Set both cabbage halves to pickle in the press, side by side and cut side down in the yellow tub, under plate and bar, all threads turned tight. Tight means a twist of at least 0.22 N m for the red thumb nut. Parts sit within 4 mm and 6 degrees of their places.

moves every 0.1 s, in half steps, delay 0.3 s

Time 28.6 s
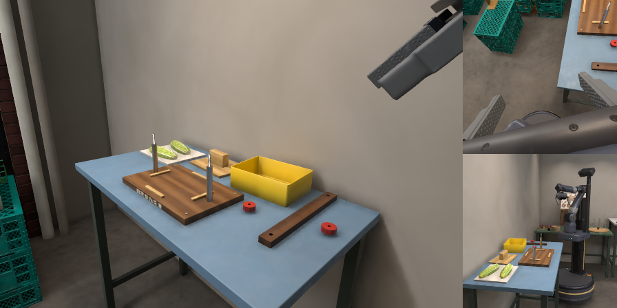C518 R538503321436573524534499594110e566465224

hold
B501503499
B502510495
R498500500 B504520489
R496500501 B506530484
B509539480
B511547476
B512554472
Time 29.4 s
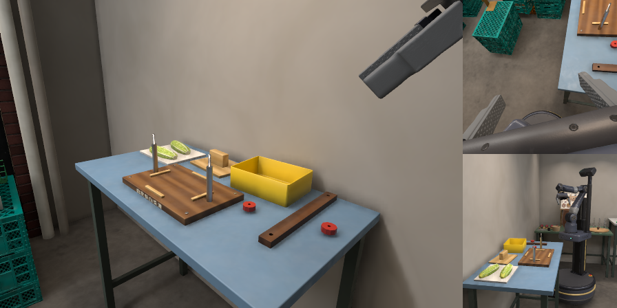C518 R534503321437573525536499593110e561465224

B513559469
B515563466
B516566465
B515567465
B515567465
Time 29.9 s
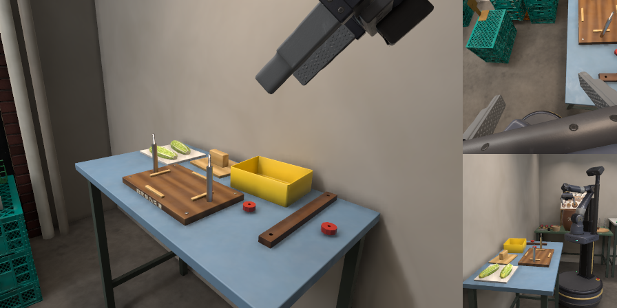C518 R512503325440573532545499589110e532465225

B515563466
B514560468
B513555470
B511549474
B509542478
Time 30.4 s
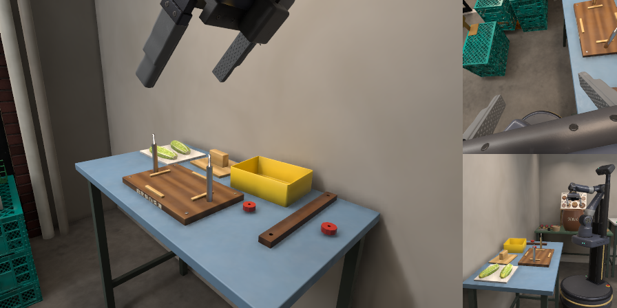C518 R485503334444573539556498583110e493465232

B507533483
B505523488
B503513493
B501506497
B502504498
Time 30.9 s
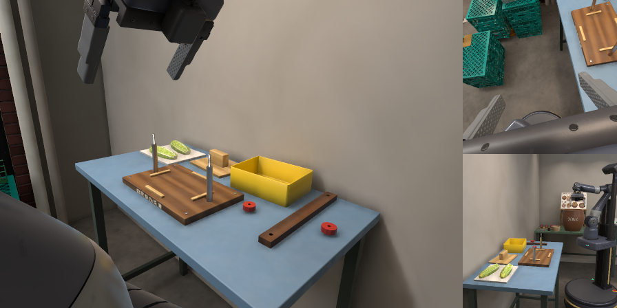C518 R469503341448573544563498578110e466465239

B504508496
B506514493
B508520490
B510525488
B513530485
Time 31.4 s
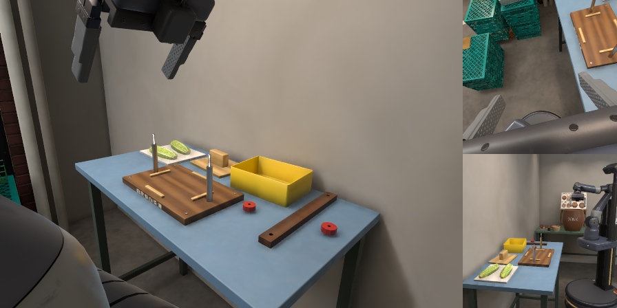C518 R467503343449573545564499577110e460465242

B515534483
B517538481
B518543479
B520547476
B522550475
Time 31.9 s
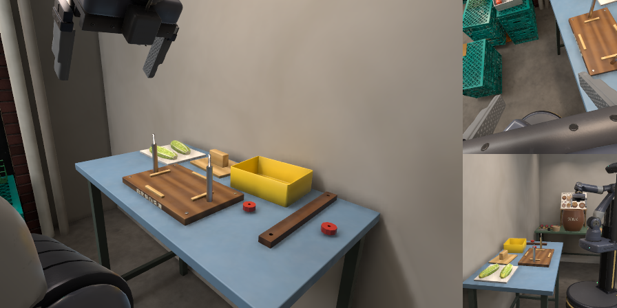C518 R456503352451573547568499573110e446465250

B524553473
B526557471
B526559470
B527562469
B529564468
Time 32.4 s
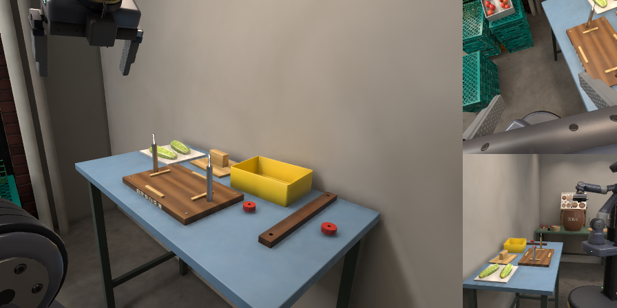C518 R439503369456573552575499566110e421465268

B530565467
B530567466
B530567466
B531569465
B531568466
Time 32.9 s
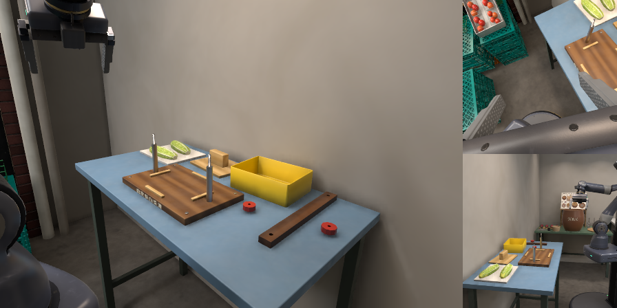C518 R420503393462573557582499557110e390465294

B531568466
B530567466
B529566466
B528564468
B528563468
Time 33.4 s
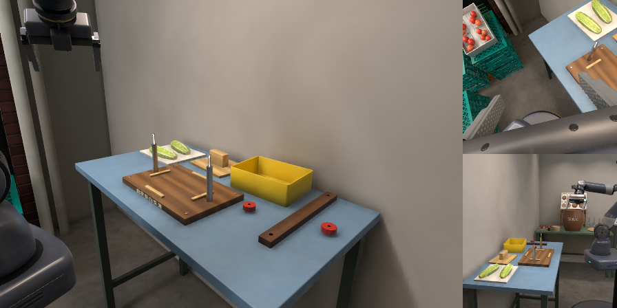C518 R403503421470573561589499546110e361465327

B527559470
B526557471
B524554473
B522551474
B521548476
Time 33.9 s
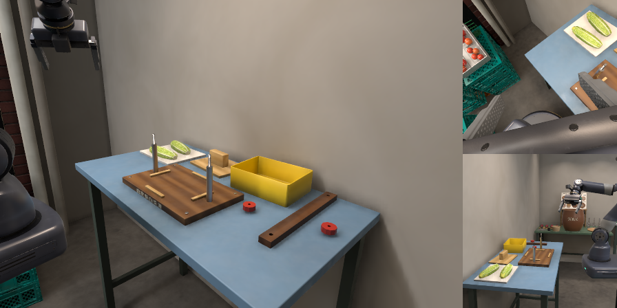C518 R391503448477573564594498535110e337465360

B519543478
B517539480
B515535482
B513530485
B511526488
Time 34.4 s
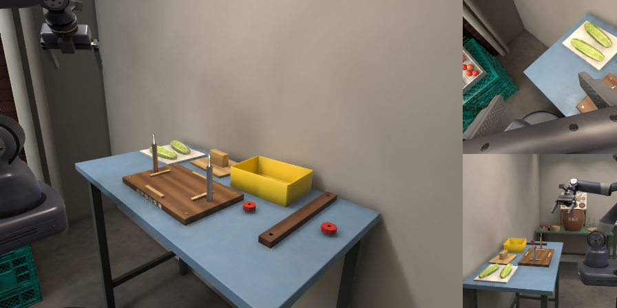C518 R384503470483573566597499526110e322465389

B509521490
B506515492
B504510495
hold
hold
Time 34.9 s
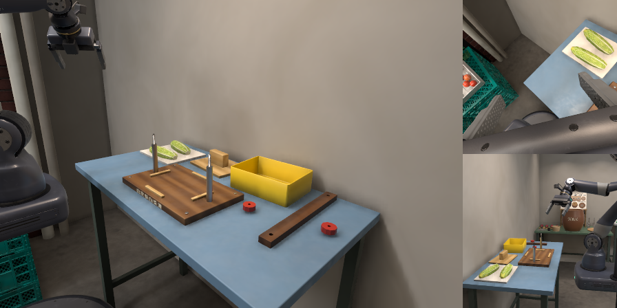C518 R381503483487573567598499521110e314465406

hold
hold
hold
R515500504500502500460
R532498512502506500460
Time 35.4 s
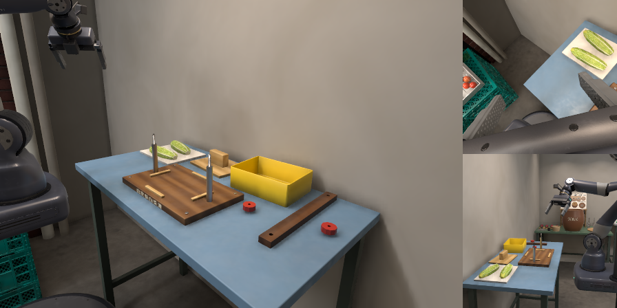C518 R380503484487573567598499521110e313465408

R558498522504510501460
R583500529506514501460
R605504532508516501460
R615508530508520501460
R621514526506522501465
R620520522506522499500
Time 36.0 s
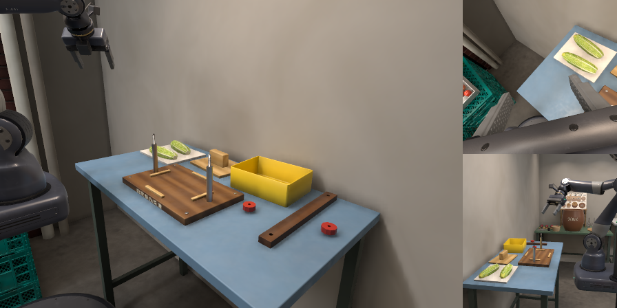C518 R392503488491571569599499514079e321461413

R620526518506522499500
R621530513506522499500
R620536507506522499500
R619542502504522499500
R615548496502522500500
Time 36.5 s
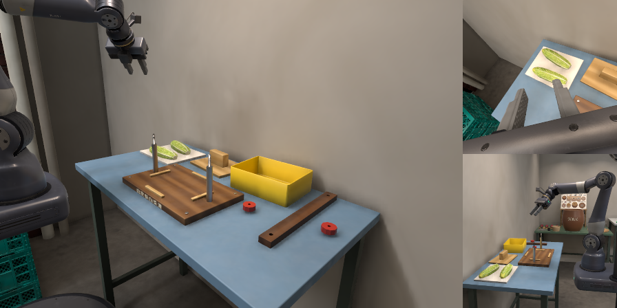C518 R423507496504567574600500495035e343455424

R612552490502522498500
R607556487502522498500
R604560481502524500500
R602564478500524500500
R599568474500522500500
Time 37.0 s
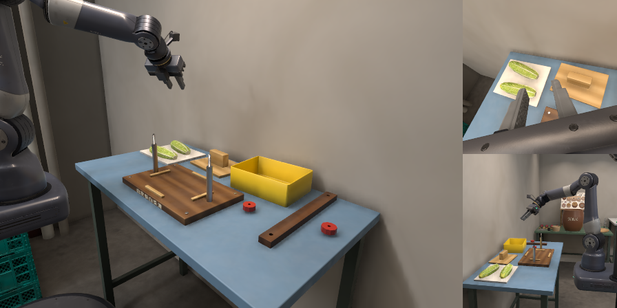C518 R455519496518565574597500476035e367456431

R595572471500522500500
R590576465498522498500
R583578460498522498500
R581582458498522500500
R575586459496522501500
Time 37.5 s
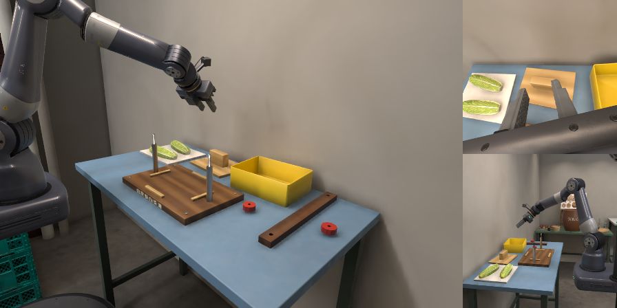C518 R482537491532565569590501457035e389463434

R567590462496520501500
R554586478498514500500
R540578496498510500500
R524556511
R512534512
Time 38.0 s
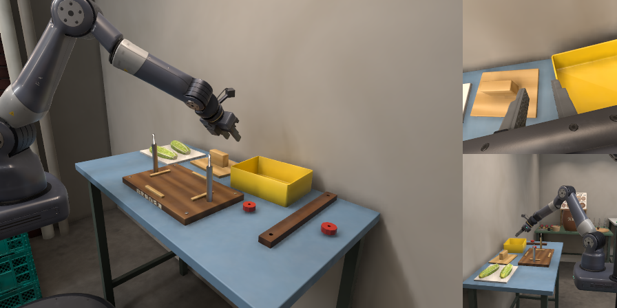C518 R504559481544567560580500440035e408475435

R505512505
R500502502
hold
hold
hold
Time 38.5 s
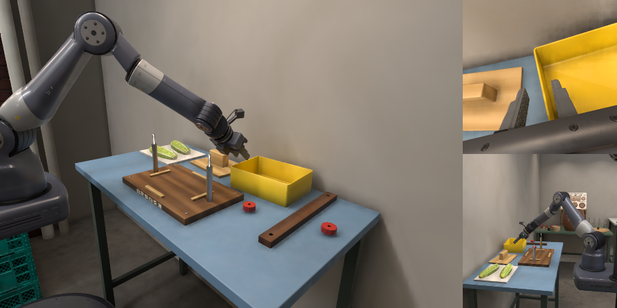C518 R511573482547567558578500437035e417483437

hold
R496496499
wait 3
R502506502
R507514505502500498500
R509522507
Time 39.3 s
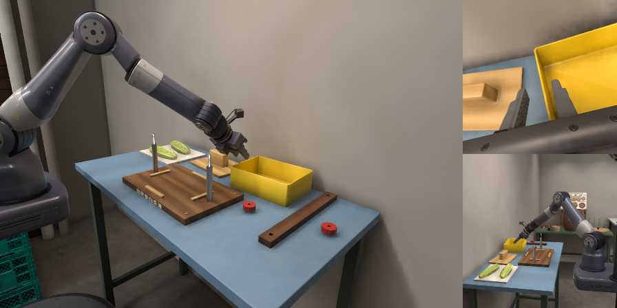C518 R510573482547567557578500437035e417483437

R507528507
R505534507
R505532505
R505528503
R503520504
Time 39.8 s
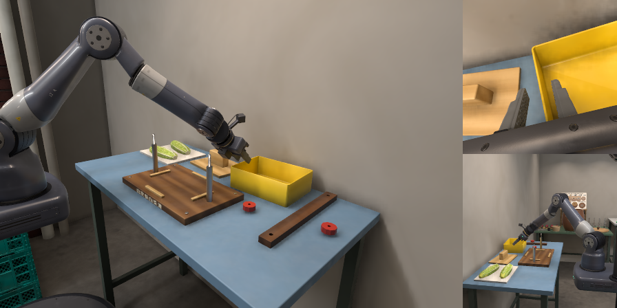C518 R512578484547566558578500437035e420486438

hold
hold
R498498498
R498498498500500500464
hold
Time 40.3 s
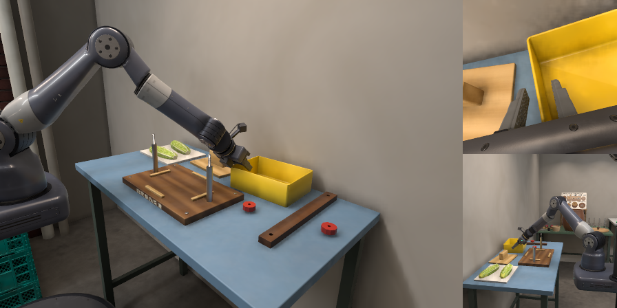C518 R514584485547566558578500437035e423490439

hold
hold
hold
hold
hold
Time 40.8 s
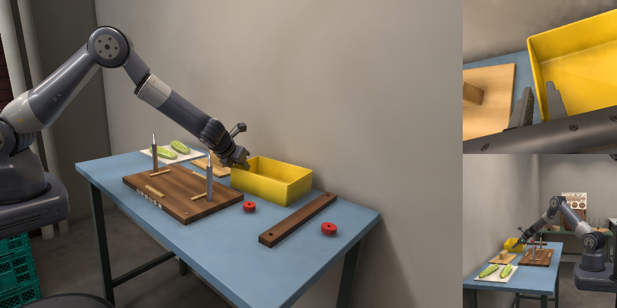C518 R513584485547566558578500437016e423490439

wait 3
R498488500
R498472500
R493446507
R482428515
R463426527499502496500
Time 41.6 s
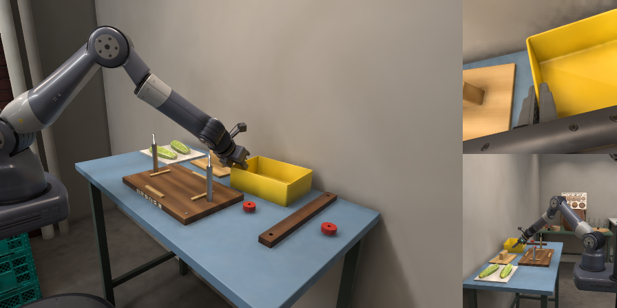C518 R513584485547566558578500437004e423490439

R449436537
R436452545500502498500
R429466544
R423476541500502498500
R420482535
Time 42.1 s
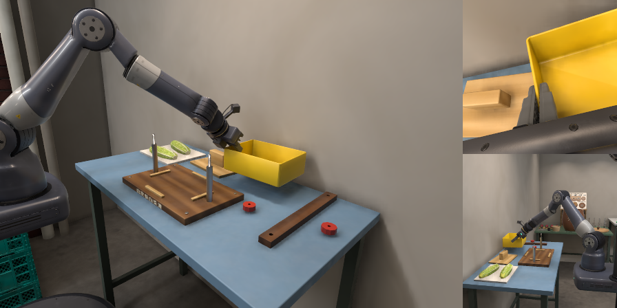C518 R506568491548566558577501436004e413479441

R415482530498502498500
R414482520498502498500
R412480506500502498500
R414480492500502498500
R416480477
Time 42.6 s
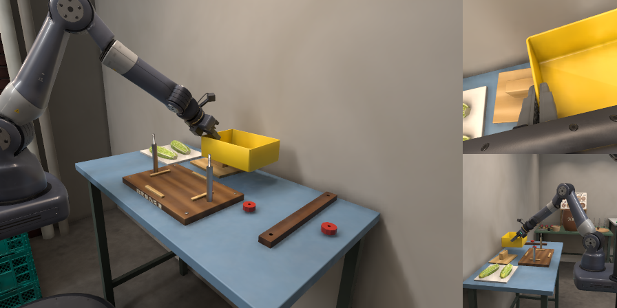C518 R485562501549566556575500434004e397468444

R418482465500502500500
R423484452
R428484443498502498500
R433484439498502498500
R439486436498502498500
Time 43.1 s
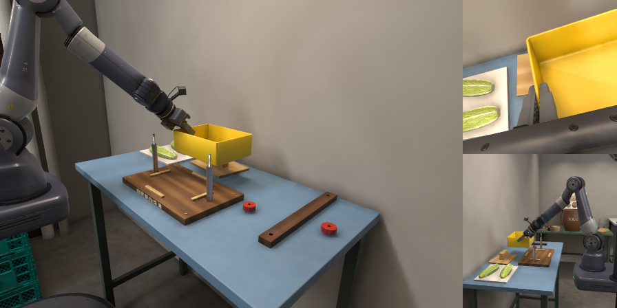C518 R462558498551566555573501432004e379459440

R443496439500502498500
R448508447
R469518468
R490522487
R501516496
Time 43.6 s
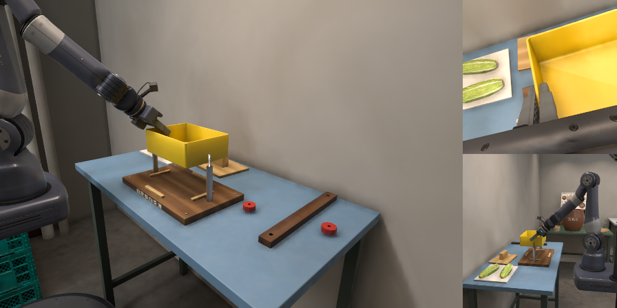C518 R444555482552566554572500430004e360455430

R502506498498502498500
hold
R500496500498500498500
hold
hold
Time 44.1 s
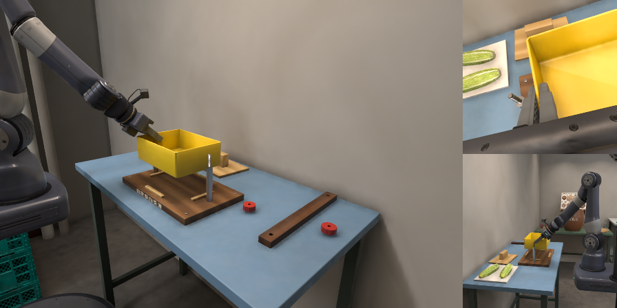C518 R441559478553566554571500430004e360455430

R500498498
hold
R500504498498500498500
R500514498496500499500
R502534498494500499500
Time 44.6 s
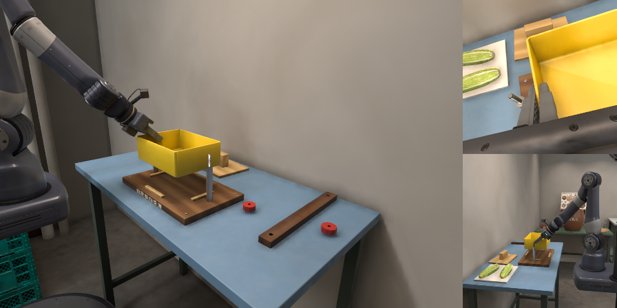C518 R441559478553566553571500430004e360455430

R502554498492500499500
R502558498490500501500
R502550498492500501500
R502538498
R500528498
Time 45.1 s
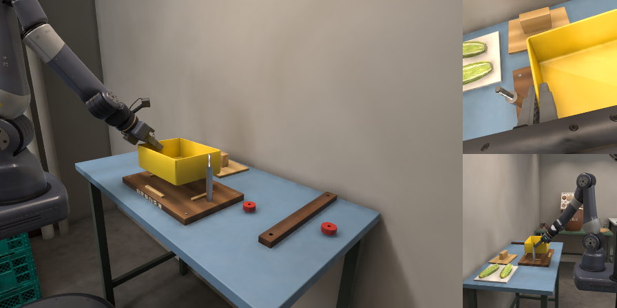C518 R441569477553568551571497430004e368456432

R500518502
R501508506498500498500
R501500506
R501498504502500498500
R500500500506500497500
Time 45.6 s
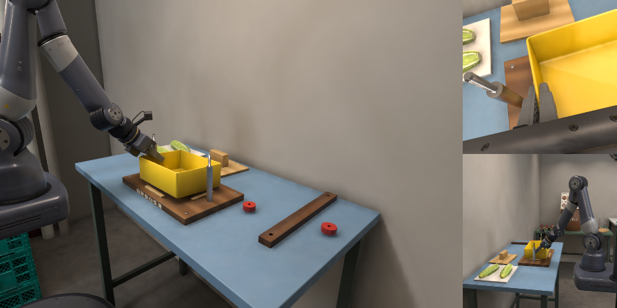C518 R441578478552570549571496430004e379459437

R499502496508500497500
R499504496508500497500
R499504496
R499502496502500498500
R499500494
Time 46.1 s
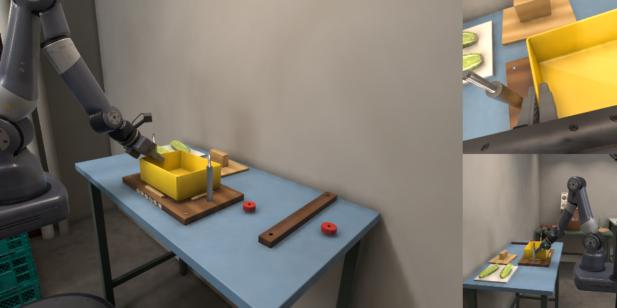C518 R441578478553567552571499430004e382460438

hold
hold
hold
hold
hold
R500498500
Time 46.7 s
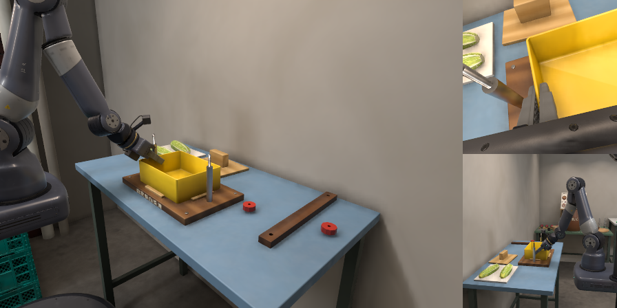C518 R441579478553566553571500430004e384461437

hold
hold
hold
R500500498500500500520
hold
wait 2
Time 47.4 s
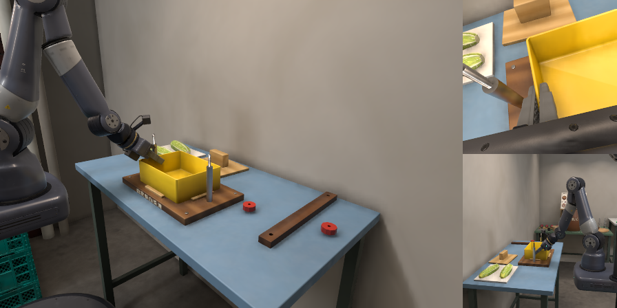C518 R441579478553566553571500429004e384461437

hold
hold
R500494500
R500482500
R502464500
R502442502502498500500
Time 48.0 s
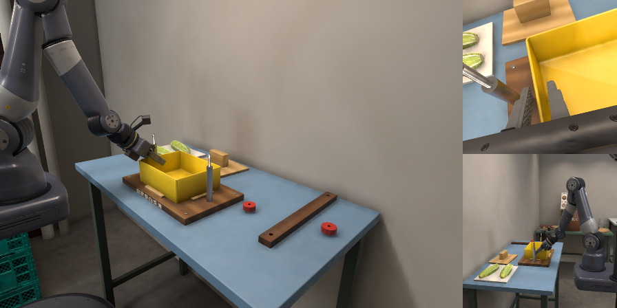C518 R441579478553566553571500429024e384461437

R514426510502496498500
R540420529505492491500
R563424548506488485500
R575428562507482481500
R574430568509478479540
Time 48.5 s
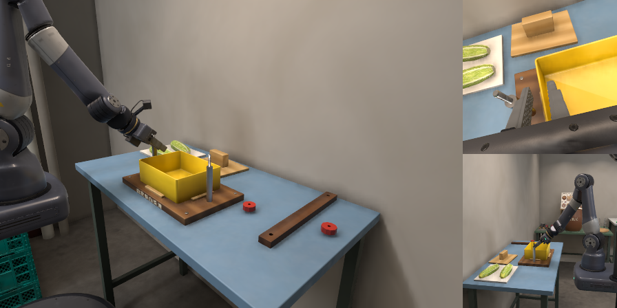C518 R443565479553564555573499431024e371457433

R570430571509476479540
R565428576507472479540
R560430581505468479536
R552434582501462482500
R544440585498456482500
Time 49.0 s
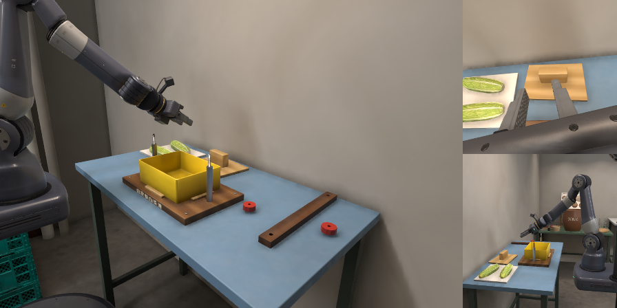C518 R462546497551551569583490446040e374457435

R534452582490450483500
R520474572480448487500
R507500553469448492500
R500528530453450498500
R497550506440456504500
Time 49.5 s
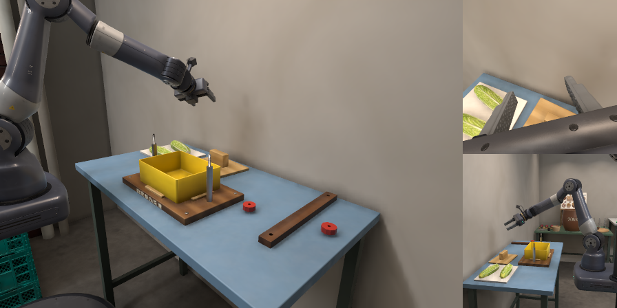C518 R473531520527548583595474484072e387463441

R496566482426464506500
R491574465418472505500
R482568458414482504500
R466556474419488501500
R446542518441486498500
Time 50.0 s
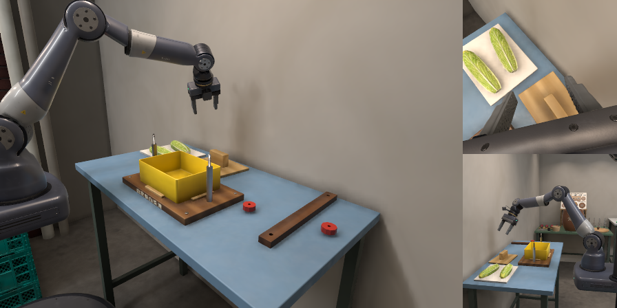C518 R473542523496586552592483535072e402474452

R429534554465480499500
R421530570482478502500
R415528568493478505500
R406528564495478507500
R401528554493478507500
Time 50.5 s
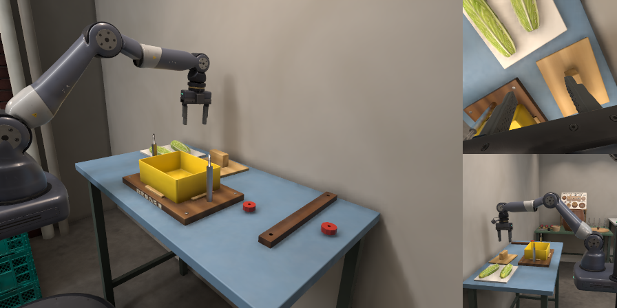C518 R460556527493600499585506552072e403484470

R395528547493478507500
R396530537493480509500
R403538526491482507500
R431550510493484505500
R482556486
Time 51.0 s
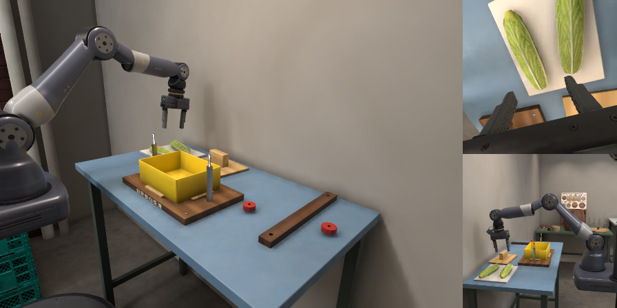C518 R434564542489599490572515568072e394485481

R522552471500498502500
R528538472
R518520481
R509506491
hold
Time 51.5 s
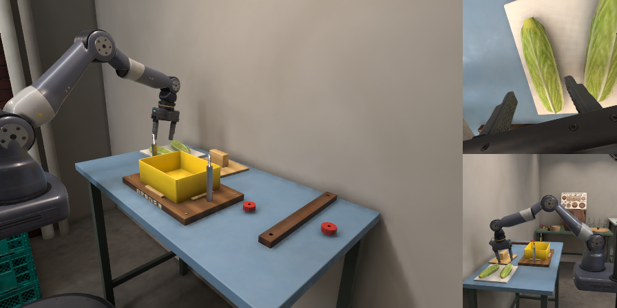C518 R426578541486598485565521573072e391487485

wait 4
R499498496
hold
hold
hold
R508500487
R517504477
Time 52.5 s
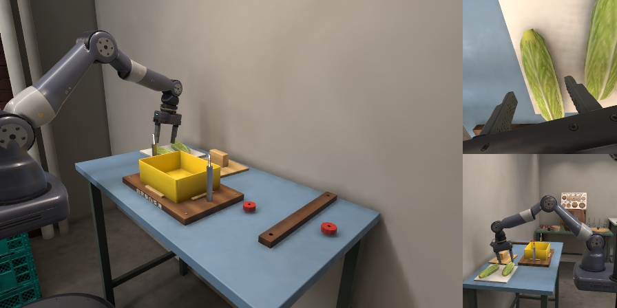C518 R428579539486598485565520573072e392488485

R518512473500502500500
R513524478
R503534492
R492540503
R489536508
R491528505
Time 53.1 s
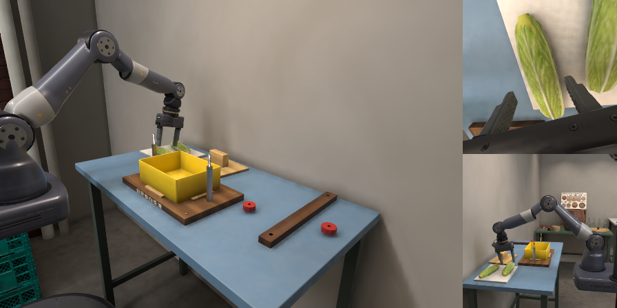C518 R431582535486598485566521573072e395488483

R494514503
hold
hold
R500498498500500500497
hold
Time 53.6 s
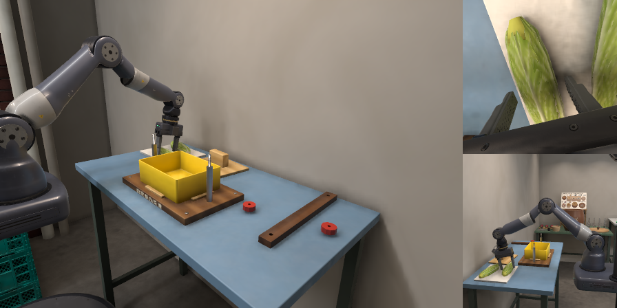C518 R430591536486598485566521573072e395491486

R500498498500500500497
hold
R500498498500500500497
hold
R500498498500500500497
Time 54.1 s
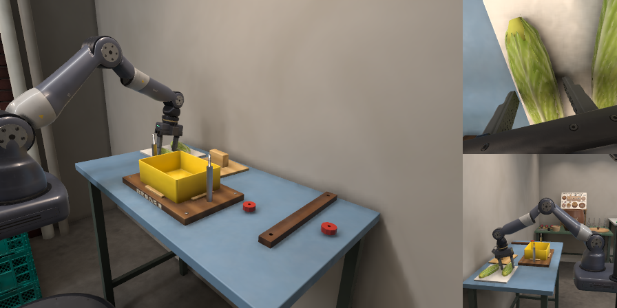C518 R430591536486598485566521573066e395492486

hold
R500498498500500500497
hold
R498500498500500500497
hold
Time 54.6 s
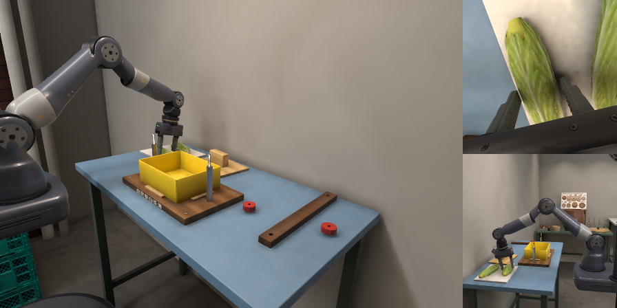C518 R430591537486598484566521572060e395492486

R500500498502500500497
hold
hold
R500498498500500500497
hold
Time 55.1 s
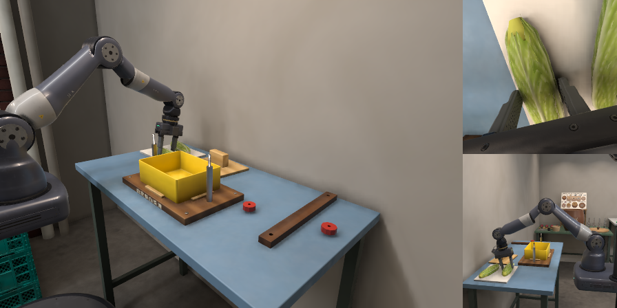C518 R430591537486598485566521573055e395492486

hold
R500486498
R501470496500498500500
R509446489500488500500
R519428479502474498500
R533422463502454500500
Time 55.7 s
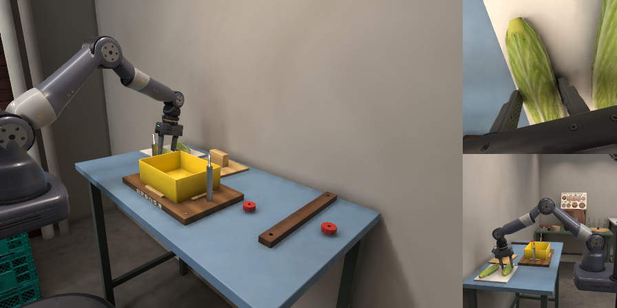C518 R430590537486598485566521573054e395491486

R546430451500436500500
R551440446498428500500
R551446444498428500500
R549450443500428500500
R547454443500426500500
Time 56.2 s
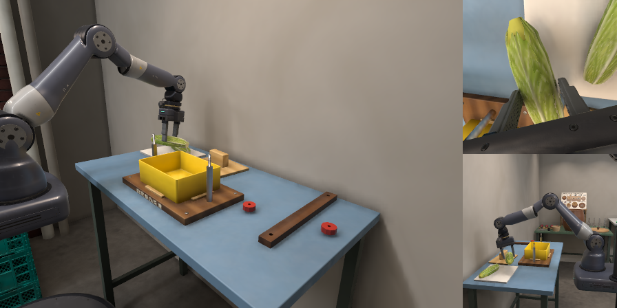C518 R437573530492598482539520590054e393483479

R545458445500426500500
R543462444500428500500
R538466442500428500500
R534470443500428500500
R532474441500426500500
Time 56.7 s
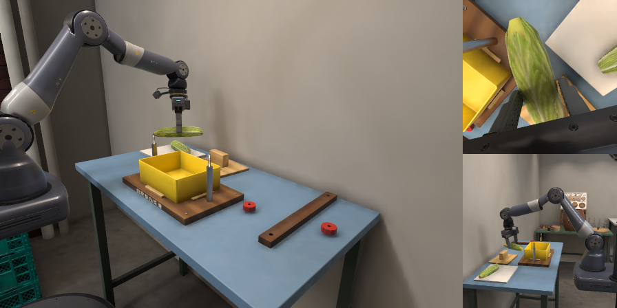C518 R450561515505598480474520594054e392475469

R528480438500426500500
R524486438500428498500
R520490439498428498500
R517494437498426500500
R515498435500426500500
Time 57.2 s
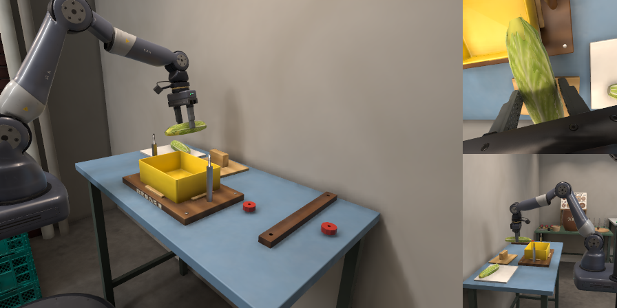C518 R459554500517598489420520557054e389467456

R511500434500428500500
R507504434500430500500
R505508437500432500500
R504510439500434500500
R502510443498438500500
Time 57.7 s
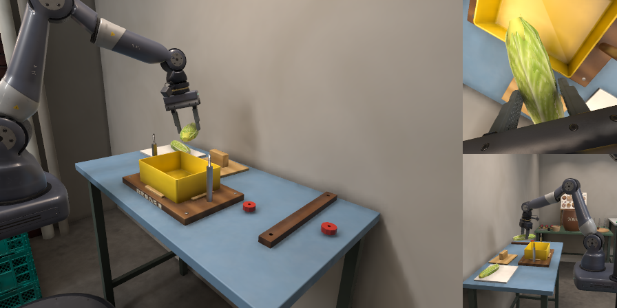C518 R464553483521598502402521494054e385462445

R501510447498444498500
R500508460500456498500
R500504474500472500500
R500500488
R499498496500496500500
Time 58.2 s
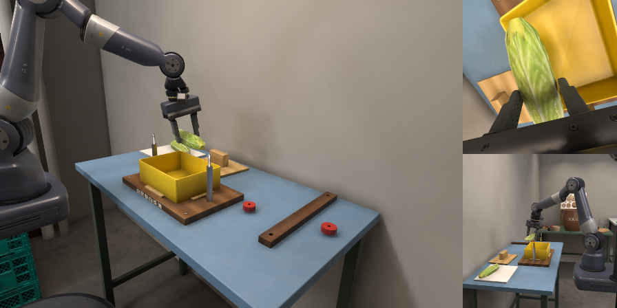C518 R466556467517598512422521441054e385461437

hold
hold
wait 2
R498500500
hold
hold
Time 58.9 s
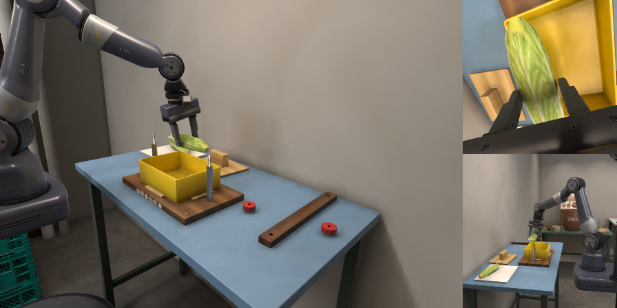C518 R466557464515598515431521431054e385461436

hold
R500508500
R498522500
R498544502
R498558502
R500568500
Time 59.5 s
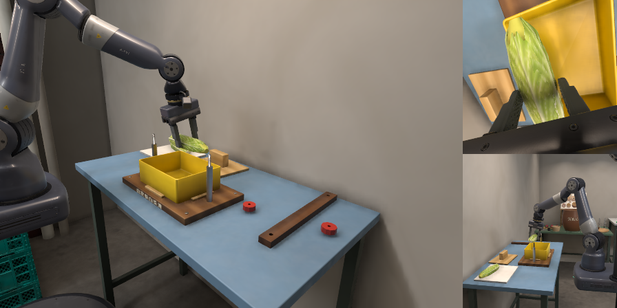C518 R466559464515598515431521431054e386461436

R500568498
R498566498
R498560498
R498548498
R500534500
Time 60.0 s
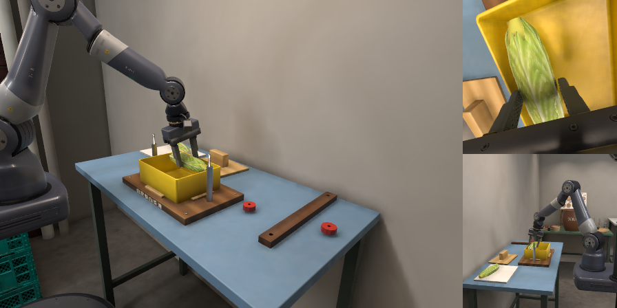C518 R466576464515598515431521431054e393465438

R500524500
R498518500
R498508498
hold
hold
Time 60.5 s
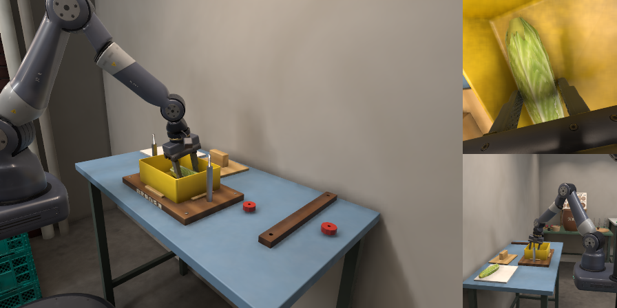C518 R466587464515598515431521431054e400469440

R500500498500500500505
hold
R500498500
R498486500
R498472500
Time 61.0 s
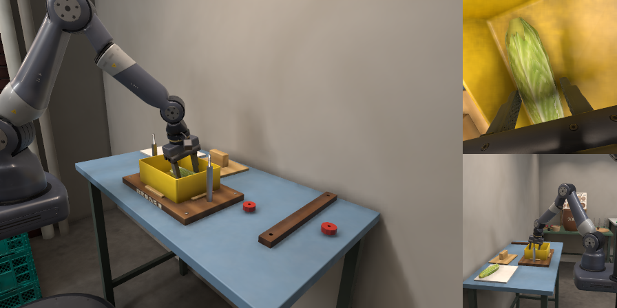C518 R466588464515598515431521431059e401470440

R498446500
R500422502
R502408514
R507414533
R509444567498502502500
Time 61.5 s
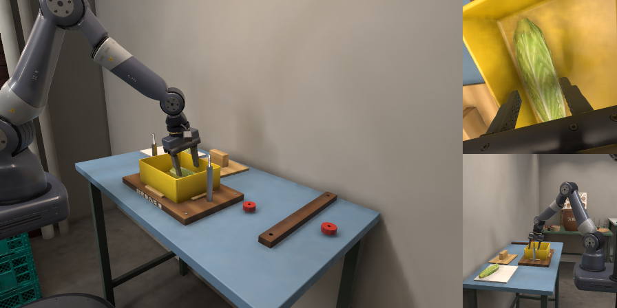C518 R466579465515598515431521431059e398468439

R512478597499506504513
R508502612
R501506611500506502500
R495506610500506500500
R489508611500506500500
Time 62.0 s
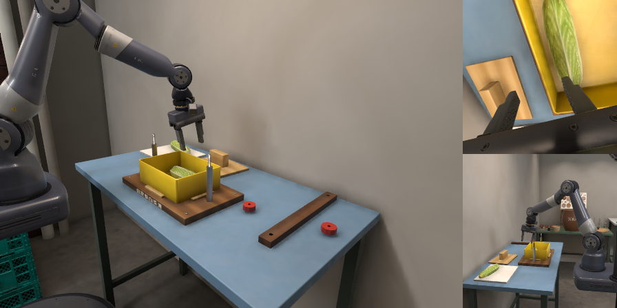C518 R468564481514598513429519433069e392465443

R481508612500506500500
R477508608500506500500
R472508605502506500500
R466510606502506500500
R460508603502506498500
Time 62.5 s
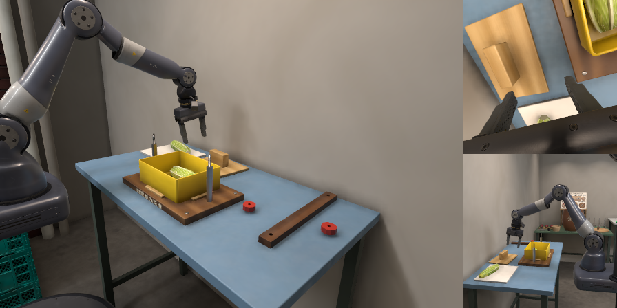C518 R465567512514598512425518437072e396472458

R454510601502506498500
R449510598502506498500
R447510596502506498500
R442512591502506498500
R439520587502506500500
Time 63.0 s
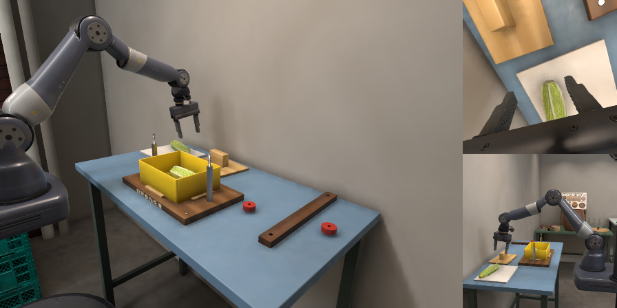C518 R454570540515598511421519441072e394479473

R447528572
R459534556
R473528536502500500500
R483520521
R493508509
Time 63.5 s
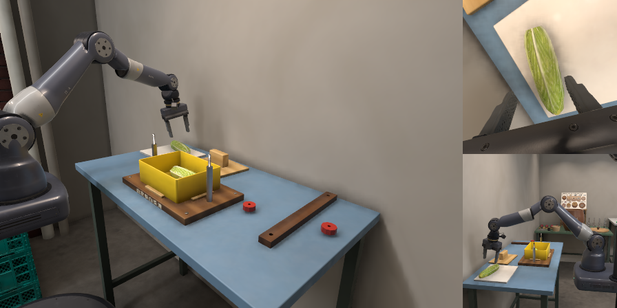C518 R439576563517598511419520445072e389488487

hold
hold
hold
hold
hold
R501498496
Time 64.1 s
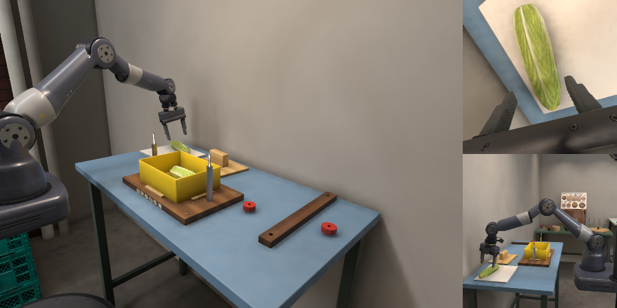C518 R436579567517598512419521445072e388492491

hold
R499498496
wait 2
R501504496
R505514493500502500500
R507524489
R506530487502502500500
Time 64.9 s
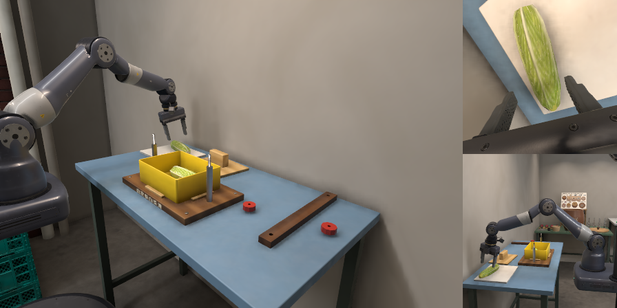C518 R436579567517598512419521445072e388492491

R506530487
R506530487
R507526489
R505520491
hold
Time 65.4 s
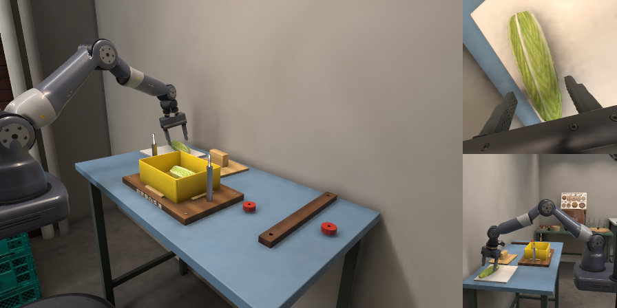C518 R438586565517598512418521447072e390493491

R501500496
hold
R500498498500500500497
hold
hold
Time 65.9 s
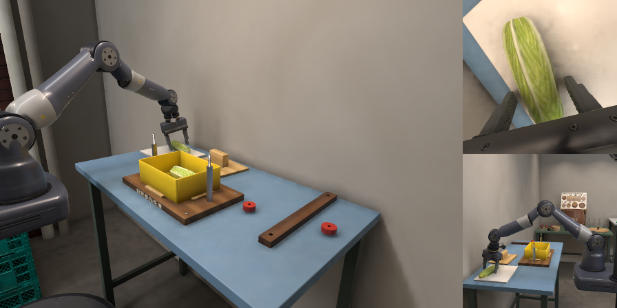C518 R439591563517598512418521447072e391495492

R500498498500500500497
hold
R500498498500500500497
hold
R500498498500500500497
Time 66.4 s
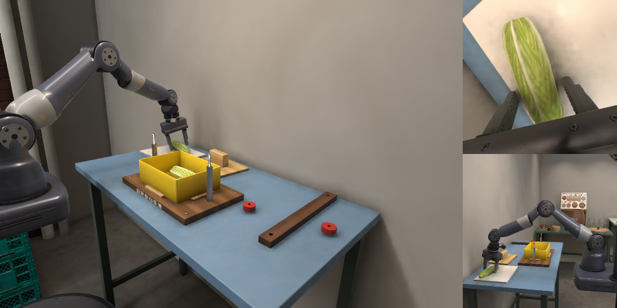C518 R439591563517598512418521447066e391495492

hold
R500498498500500498497
hold
R500498498500500500497
hold
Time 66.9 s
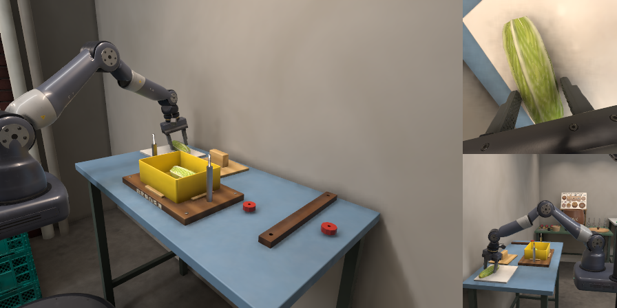C518 R439591563517598512418521446060e391495492

R500498498500500500497
hold
hold
R500498498500500500497
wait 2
R500486498
R502470498
R503442495502504500500
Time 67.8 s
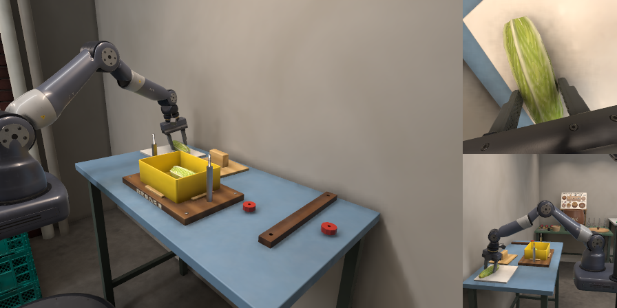C518 R439591563518598511418521447054e391495492

R505418489500510502500
R504404473500520502500
R504402457500532502500
R503408437498544502500
R501418421498554502500
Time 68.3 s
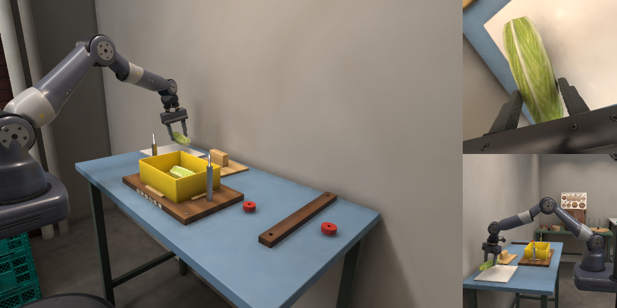C518 R439577562518598511415521451054e389490489

R499432409500562500500
R496446400500568500500
R494460396498572498500
R494470396498572498500
R496478398500572498500
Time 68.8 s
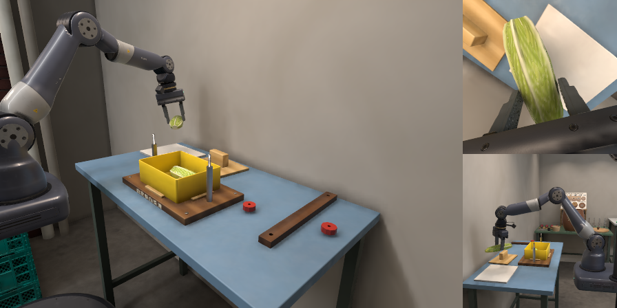C518 R440556543520598502402520495054e385476476

R500482399500570498500
R504484400498570500500
R509486402498572500500
R511490404500572500500
R511492404500572500500
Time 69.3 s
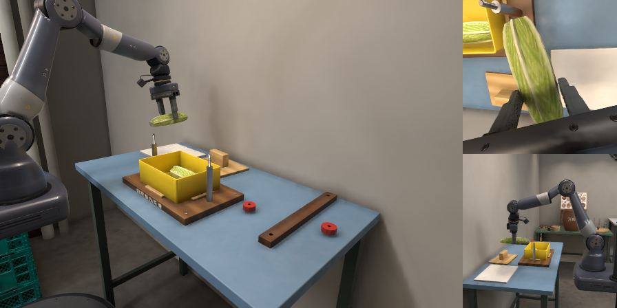C518 R440549515518598489420521557054e380466461

R513492405500570500500
R515494405500570500500
R517498405500572500500
R520500408498572500500
R520502408498572502500
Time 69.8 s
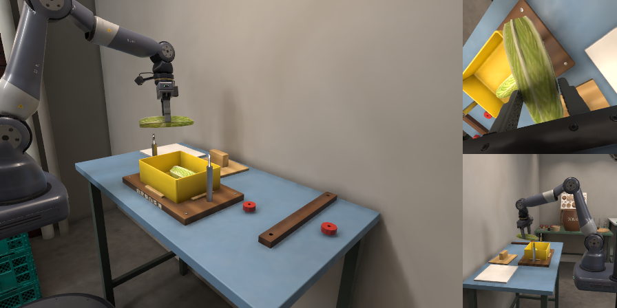C518 R443547490506598481473520594054e379462451

R522502408500570500500
R524504410500568500500
R524510414500568500500
R521524430500556500500
R515536445498542500500
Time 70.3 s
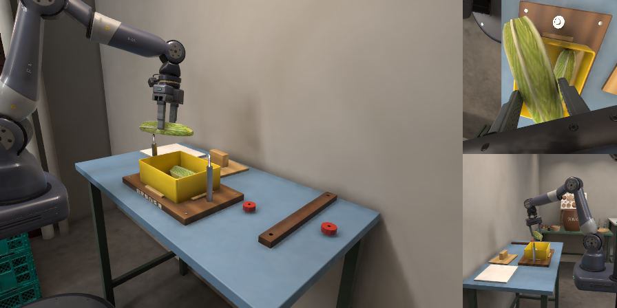C518 R449548465492598481537520591054e383461443

R508536471498524500500
R501528492
R498516500
hold
hold
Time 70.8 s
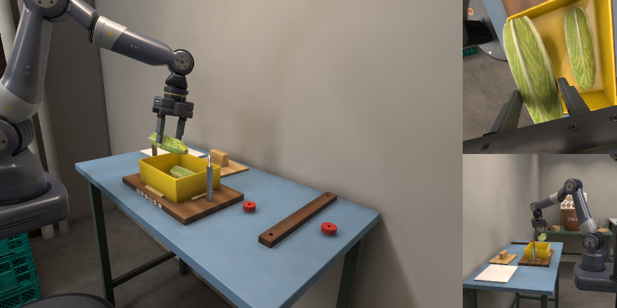C518 R454556451485598486570521569054e389463438

hold
hold
hold
R498498502
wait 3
R500510500
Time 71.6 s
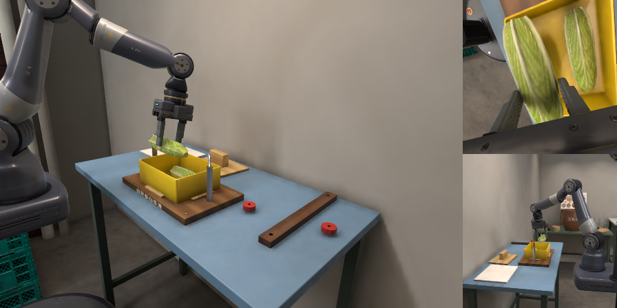C518 R454557452485598486569521569054e390463438

R500524500
R498544500
R498558498
R498566498
R498568498
R498568500
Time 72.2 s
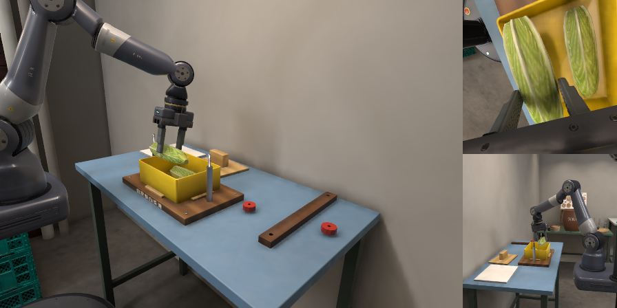C518 R454565452485598485569521569054e392465439

R500562500
R500548500
R500534498
R498524498
R498518498
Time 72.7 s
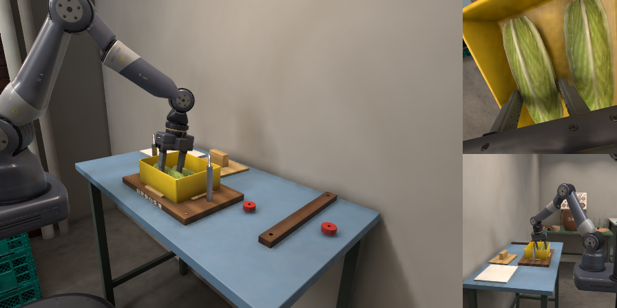C518 R454583452485598485569521569054e401470441

R498508500
hold
hold
R500498500
hold
hold
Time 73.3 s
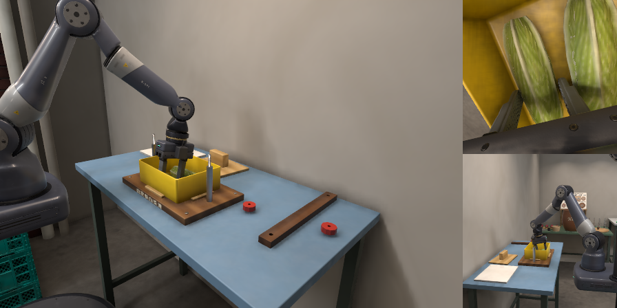C518 R454588452485598485569521569054e404473442

R498498498
R498500498500500500505
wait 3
R500494500
R500482500
R498462500
R498434500
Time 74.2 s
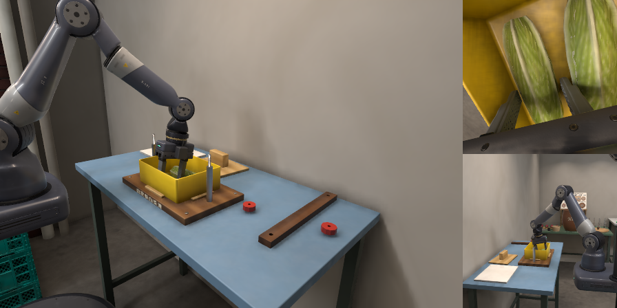C518 R454588452485598485569521569059e404473442

R501420510504502497500
R511424537513506494500
R522444568527514488500
R534470598538524485500
R540488616546530481540
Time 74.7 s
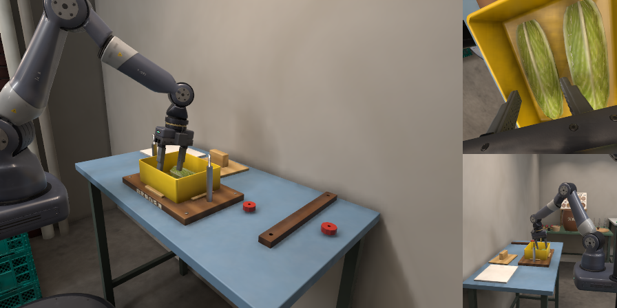C518 R454575453486598486570520569059e398468440

R546490625550536481540
R547482623552540483540
R551472622557548486536
R552468616557554490500
R553466608558564494500
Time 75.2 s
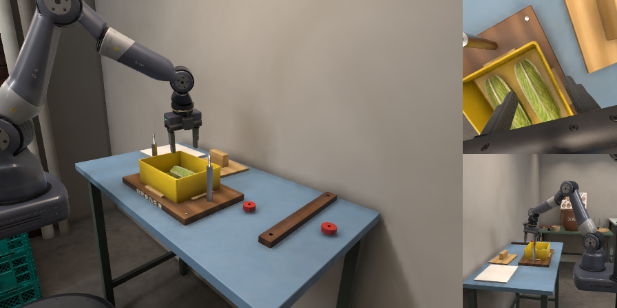C518 R462566479500597522584488553074e394466441

R553472590557570500500
R548484568553576507500
R540504543548578513500
R531528520541580521500
R527552506532574524500
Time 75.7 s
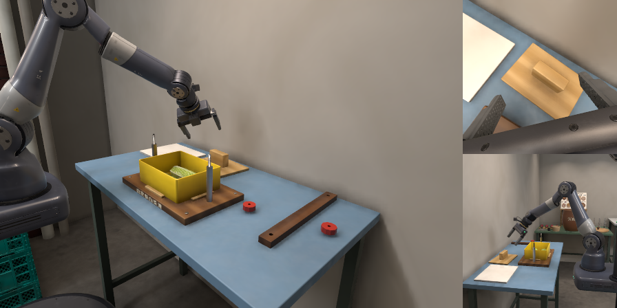C518 R476558509530574560595469491110e395467446

R525566505521554517500
R523566509510534511500
R519548509503516506500
R513526508502504502500
R505508503
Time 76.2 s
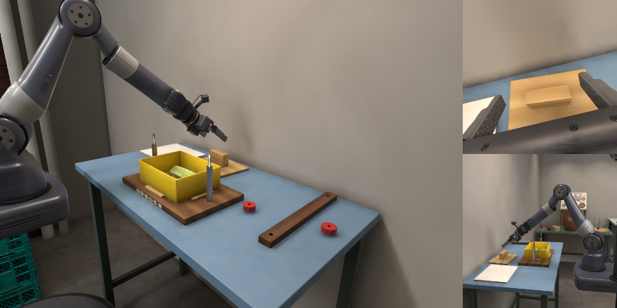C518 R485567516557562553570498428110e399473454

R500500500
hold
hold
R500506500
R502516500
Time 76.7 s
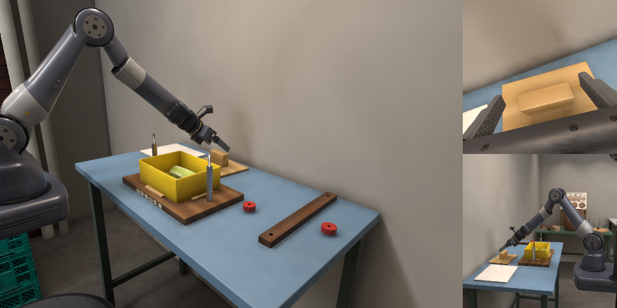C518 R488575518559563551565501424110e404477458

R504526501
R506532501
R505536503
R505532503
R504526501
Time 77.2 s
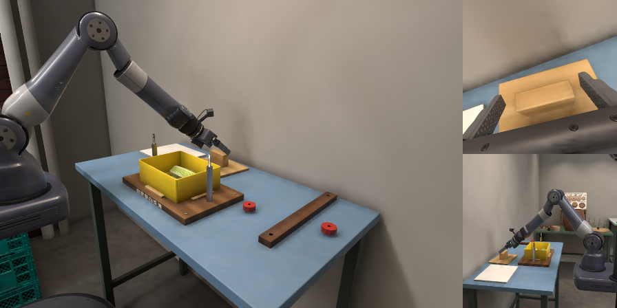C518 R489579518559563551565501424110e406479459

R502518500
R500510500
hold
hold
R498498498500500500460
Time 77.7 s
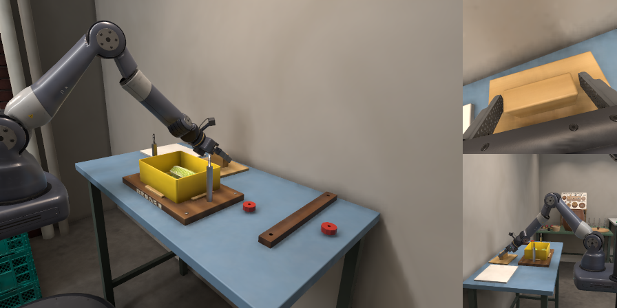C518 R490586519559563551565501424110e410484461

R498498498500500500460
R500498498500500500460
R500498498500500500460
R500498498500500500460
R498498498500500500490
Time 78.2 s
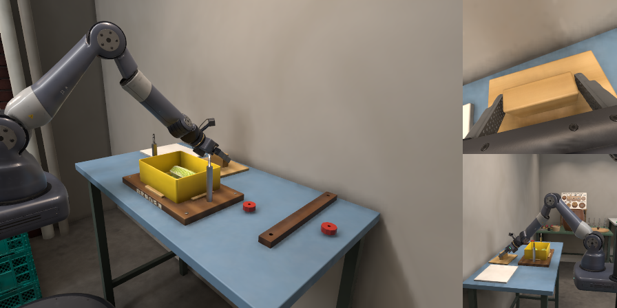C518 R490587519559563551565501424095e410485462

R498498498500500500490
R498498498500500500490
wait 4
R498486500
R498472502
R496454501502498500500
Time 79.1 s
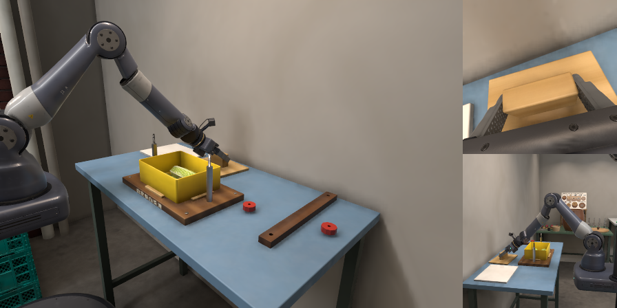C518 R490587519559563551565501424089e410485461

R495442497504496499500
R494432483
R492426469
R489422447
R482426428498502500500
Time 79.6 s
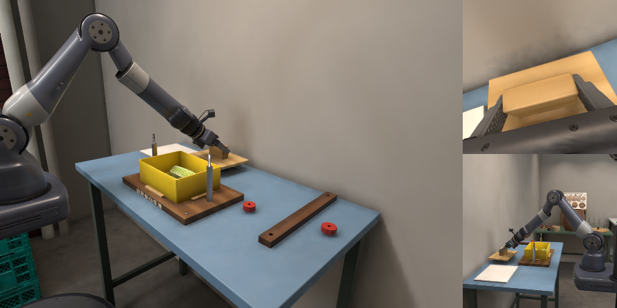C518 R489577519558562553566502425089e407480459

R472432415
R465442410498500500500
R459452409
R455458407498498500500
R449466406500496500500
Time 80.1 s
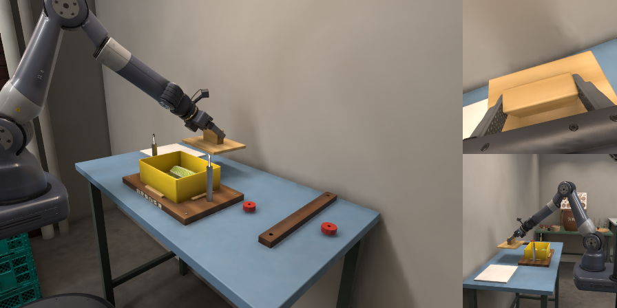C518 R484558502558563552566501425089e394467446

R446472404500494500500
R442478405500494500500
R441484409498494500500
R442490415
R450492428500496500500
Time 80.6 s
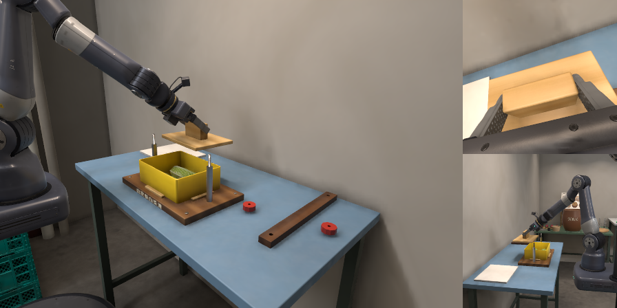C518 R472548476556563553568500427089e377458433

R463496449
R477498467
R490498485
hold
hold
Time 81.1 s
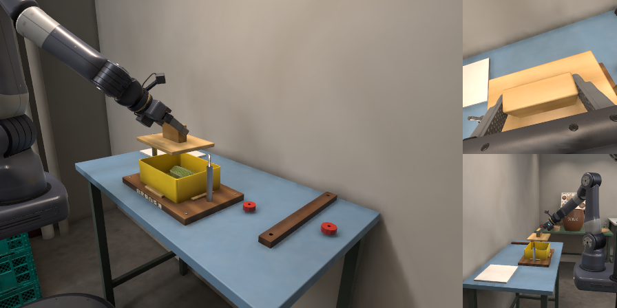C518 R459547458554564554571500429089e363455427

hold
hold
hold
R502500500
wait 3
R502508502
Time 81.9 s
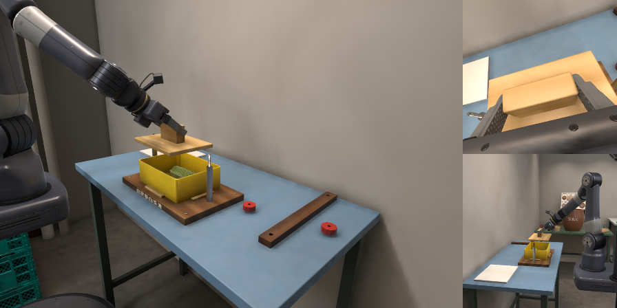C518 R458547457554564554571500429089e362455426

R505522505
R510540511
R514552514
R514556512
R509552509
R505548505
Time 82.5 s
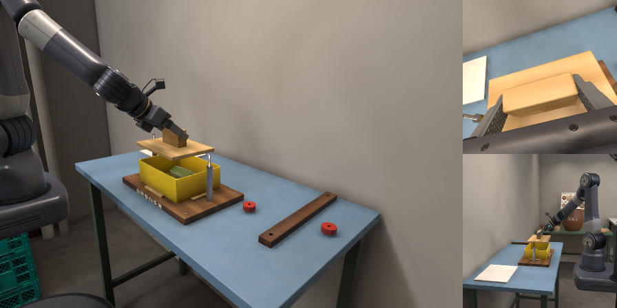C518 R460551458555564555571500429089e368456426

R500544502
R498536500
R498530498
R500524498
R500518498498500500500
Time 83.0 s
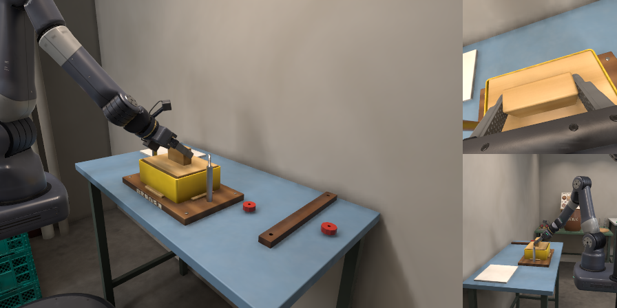C518 R462566460555564554571500429089e382459427

R498508500
R498502500
hold
hold
R500498500500500500500
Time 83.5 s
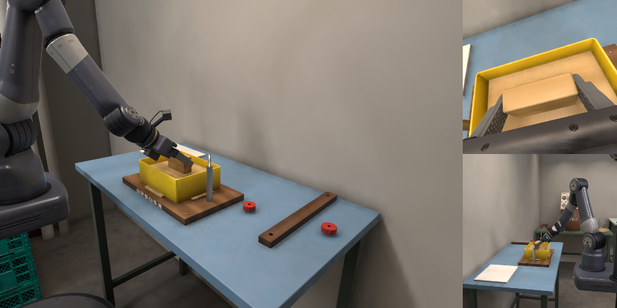C518 R462571460555564554571499429089e388462427

hold
hold
hold
R500500500500500500516
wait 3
R498494500
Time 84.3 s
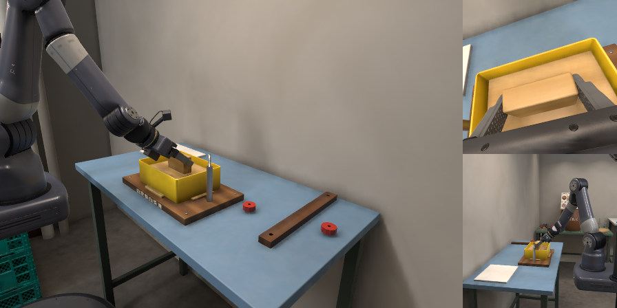C518 R462571460555564554571500429092e388462427

R498484500
R498464500
R498434500500498500500
R494408499
R481394495
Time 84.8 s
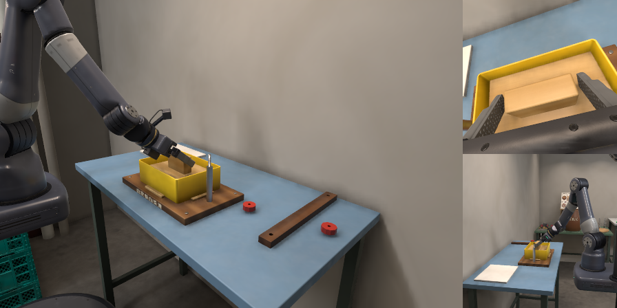C518 R462570460555564554571500429105e386461427

R475390491
R471398492
R475416493
R483442496
R492468497
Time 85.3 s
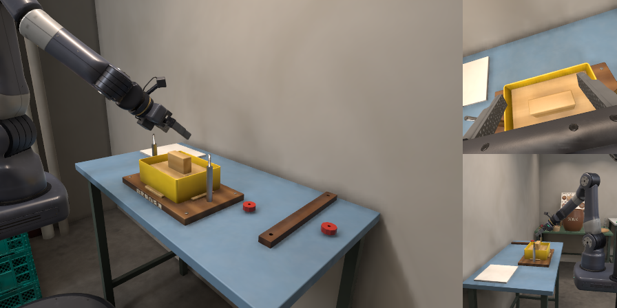C518 R459546459554564555571500430105e363455427

R498486498
hold
hold
hold
B499494500
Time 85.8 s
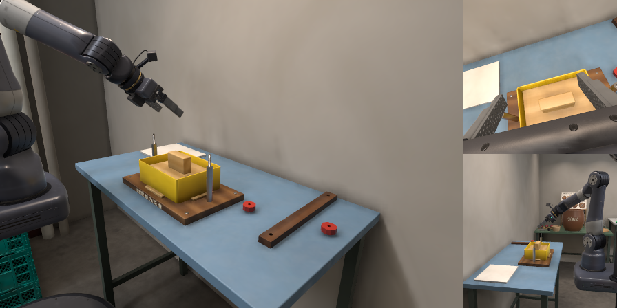C518 R454532458554564555571500430105e349454427

B497481500
B495466500
B493454500
B492446500
B492443500
B492445500
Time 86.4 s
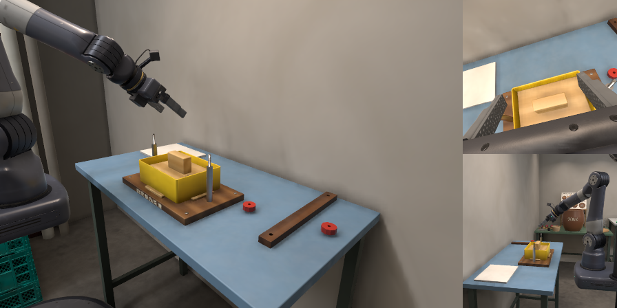C518 R459532452554564555571500430105e354454421

B493452500
B495462500
B497476499
B499489499
B501491500
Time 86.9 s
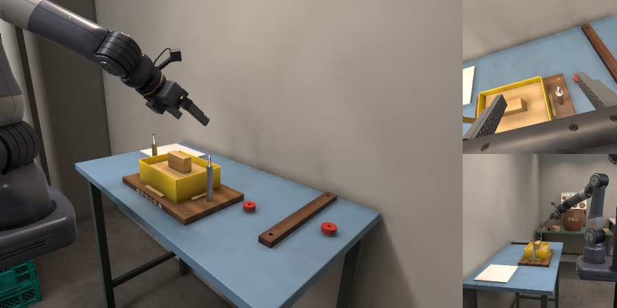C518 R477533429554564555571500430105e372454398

B503481501
B505466500
B507453500
B508445500
B509440501
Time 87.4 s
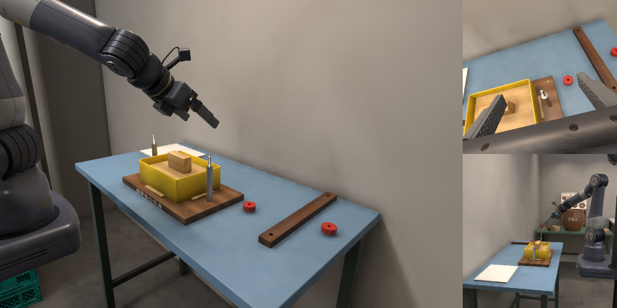C518 R483532422554564555571500430105e378454390

B509439501
B509442500
B508447500
B507455500
B506465500
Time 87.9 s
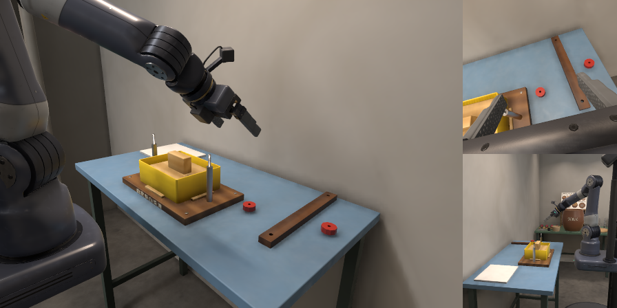C518 R508532404554564555571500430105e403454373

B504479500
hold
hold
hold
hold
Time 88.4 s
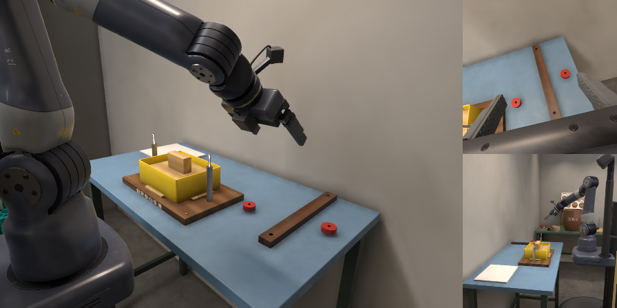C518 R526533391554564555571500430105e421454360

hold
hold
hold
R509504507500500500460
R522510515502498500460
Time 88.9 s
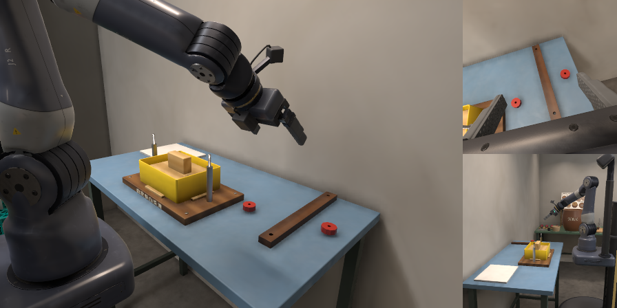C518 R525532392554564555571500430105e421454360

R541520531502498500460
R557532545502498498500
R567544559502498498500
R570554565502498500460
R564564570500498502467
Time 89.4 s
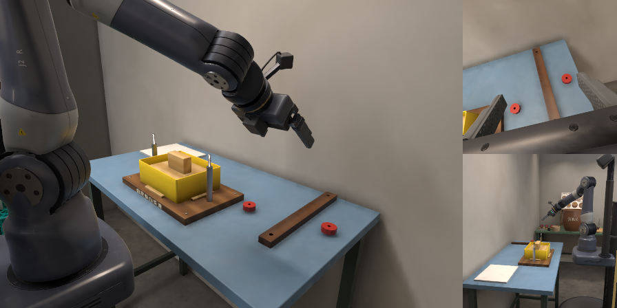C518 R532535397554563556572500431105e427454360

R556570569
R545568564498498500500
R536562556
R522544539498500500500
R511528523
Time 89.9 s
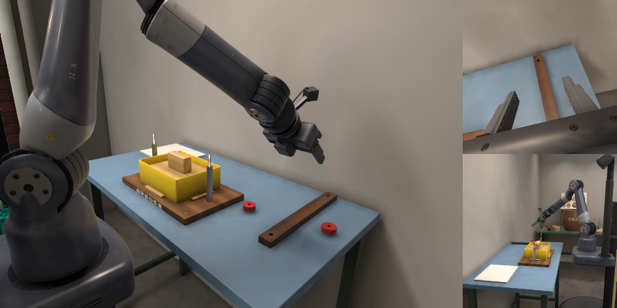C518 R548552415552564557573501432062e453460366

R503510510
R500502502500500500500
hold
hold
hold
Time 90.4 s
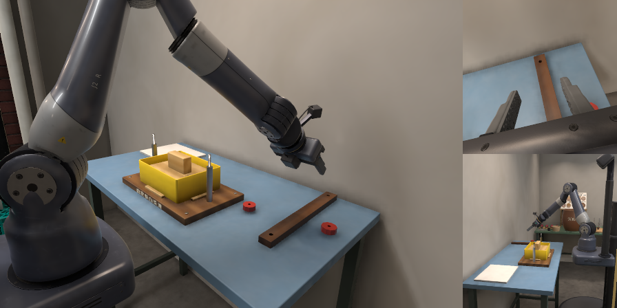C518 R553561422551565556574501432060e464465372

hold
hold
R498498498
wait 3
R498512498
R497528496
R497554494
R495574495
R495586495
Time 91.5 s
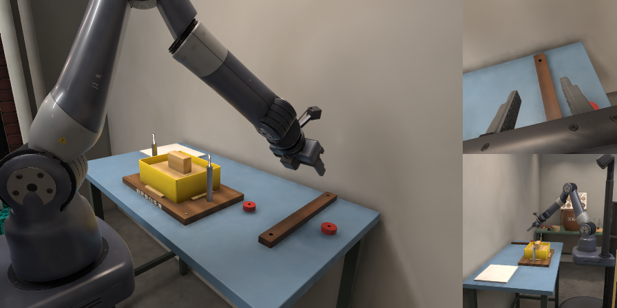C518 R552562422551565556574501432060e464465372

R493584495
R495562495
R497538496
R498516498
R498504500
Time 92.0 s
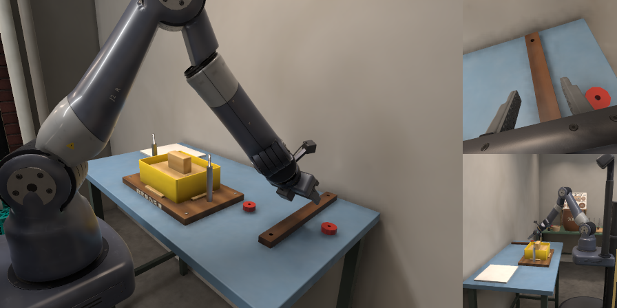C518 R552582421551565556574501432060e476473375

hold
hold
R500506500
R502516502
R503526506
R505530505
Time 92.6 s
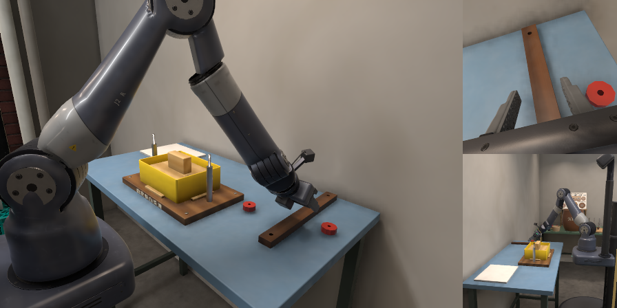C518 R552586421552564556574500432060e480476376

R505528503
R503522504
R500510502
hold
hold
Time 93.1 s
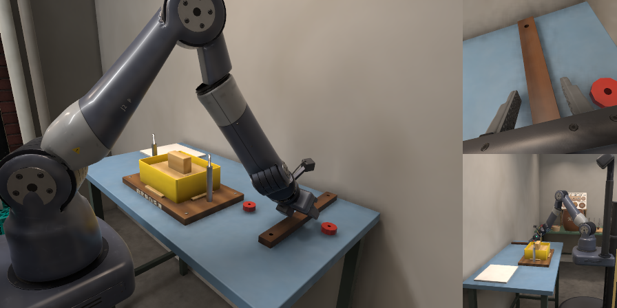C518 R553593422552564556574500432060e485481377

R498498498500500500460
R498500498498500500460
R500500500500500500460
R500498500500500500460
R500498498500500500461
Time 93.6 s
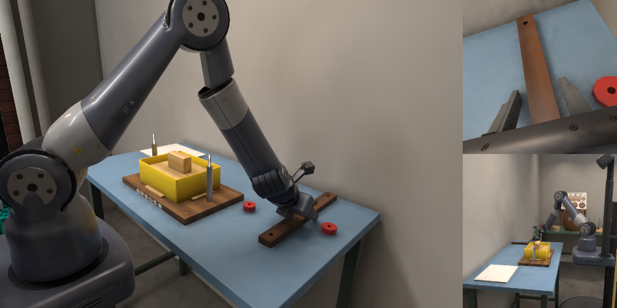C518 R553594422552565556574500432052e485482378

hold
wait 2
R498486500
R496472501500498500500
R489448506500494500500
R477430511502490500500
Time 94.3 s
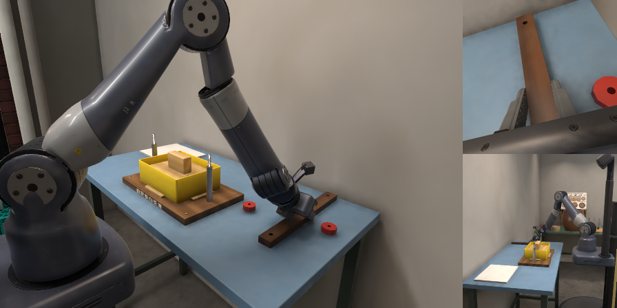C518 R553594422551565556574500432035e486482378

R456420518502480500500
R435420525500470500500
R422424531500464500500
R416428536500462500500
R414432538500460500500
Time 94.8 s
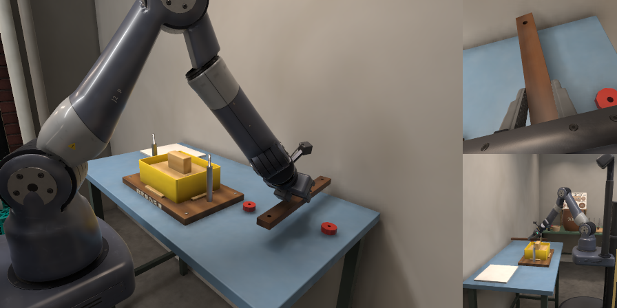C518 R548580425546565561579501439035e476473375

R412436536500460500500
R408440537500458500500
R407444539500456500500
R403450540502454502500
R399456540502452502500
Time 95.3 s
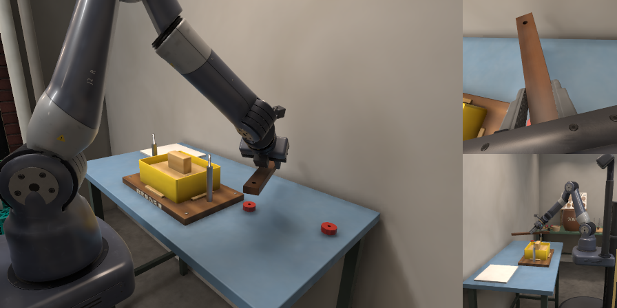C518 R526561434523565572595500470035e458462372

R395464543502450502500
R395474543500450500500
R395484541502450500500
R391492541502450502500
R391502541502448502500
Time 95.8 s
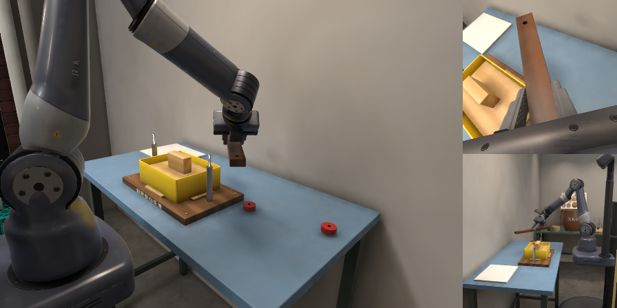C518 R499549444491565575599500512035e446458371

R394508539500450500500
R408510533500456500500
R425510527502464502500
R446508520502474502500
R467504513500484502500
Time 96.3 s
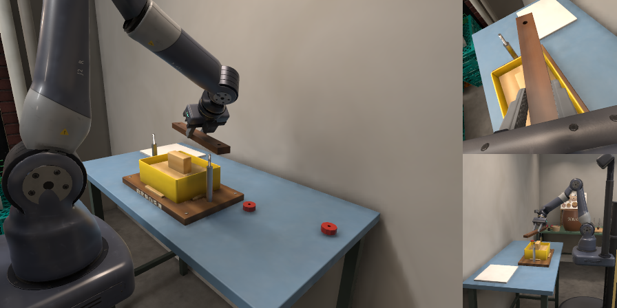C518 R470549454459566563584500555035e443458376

R484500504500492500500
hold
hold
hold
hold
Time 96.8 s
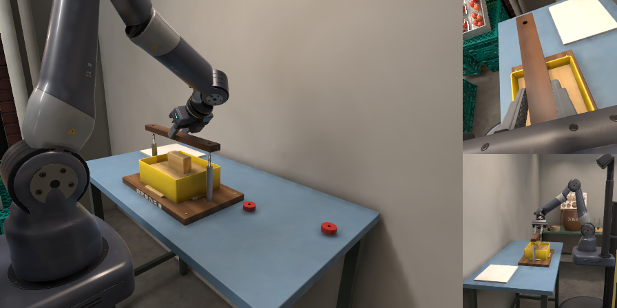C518 R458551459446566553570500571035e443459381

hold
R500502498
R502506498
R502508500502500502500
R502510500
R500510498500500500500
R500510498
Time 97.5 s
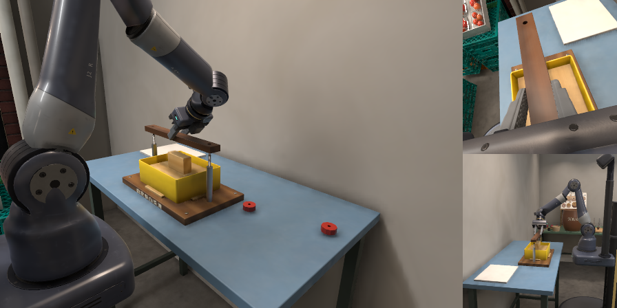C518 R458552459446566553570500571035e444459381

R500508498
R500508498
R500508498
R500510498
R500510498
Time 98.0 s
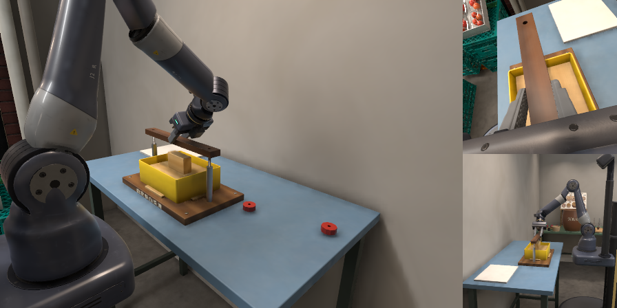C518 R458555459446565553570500571035e445460383

R500508498
R502508498
R502508498
R500510498
R500510498
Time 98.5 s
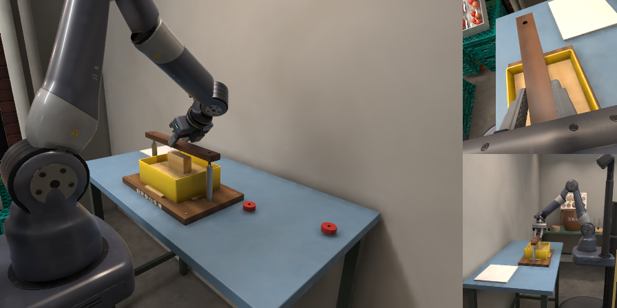C518 R458557459446565553570500571035e447461384

R500510498
R500508498
R500508498
R500508498
R500508498
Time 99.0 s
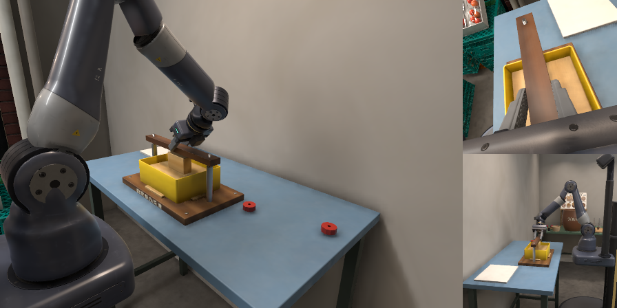C518 R458560459446565554570500571035e448462386

R500506498
R500504500
hold
R500498498
hold
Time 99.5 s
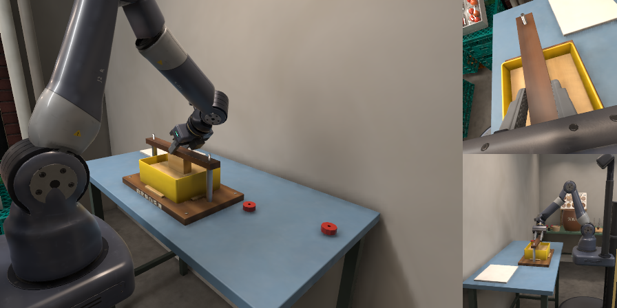C518 R458563459446565553570500571035e450462387

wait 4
R500498500500500500519
hold
R500500498
hold
hold
R500492498
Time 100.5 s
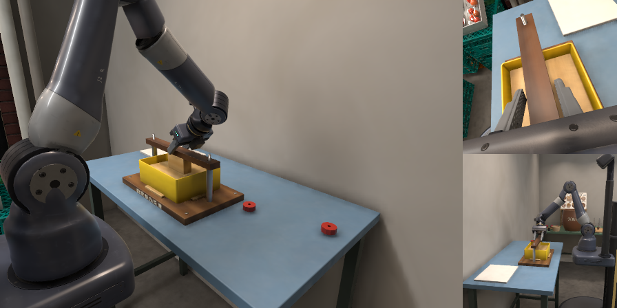C518 R458563459446565553570500571048e450462387

R500478498
R504454499502498498500
R508430501503494495500
R532430498511482480500
R564444493522464458500
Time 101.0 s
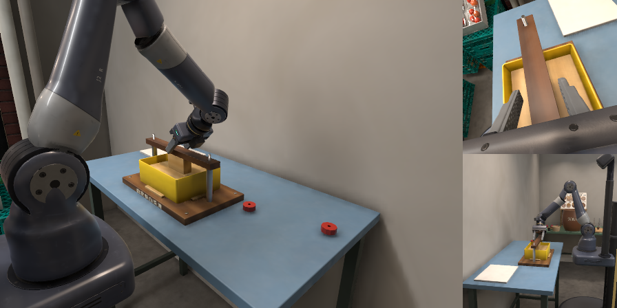C518 R458561459446565553571500571054e449462386

R585470490526452444500
R597496488528444440506
R603514484526440438500
R604518477522438438500
R605520471520434441500
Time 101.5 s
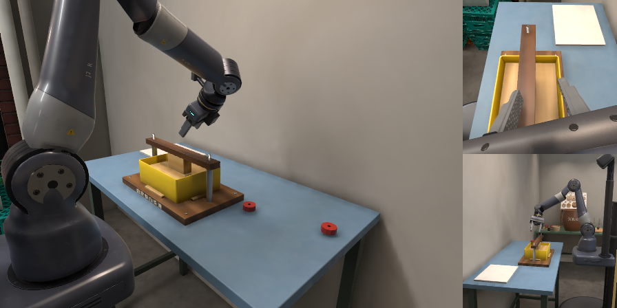C518 R470546458453572551548472583054e445459380

R604522467516434443500
R608526461512430444500
R605528455506428445500
R604530449503426449500
R603530443501426451500
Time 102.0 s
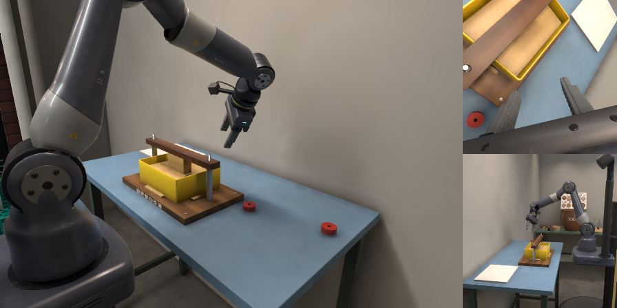C518 R498551452468584544473447581060e456464383

R598534438498424456500
R596534432494424460500
R591536429491424465500
R589538425490424469500
R582538422488424473500
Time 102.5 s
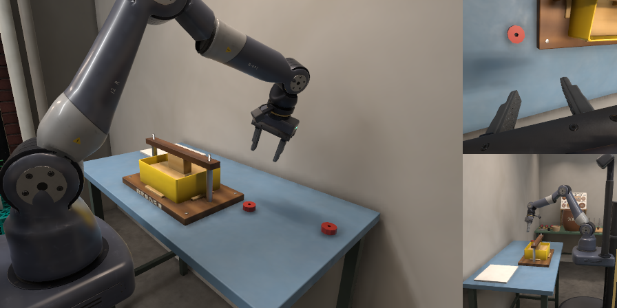C518 R527559438483594530411473536060e469470384

R579538416485424476500
R575540415483424480500
R569542416482426484500
R553552432484442490500
R532564455491462493500
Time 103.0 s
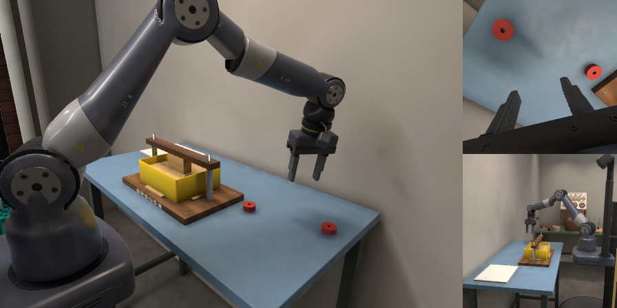C518 R551569418495599513405499468060e481479382

R513560478495480497500
R503544492
R500524498
hold
R498498500
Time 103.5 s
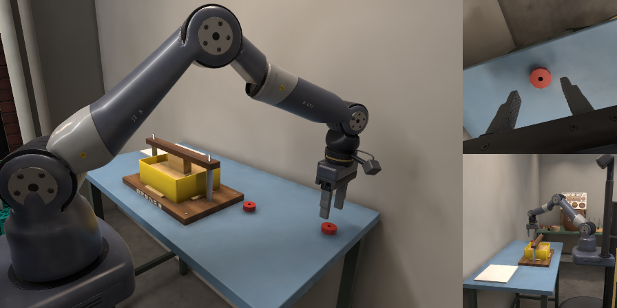C518 R563584403500600501429500429060e491489380

hold
hold
R498498500
hold
R498498500
hold
R498498500
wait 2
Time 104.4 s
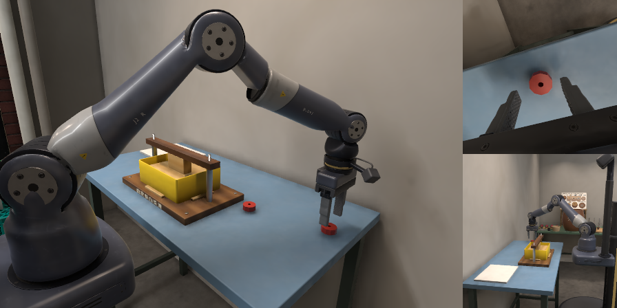C518 R564587403500600500429500429060e492490381

R498506498
R496516499
R496528499
R498532498
R498530500
R498520500
R498510498
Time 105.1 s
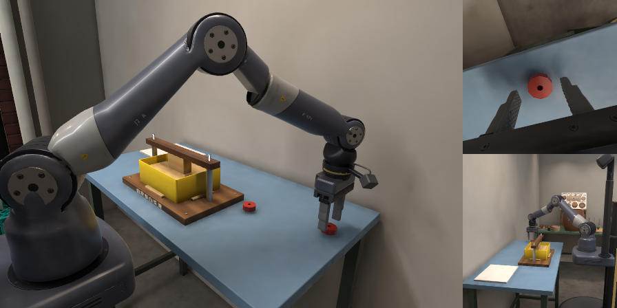C518 R563592403500600500429500429060e493491381

hold
hold
R500498500500500500460
R500498500500500500460
R498498500500500500460
R498498498500500498460
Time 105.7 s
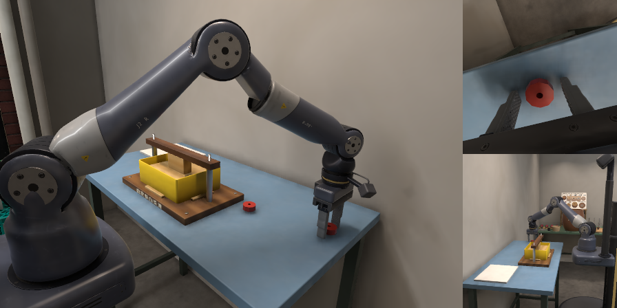C518 R563596403500600500429500429060e494494382

R498498498500500498460
R498498500500500500490
R498498500500500500490
R500498500500500500490
hold
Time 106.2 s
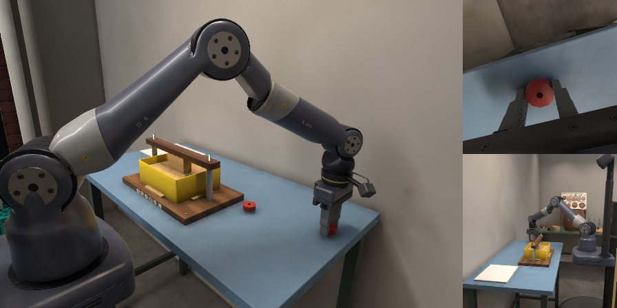C518 R563596403501600500429501429037e494493382

hold
R498498498
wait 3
R498486500
R496470503
R489444512500496500500
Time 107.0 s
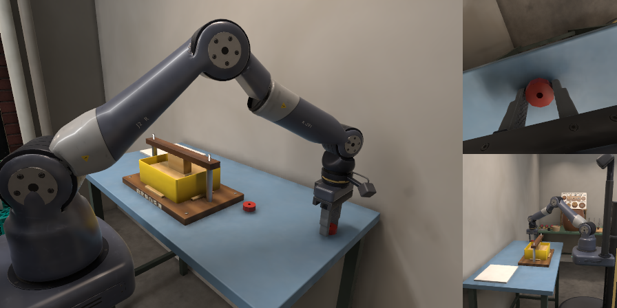C518 R563596403500600500429500429036e494493382

R479426523500490502500
R459426542498480502500
R442438559499474504500
R429452568499468504500
R421462570499466506500
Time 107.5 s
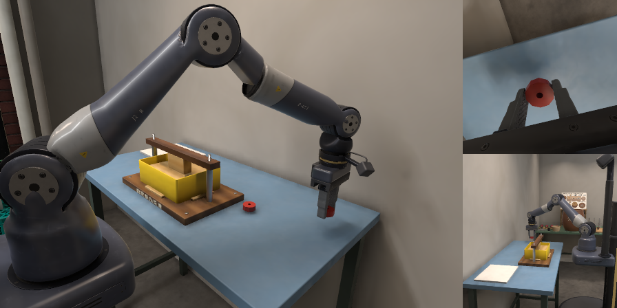C518 R560583407500600500433500426036e490488382

R417470568499464506500
R413474569499464504500
R412476565499464504500
R410474563501462504500
R410474561501462504500
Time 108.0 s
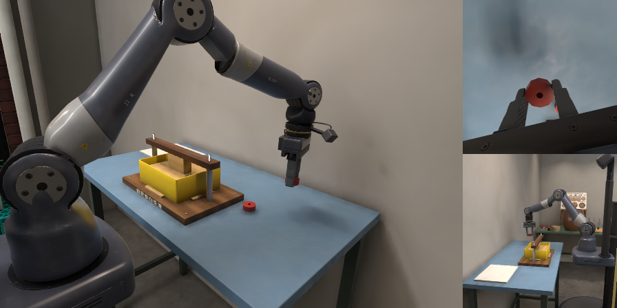C518 R540572425496600497459496409036e477478389

R407474559501462504500
R407476557501460504500
R407476557500460502500
R409476557500460502500
R407476557502458502500
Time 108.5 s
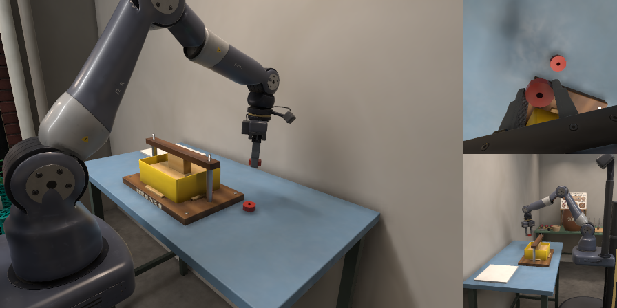C518 R515566442495600495494495400036e463471394

R407476555502458502500
R405476556502458502500
R407478555504458501500
R407478555504458499500
R404476554504458499500
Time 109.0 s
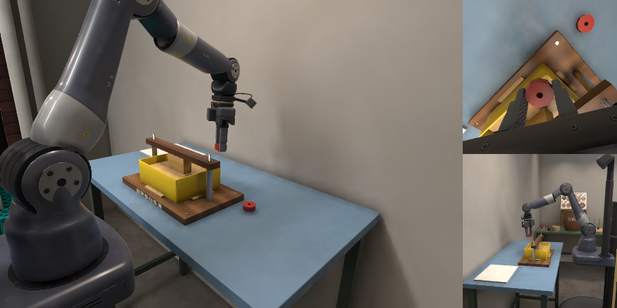C518 R490560458496600494533495406036e450467398

R404476552504458499500
R402478550504456501500
R401478546506456501500
R401478542506456501500
R402480538504458499500
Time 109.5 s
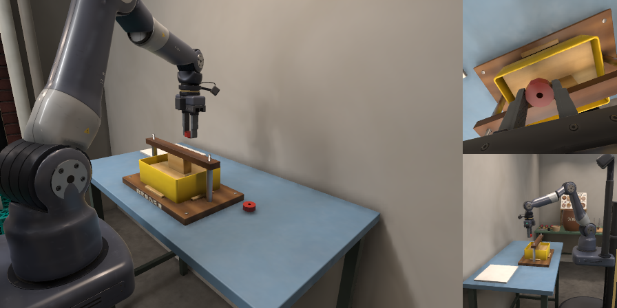C518 R463554472499600496567497426036e439465400

R407484531504462499500
R420492523504468501500
R451504511502478502500
R478514503
R494510499
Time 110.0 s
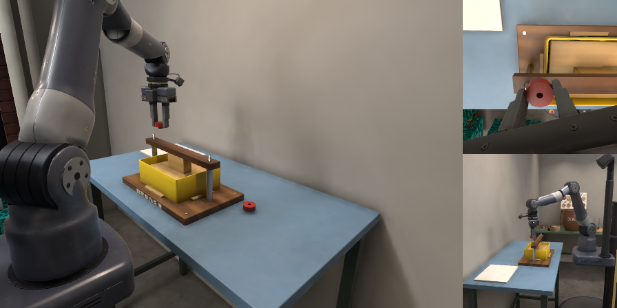C518 R437549482501600500590499457036e429465403

R498502498502498500500
hold
R502498498500500500500
R502500498
hold
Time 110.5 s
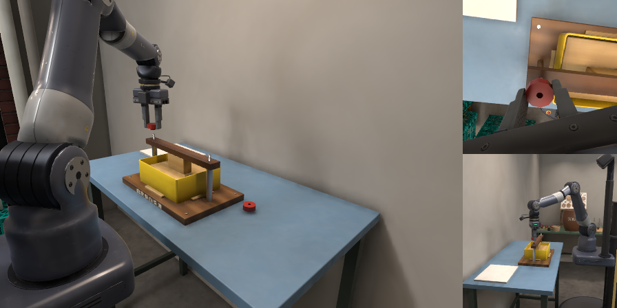C518 R432551484500600501593500464036e426465404

R502502498
R502504498
R501508496
R501508496
R502508498
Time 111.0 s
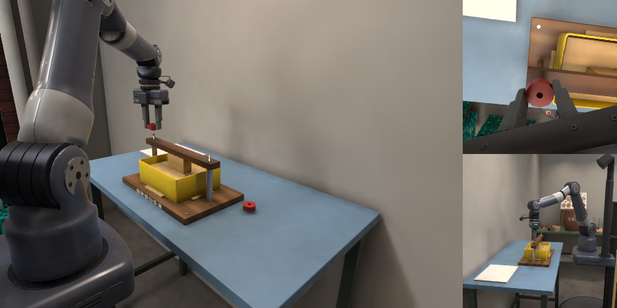C518 R432552484500600500593500464036e426466404

R502508498
R502508498
R500508498
R500508498
R502498498
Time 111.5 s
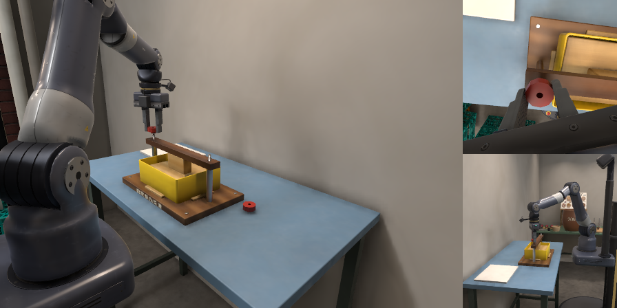C518 R433554483500600500593500464036e426466405

hold
hold
R500498498
hold
hold
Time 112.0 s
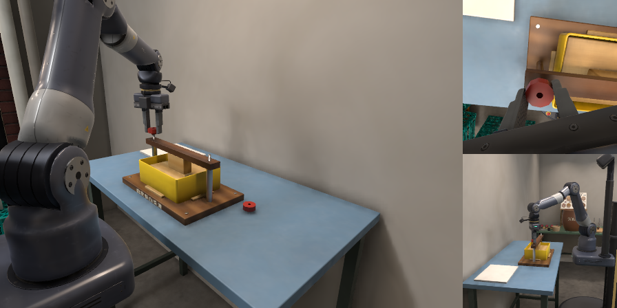C518 R433555484500600500593500464036e427466405

hold
R500500498
R500504498
R502506498
R502506498
R500504498
hold
R500502498
R502504498
R502506498
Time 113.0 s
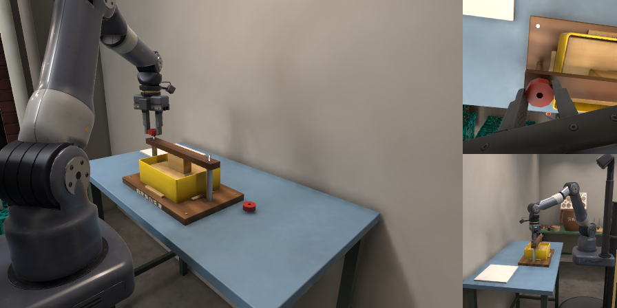C518 R433556483500600500593500464036e427466405

R502506498
R500506498
R500506498
R500506498
hold
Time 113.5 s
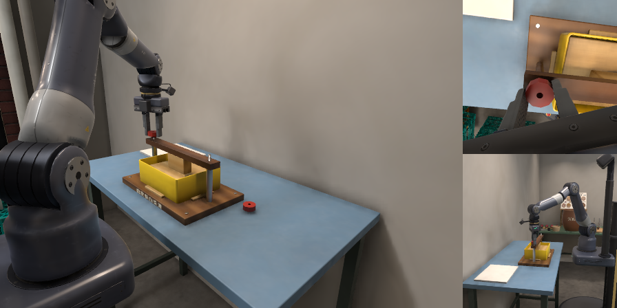C518 R433558483500600500593500464036e427467406

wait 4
R498504498
R500504500
hold
R502506500
R502506498
hold
R501504496
hold
R499506494
hold
R497506496
hold
R495506495
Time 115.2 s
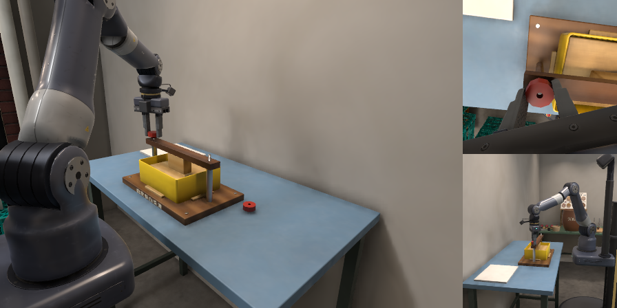C518 R433558483500600501593500464036e427466406

R495506497
R496506501
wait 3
R499504504
hold
R500506502
R501506504
R503506504
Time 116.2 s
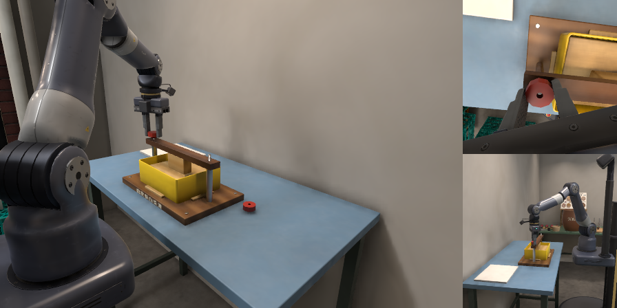C518 R433558483500600500593500463036e427467406

R504504501
hold
R506506501
R506506499
R506506497
R505504495
hold
R505506493
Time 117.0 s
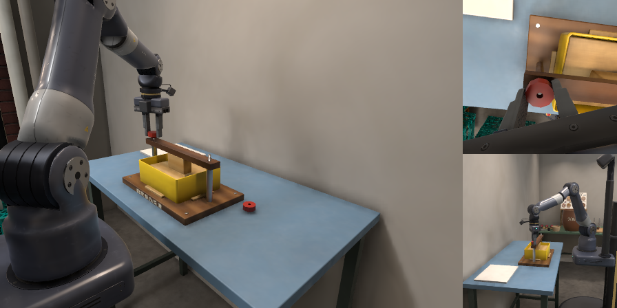C518 R433558483500600500593500464036e427467406

R505506491
R503506490
R501506490
hold
R499506492
R497506496
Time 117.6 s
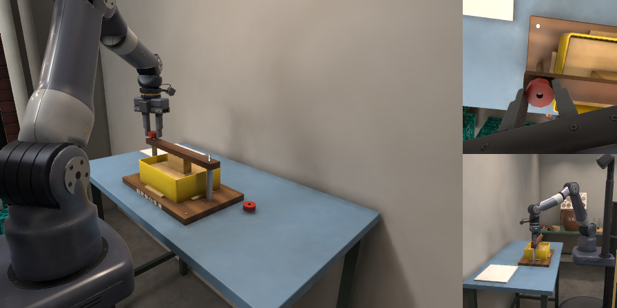C518 R433558483500600501593500464036e427466405

R498506498
R498506500
R498506502
R500506502
R500506500
hold
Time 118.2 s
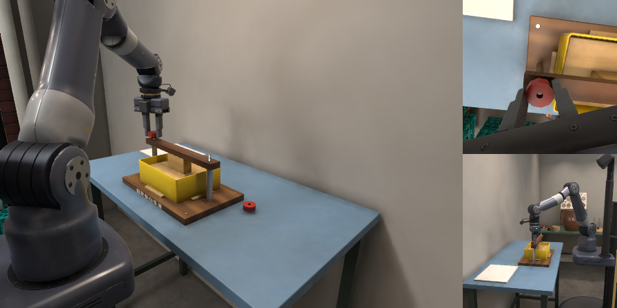C518 R433558483500600501593500463036e427467406

R498506502
R497506505
hold
R497506506
R500500500
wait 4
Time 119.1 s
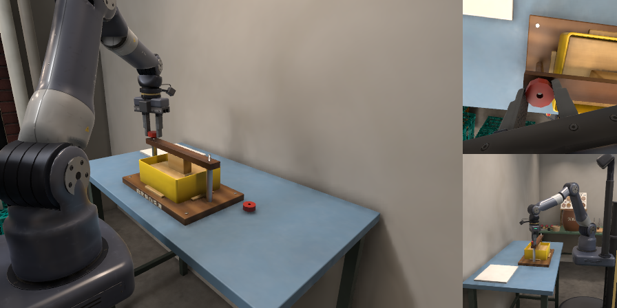C518 R433558483500600500593500463036e427467406

R500500500500550500500
R500500500500598500500
R500500500502618500500
R500500500502618500500
R500500500500620500500
R500500500500620500500
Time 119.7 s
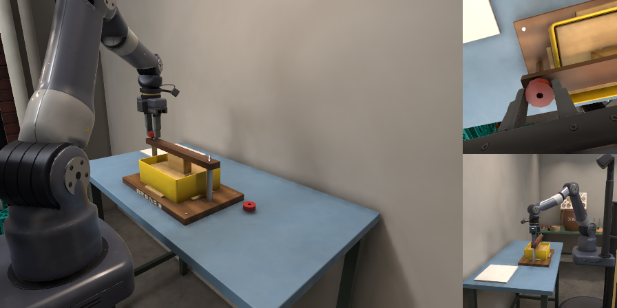C518 R433558483500600500568500426036e427467406

R500500500500618498500
R500500500500618498500
R500500500500618500500
R500500500502618500500
R500500500502620500500
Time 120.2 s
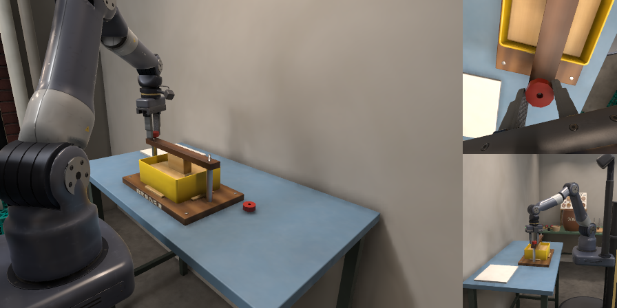C518 R433558483500600500464500407036e427467406

R500500500500618500500
R500500498500618500500
R500500498502618498500
R500500498502620498500
R500500498502620498500
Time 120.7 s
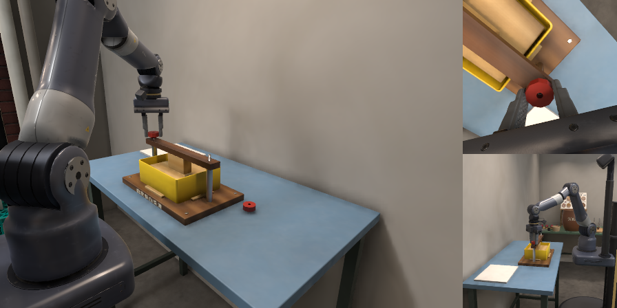C518 R433558483500600499401500489036e427467407

R500500498500618498500
R500500498500616500500
R500500498500616498500
R500500500500620498500
R498500500500620500500
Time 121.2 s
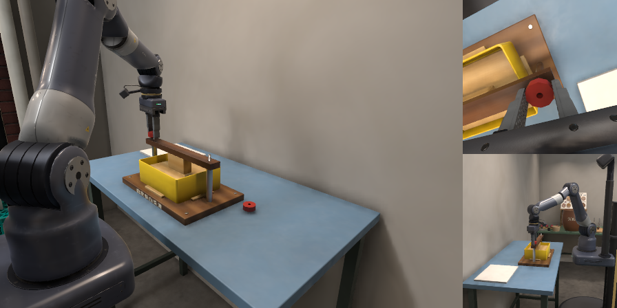C518 R433559483500600500446500584036e427467406

R498500500500618500500
R498500500500620500500
R500500500500620500500
R500500500500620500500
R500500500500610500510
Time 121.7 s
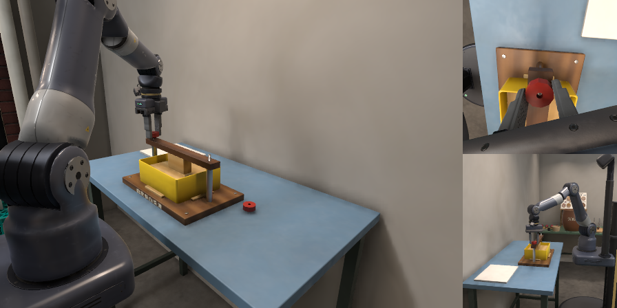C518 R433559483500600500550500587036e427467407

R500500500500568500508
R500500498500526498500
hold
R500498498500492500500
R502498498500452502500
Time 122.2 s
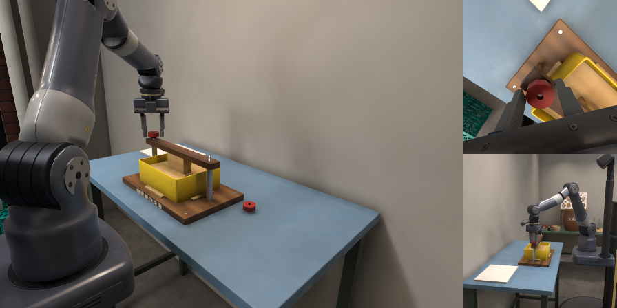C518 R433559484500600500598500518044e427467407

R502498498500406502500
R502498498500384500500
R500498498500382500500
R500498498500382500500
R502498498500382500500
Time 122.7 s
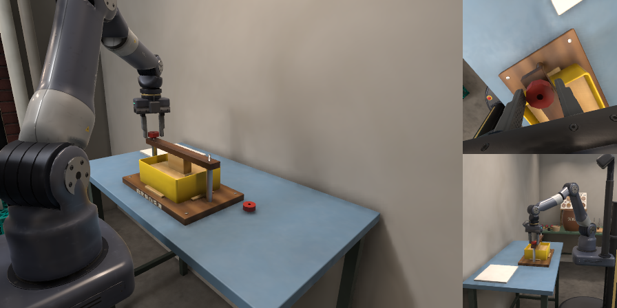C518 R433559484500600500580500560044e427467407

R501498496500382500500
R501500496500380502500
R500500498500380502500
R500498498500382500500
R500498498500380500500
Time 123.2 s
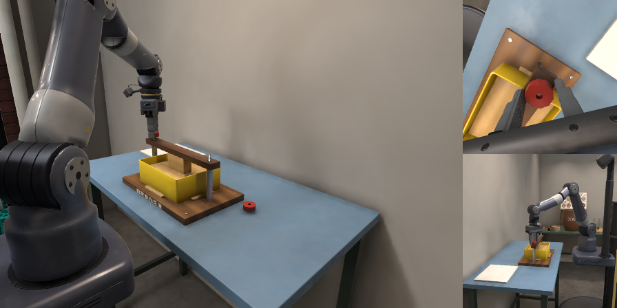C518 R433559484500600500482500598044e427467407

R502498498498380500500
R502498498498380500500
R502498498500380500500
R500498498500380500500
R500500498500382500500
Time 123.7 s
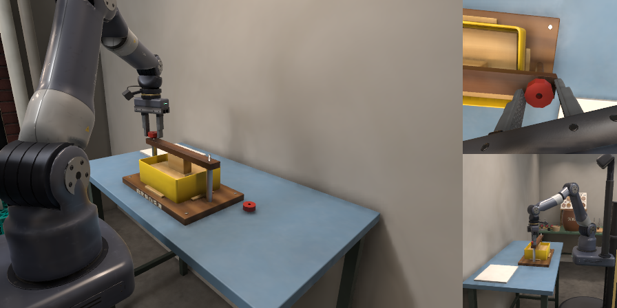C518 R433559484500600499404500528044e427467407

R502500498500382500500
R502498498500380500500
R502498498500382500500
R500498498500382500500
R500498498500382500500
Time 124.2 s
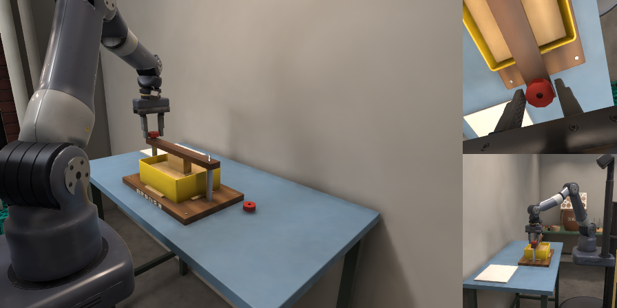C518 R433559484501600500432501426044e426467407

R500498498498382500500
R502498498498382500500
R502500498500382502500
R501498496500382502500
R501498496500388500460
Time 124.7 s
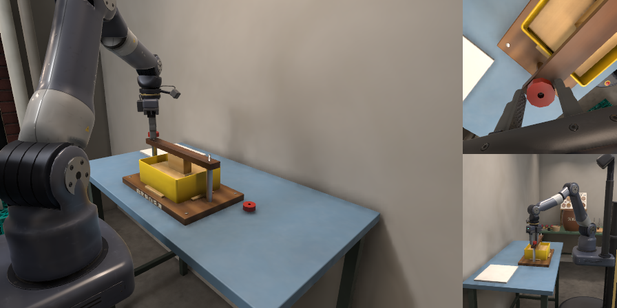C518 R432559484501600500535500406044e426467407

R500498498500430500460
R500498498500472500460
hold
hold
hold
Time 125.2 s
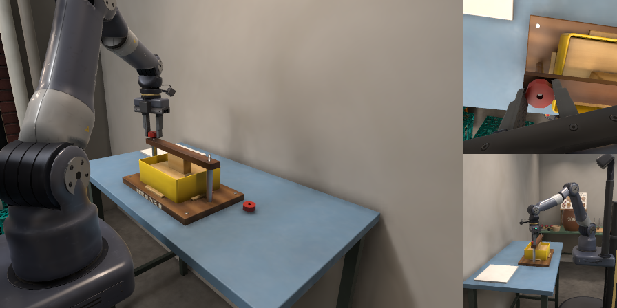C518 R433559483500600500594500466037e427467407

hold
R500498500500550500500
R500498500502600500500
R500498500502618500500
R500500500502620500500
R500500500502620500500
R500500500502620500500
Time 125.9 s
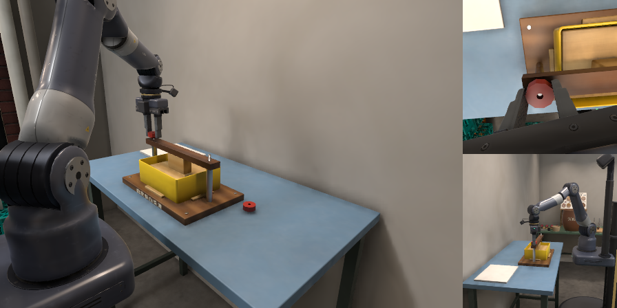C518 R433559483500600500577500436036e427467407

R500500500502622500500
R500500500502622500500
R500500500502622498500
R500500500502620498500
R500500500502622500500
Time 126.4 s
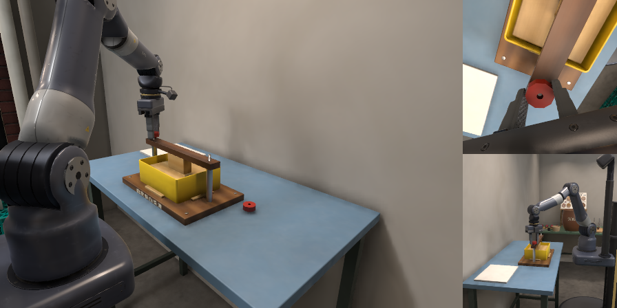C518 R433559483500600500478500402036e427467407

R500500500502620500500
R500500500502620498500
R500500500502620498500
R500500500502620498500
R500498500502622498500
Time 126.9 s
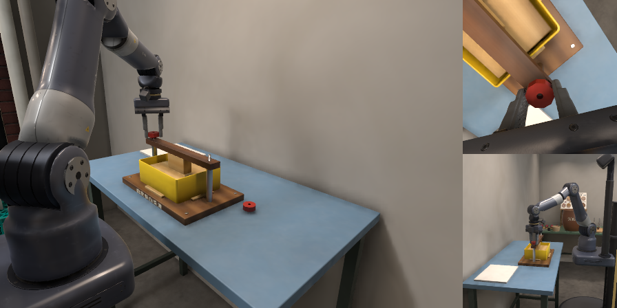C518 R433559483500600499403500476036e427467407

R500498500502622498500
R500500500502620498500
R500500500500622498500
R500500500500620498500
R500500500500620498500
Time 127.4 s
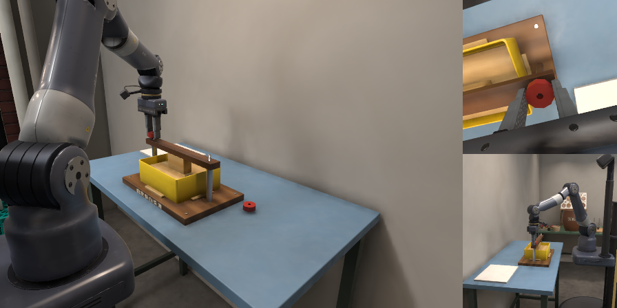C518 R433559483500600500435500576036e427467407

R500500500500622498500
R500500500500620498500
R500500500500620500500
R500500500502622500500
R500500500502614500510
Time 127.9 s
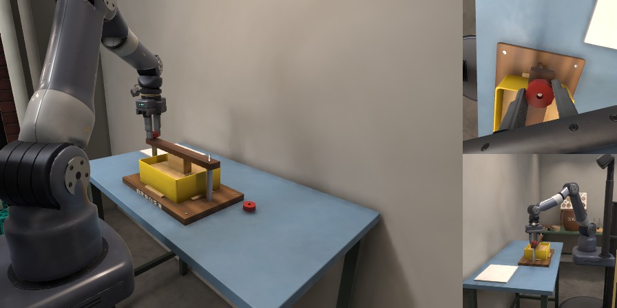C518 R433559483500600500540500592036e427467407

R500498500500572500509
hold
hold
R501500496502492500500
R501500496502452500500
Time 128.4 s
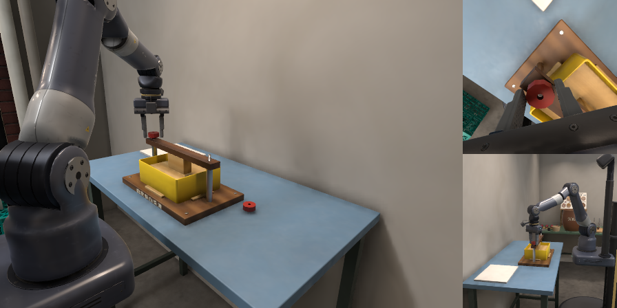C518 R433559484500600500598500520045e427467407

R500498498500408500500
R500498498500386500500
R502498498500382500500
R502498498500380500500
R502498498498380500500
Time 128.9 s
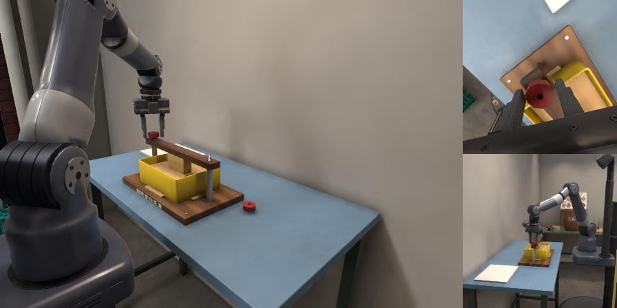C518 R432559484500600500586500551045e427467407

R500500498498380500500
R500498498500382500500
R502498498500382502500
R502498498498380502500
R502500498498382500500
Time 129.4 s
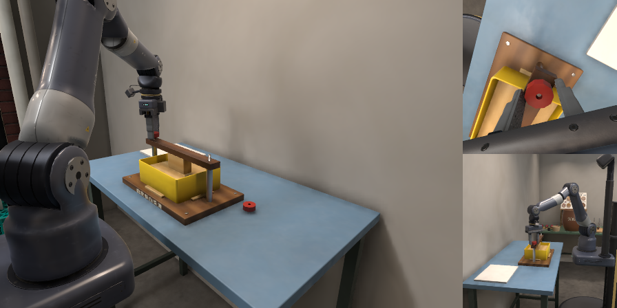C518 R433559484501600500493501600045e427467407

R500498498500380500500
R499498496500380500500
R501498496500380500500
R502498498500382500500
R502498498500380500500
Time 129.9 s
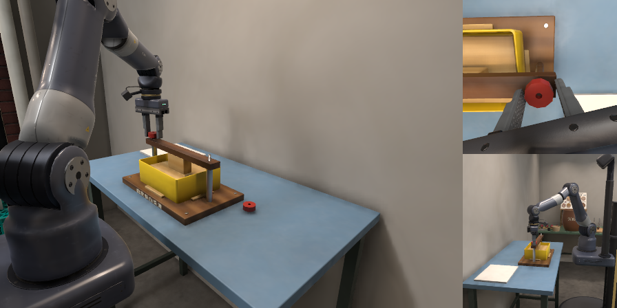C518 R433559484501600500408501539045e427467407

R500498498500382500500
R500498498498382500500
R502500498498382500500
R502500498500380502500
R502498498500380502500
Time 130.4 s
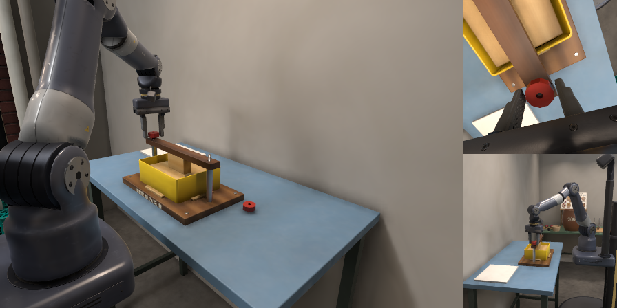C518 R433559484501600500425501434045e426467406

R500498498500380500500
R500498498500382500500
R500498498500382500500
R502498498500382500500
R502498498500388500460
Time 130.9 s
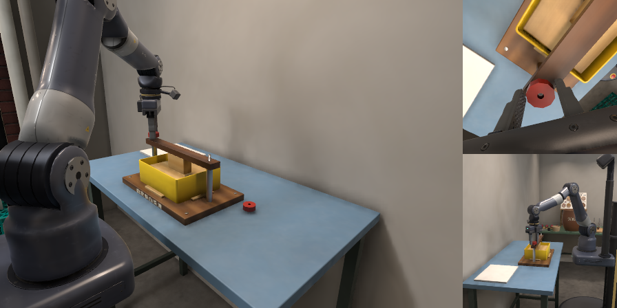C518 R433559484500600500526500403045e427467407

R502498498500430500460
R500498498500472500460
R500500498500496500462
hold
hold
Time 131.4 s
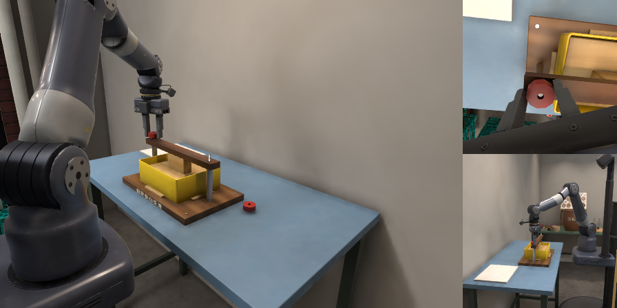C518 R433559484501600500594500465037e427467407

hold
hold
R500500498500550500500
R500500498500598500500
R500500498502618500500
R498500498502620500500
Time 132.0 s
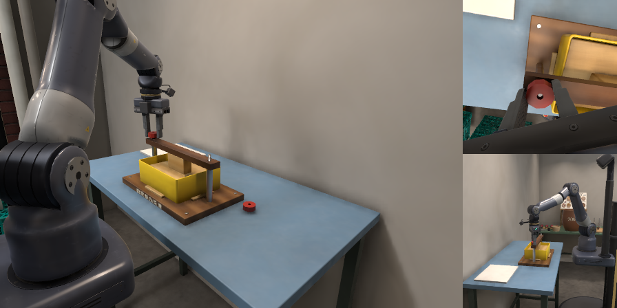C518 R433559484501600500593500463037e427467407

R498500498502620500500
R498500498502622500500
R498500500502622500500
R498500500502622500500
R498500500502620500500
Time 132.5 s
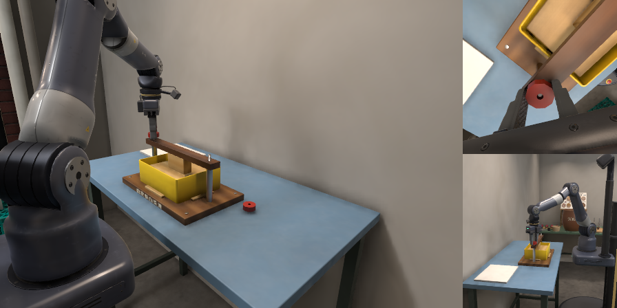C518 R433559483501600500511500401037e427467407

R498500500502620500500
R498500500502620498500
R498500500502620498500
R500500500502622498500
R500500502502620498500
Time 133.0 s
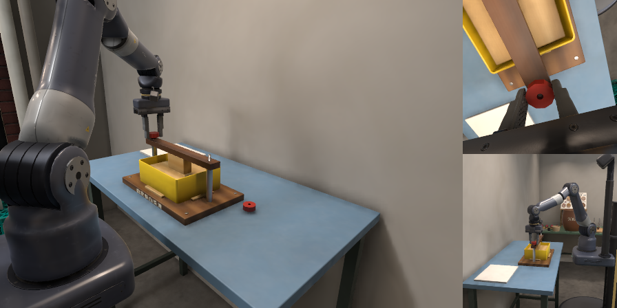C518 R433559483500600499416500446037e427467407

R500500502502622498500
R500500502502620498500
R500500500502622498500
R500500500501620496500
R500500500501620496500
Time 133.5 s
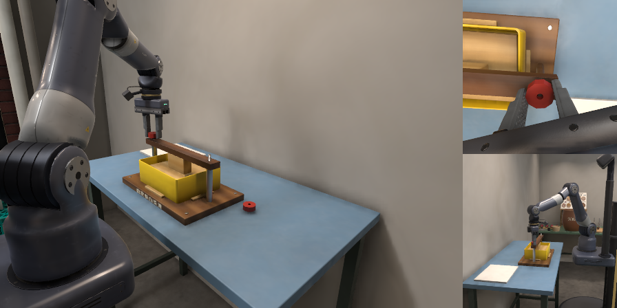C518 R433559483500600499414500551036e427467407

R500500500500620498500
R500500500500620500500
R502500500500622500500
R502500500500620500500
R502500500500618498500
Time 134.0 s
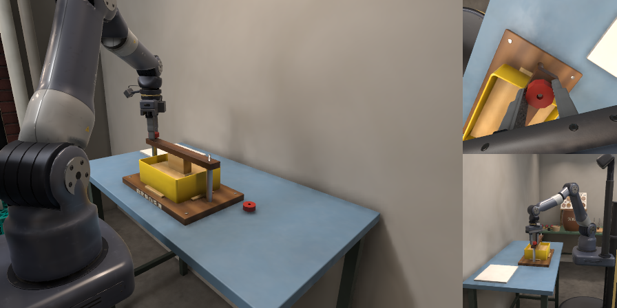C518 R432559483500600500507500600036e427467407

R500500498500618498500
R500500498502612498510
R500500498502570500508
R500498498502526500500
R502498498
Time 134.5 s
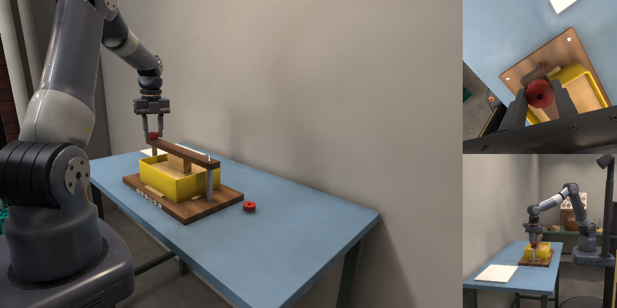C518 R433559484500600499592500538036e427467407

R502498498500492500500
R502498498500450500500
R502498498500406500500
R500498498500386500500
R500500498500382500500
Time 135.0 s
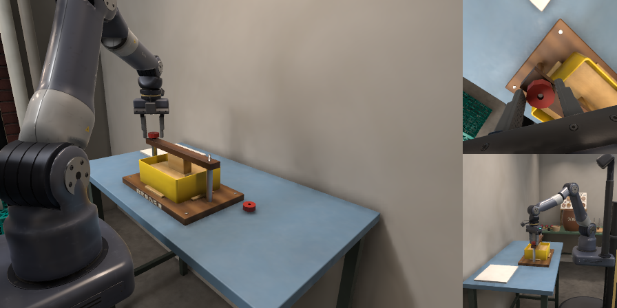C518 R432559484500600500597500524044e427467407

R502500498500382500500
R502498498498380500500
R502498498498380500500
R500498498500382500500
R499498496500382500500
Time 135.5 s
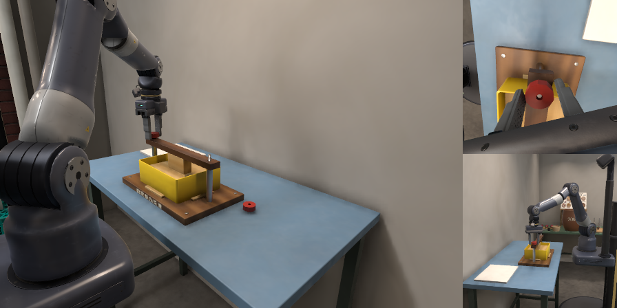C518 R433560484500600500526500597044e427467407

R501498496500382500500
R502498498500380500500
R502498498498382500500
R500498498498382500500
R500500498498380502500
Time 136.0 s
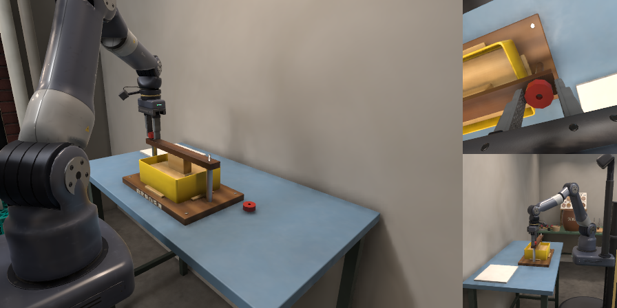C518 R433559484501600500425501566044e426467407

R502498498500380502500
R502498498500380500500
R502498498500380500500
R500500498500380500500
R502500498500382500500
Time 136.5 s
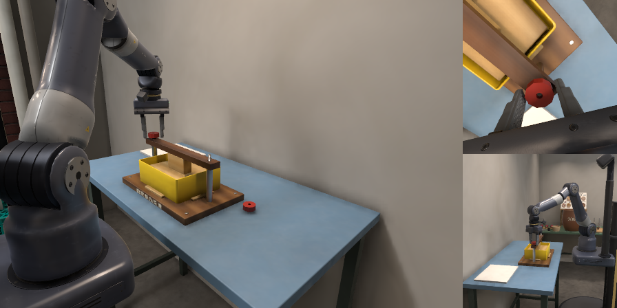C518 R433559484500600500407500463044e427467407

R500498498500382500500
R500498498500380500500
R500498498500380500500
R502498498498382500500
R502498498498382500500
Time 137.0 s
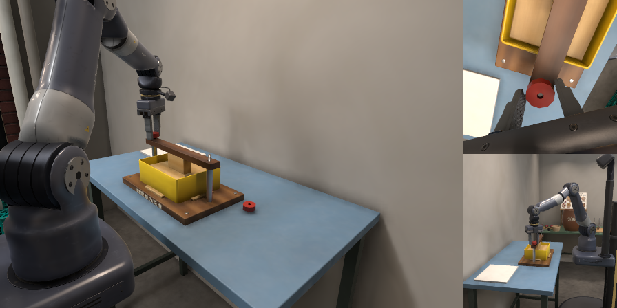C518 R433559484501600500492500400044e427467407

R502500498500382500500
R500498498500390502460
R500498498500430500460
R502498498500472500460
hold
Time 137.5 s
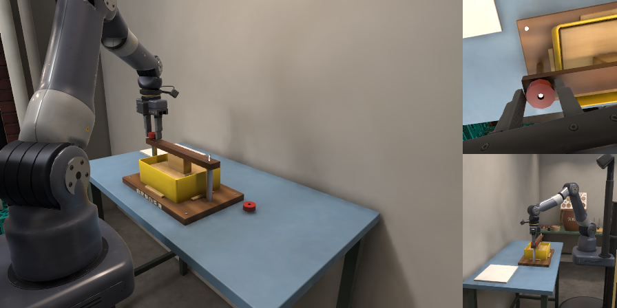C518 R433560484500600500585500448044e427467407

hold
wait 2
R500498498502550500500
R500498498502600500500
R500498498502618500500
R500498498502620500500
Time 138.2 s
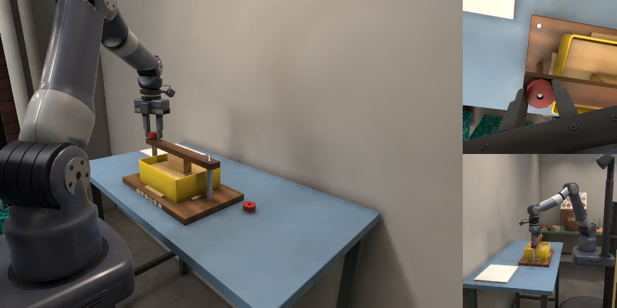C518 R433559484500600500594500467037e427467407

R498498498502620500500
R498498498502618500500
R498498500502620500500
R498498500502620500500
R498498500502618498500
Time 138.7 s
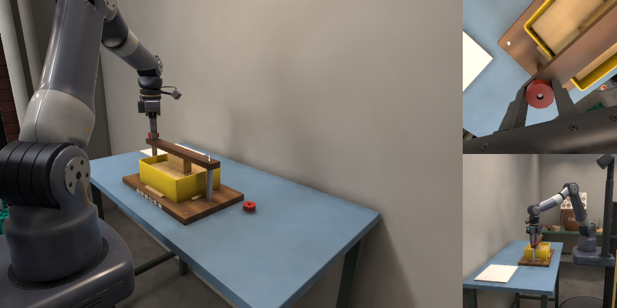C518 R433559483500600500521500402037e427467407

R498498500502618498500
R498498500502620500500
R500498500502620500500
R500498500502620498500
R500498500502620498500
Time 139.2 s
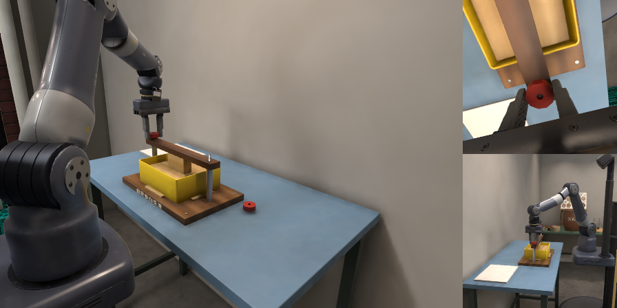C518 R433560483501600499423500437037e427467407

R500498500502620498500
R500498500502618498500
R500498500501618496500
R500498500501618496500
R500498500500620498500
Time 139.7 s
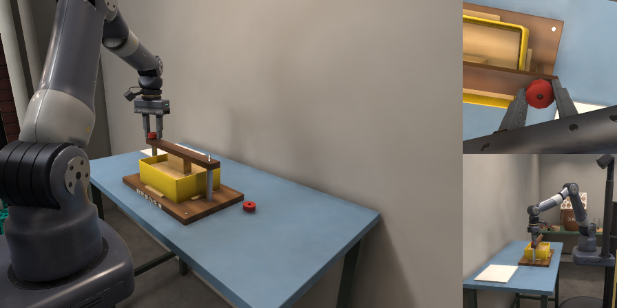C518 R433560483499600499409500542037e427467407

R500498500500622498500
R500498500500620498500
R500498500500620498500
R500498500500620500500
R500498500500620500500
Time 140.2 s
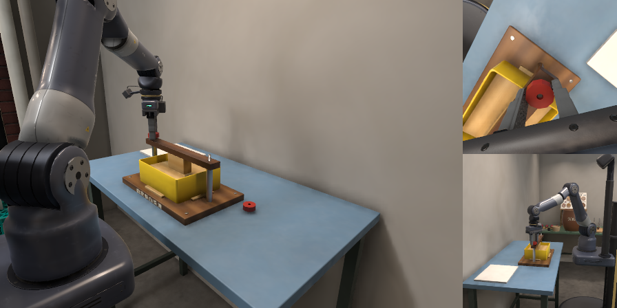C518 R432560483500600500497500600037e427467407

R500498498500622500500
R500498498500612498510
R500498498500570498508
R500498498502526500500
R502500498
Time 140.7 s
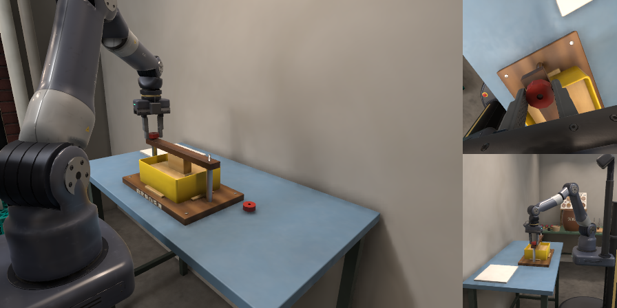C518 R433560484500600500588500547037e427467407

R502500498500492500500
R502500498498452500500
R502498498500412500500
R502498498500394500500
R499498496500390500500
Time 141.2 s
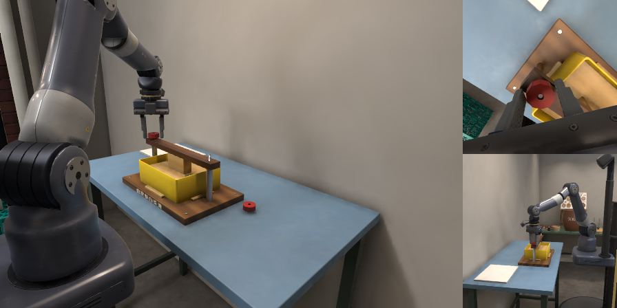C518 R432560484500600500598500520045e427467407

R500498498500390500500
R502498498500390500500
R502498498498388500500
R502498498498388502500
R500498498500388502500
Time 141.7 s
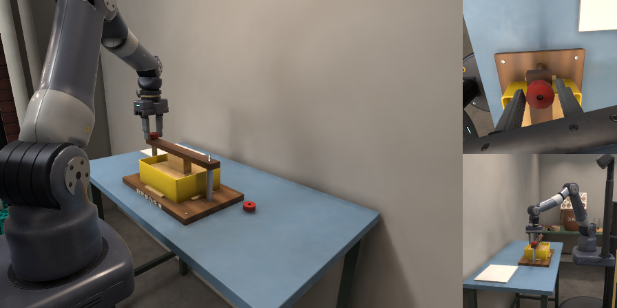C518 R432560484501600500543500590045e427467407

R500498498500390500500
R500498498500390500500
R502500498500390500500
R501500496500390500500
R502498498498390500500
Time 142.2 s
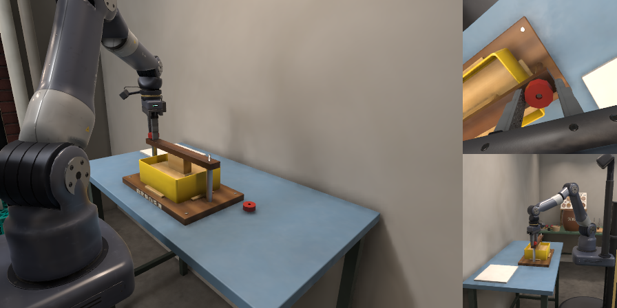C518 R432560484501600500444500583045e427467407

R502498498498388500500
R502498498500390500500
R500498498500388500500
R500498498500388500500
R500498498500388500500
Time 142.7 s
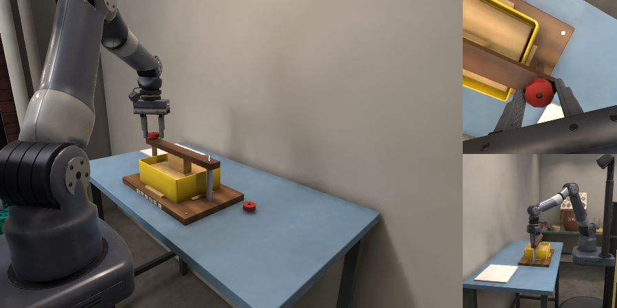C518 R433560484501600499400501495045e427467407

R502498498500390500500
R502500498498390500500
R502500498498396500460
R500498498500434500460
R500498498500476500460
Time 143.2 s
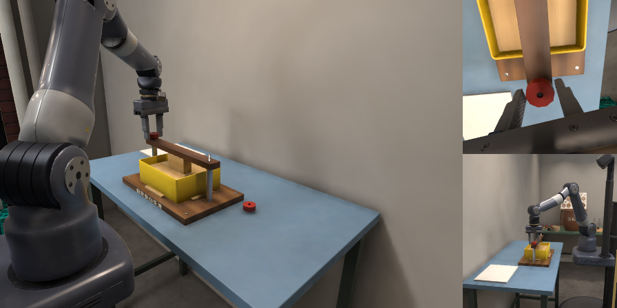C518 R433560484501600501453501412045e426467407

R502498500502496500465
hold
hold
hold
hold
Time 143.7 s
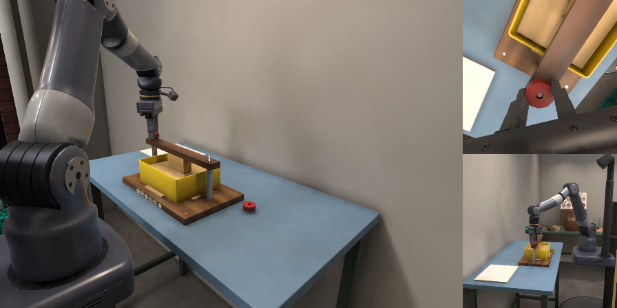C518 R433560483501600500502500400034e426467407

R500498500502544500500
R502498500502588500500
R502498500502606500500
R502498500502606500500
R502498500502608500500
R502498500502608498500
R502498498502606498500
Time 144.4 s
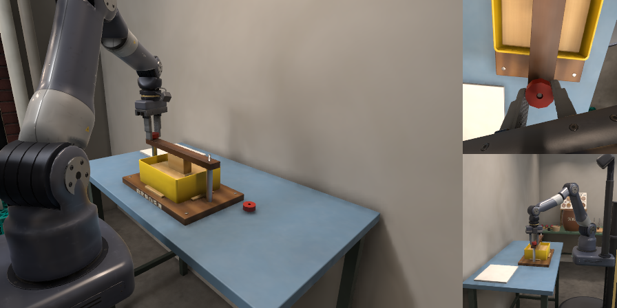C518 R433560483501600499453500412034e427467407

R500498498502606498500
R500498498501606496500
R500498498501606496500
R500498498501606496500
R500498498501606496500
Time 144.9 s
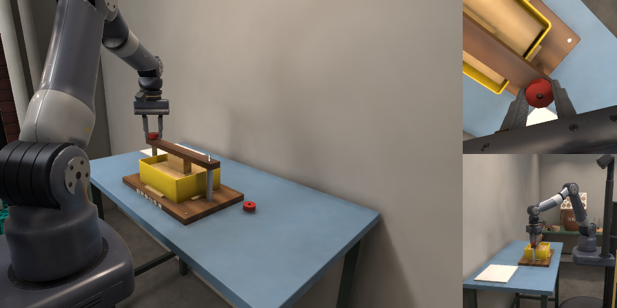C518 R433560484500600499400500491034e427467407

R500498498499606496500
R500498498500604498500
R500498498500596498500
R500498498500584498500
R498498498500568498500
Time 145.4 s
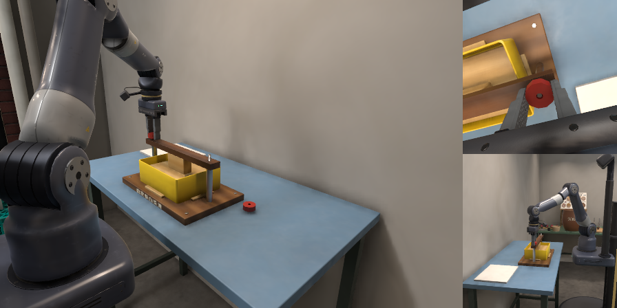C518 R433560484500600500438500578034e427467407

R498498498500554498500
R498498498500540498500
R498498500500530498500
hold
R498498500500508500500
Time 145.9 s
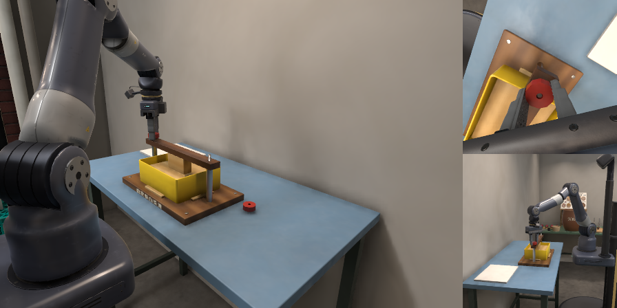C518 R433560483500600500503500600034e427467407

hold
hold
R500498498500500500500
hold
hold
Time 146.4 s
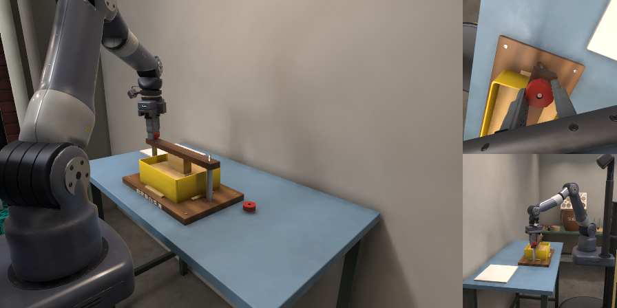C518 R433560483501600500515500599034e427467407

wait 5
R500498498500500500516
hold
hold
hold
R502496498
R502484498500504500500
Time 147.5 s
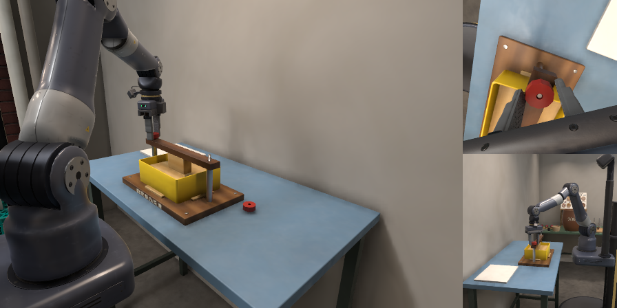C518 R433560483501600499515500599050e427467407

R504466497500502500500
R514446498502490500500
R532438496502476500500
R563460491502454500500
R589490488504434499510
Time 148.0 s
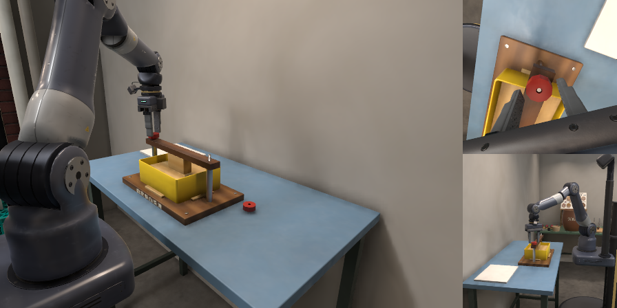C518 R433555484501600499515500599050e427467406

R602508482504424497500
R600512476503422495500
R597514470501422496500
R596514464501422494500
R595518456501422494500
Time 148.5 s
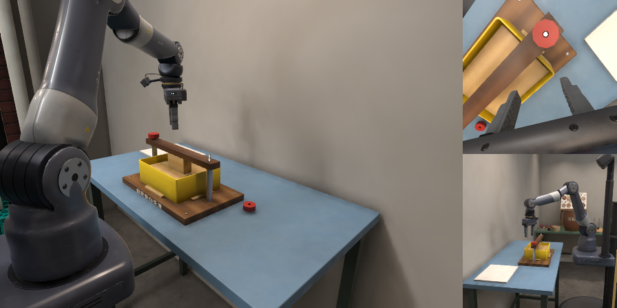C518 R454550481501600503463498593060e433465402

R592520451499422494500
R588522447499422494500
R583526440497422494500
R578528435497422494500
R575532431495422495500
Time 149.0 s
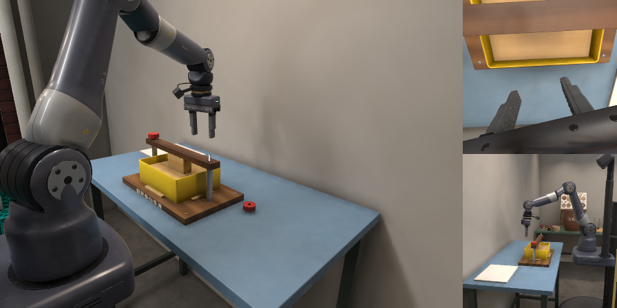C518 R479555471503600505411500545060e441465398

R570534426493422495500
R564538422494422497500
R559540419494422499500
R555542416494422501500
R549544414496424501500
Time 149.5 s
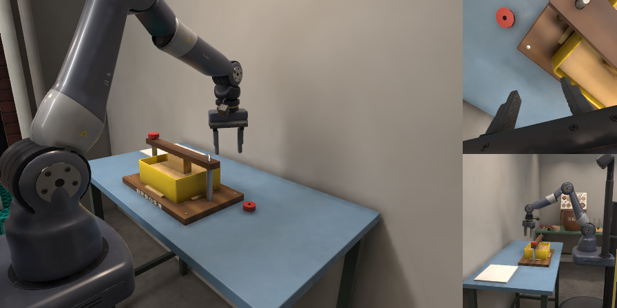C518 R500563453504600504403504474060e450465394

R541548420496430501500
R528562440496446501500
R515568464498466500500
R506554483
R499534494500496500500
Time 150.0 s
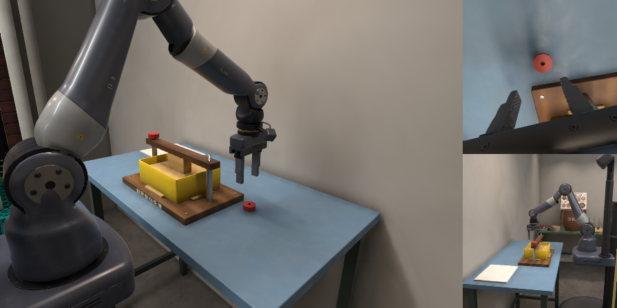C518 R514576432501600501441502419060e459467389

R498516498
hold
hold
R500500500
R500508500
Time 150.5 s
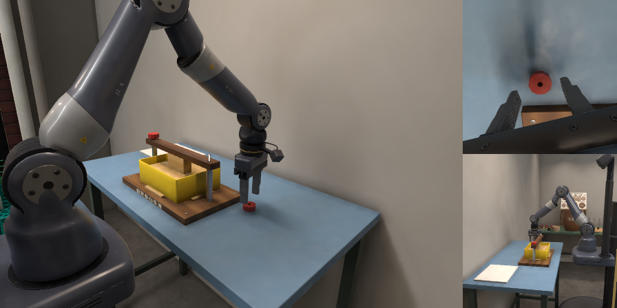C518 R515587429500600501450501413060e466471391

R500516500
R500526498
R498532498
R498530498
R498522498
R500510498
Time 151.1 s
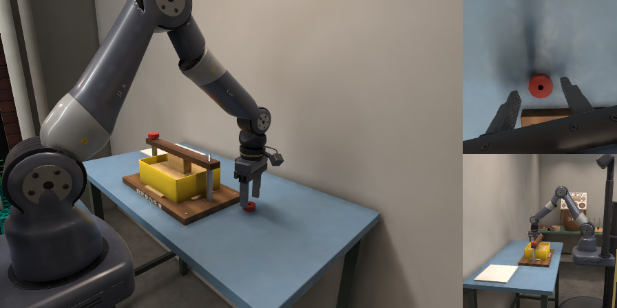C518 R515591429500600501450501413060e467473393

hold
hold
R500498500500500500460
R498500500500500500460
R498500498500500500460
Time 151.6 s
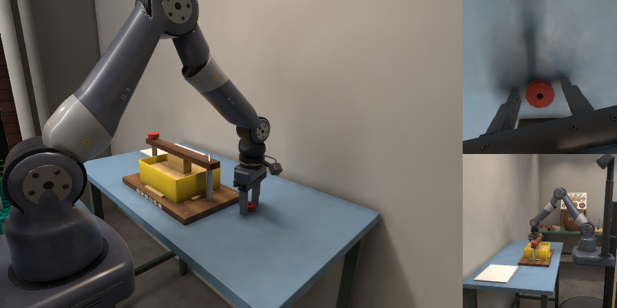C518 R515596429500600501450501414060e470475394

R500498498500500500460
R500498498500500500462
hold
hold
hold
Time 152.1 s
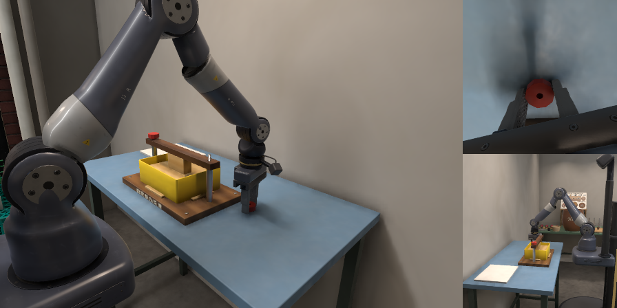C518 R515596429500600501450501414037e470475394

hold
hold
hold
R502500498
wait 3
R498486500
R498470500
R499444504502494498500
R499422508501488496500
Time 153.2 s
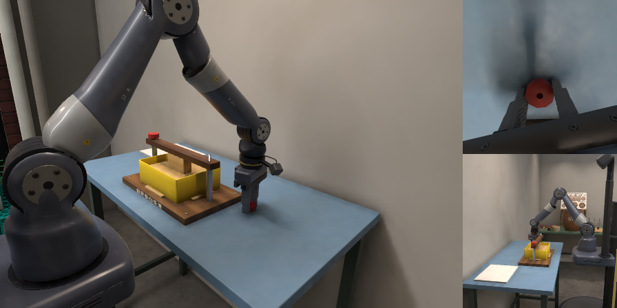C518 R515596429500600501450501414037e470475394

R494404515505478493500
R489396522507470491500
R485392524506462487500
R477394525506454487500
R463404523503446490500
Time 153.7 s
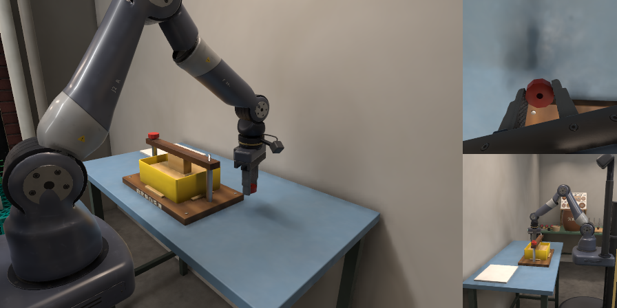C518 R514580431503600503458504409037e461468389

R450414515499440492500
R432440501494434497500
R420472489488434504500
R422496479485442510500
R432508473486454512500
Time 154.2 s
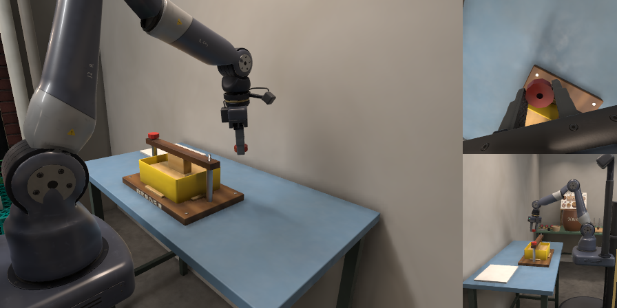C518 R506553437511599510503509400037e444459380

R450512477489470510500
R470508484495482507500
R487504492499492504500
hold
hold
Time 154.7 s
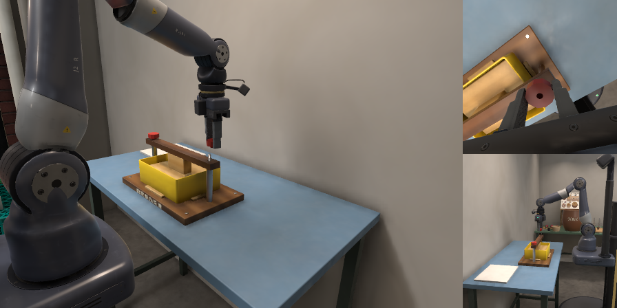C518 R487551432502600502548501413037e436456375

hold
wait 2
R500504500
R500508500
R500510498
R502510498
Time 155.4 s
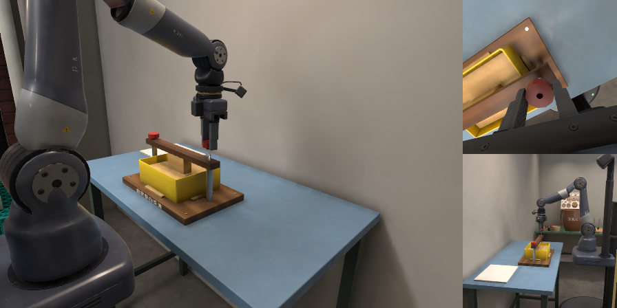C518 R486552431500600501551501414037e435456374

R502510498
R500510500
R500510500
R500512498
R500512498
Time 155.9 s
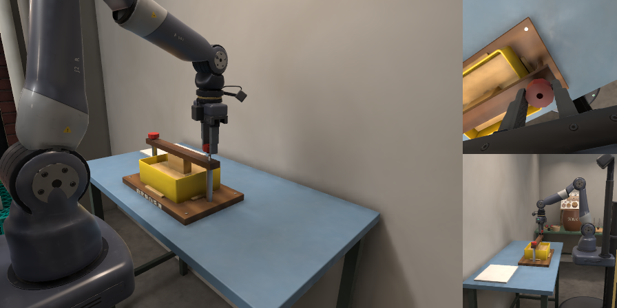C518 R486555431500600501551501414037e436456375

R500494500
hold
hold
R500500498
hold
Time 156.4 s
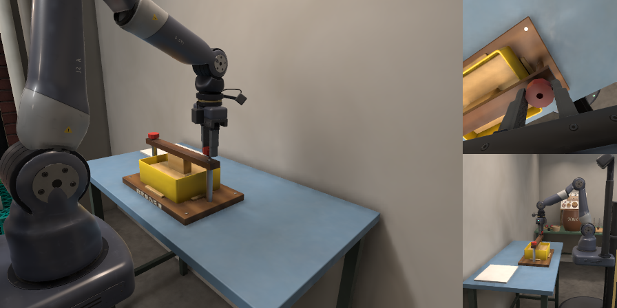C518 R486556431500600501551501414037e437457376

hold
R500500498
R500502498
R500506498
R500506500
R500506500
R500506500
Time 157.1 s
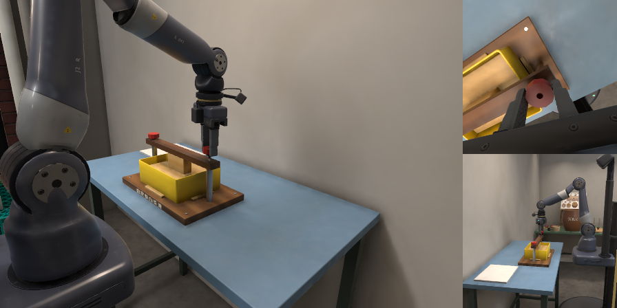C518 R486556431500600501551501414037e437457376

R500506498
R500504498
R500506498
R500506498
R500506498
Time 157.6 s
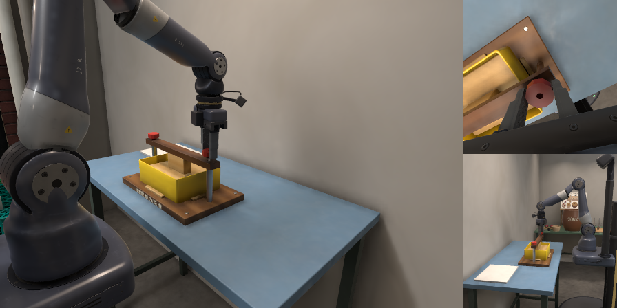C518 R486558431500600501551501414037e437457376

R500506500
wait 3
R500504498
R498504500
hold
R500506502
R502506500
hold
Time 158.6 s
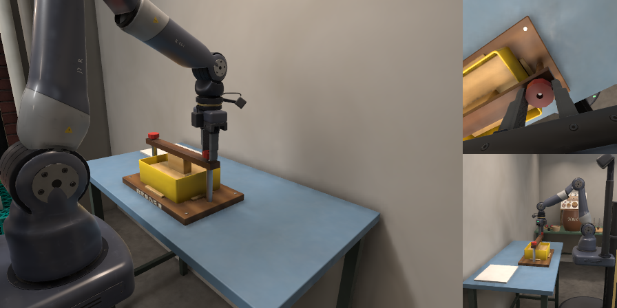C518 R486559431500600501551501414037e438457377

R502504500
hold
R502504498
R501506496
R499506496
hold
R497504496
hold
R496506499
hold
R496506501
hold
R496506503
R499506504
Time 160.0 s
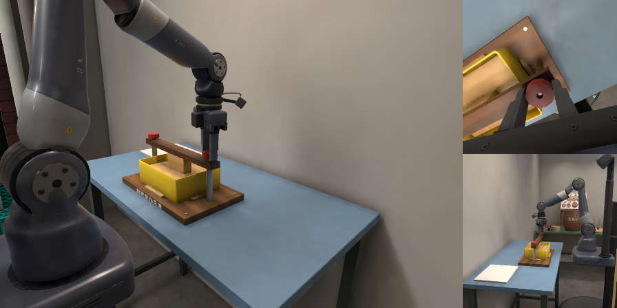C518 R486559431500600501551501414037e438457377

R499506504500500500500
R501506504
R501504504
R503504506
R505506503
hold
R506504503
R508504501
R506504499
hold
R504504497
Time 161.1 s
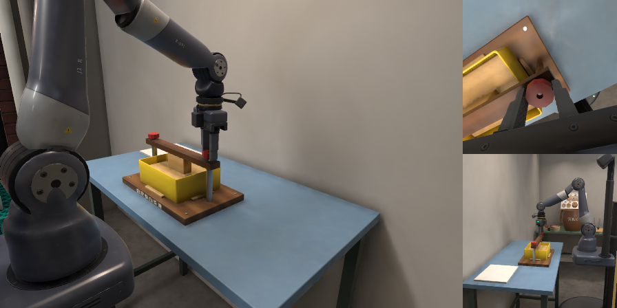C518 R486559431500600500551501414037e438457377

R502506498
R499504496
R497506496
hold
R497506496
hold
R495506495
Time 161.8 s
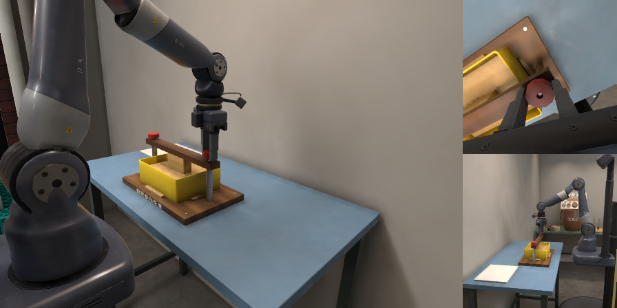C518 R486559431500600501551501414037e438457377

R493506495
hold
R489506495
R487506496
R498498498500500500500
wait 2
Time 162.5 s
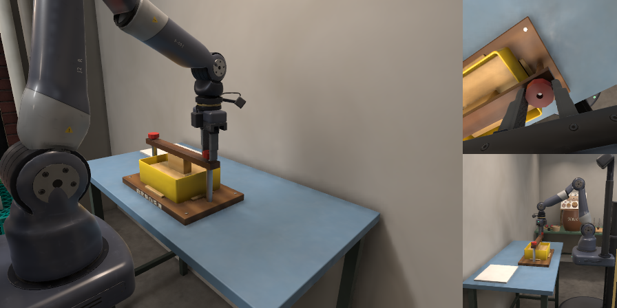C518 R486559431501600501551500414037e437457376

hold
R498498498
hold
R498498498500530500500
R498498498500578502500
R498498498502608502500
R498498498502618502500
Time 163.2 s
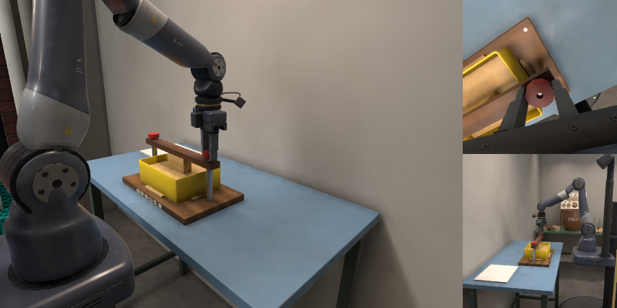C518 R486559431501600501551500414037e437457376

R498498498502620502500
R498498498504620501500
R498498498504618501500
R498498498504618499500
R498500498504618499500
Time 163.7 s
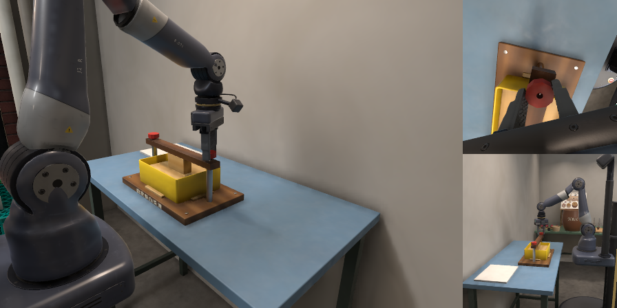C518 R486559431502600500463501407037e437457377

R498500498504620499500
R498500498504620499500
R498500498502618500500
R498500498502618500500
R498500498502618502500
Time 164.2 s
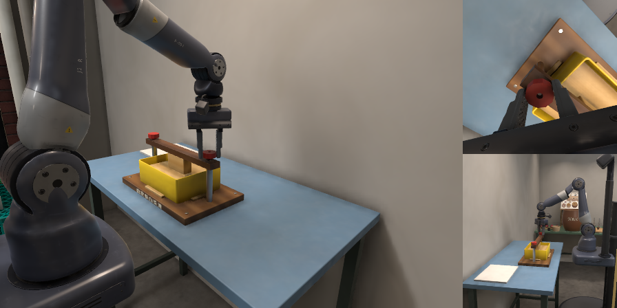C518 R486559431501600501400501491037e437457377

R498500498502620502500
R498500498502618502500
R498500498504618501500
R498500498504618501500
R498500498504618501500
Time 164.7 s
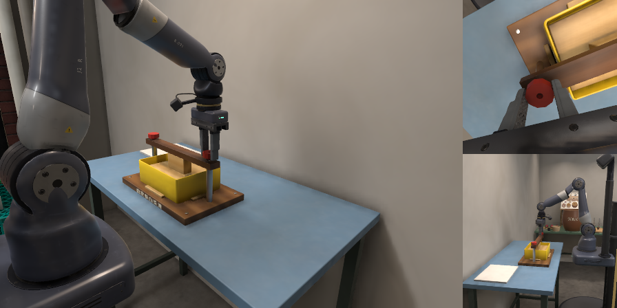C518 R486559431502600500447501585037e437457377

R498498498504620501500
R498498498504618501500
R498498498504618499500
R498498498504618499500
R498500498504620499500
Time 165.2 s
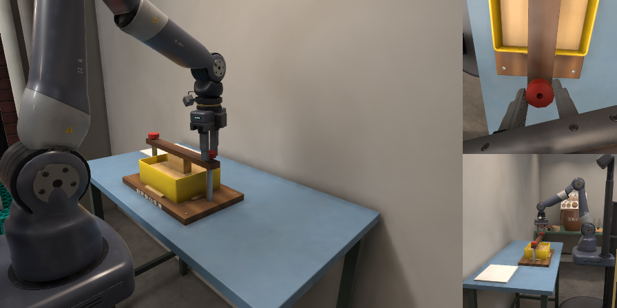C518 R486559431501600500552499586037e437457377

R498500498504620499500
R498500498502618500510
R498500498502586500508
R500498500502538500500
R500498500500480500500
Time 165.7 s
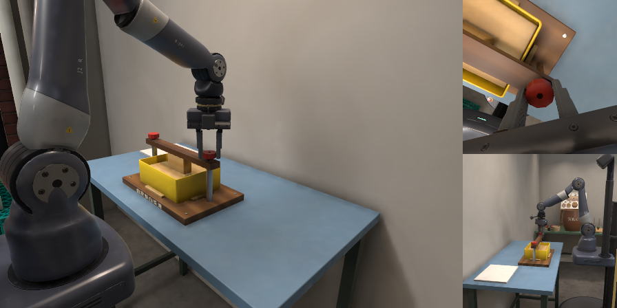C518 R486559431501600501600499493037e438457377

R500500498500424498500
R500500498500390498500
R500498498498380498500
R502498500498382500500
R500500500498382500500
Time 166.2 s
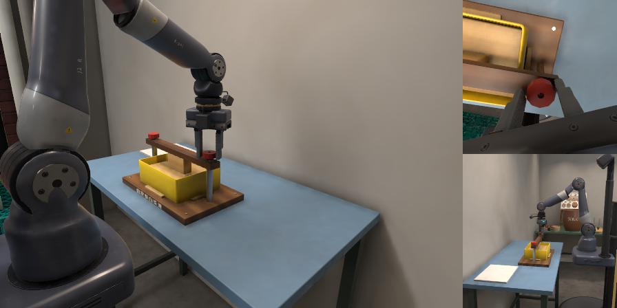C518 R486559431501600501598499479045e437457377

R500500498500382500500
R500500498500380498500
R502498498498382498500
R500498500498382498500
R500500500498380500500
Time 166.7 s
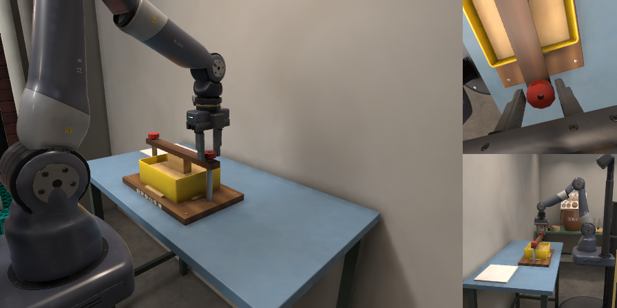C518 R486559431501600501562498579045e437457377

R500500498498382500500
R500500498498382498500
R500500498500382498500
R500498498500380500500
R500498498498380500500
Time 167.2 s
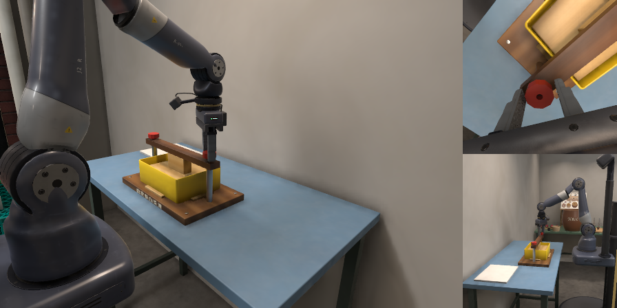C518 R486559431501600501457500590045e437457377

R500498500498380498500
R500500500498380498500
R500500498498380498500
R500500498498380500500
R500500498500382500500
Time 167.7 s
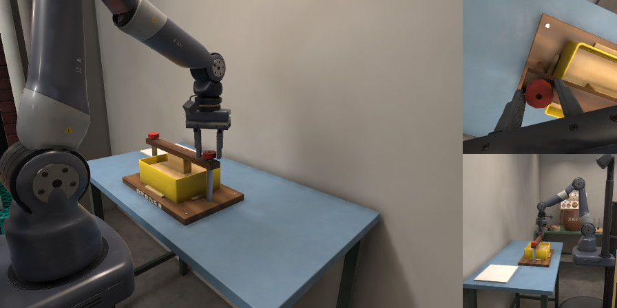C518 R486559431501600501400501502045e437457376

R500500500500382498500
R500498498498382498500
R500498498498380498500
R502500500500382500500
R500500500500382500460
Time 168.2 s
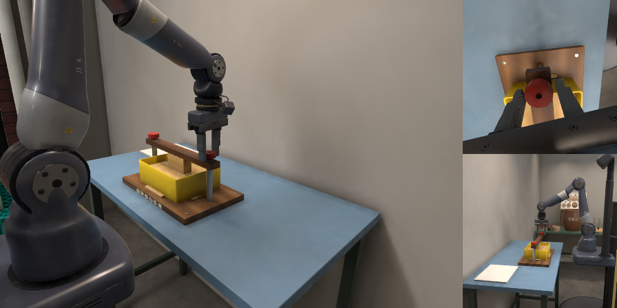C518 R486559431501600502453502412045e437457376

R500500498498412498460
R500498498500458498460
hold
R500498500500500500500
hold
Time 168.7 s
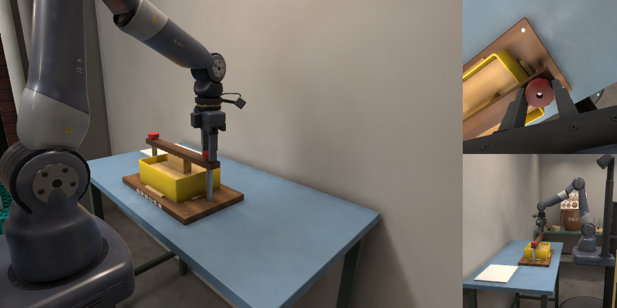C518 R486559431501600501551500414037e437457376

hold
R500498500500550500500
R500498500502598502500
R500500500502618502500
R500500498502618502500
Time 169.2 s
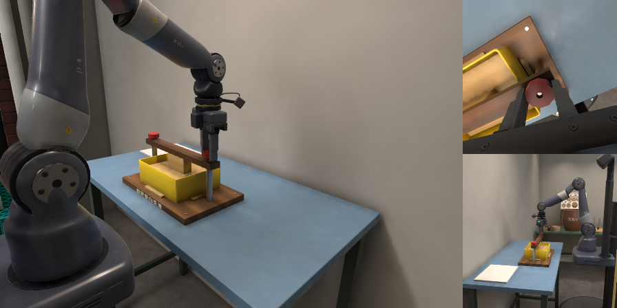C518 R486559431501600501552500414036e437457376

R500500498502618502500
R500500498502620502500
R500500498504622501500
R500500498504620499500
R500500498502618500500
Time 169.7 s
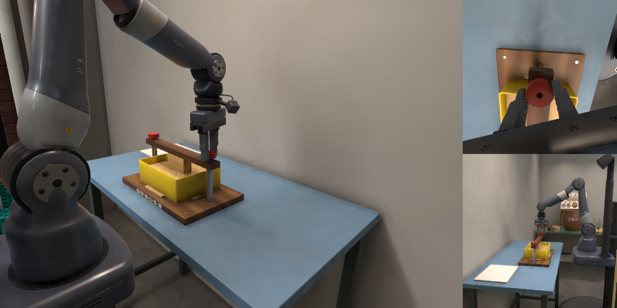C518 R486559431501600500448501414036e437457377

R500500498502618500500
R497500496502620500500
R497500496502620500500
R497500496502620500500
R497500496502620500500
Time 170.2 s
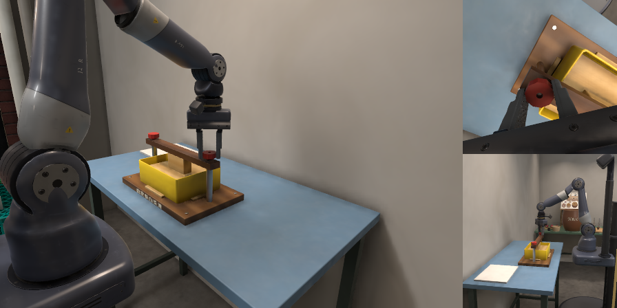C518 R486559431501600500400501508036e438457377

R497500496502620500500
R495500497502620502500
R496500499502618502500
R496500499502618502500
R496500499502620502500
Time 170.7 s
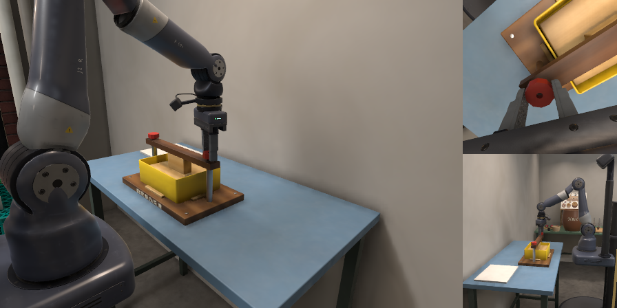C518 R486559431502600501463500593036e437457377

R496500499504620501500
R496500499504620501500
R496500499504620501500
R496500501504620499500
R498498500504620499500
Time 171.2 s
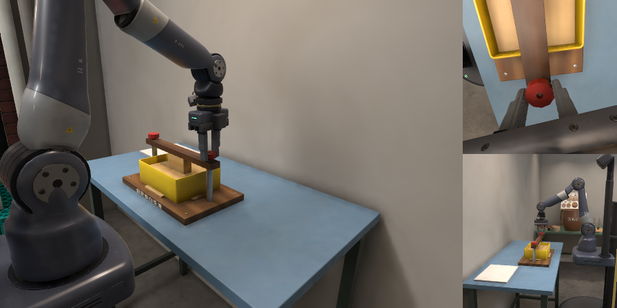C518 R486559431501600500566499575036e438457377

R498498500504620499500
R498498500504610499510
R498498500502570500509
R498500498500526500500
R500500498
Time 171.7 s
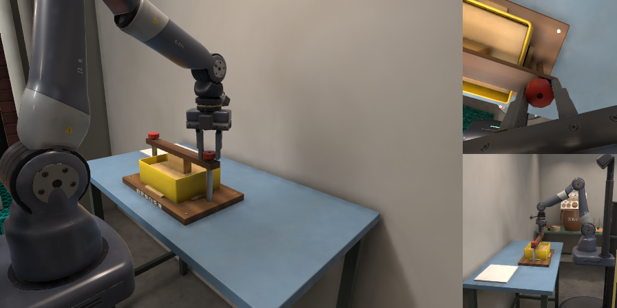C518 R486559431501600501597499474036e438457377

R500500498500492500500
R500498500500450500500
R500498500500406500500
R500500498500386498500
R500500498500382498500
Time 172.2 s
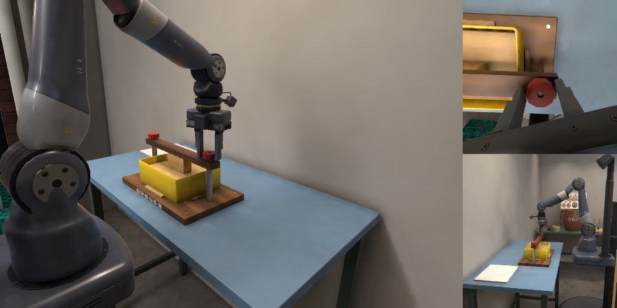C518 R486559431501600501592499461045e437457377

R500500498498382500500
R502498500498380500500
R502500500500380500500
R500500498500380498500
R500500498498380498500
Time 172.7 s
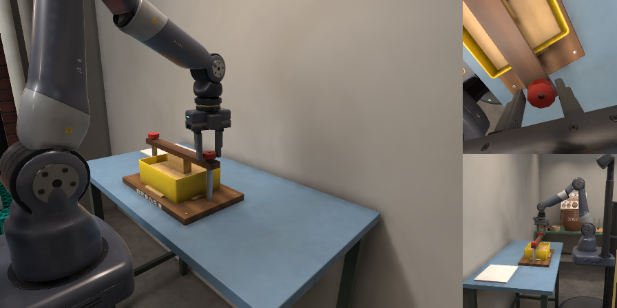C518 R486559431501600501579499561045e437457377

R500498498498380498500
R500498500498380500500
R500500498498382500500
R500500498500382500500
R500500498500382500500
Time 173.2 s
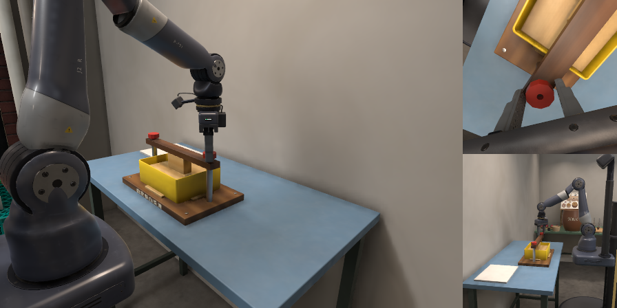C518 R486559431502600501480499598045e437457377

R500498500498382498500
R500500500498380498500
R500500498500382498500
R500500498500382500500
R500498498498380500500
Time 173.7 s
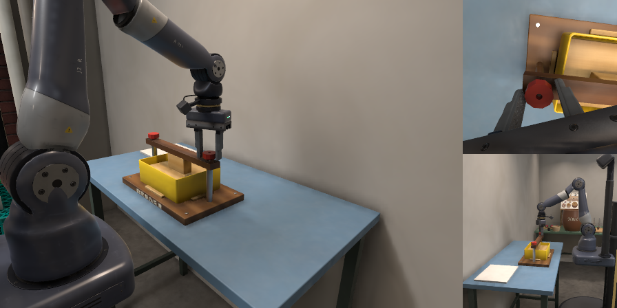C518 R486559431502600501403501526045e437457377

R502498500498382498500
R500500500500382498500
R500500498500382498500
R500498498498382498500
R500498498498380498500
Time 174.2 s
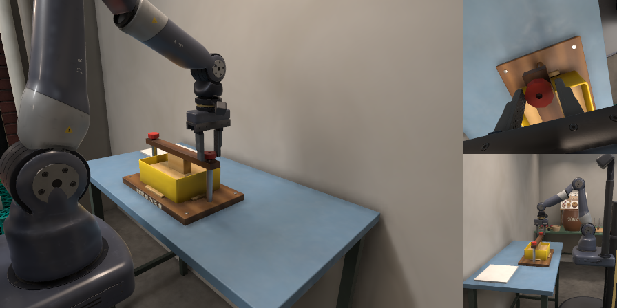C518 R486559431501600501433502425045e437457377

R500500500498380500500
R500500498500388500460
R500500498500428500460
R500498498500474500460
R500498500500496500500
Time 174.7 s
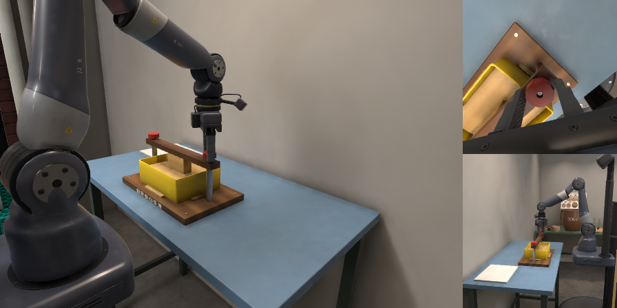C518 R486559431501600501536500407045e437457377

hold
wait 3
R500498500500550500500
R500500500500598500500
R500500500502618500500
R500500500502620502500
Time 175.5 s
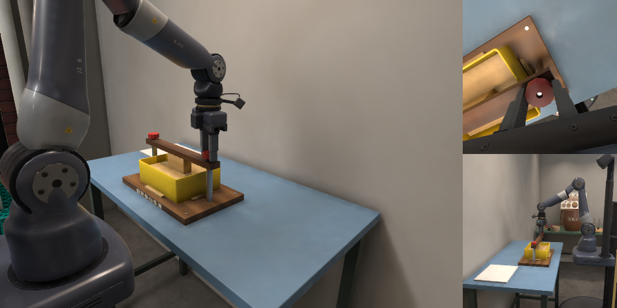C518 R486559431501600501555501417036e437457377

R500500498502618502500
R500500498502620502500
R500500498502618502500
R500500498502620500500
R499500496502618500500
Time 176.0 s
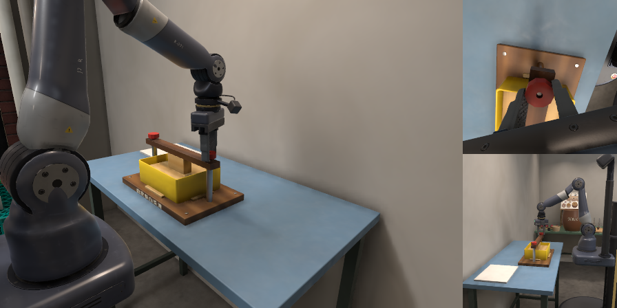C518 R486559431501600500457501410036e438457377

R499500496504618499500
R497500496504620499500
R497500496502620500500
R497500496500620500500
R497500496502620502500
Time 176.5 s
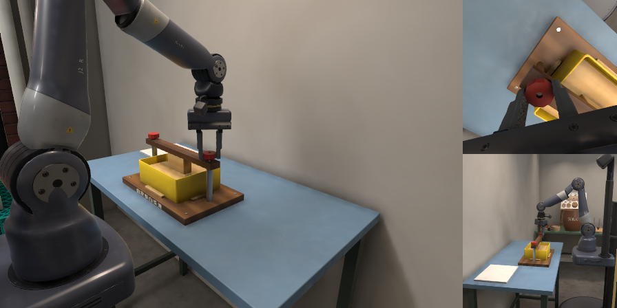C518 R486559431501600501400501497036e438457377

R495500497502618502500
R495500497502620502500
R495500497502620502500
R496500499502620502500
R496500499503620504500
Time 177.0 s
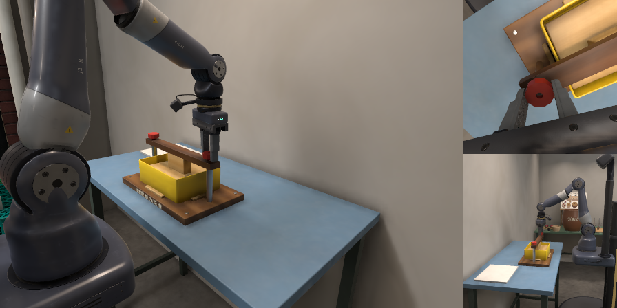C518 R486559431502600501453500588036e438457377

R496500499504620501500
R496500499504620501500
R496500501504618501500
R496500501504620499500
R496500501504620499500
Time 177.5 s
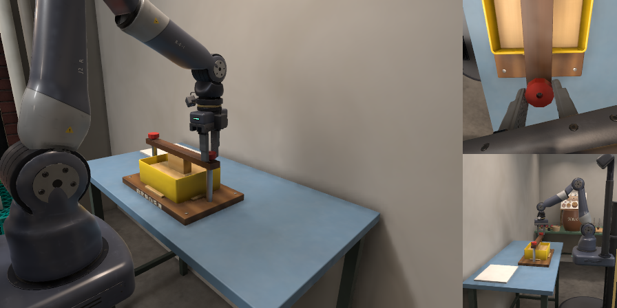C518 R486560431501600500559499581036e438457377

R498500500504618499500
R498500500504612499510
R498500500502570500509
R498498500502526500500
hold
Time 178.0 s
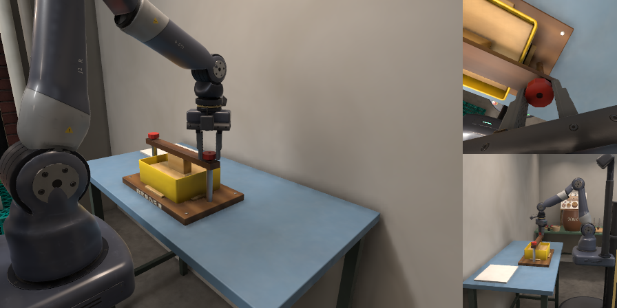C518 R486560431501600501599499485036e438457377

R500500498500492500500
R500500500500452500500
R500500500500408498500
R502498498498386498500
R500498498498382498500
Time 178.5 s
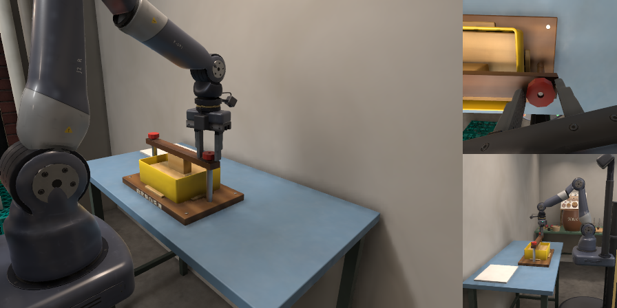C518 R486560431501600501590500457045e437457377

R500500500500380500500
R500500498500380500500
R502500498498382498500
R500500498498382498500
R500500500498382500500
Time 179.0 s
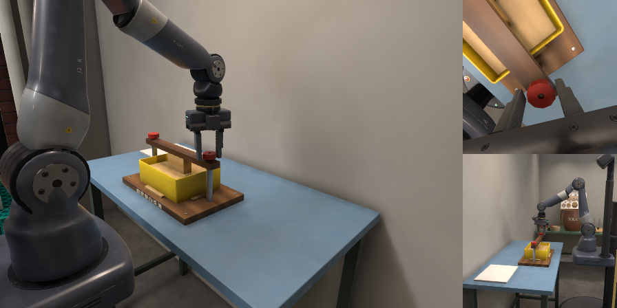C518 R486560431501600501585498552045e437457377

R500498498500382500500
R500498498500380500500
R500500498498382498500
R500500500498382498500
R500500500500382500500
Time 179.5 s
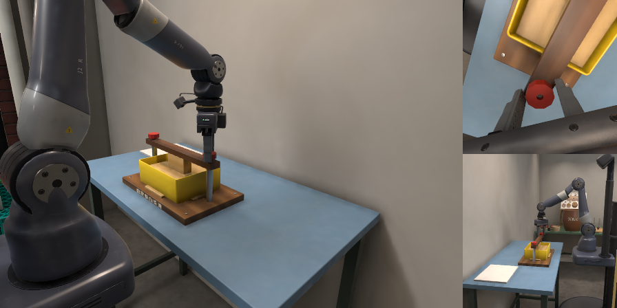C518 R486560431501600501491499600045e438457377

R500498498500380500500
R500498498498380498500
R500500498498380498500
R500500500500380500500
R500500498500380500500
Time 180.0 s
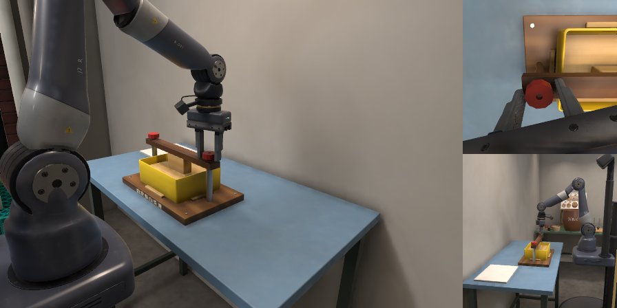C518 R486560431501600501407500537045e438457377

R500498498500382498500
R500498498498382498500
R500500500498382498500
R500500500500382498500
R500500498500382500500
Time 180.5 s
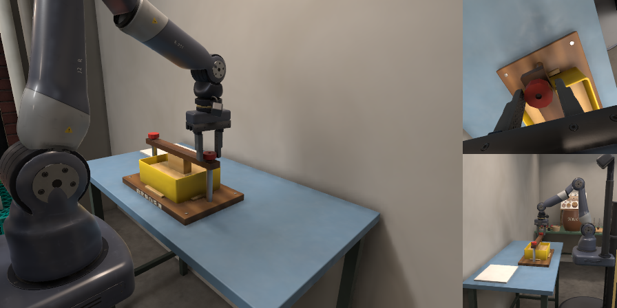C518 R486560431501600501426502433045e437457377

R502498498500380500500
R502500500500390498460
R500500498500430498460
R500500498500474500461
R498498498500496500500
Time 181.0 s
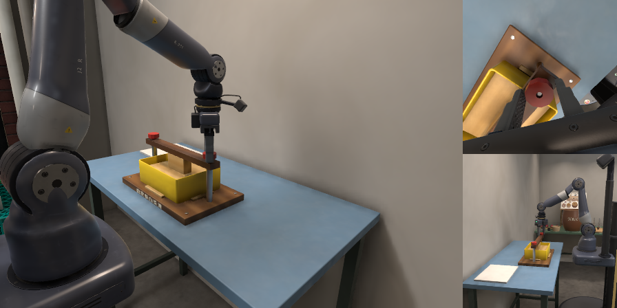C518 R486560431501600501526501404045e438457377

hold
hold
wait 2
R500498500500550500500
R500498500500598502500
R500498498502618502500
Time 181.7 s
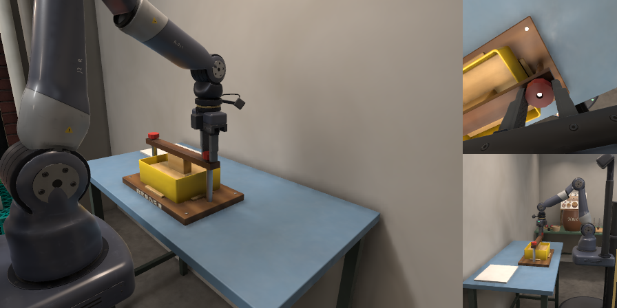C518 R486560431501600501555501416036e437457377

R500498498502618502500
R500498498502618502500
R498500498504620501500
R498500498504618501500
R498498498504618501500
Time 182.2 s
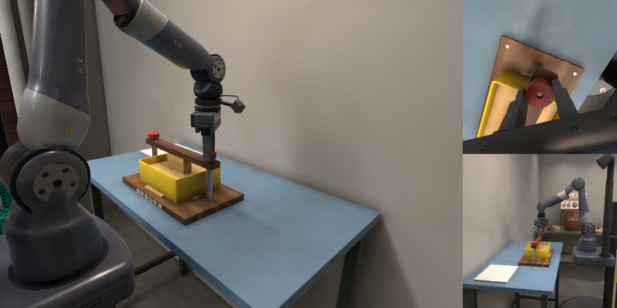C518 R486560431502600501479501402036e438457377

R498498498502620502500
R498498498502620500500
R497500496502620500500
R497500496504618499500
R497500496502618500500
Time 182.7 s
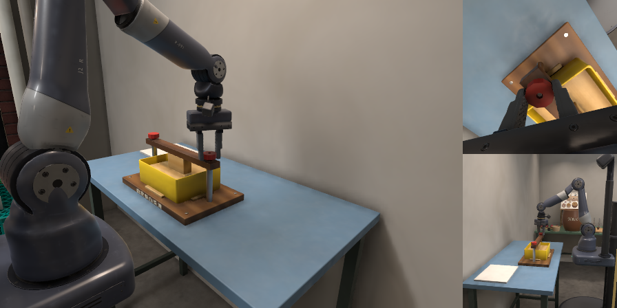C518 R486560431501600501403501475036e438457377

R497500496502620502500
R497500496502620502500
R496500499502620502500
R496500499502618502500
R496500499504618501500
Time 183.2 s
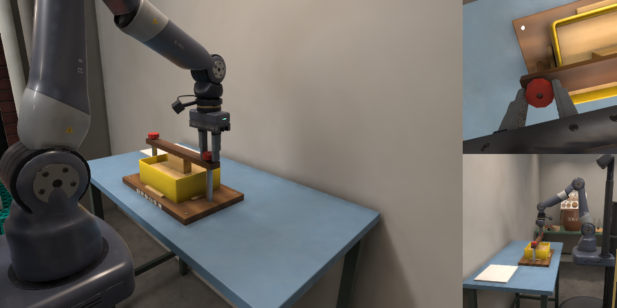C518 R486560431502600501434500576036e438457377

R496500499504620501500
R496498499504620501500
R496498499504620501500
R496498499504620501500
R498498500504618501500
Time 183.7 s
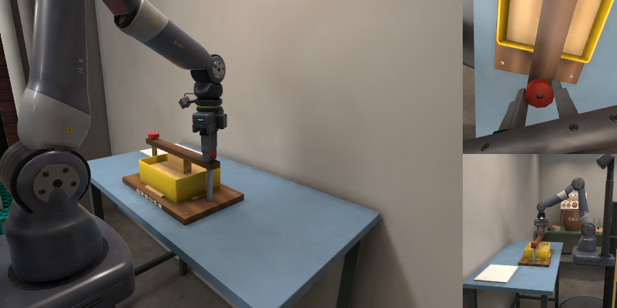C518 R486560431502600500538499592036e438457377

R498498500504618499500
R498498500504620499500
R498498500504612499510
R498498500502572500508
hold
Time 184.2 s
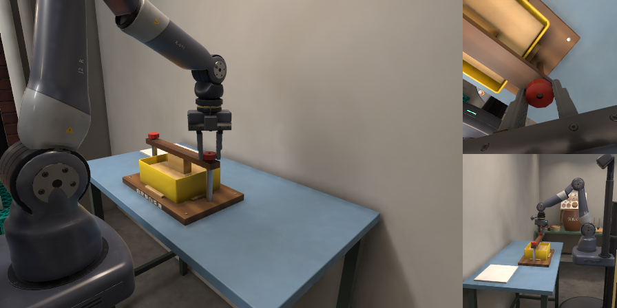C518 R486560431501600500600499507036e438457377

R500500498
R500500498502492500500
R500500498500454498500
R500500498500412498500
R500500500500392500500
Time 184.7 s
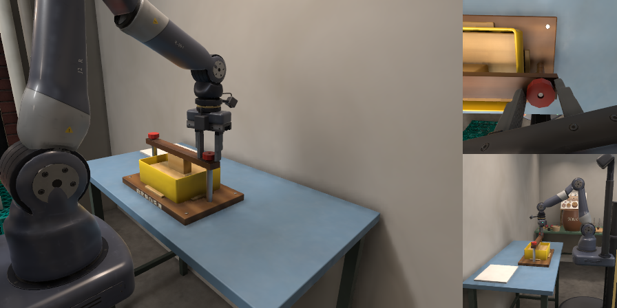C518 R486560431501600501589500455044e438457377

R502498500500388500500
R500498500498388498500
R500500498498388498500
R500500498500388498500
R500500498500388500500
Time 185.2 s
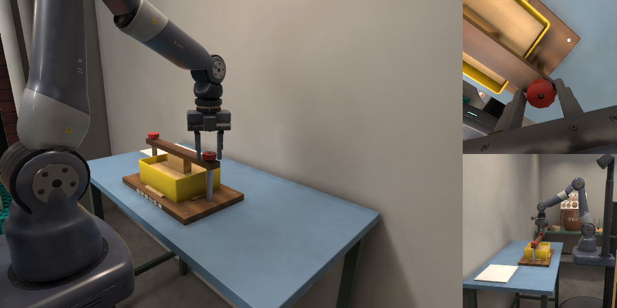C518 R486560431501600501596499527044e438457377

R500498498498388500500
R502498500498386498500
R500500500500386498500
R500500498500388500500
R500500498498388500500
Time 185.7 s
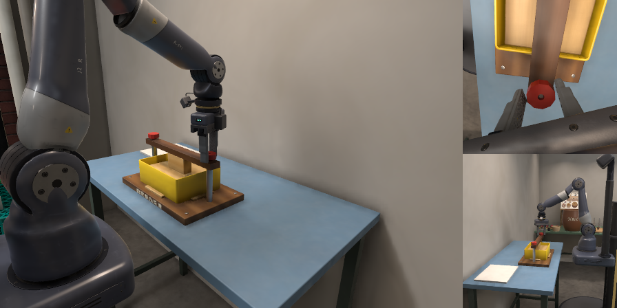C518 R486560431501600501525499597044e438457377

R500498500498388498500
R500498500500388498500
R500498498500390500500
R500500498498388500500
R500500498498386498500
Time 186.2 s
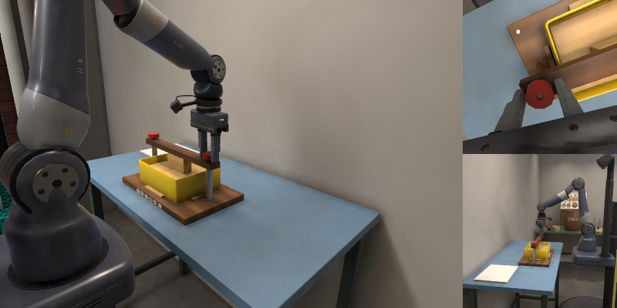C518 R486560431501600501428500570044e438457377

R500500498500388498500
R500500498500390498500
R500500500500390498500
R500498500498396498460
R500498498498434500460
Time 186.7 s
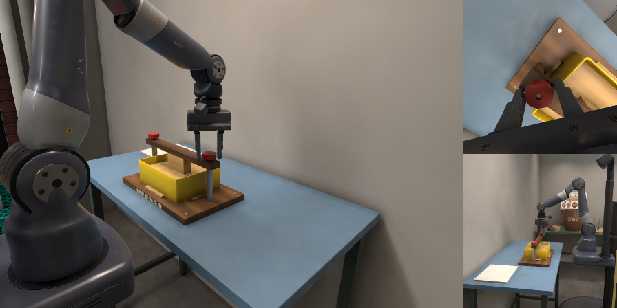C518 R486560431501600501404501473044e438457377

R500500498500474500461
hold
hold
R500500498500548500500
R500500498502594502500
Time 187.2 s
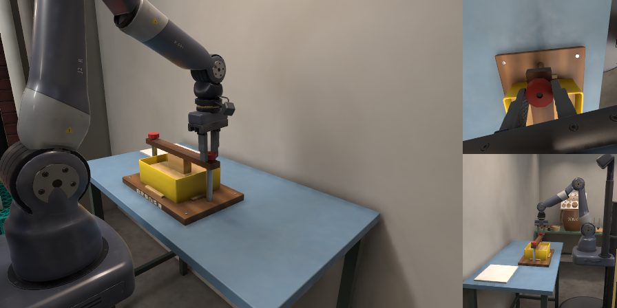C518 R486560431501600501445502417034e438457377

R500500498502612502500
R499500496502610502500
R497500496502612502500
R497500496502614502500
R497500496502614502500
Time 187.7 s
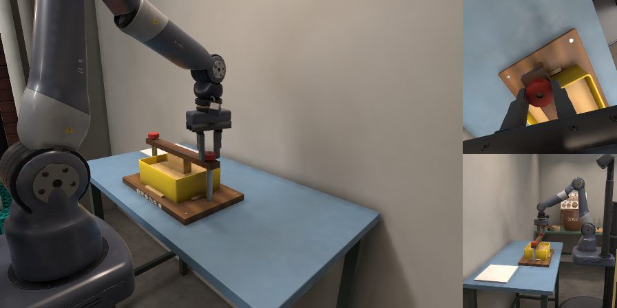C518 R486560431501600501410502457034e438457377

R497500496504612501500
R497500496504614501500
R497500496502612502500
R495500497502612502500
R496500499504612501500
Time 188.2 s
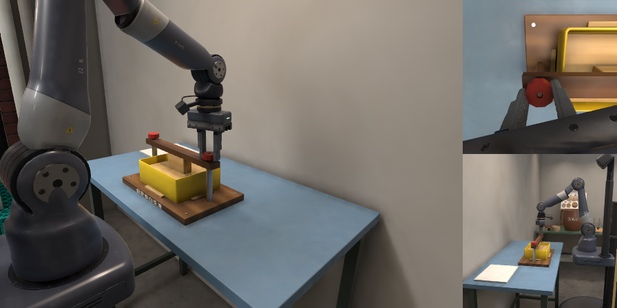C518 R486560431502600501417501556034e438457377

R496500499504612501500
R496500499504612501500
R496500499504600501500
R496500499504586501500
R496500499504570501500
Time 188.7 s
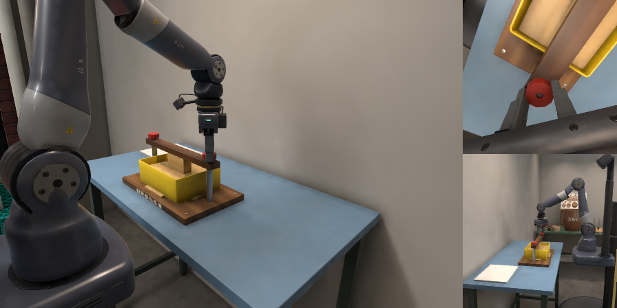C518 R486560431502600500507500600034e438457377

R496500501504554499500
R496500501504540499500
R496500501504528499500
R496500501504516499500
hold
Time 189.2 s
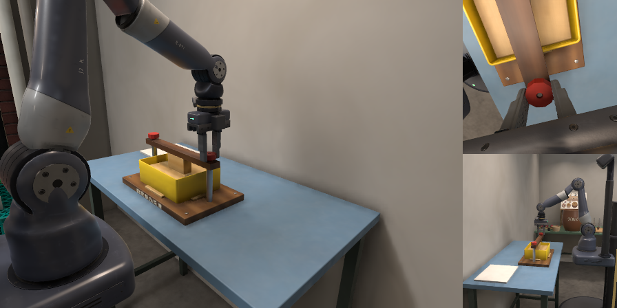C518 R486560431501600500571499570034e438457377

hold
R500500498500500500500
hold
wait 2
R498500500500500500516
hold
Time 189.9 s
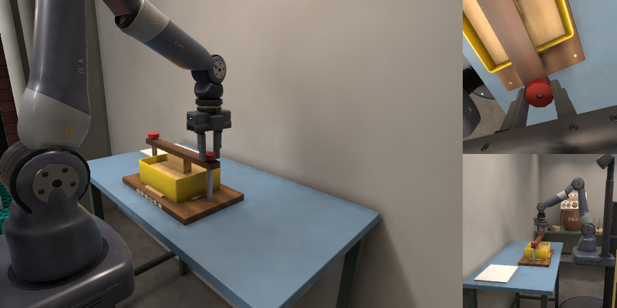C518 R486560431501600500579499561034e438457377

hold
R502498498
hold
R500490498
R498482498502502500500
R496462499
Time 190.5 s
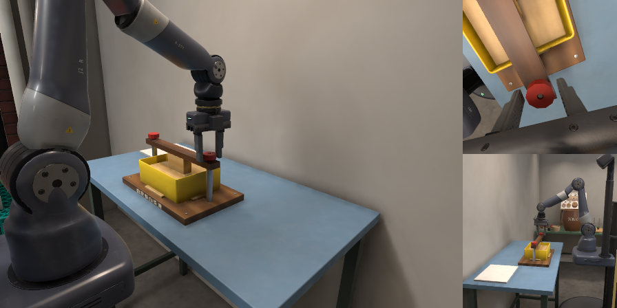C518 R486560431501600500579499561050e438457377

R495442495
R481430478
R462430457
R447438441
R441448436
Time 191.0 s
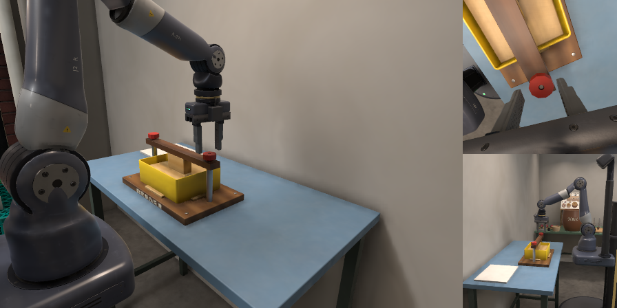C518 R485552430501600501579498561050e435456374

R445456441
R455464450
R466474462
R478484475
R490492489
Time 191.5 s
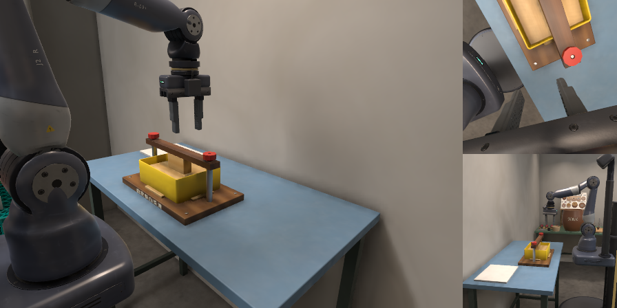C518 R472537416502600501579498561050e418454355

hold
hold
R502500500
hold
hold
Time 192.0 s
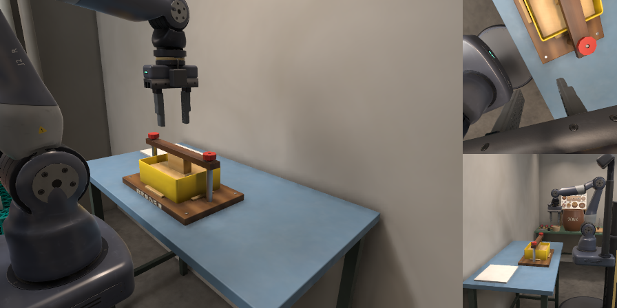C518 R467532410501600501579498561050e412456348

hold
R502500500
hold
hold
hold
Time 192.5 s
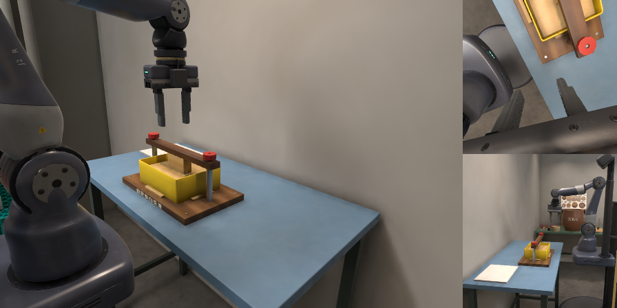C518 R467532410501600501579498561050e412455349

hold
hold
hold
hold
hold
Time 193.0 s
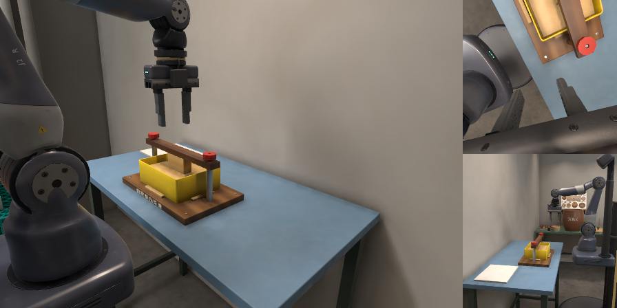C518 R467533410501600501579498561050e412455349

done
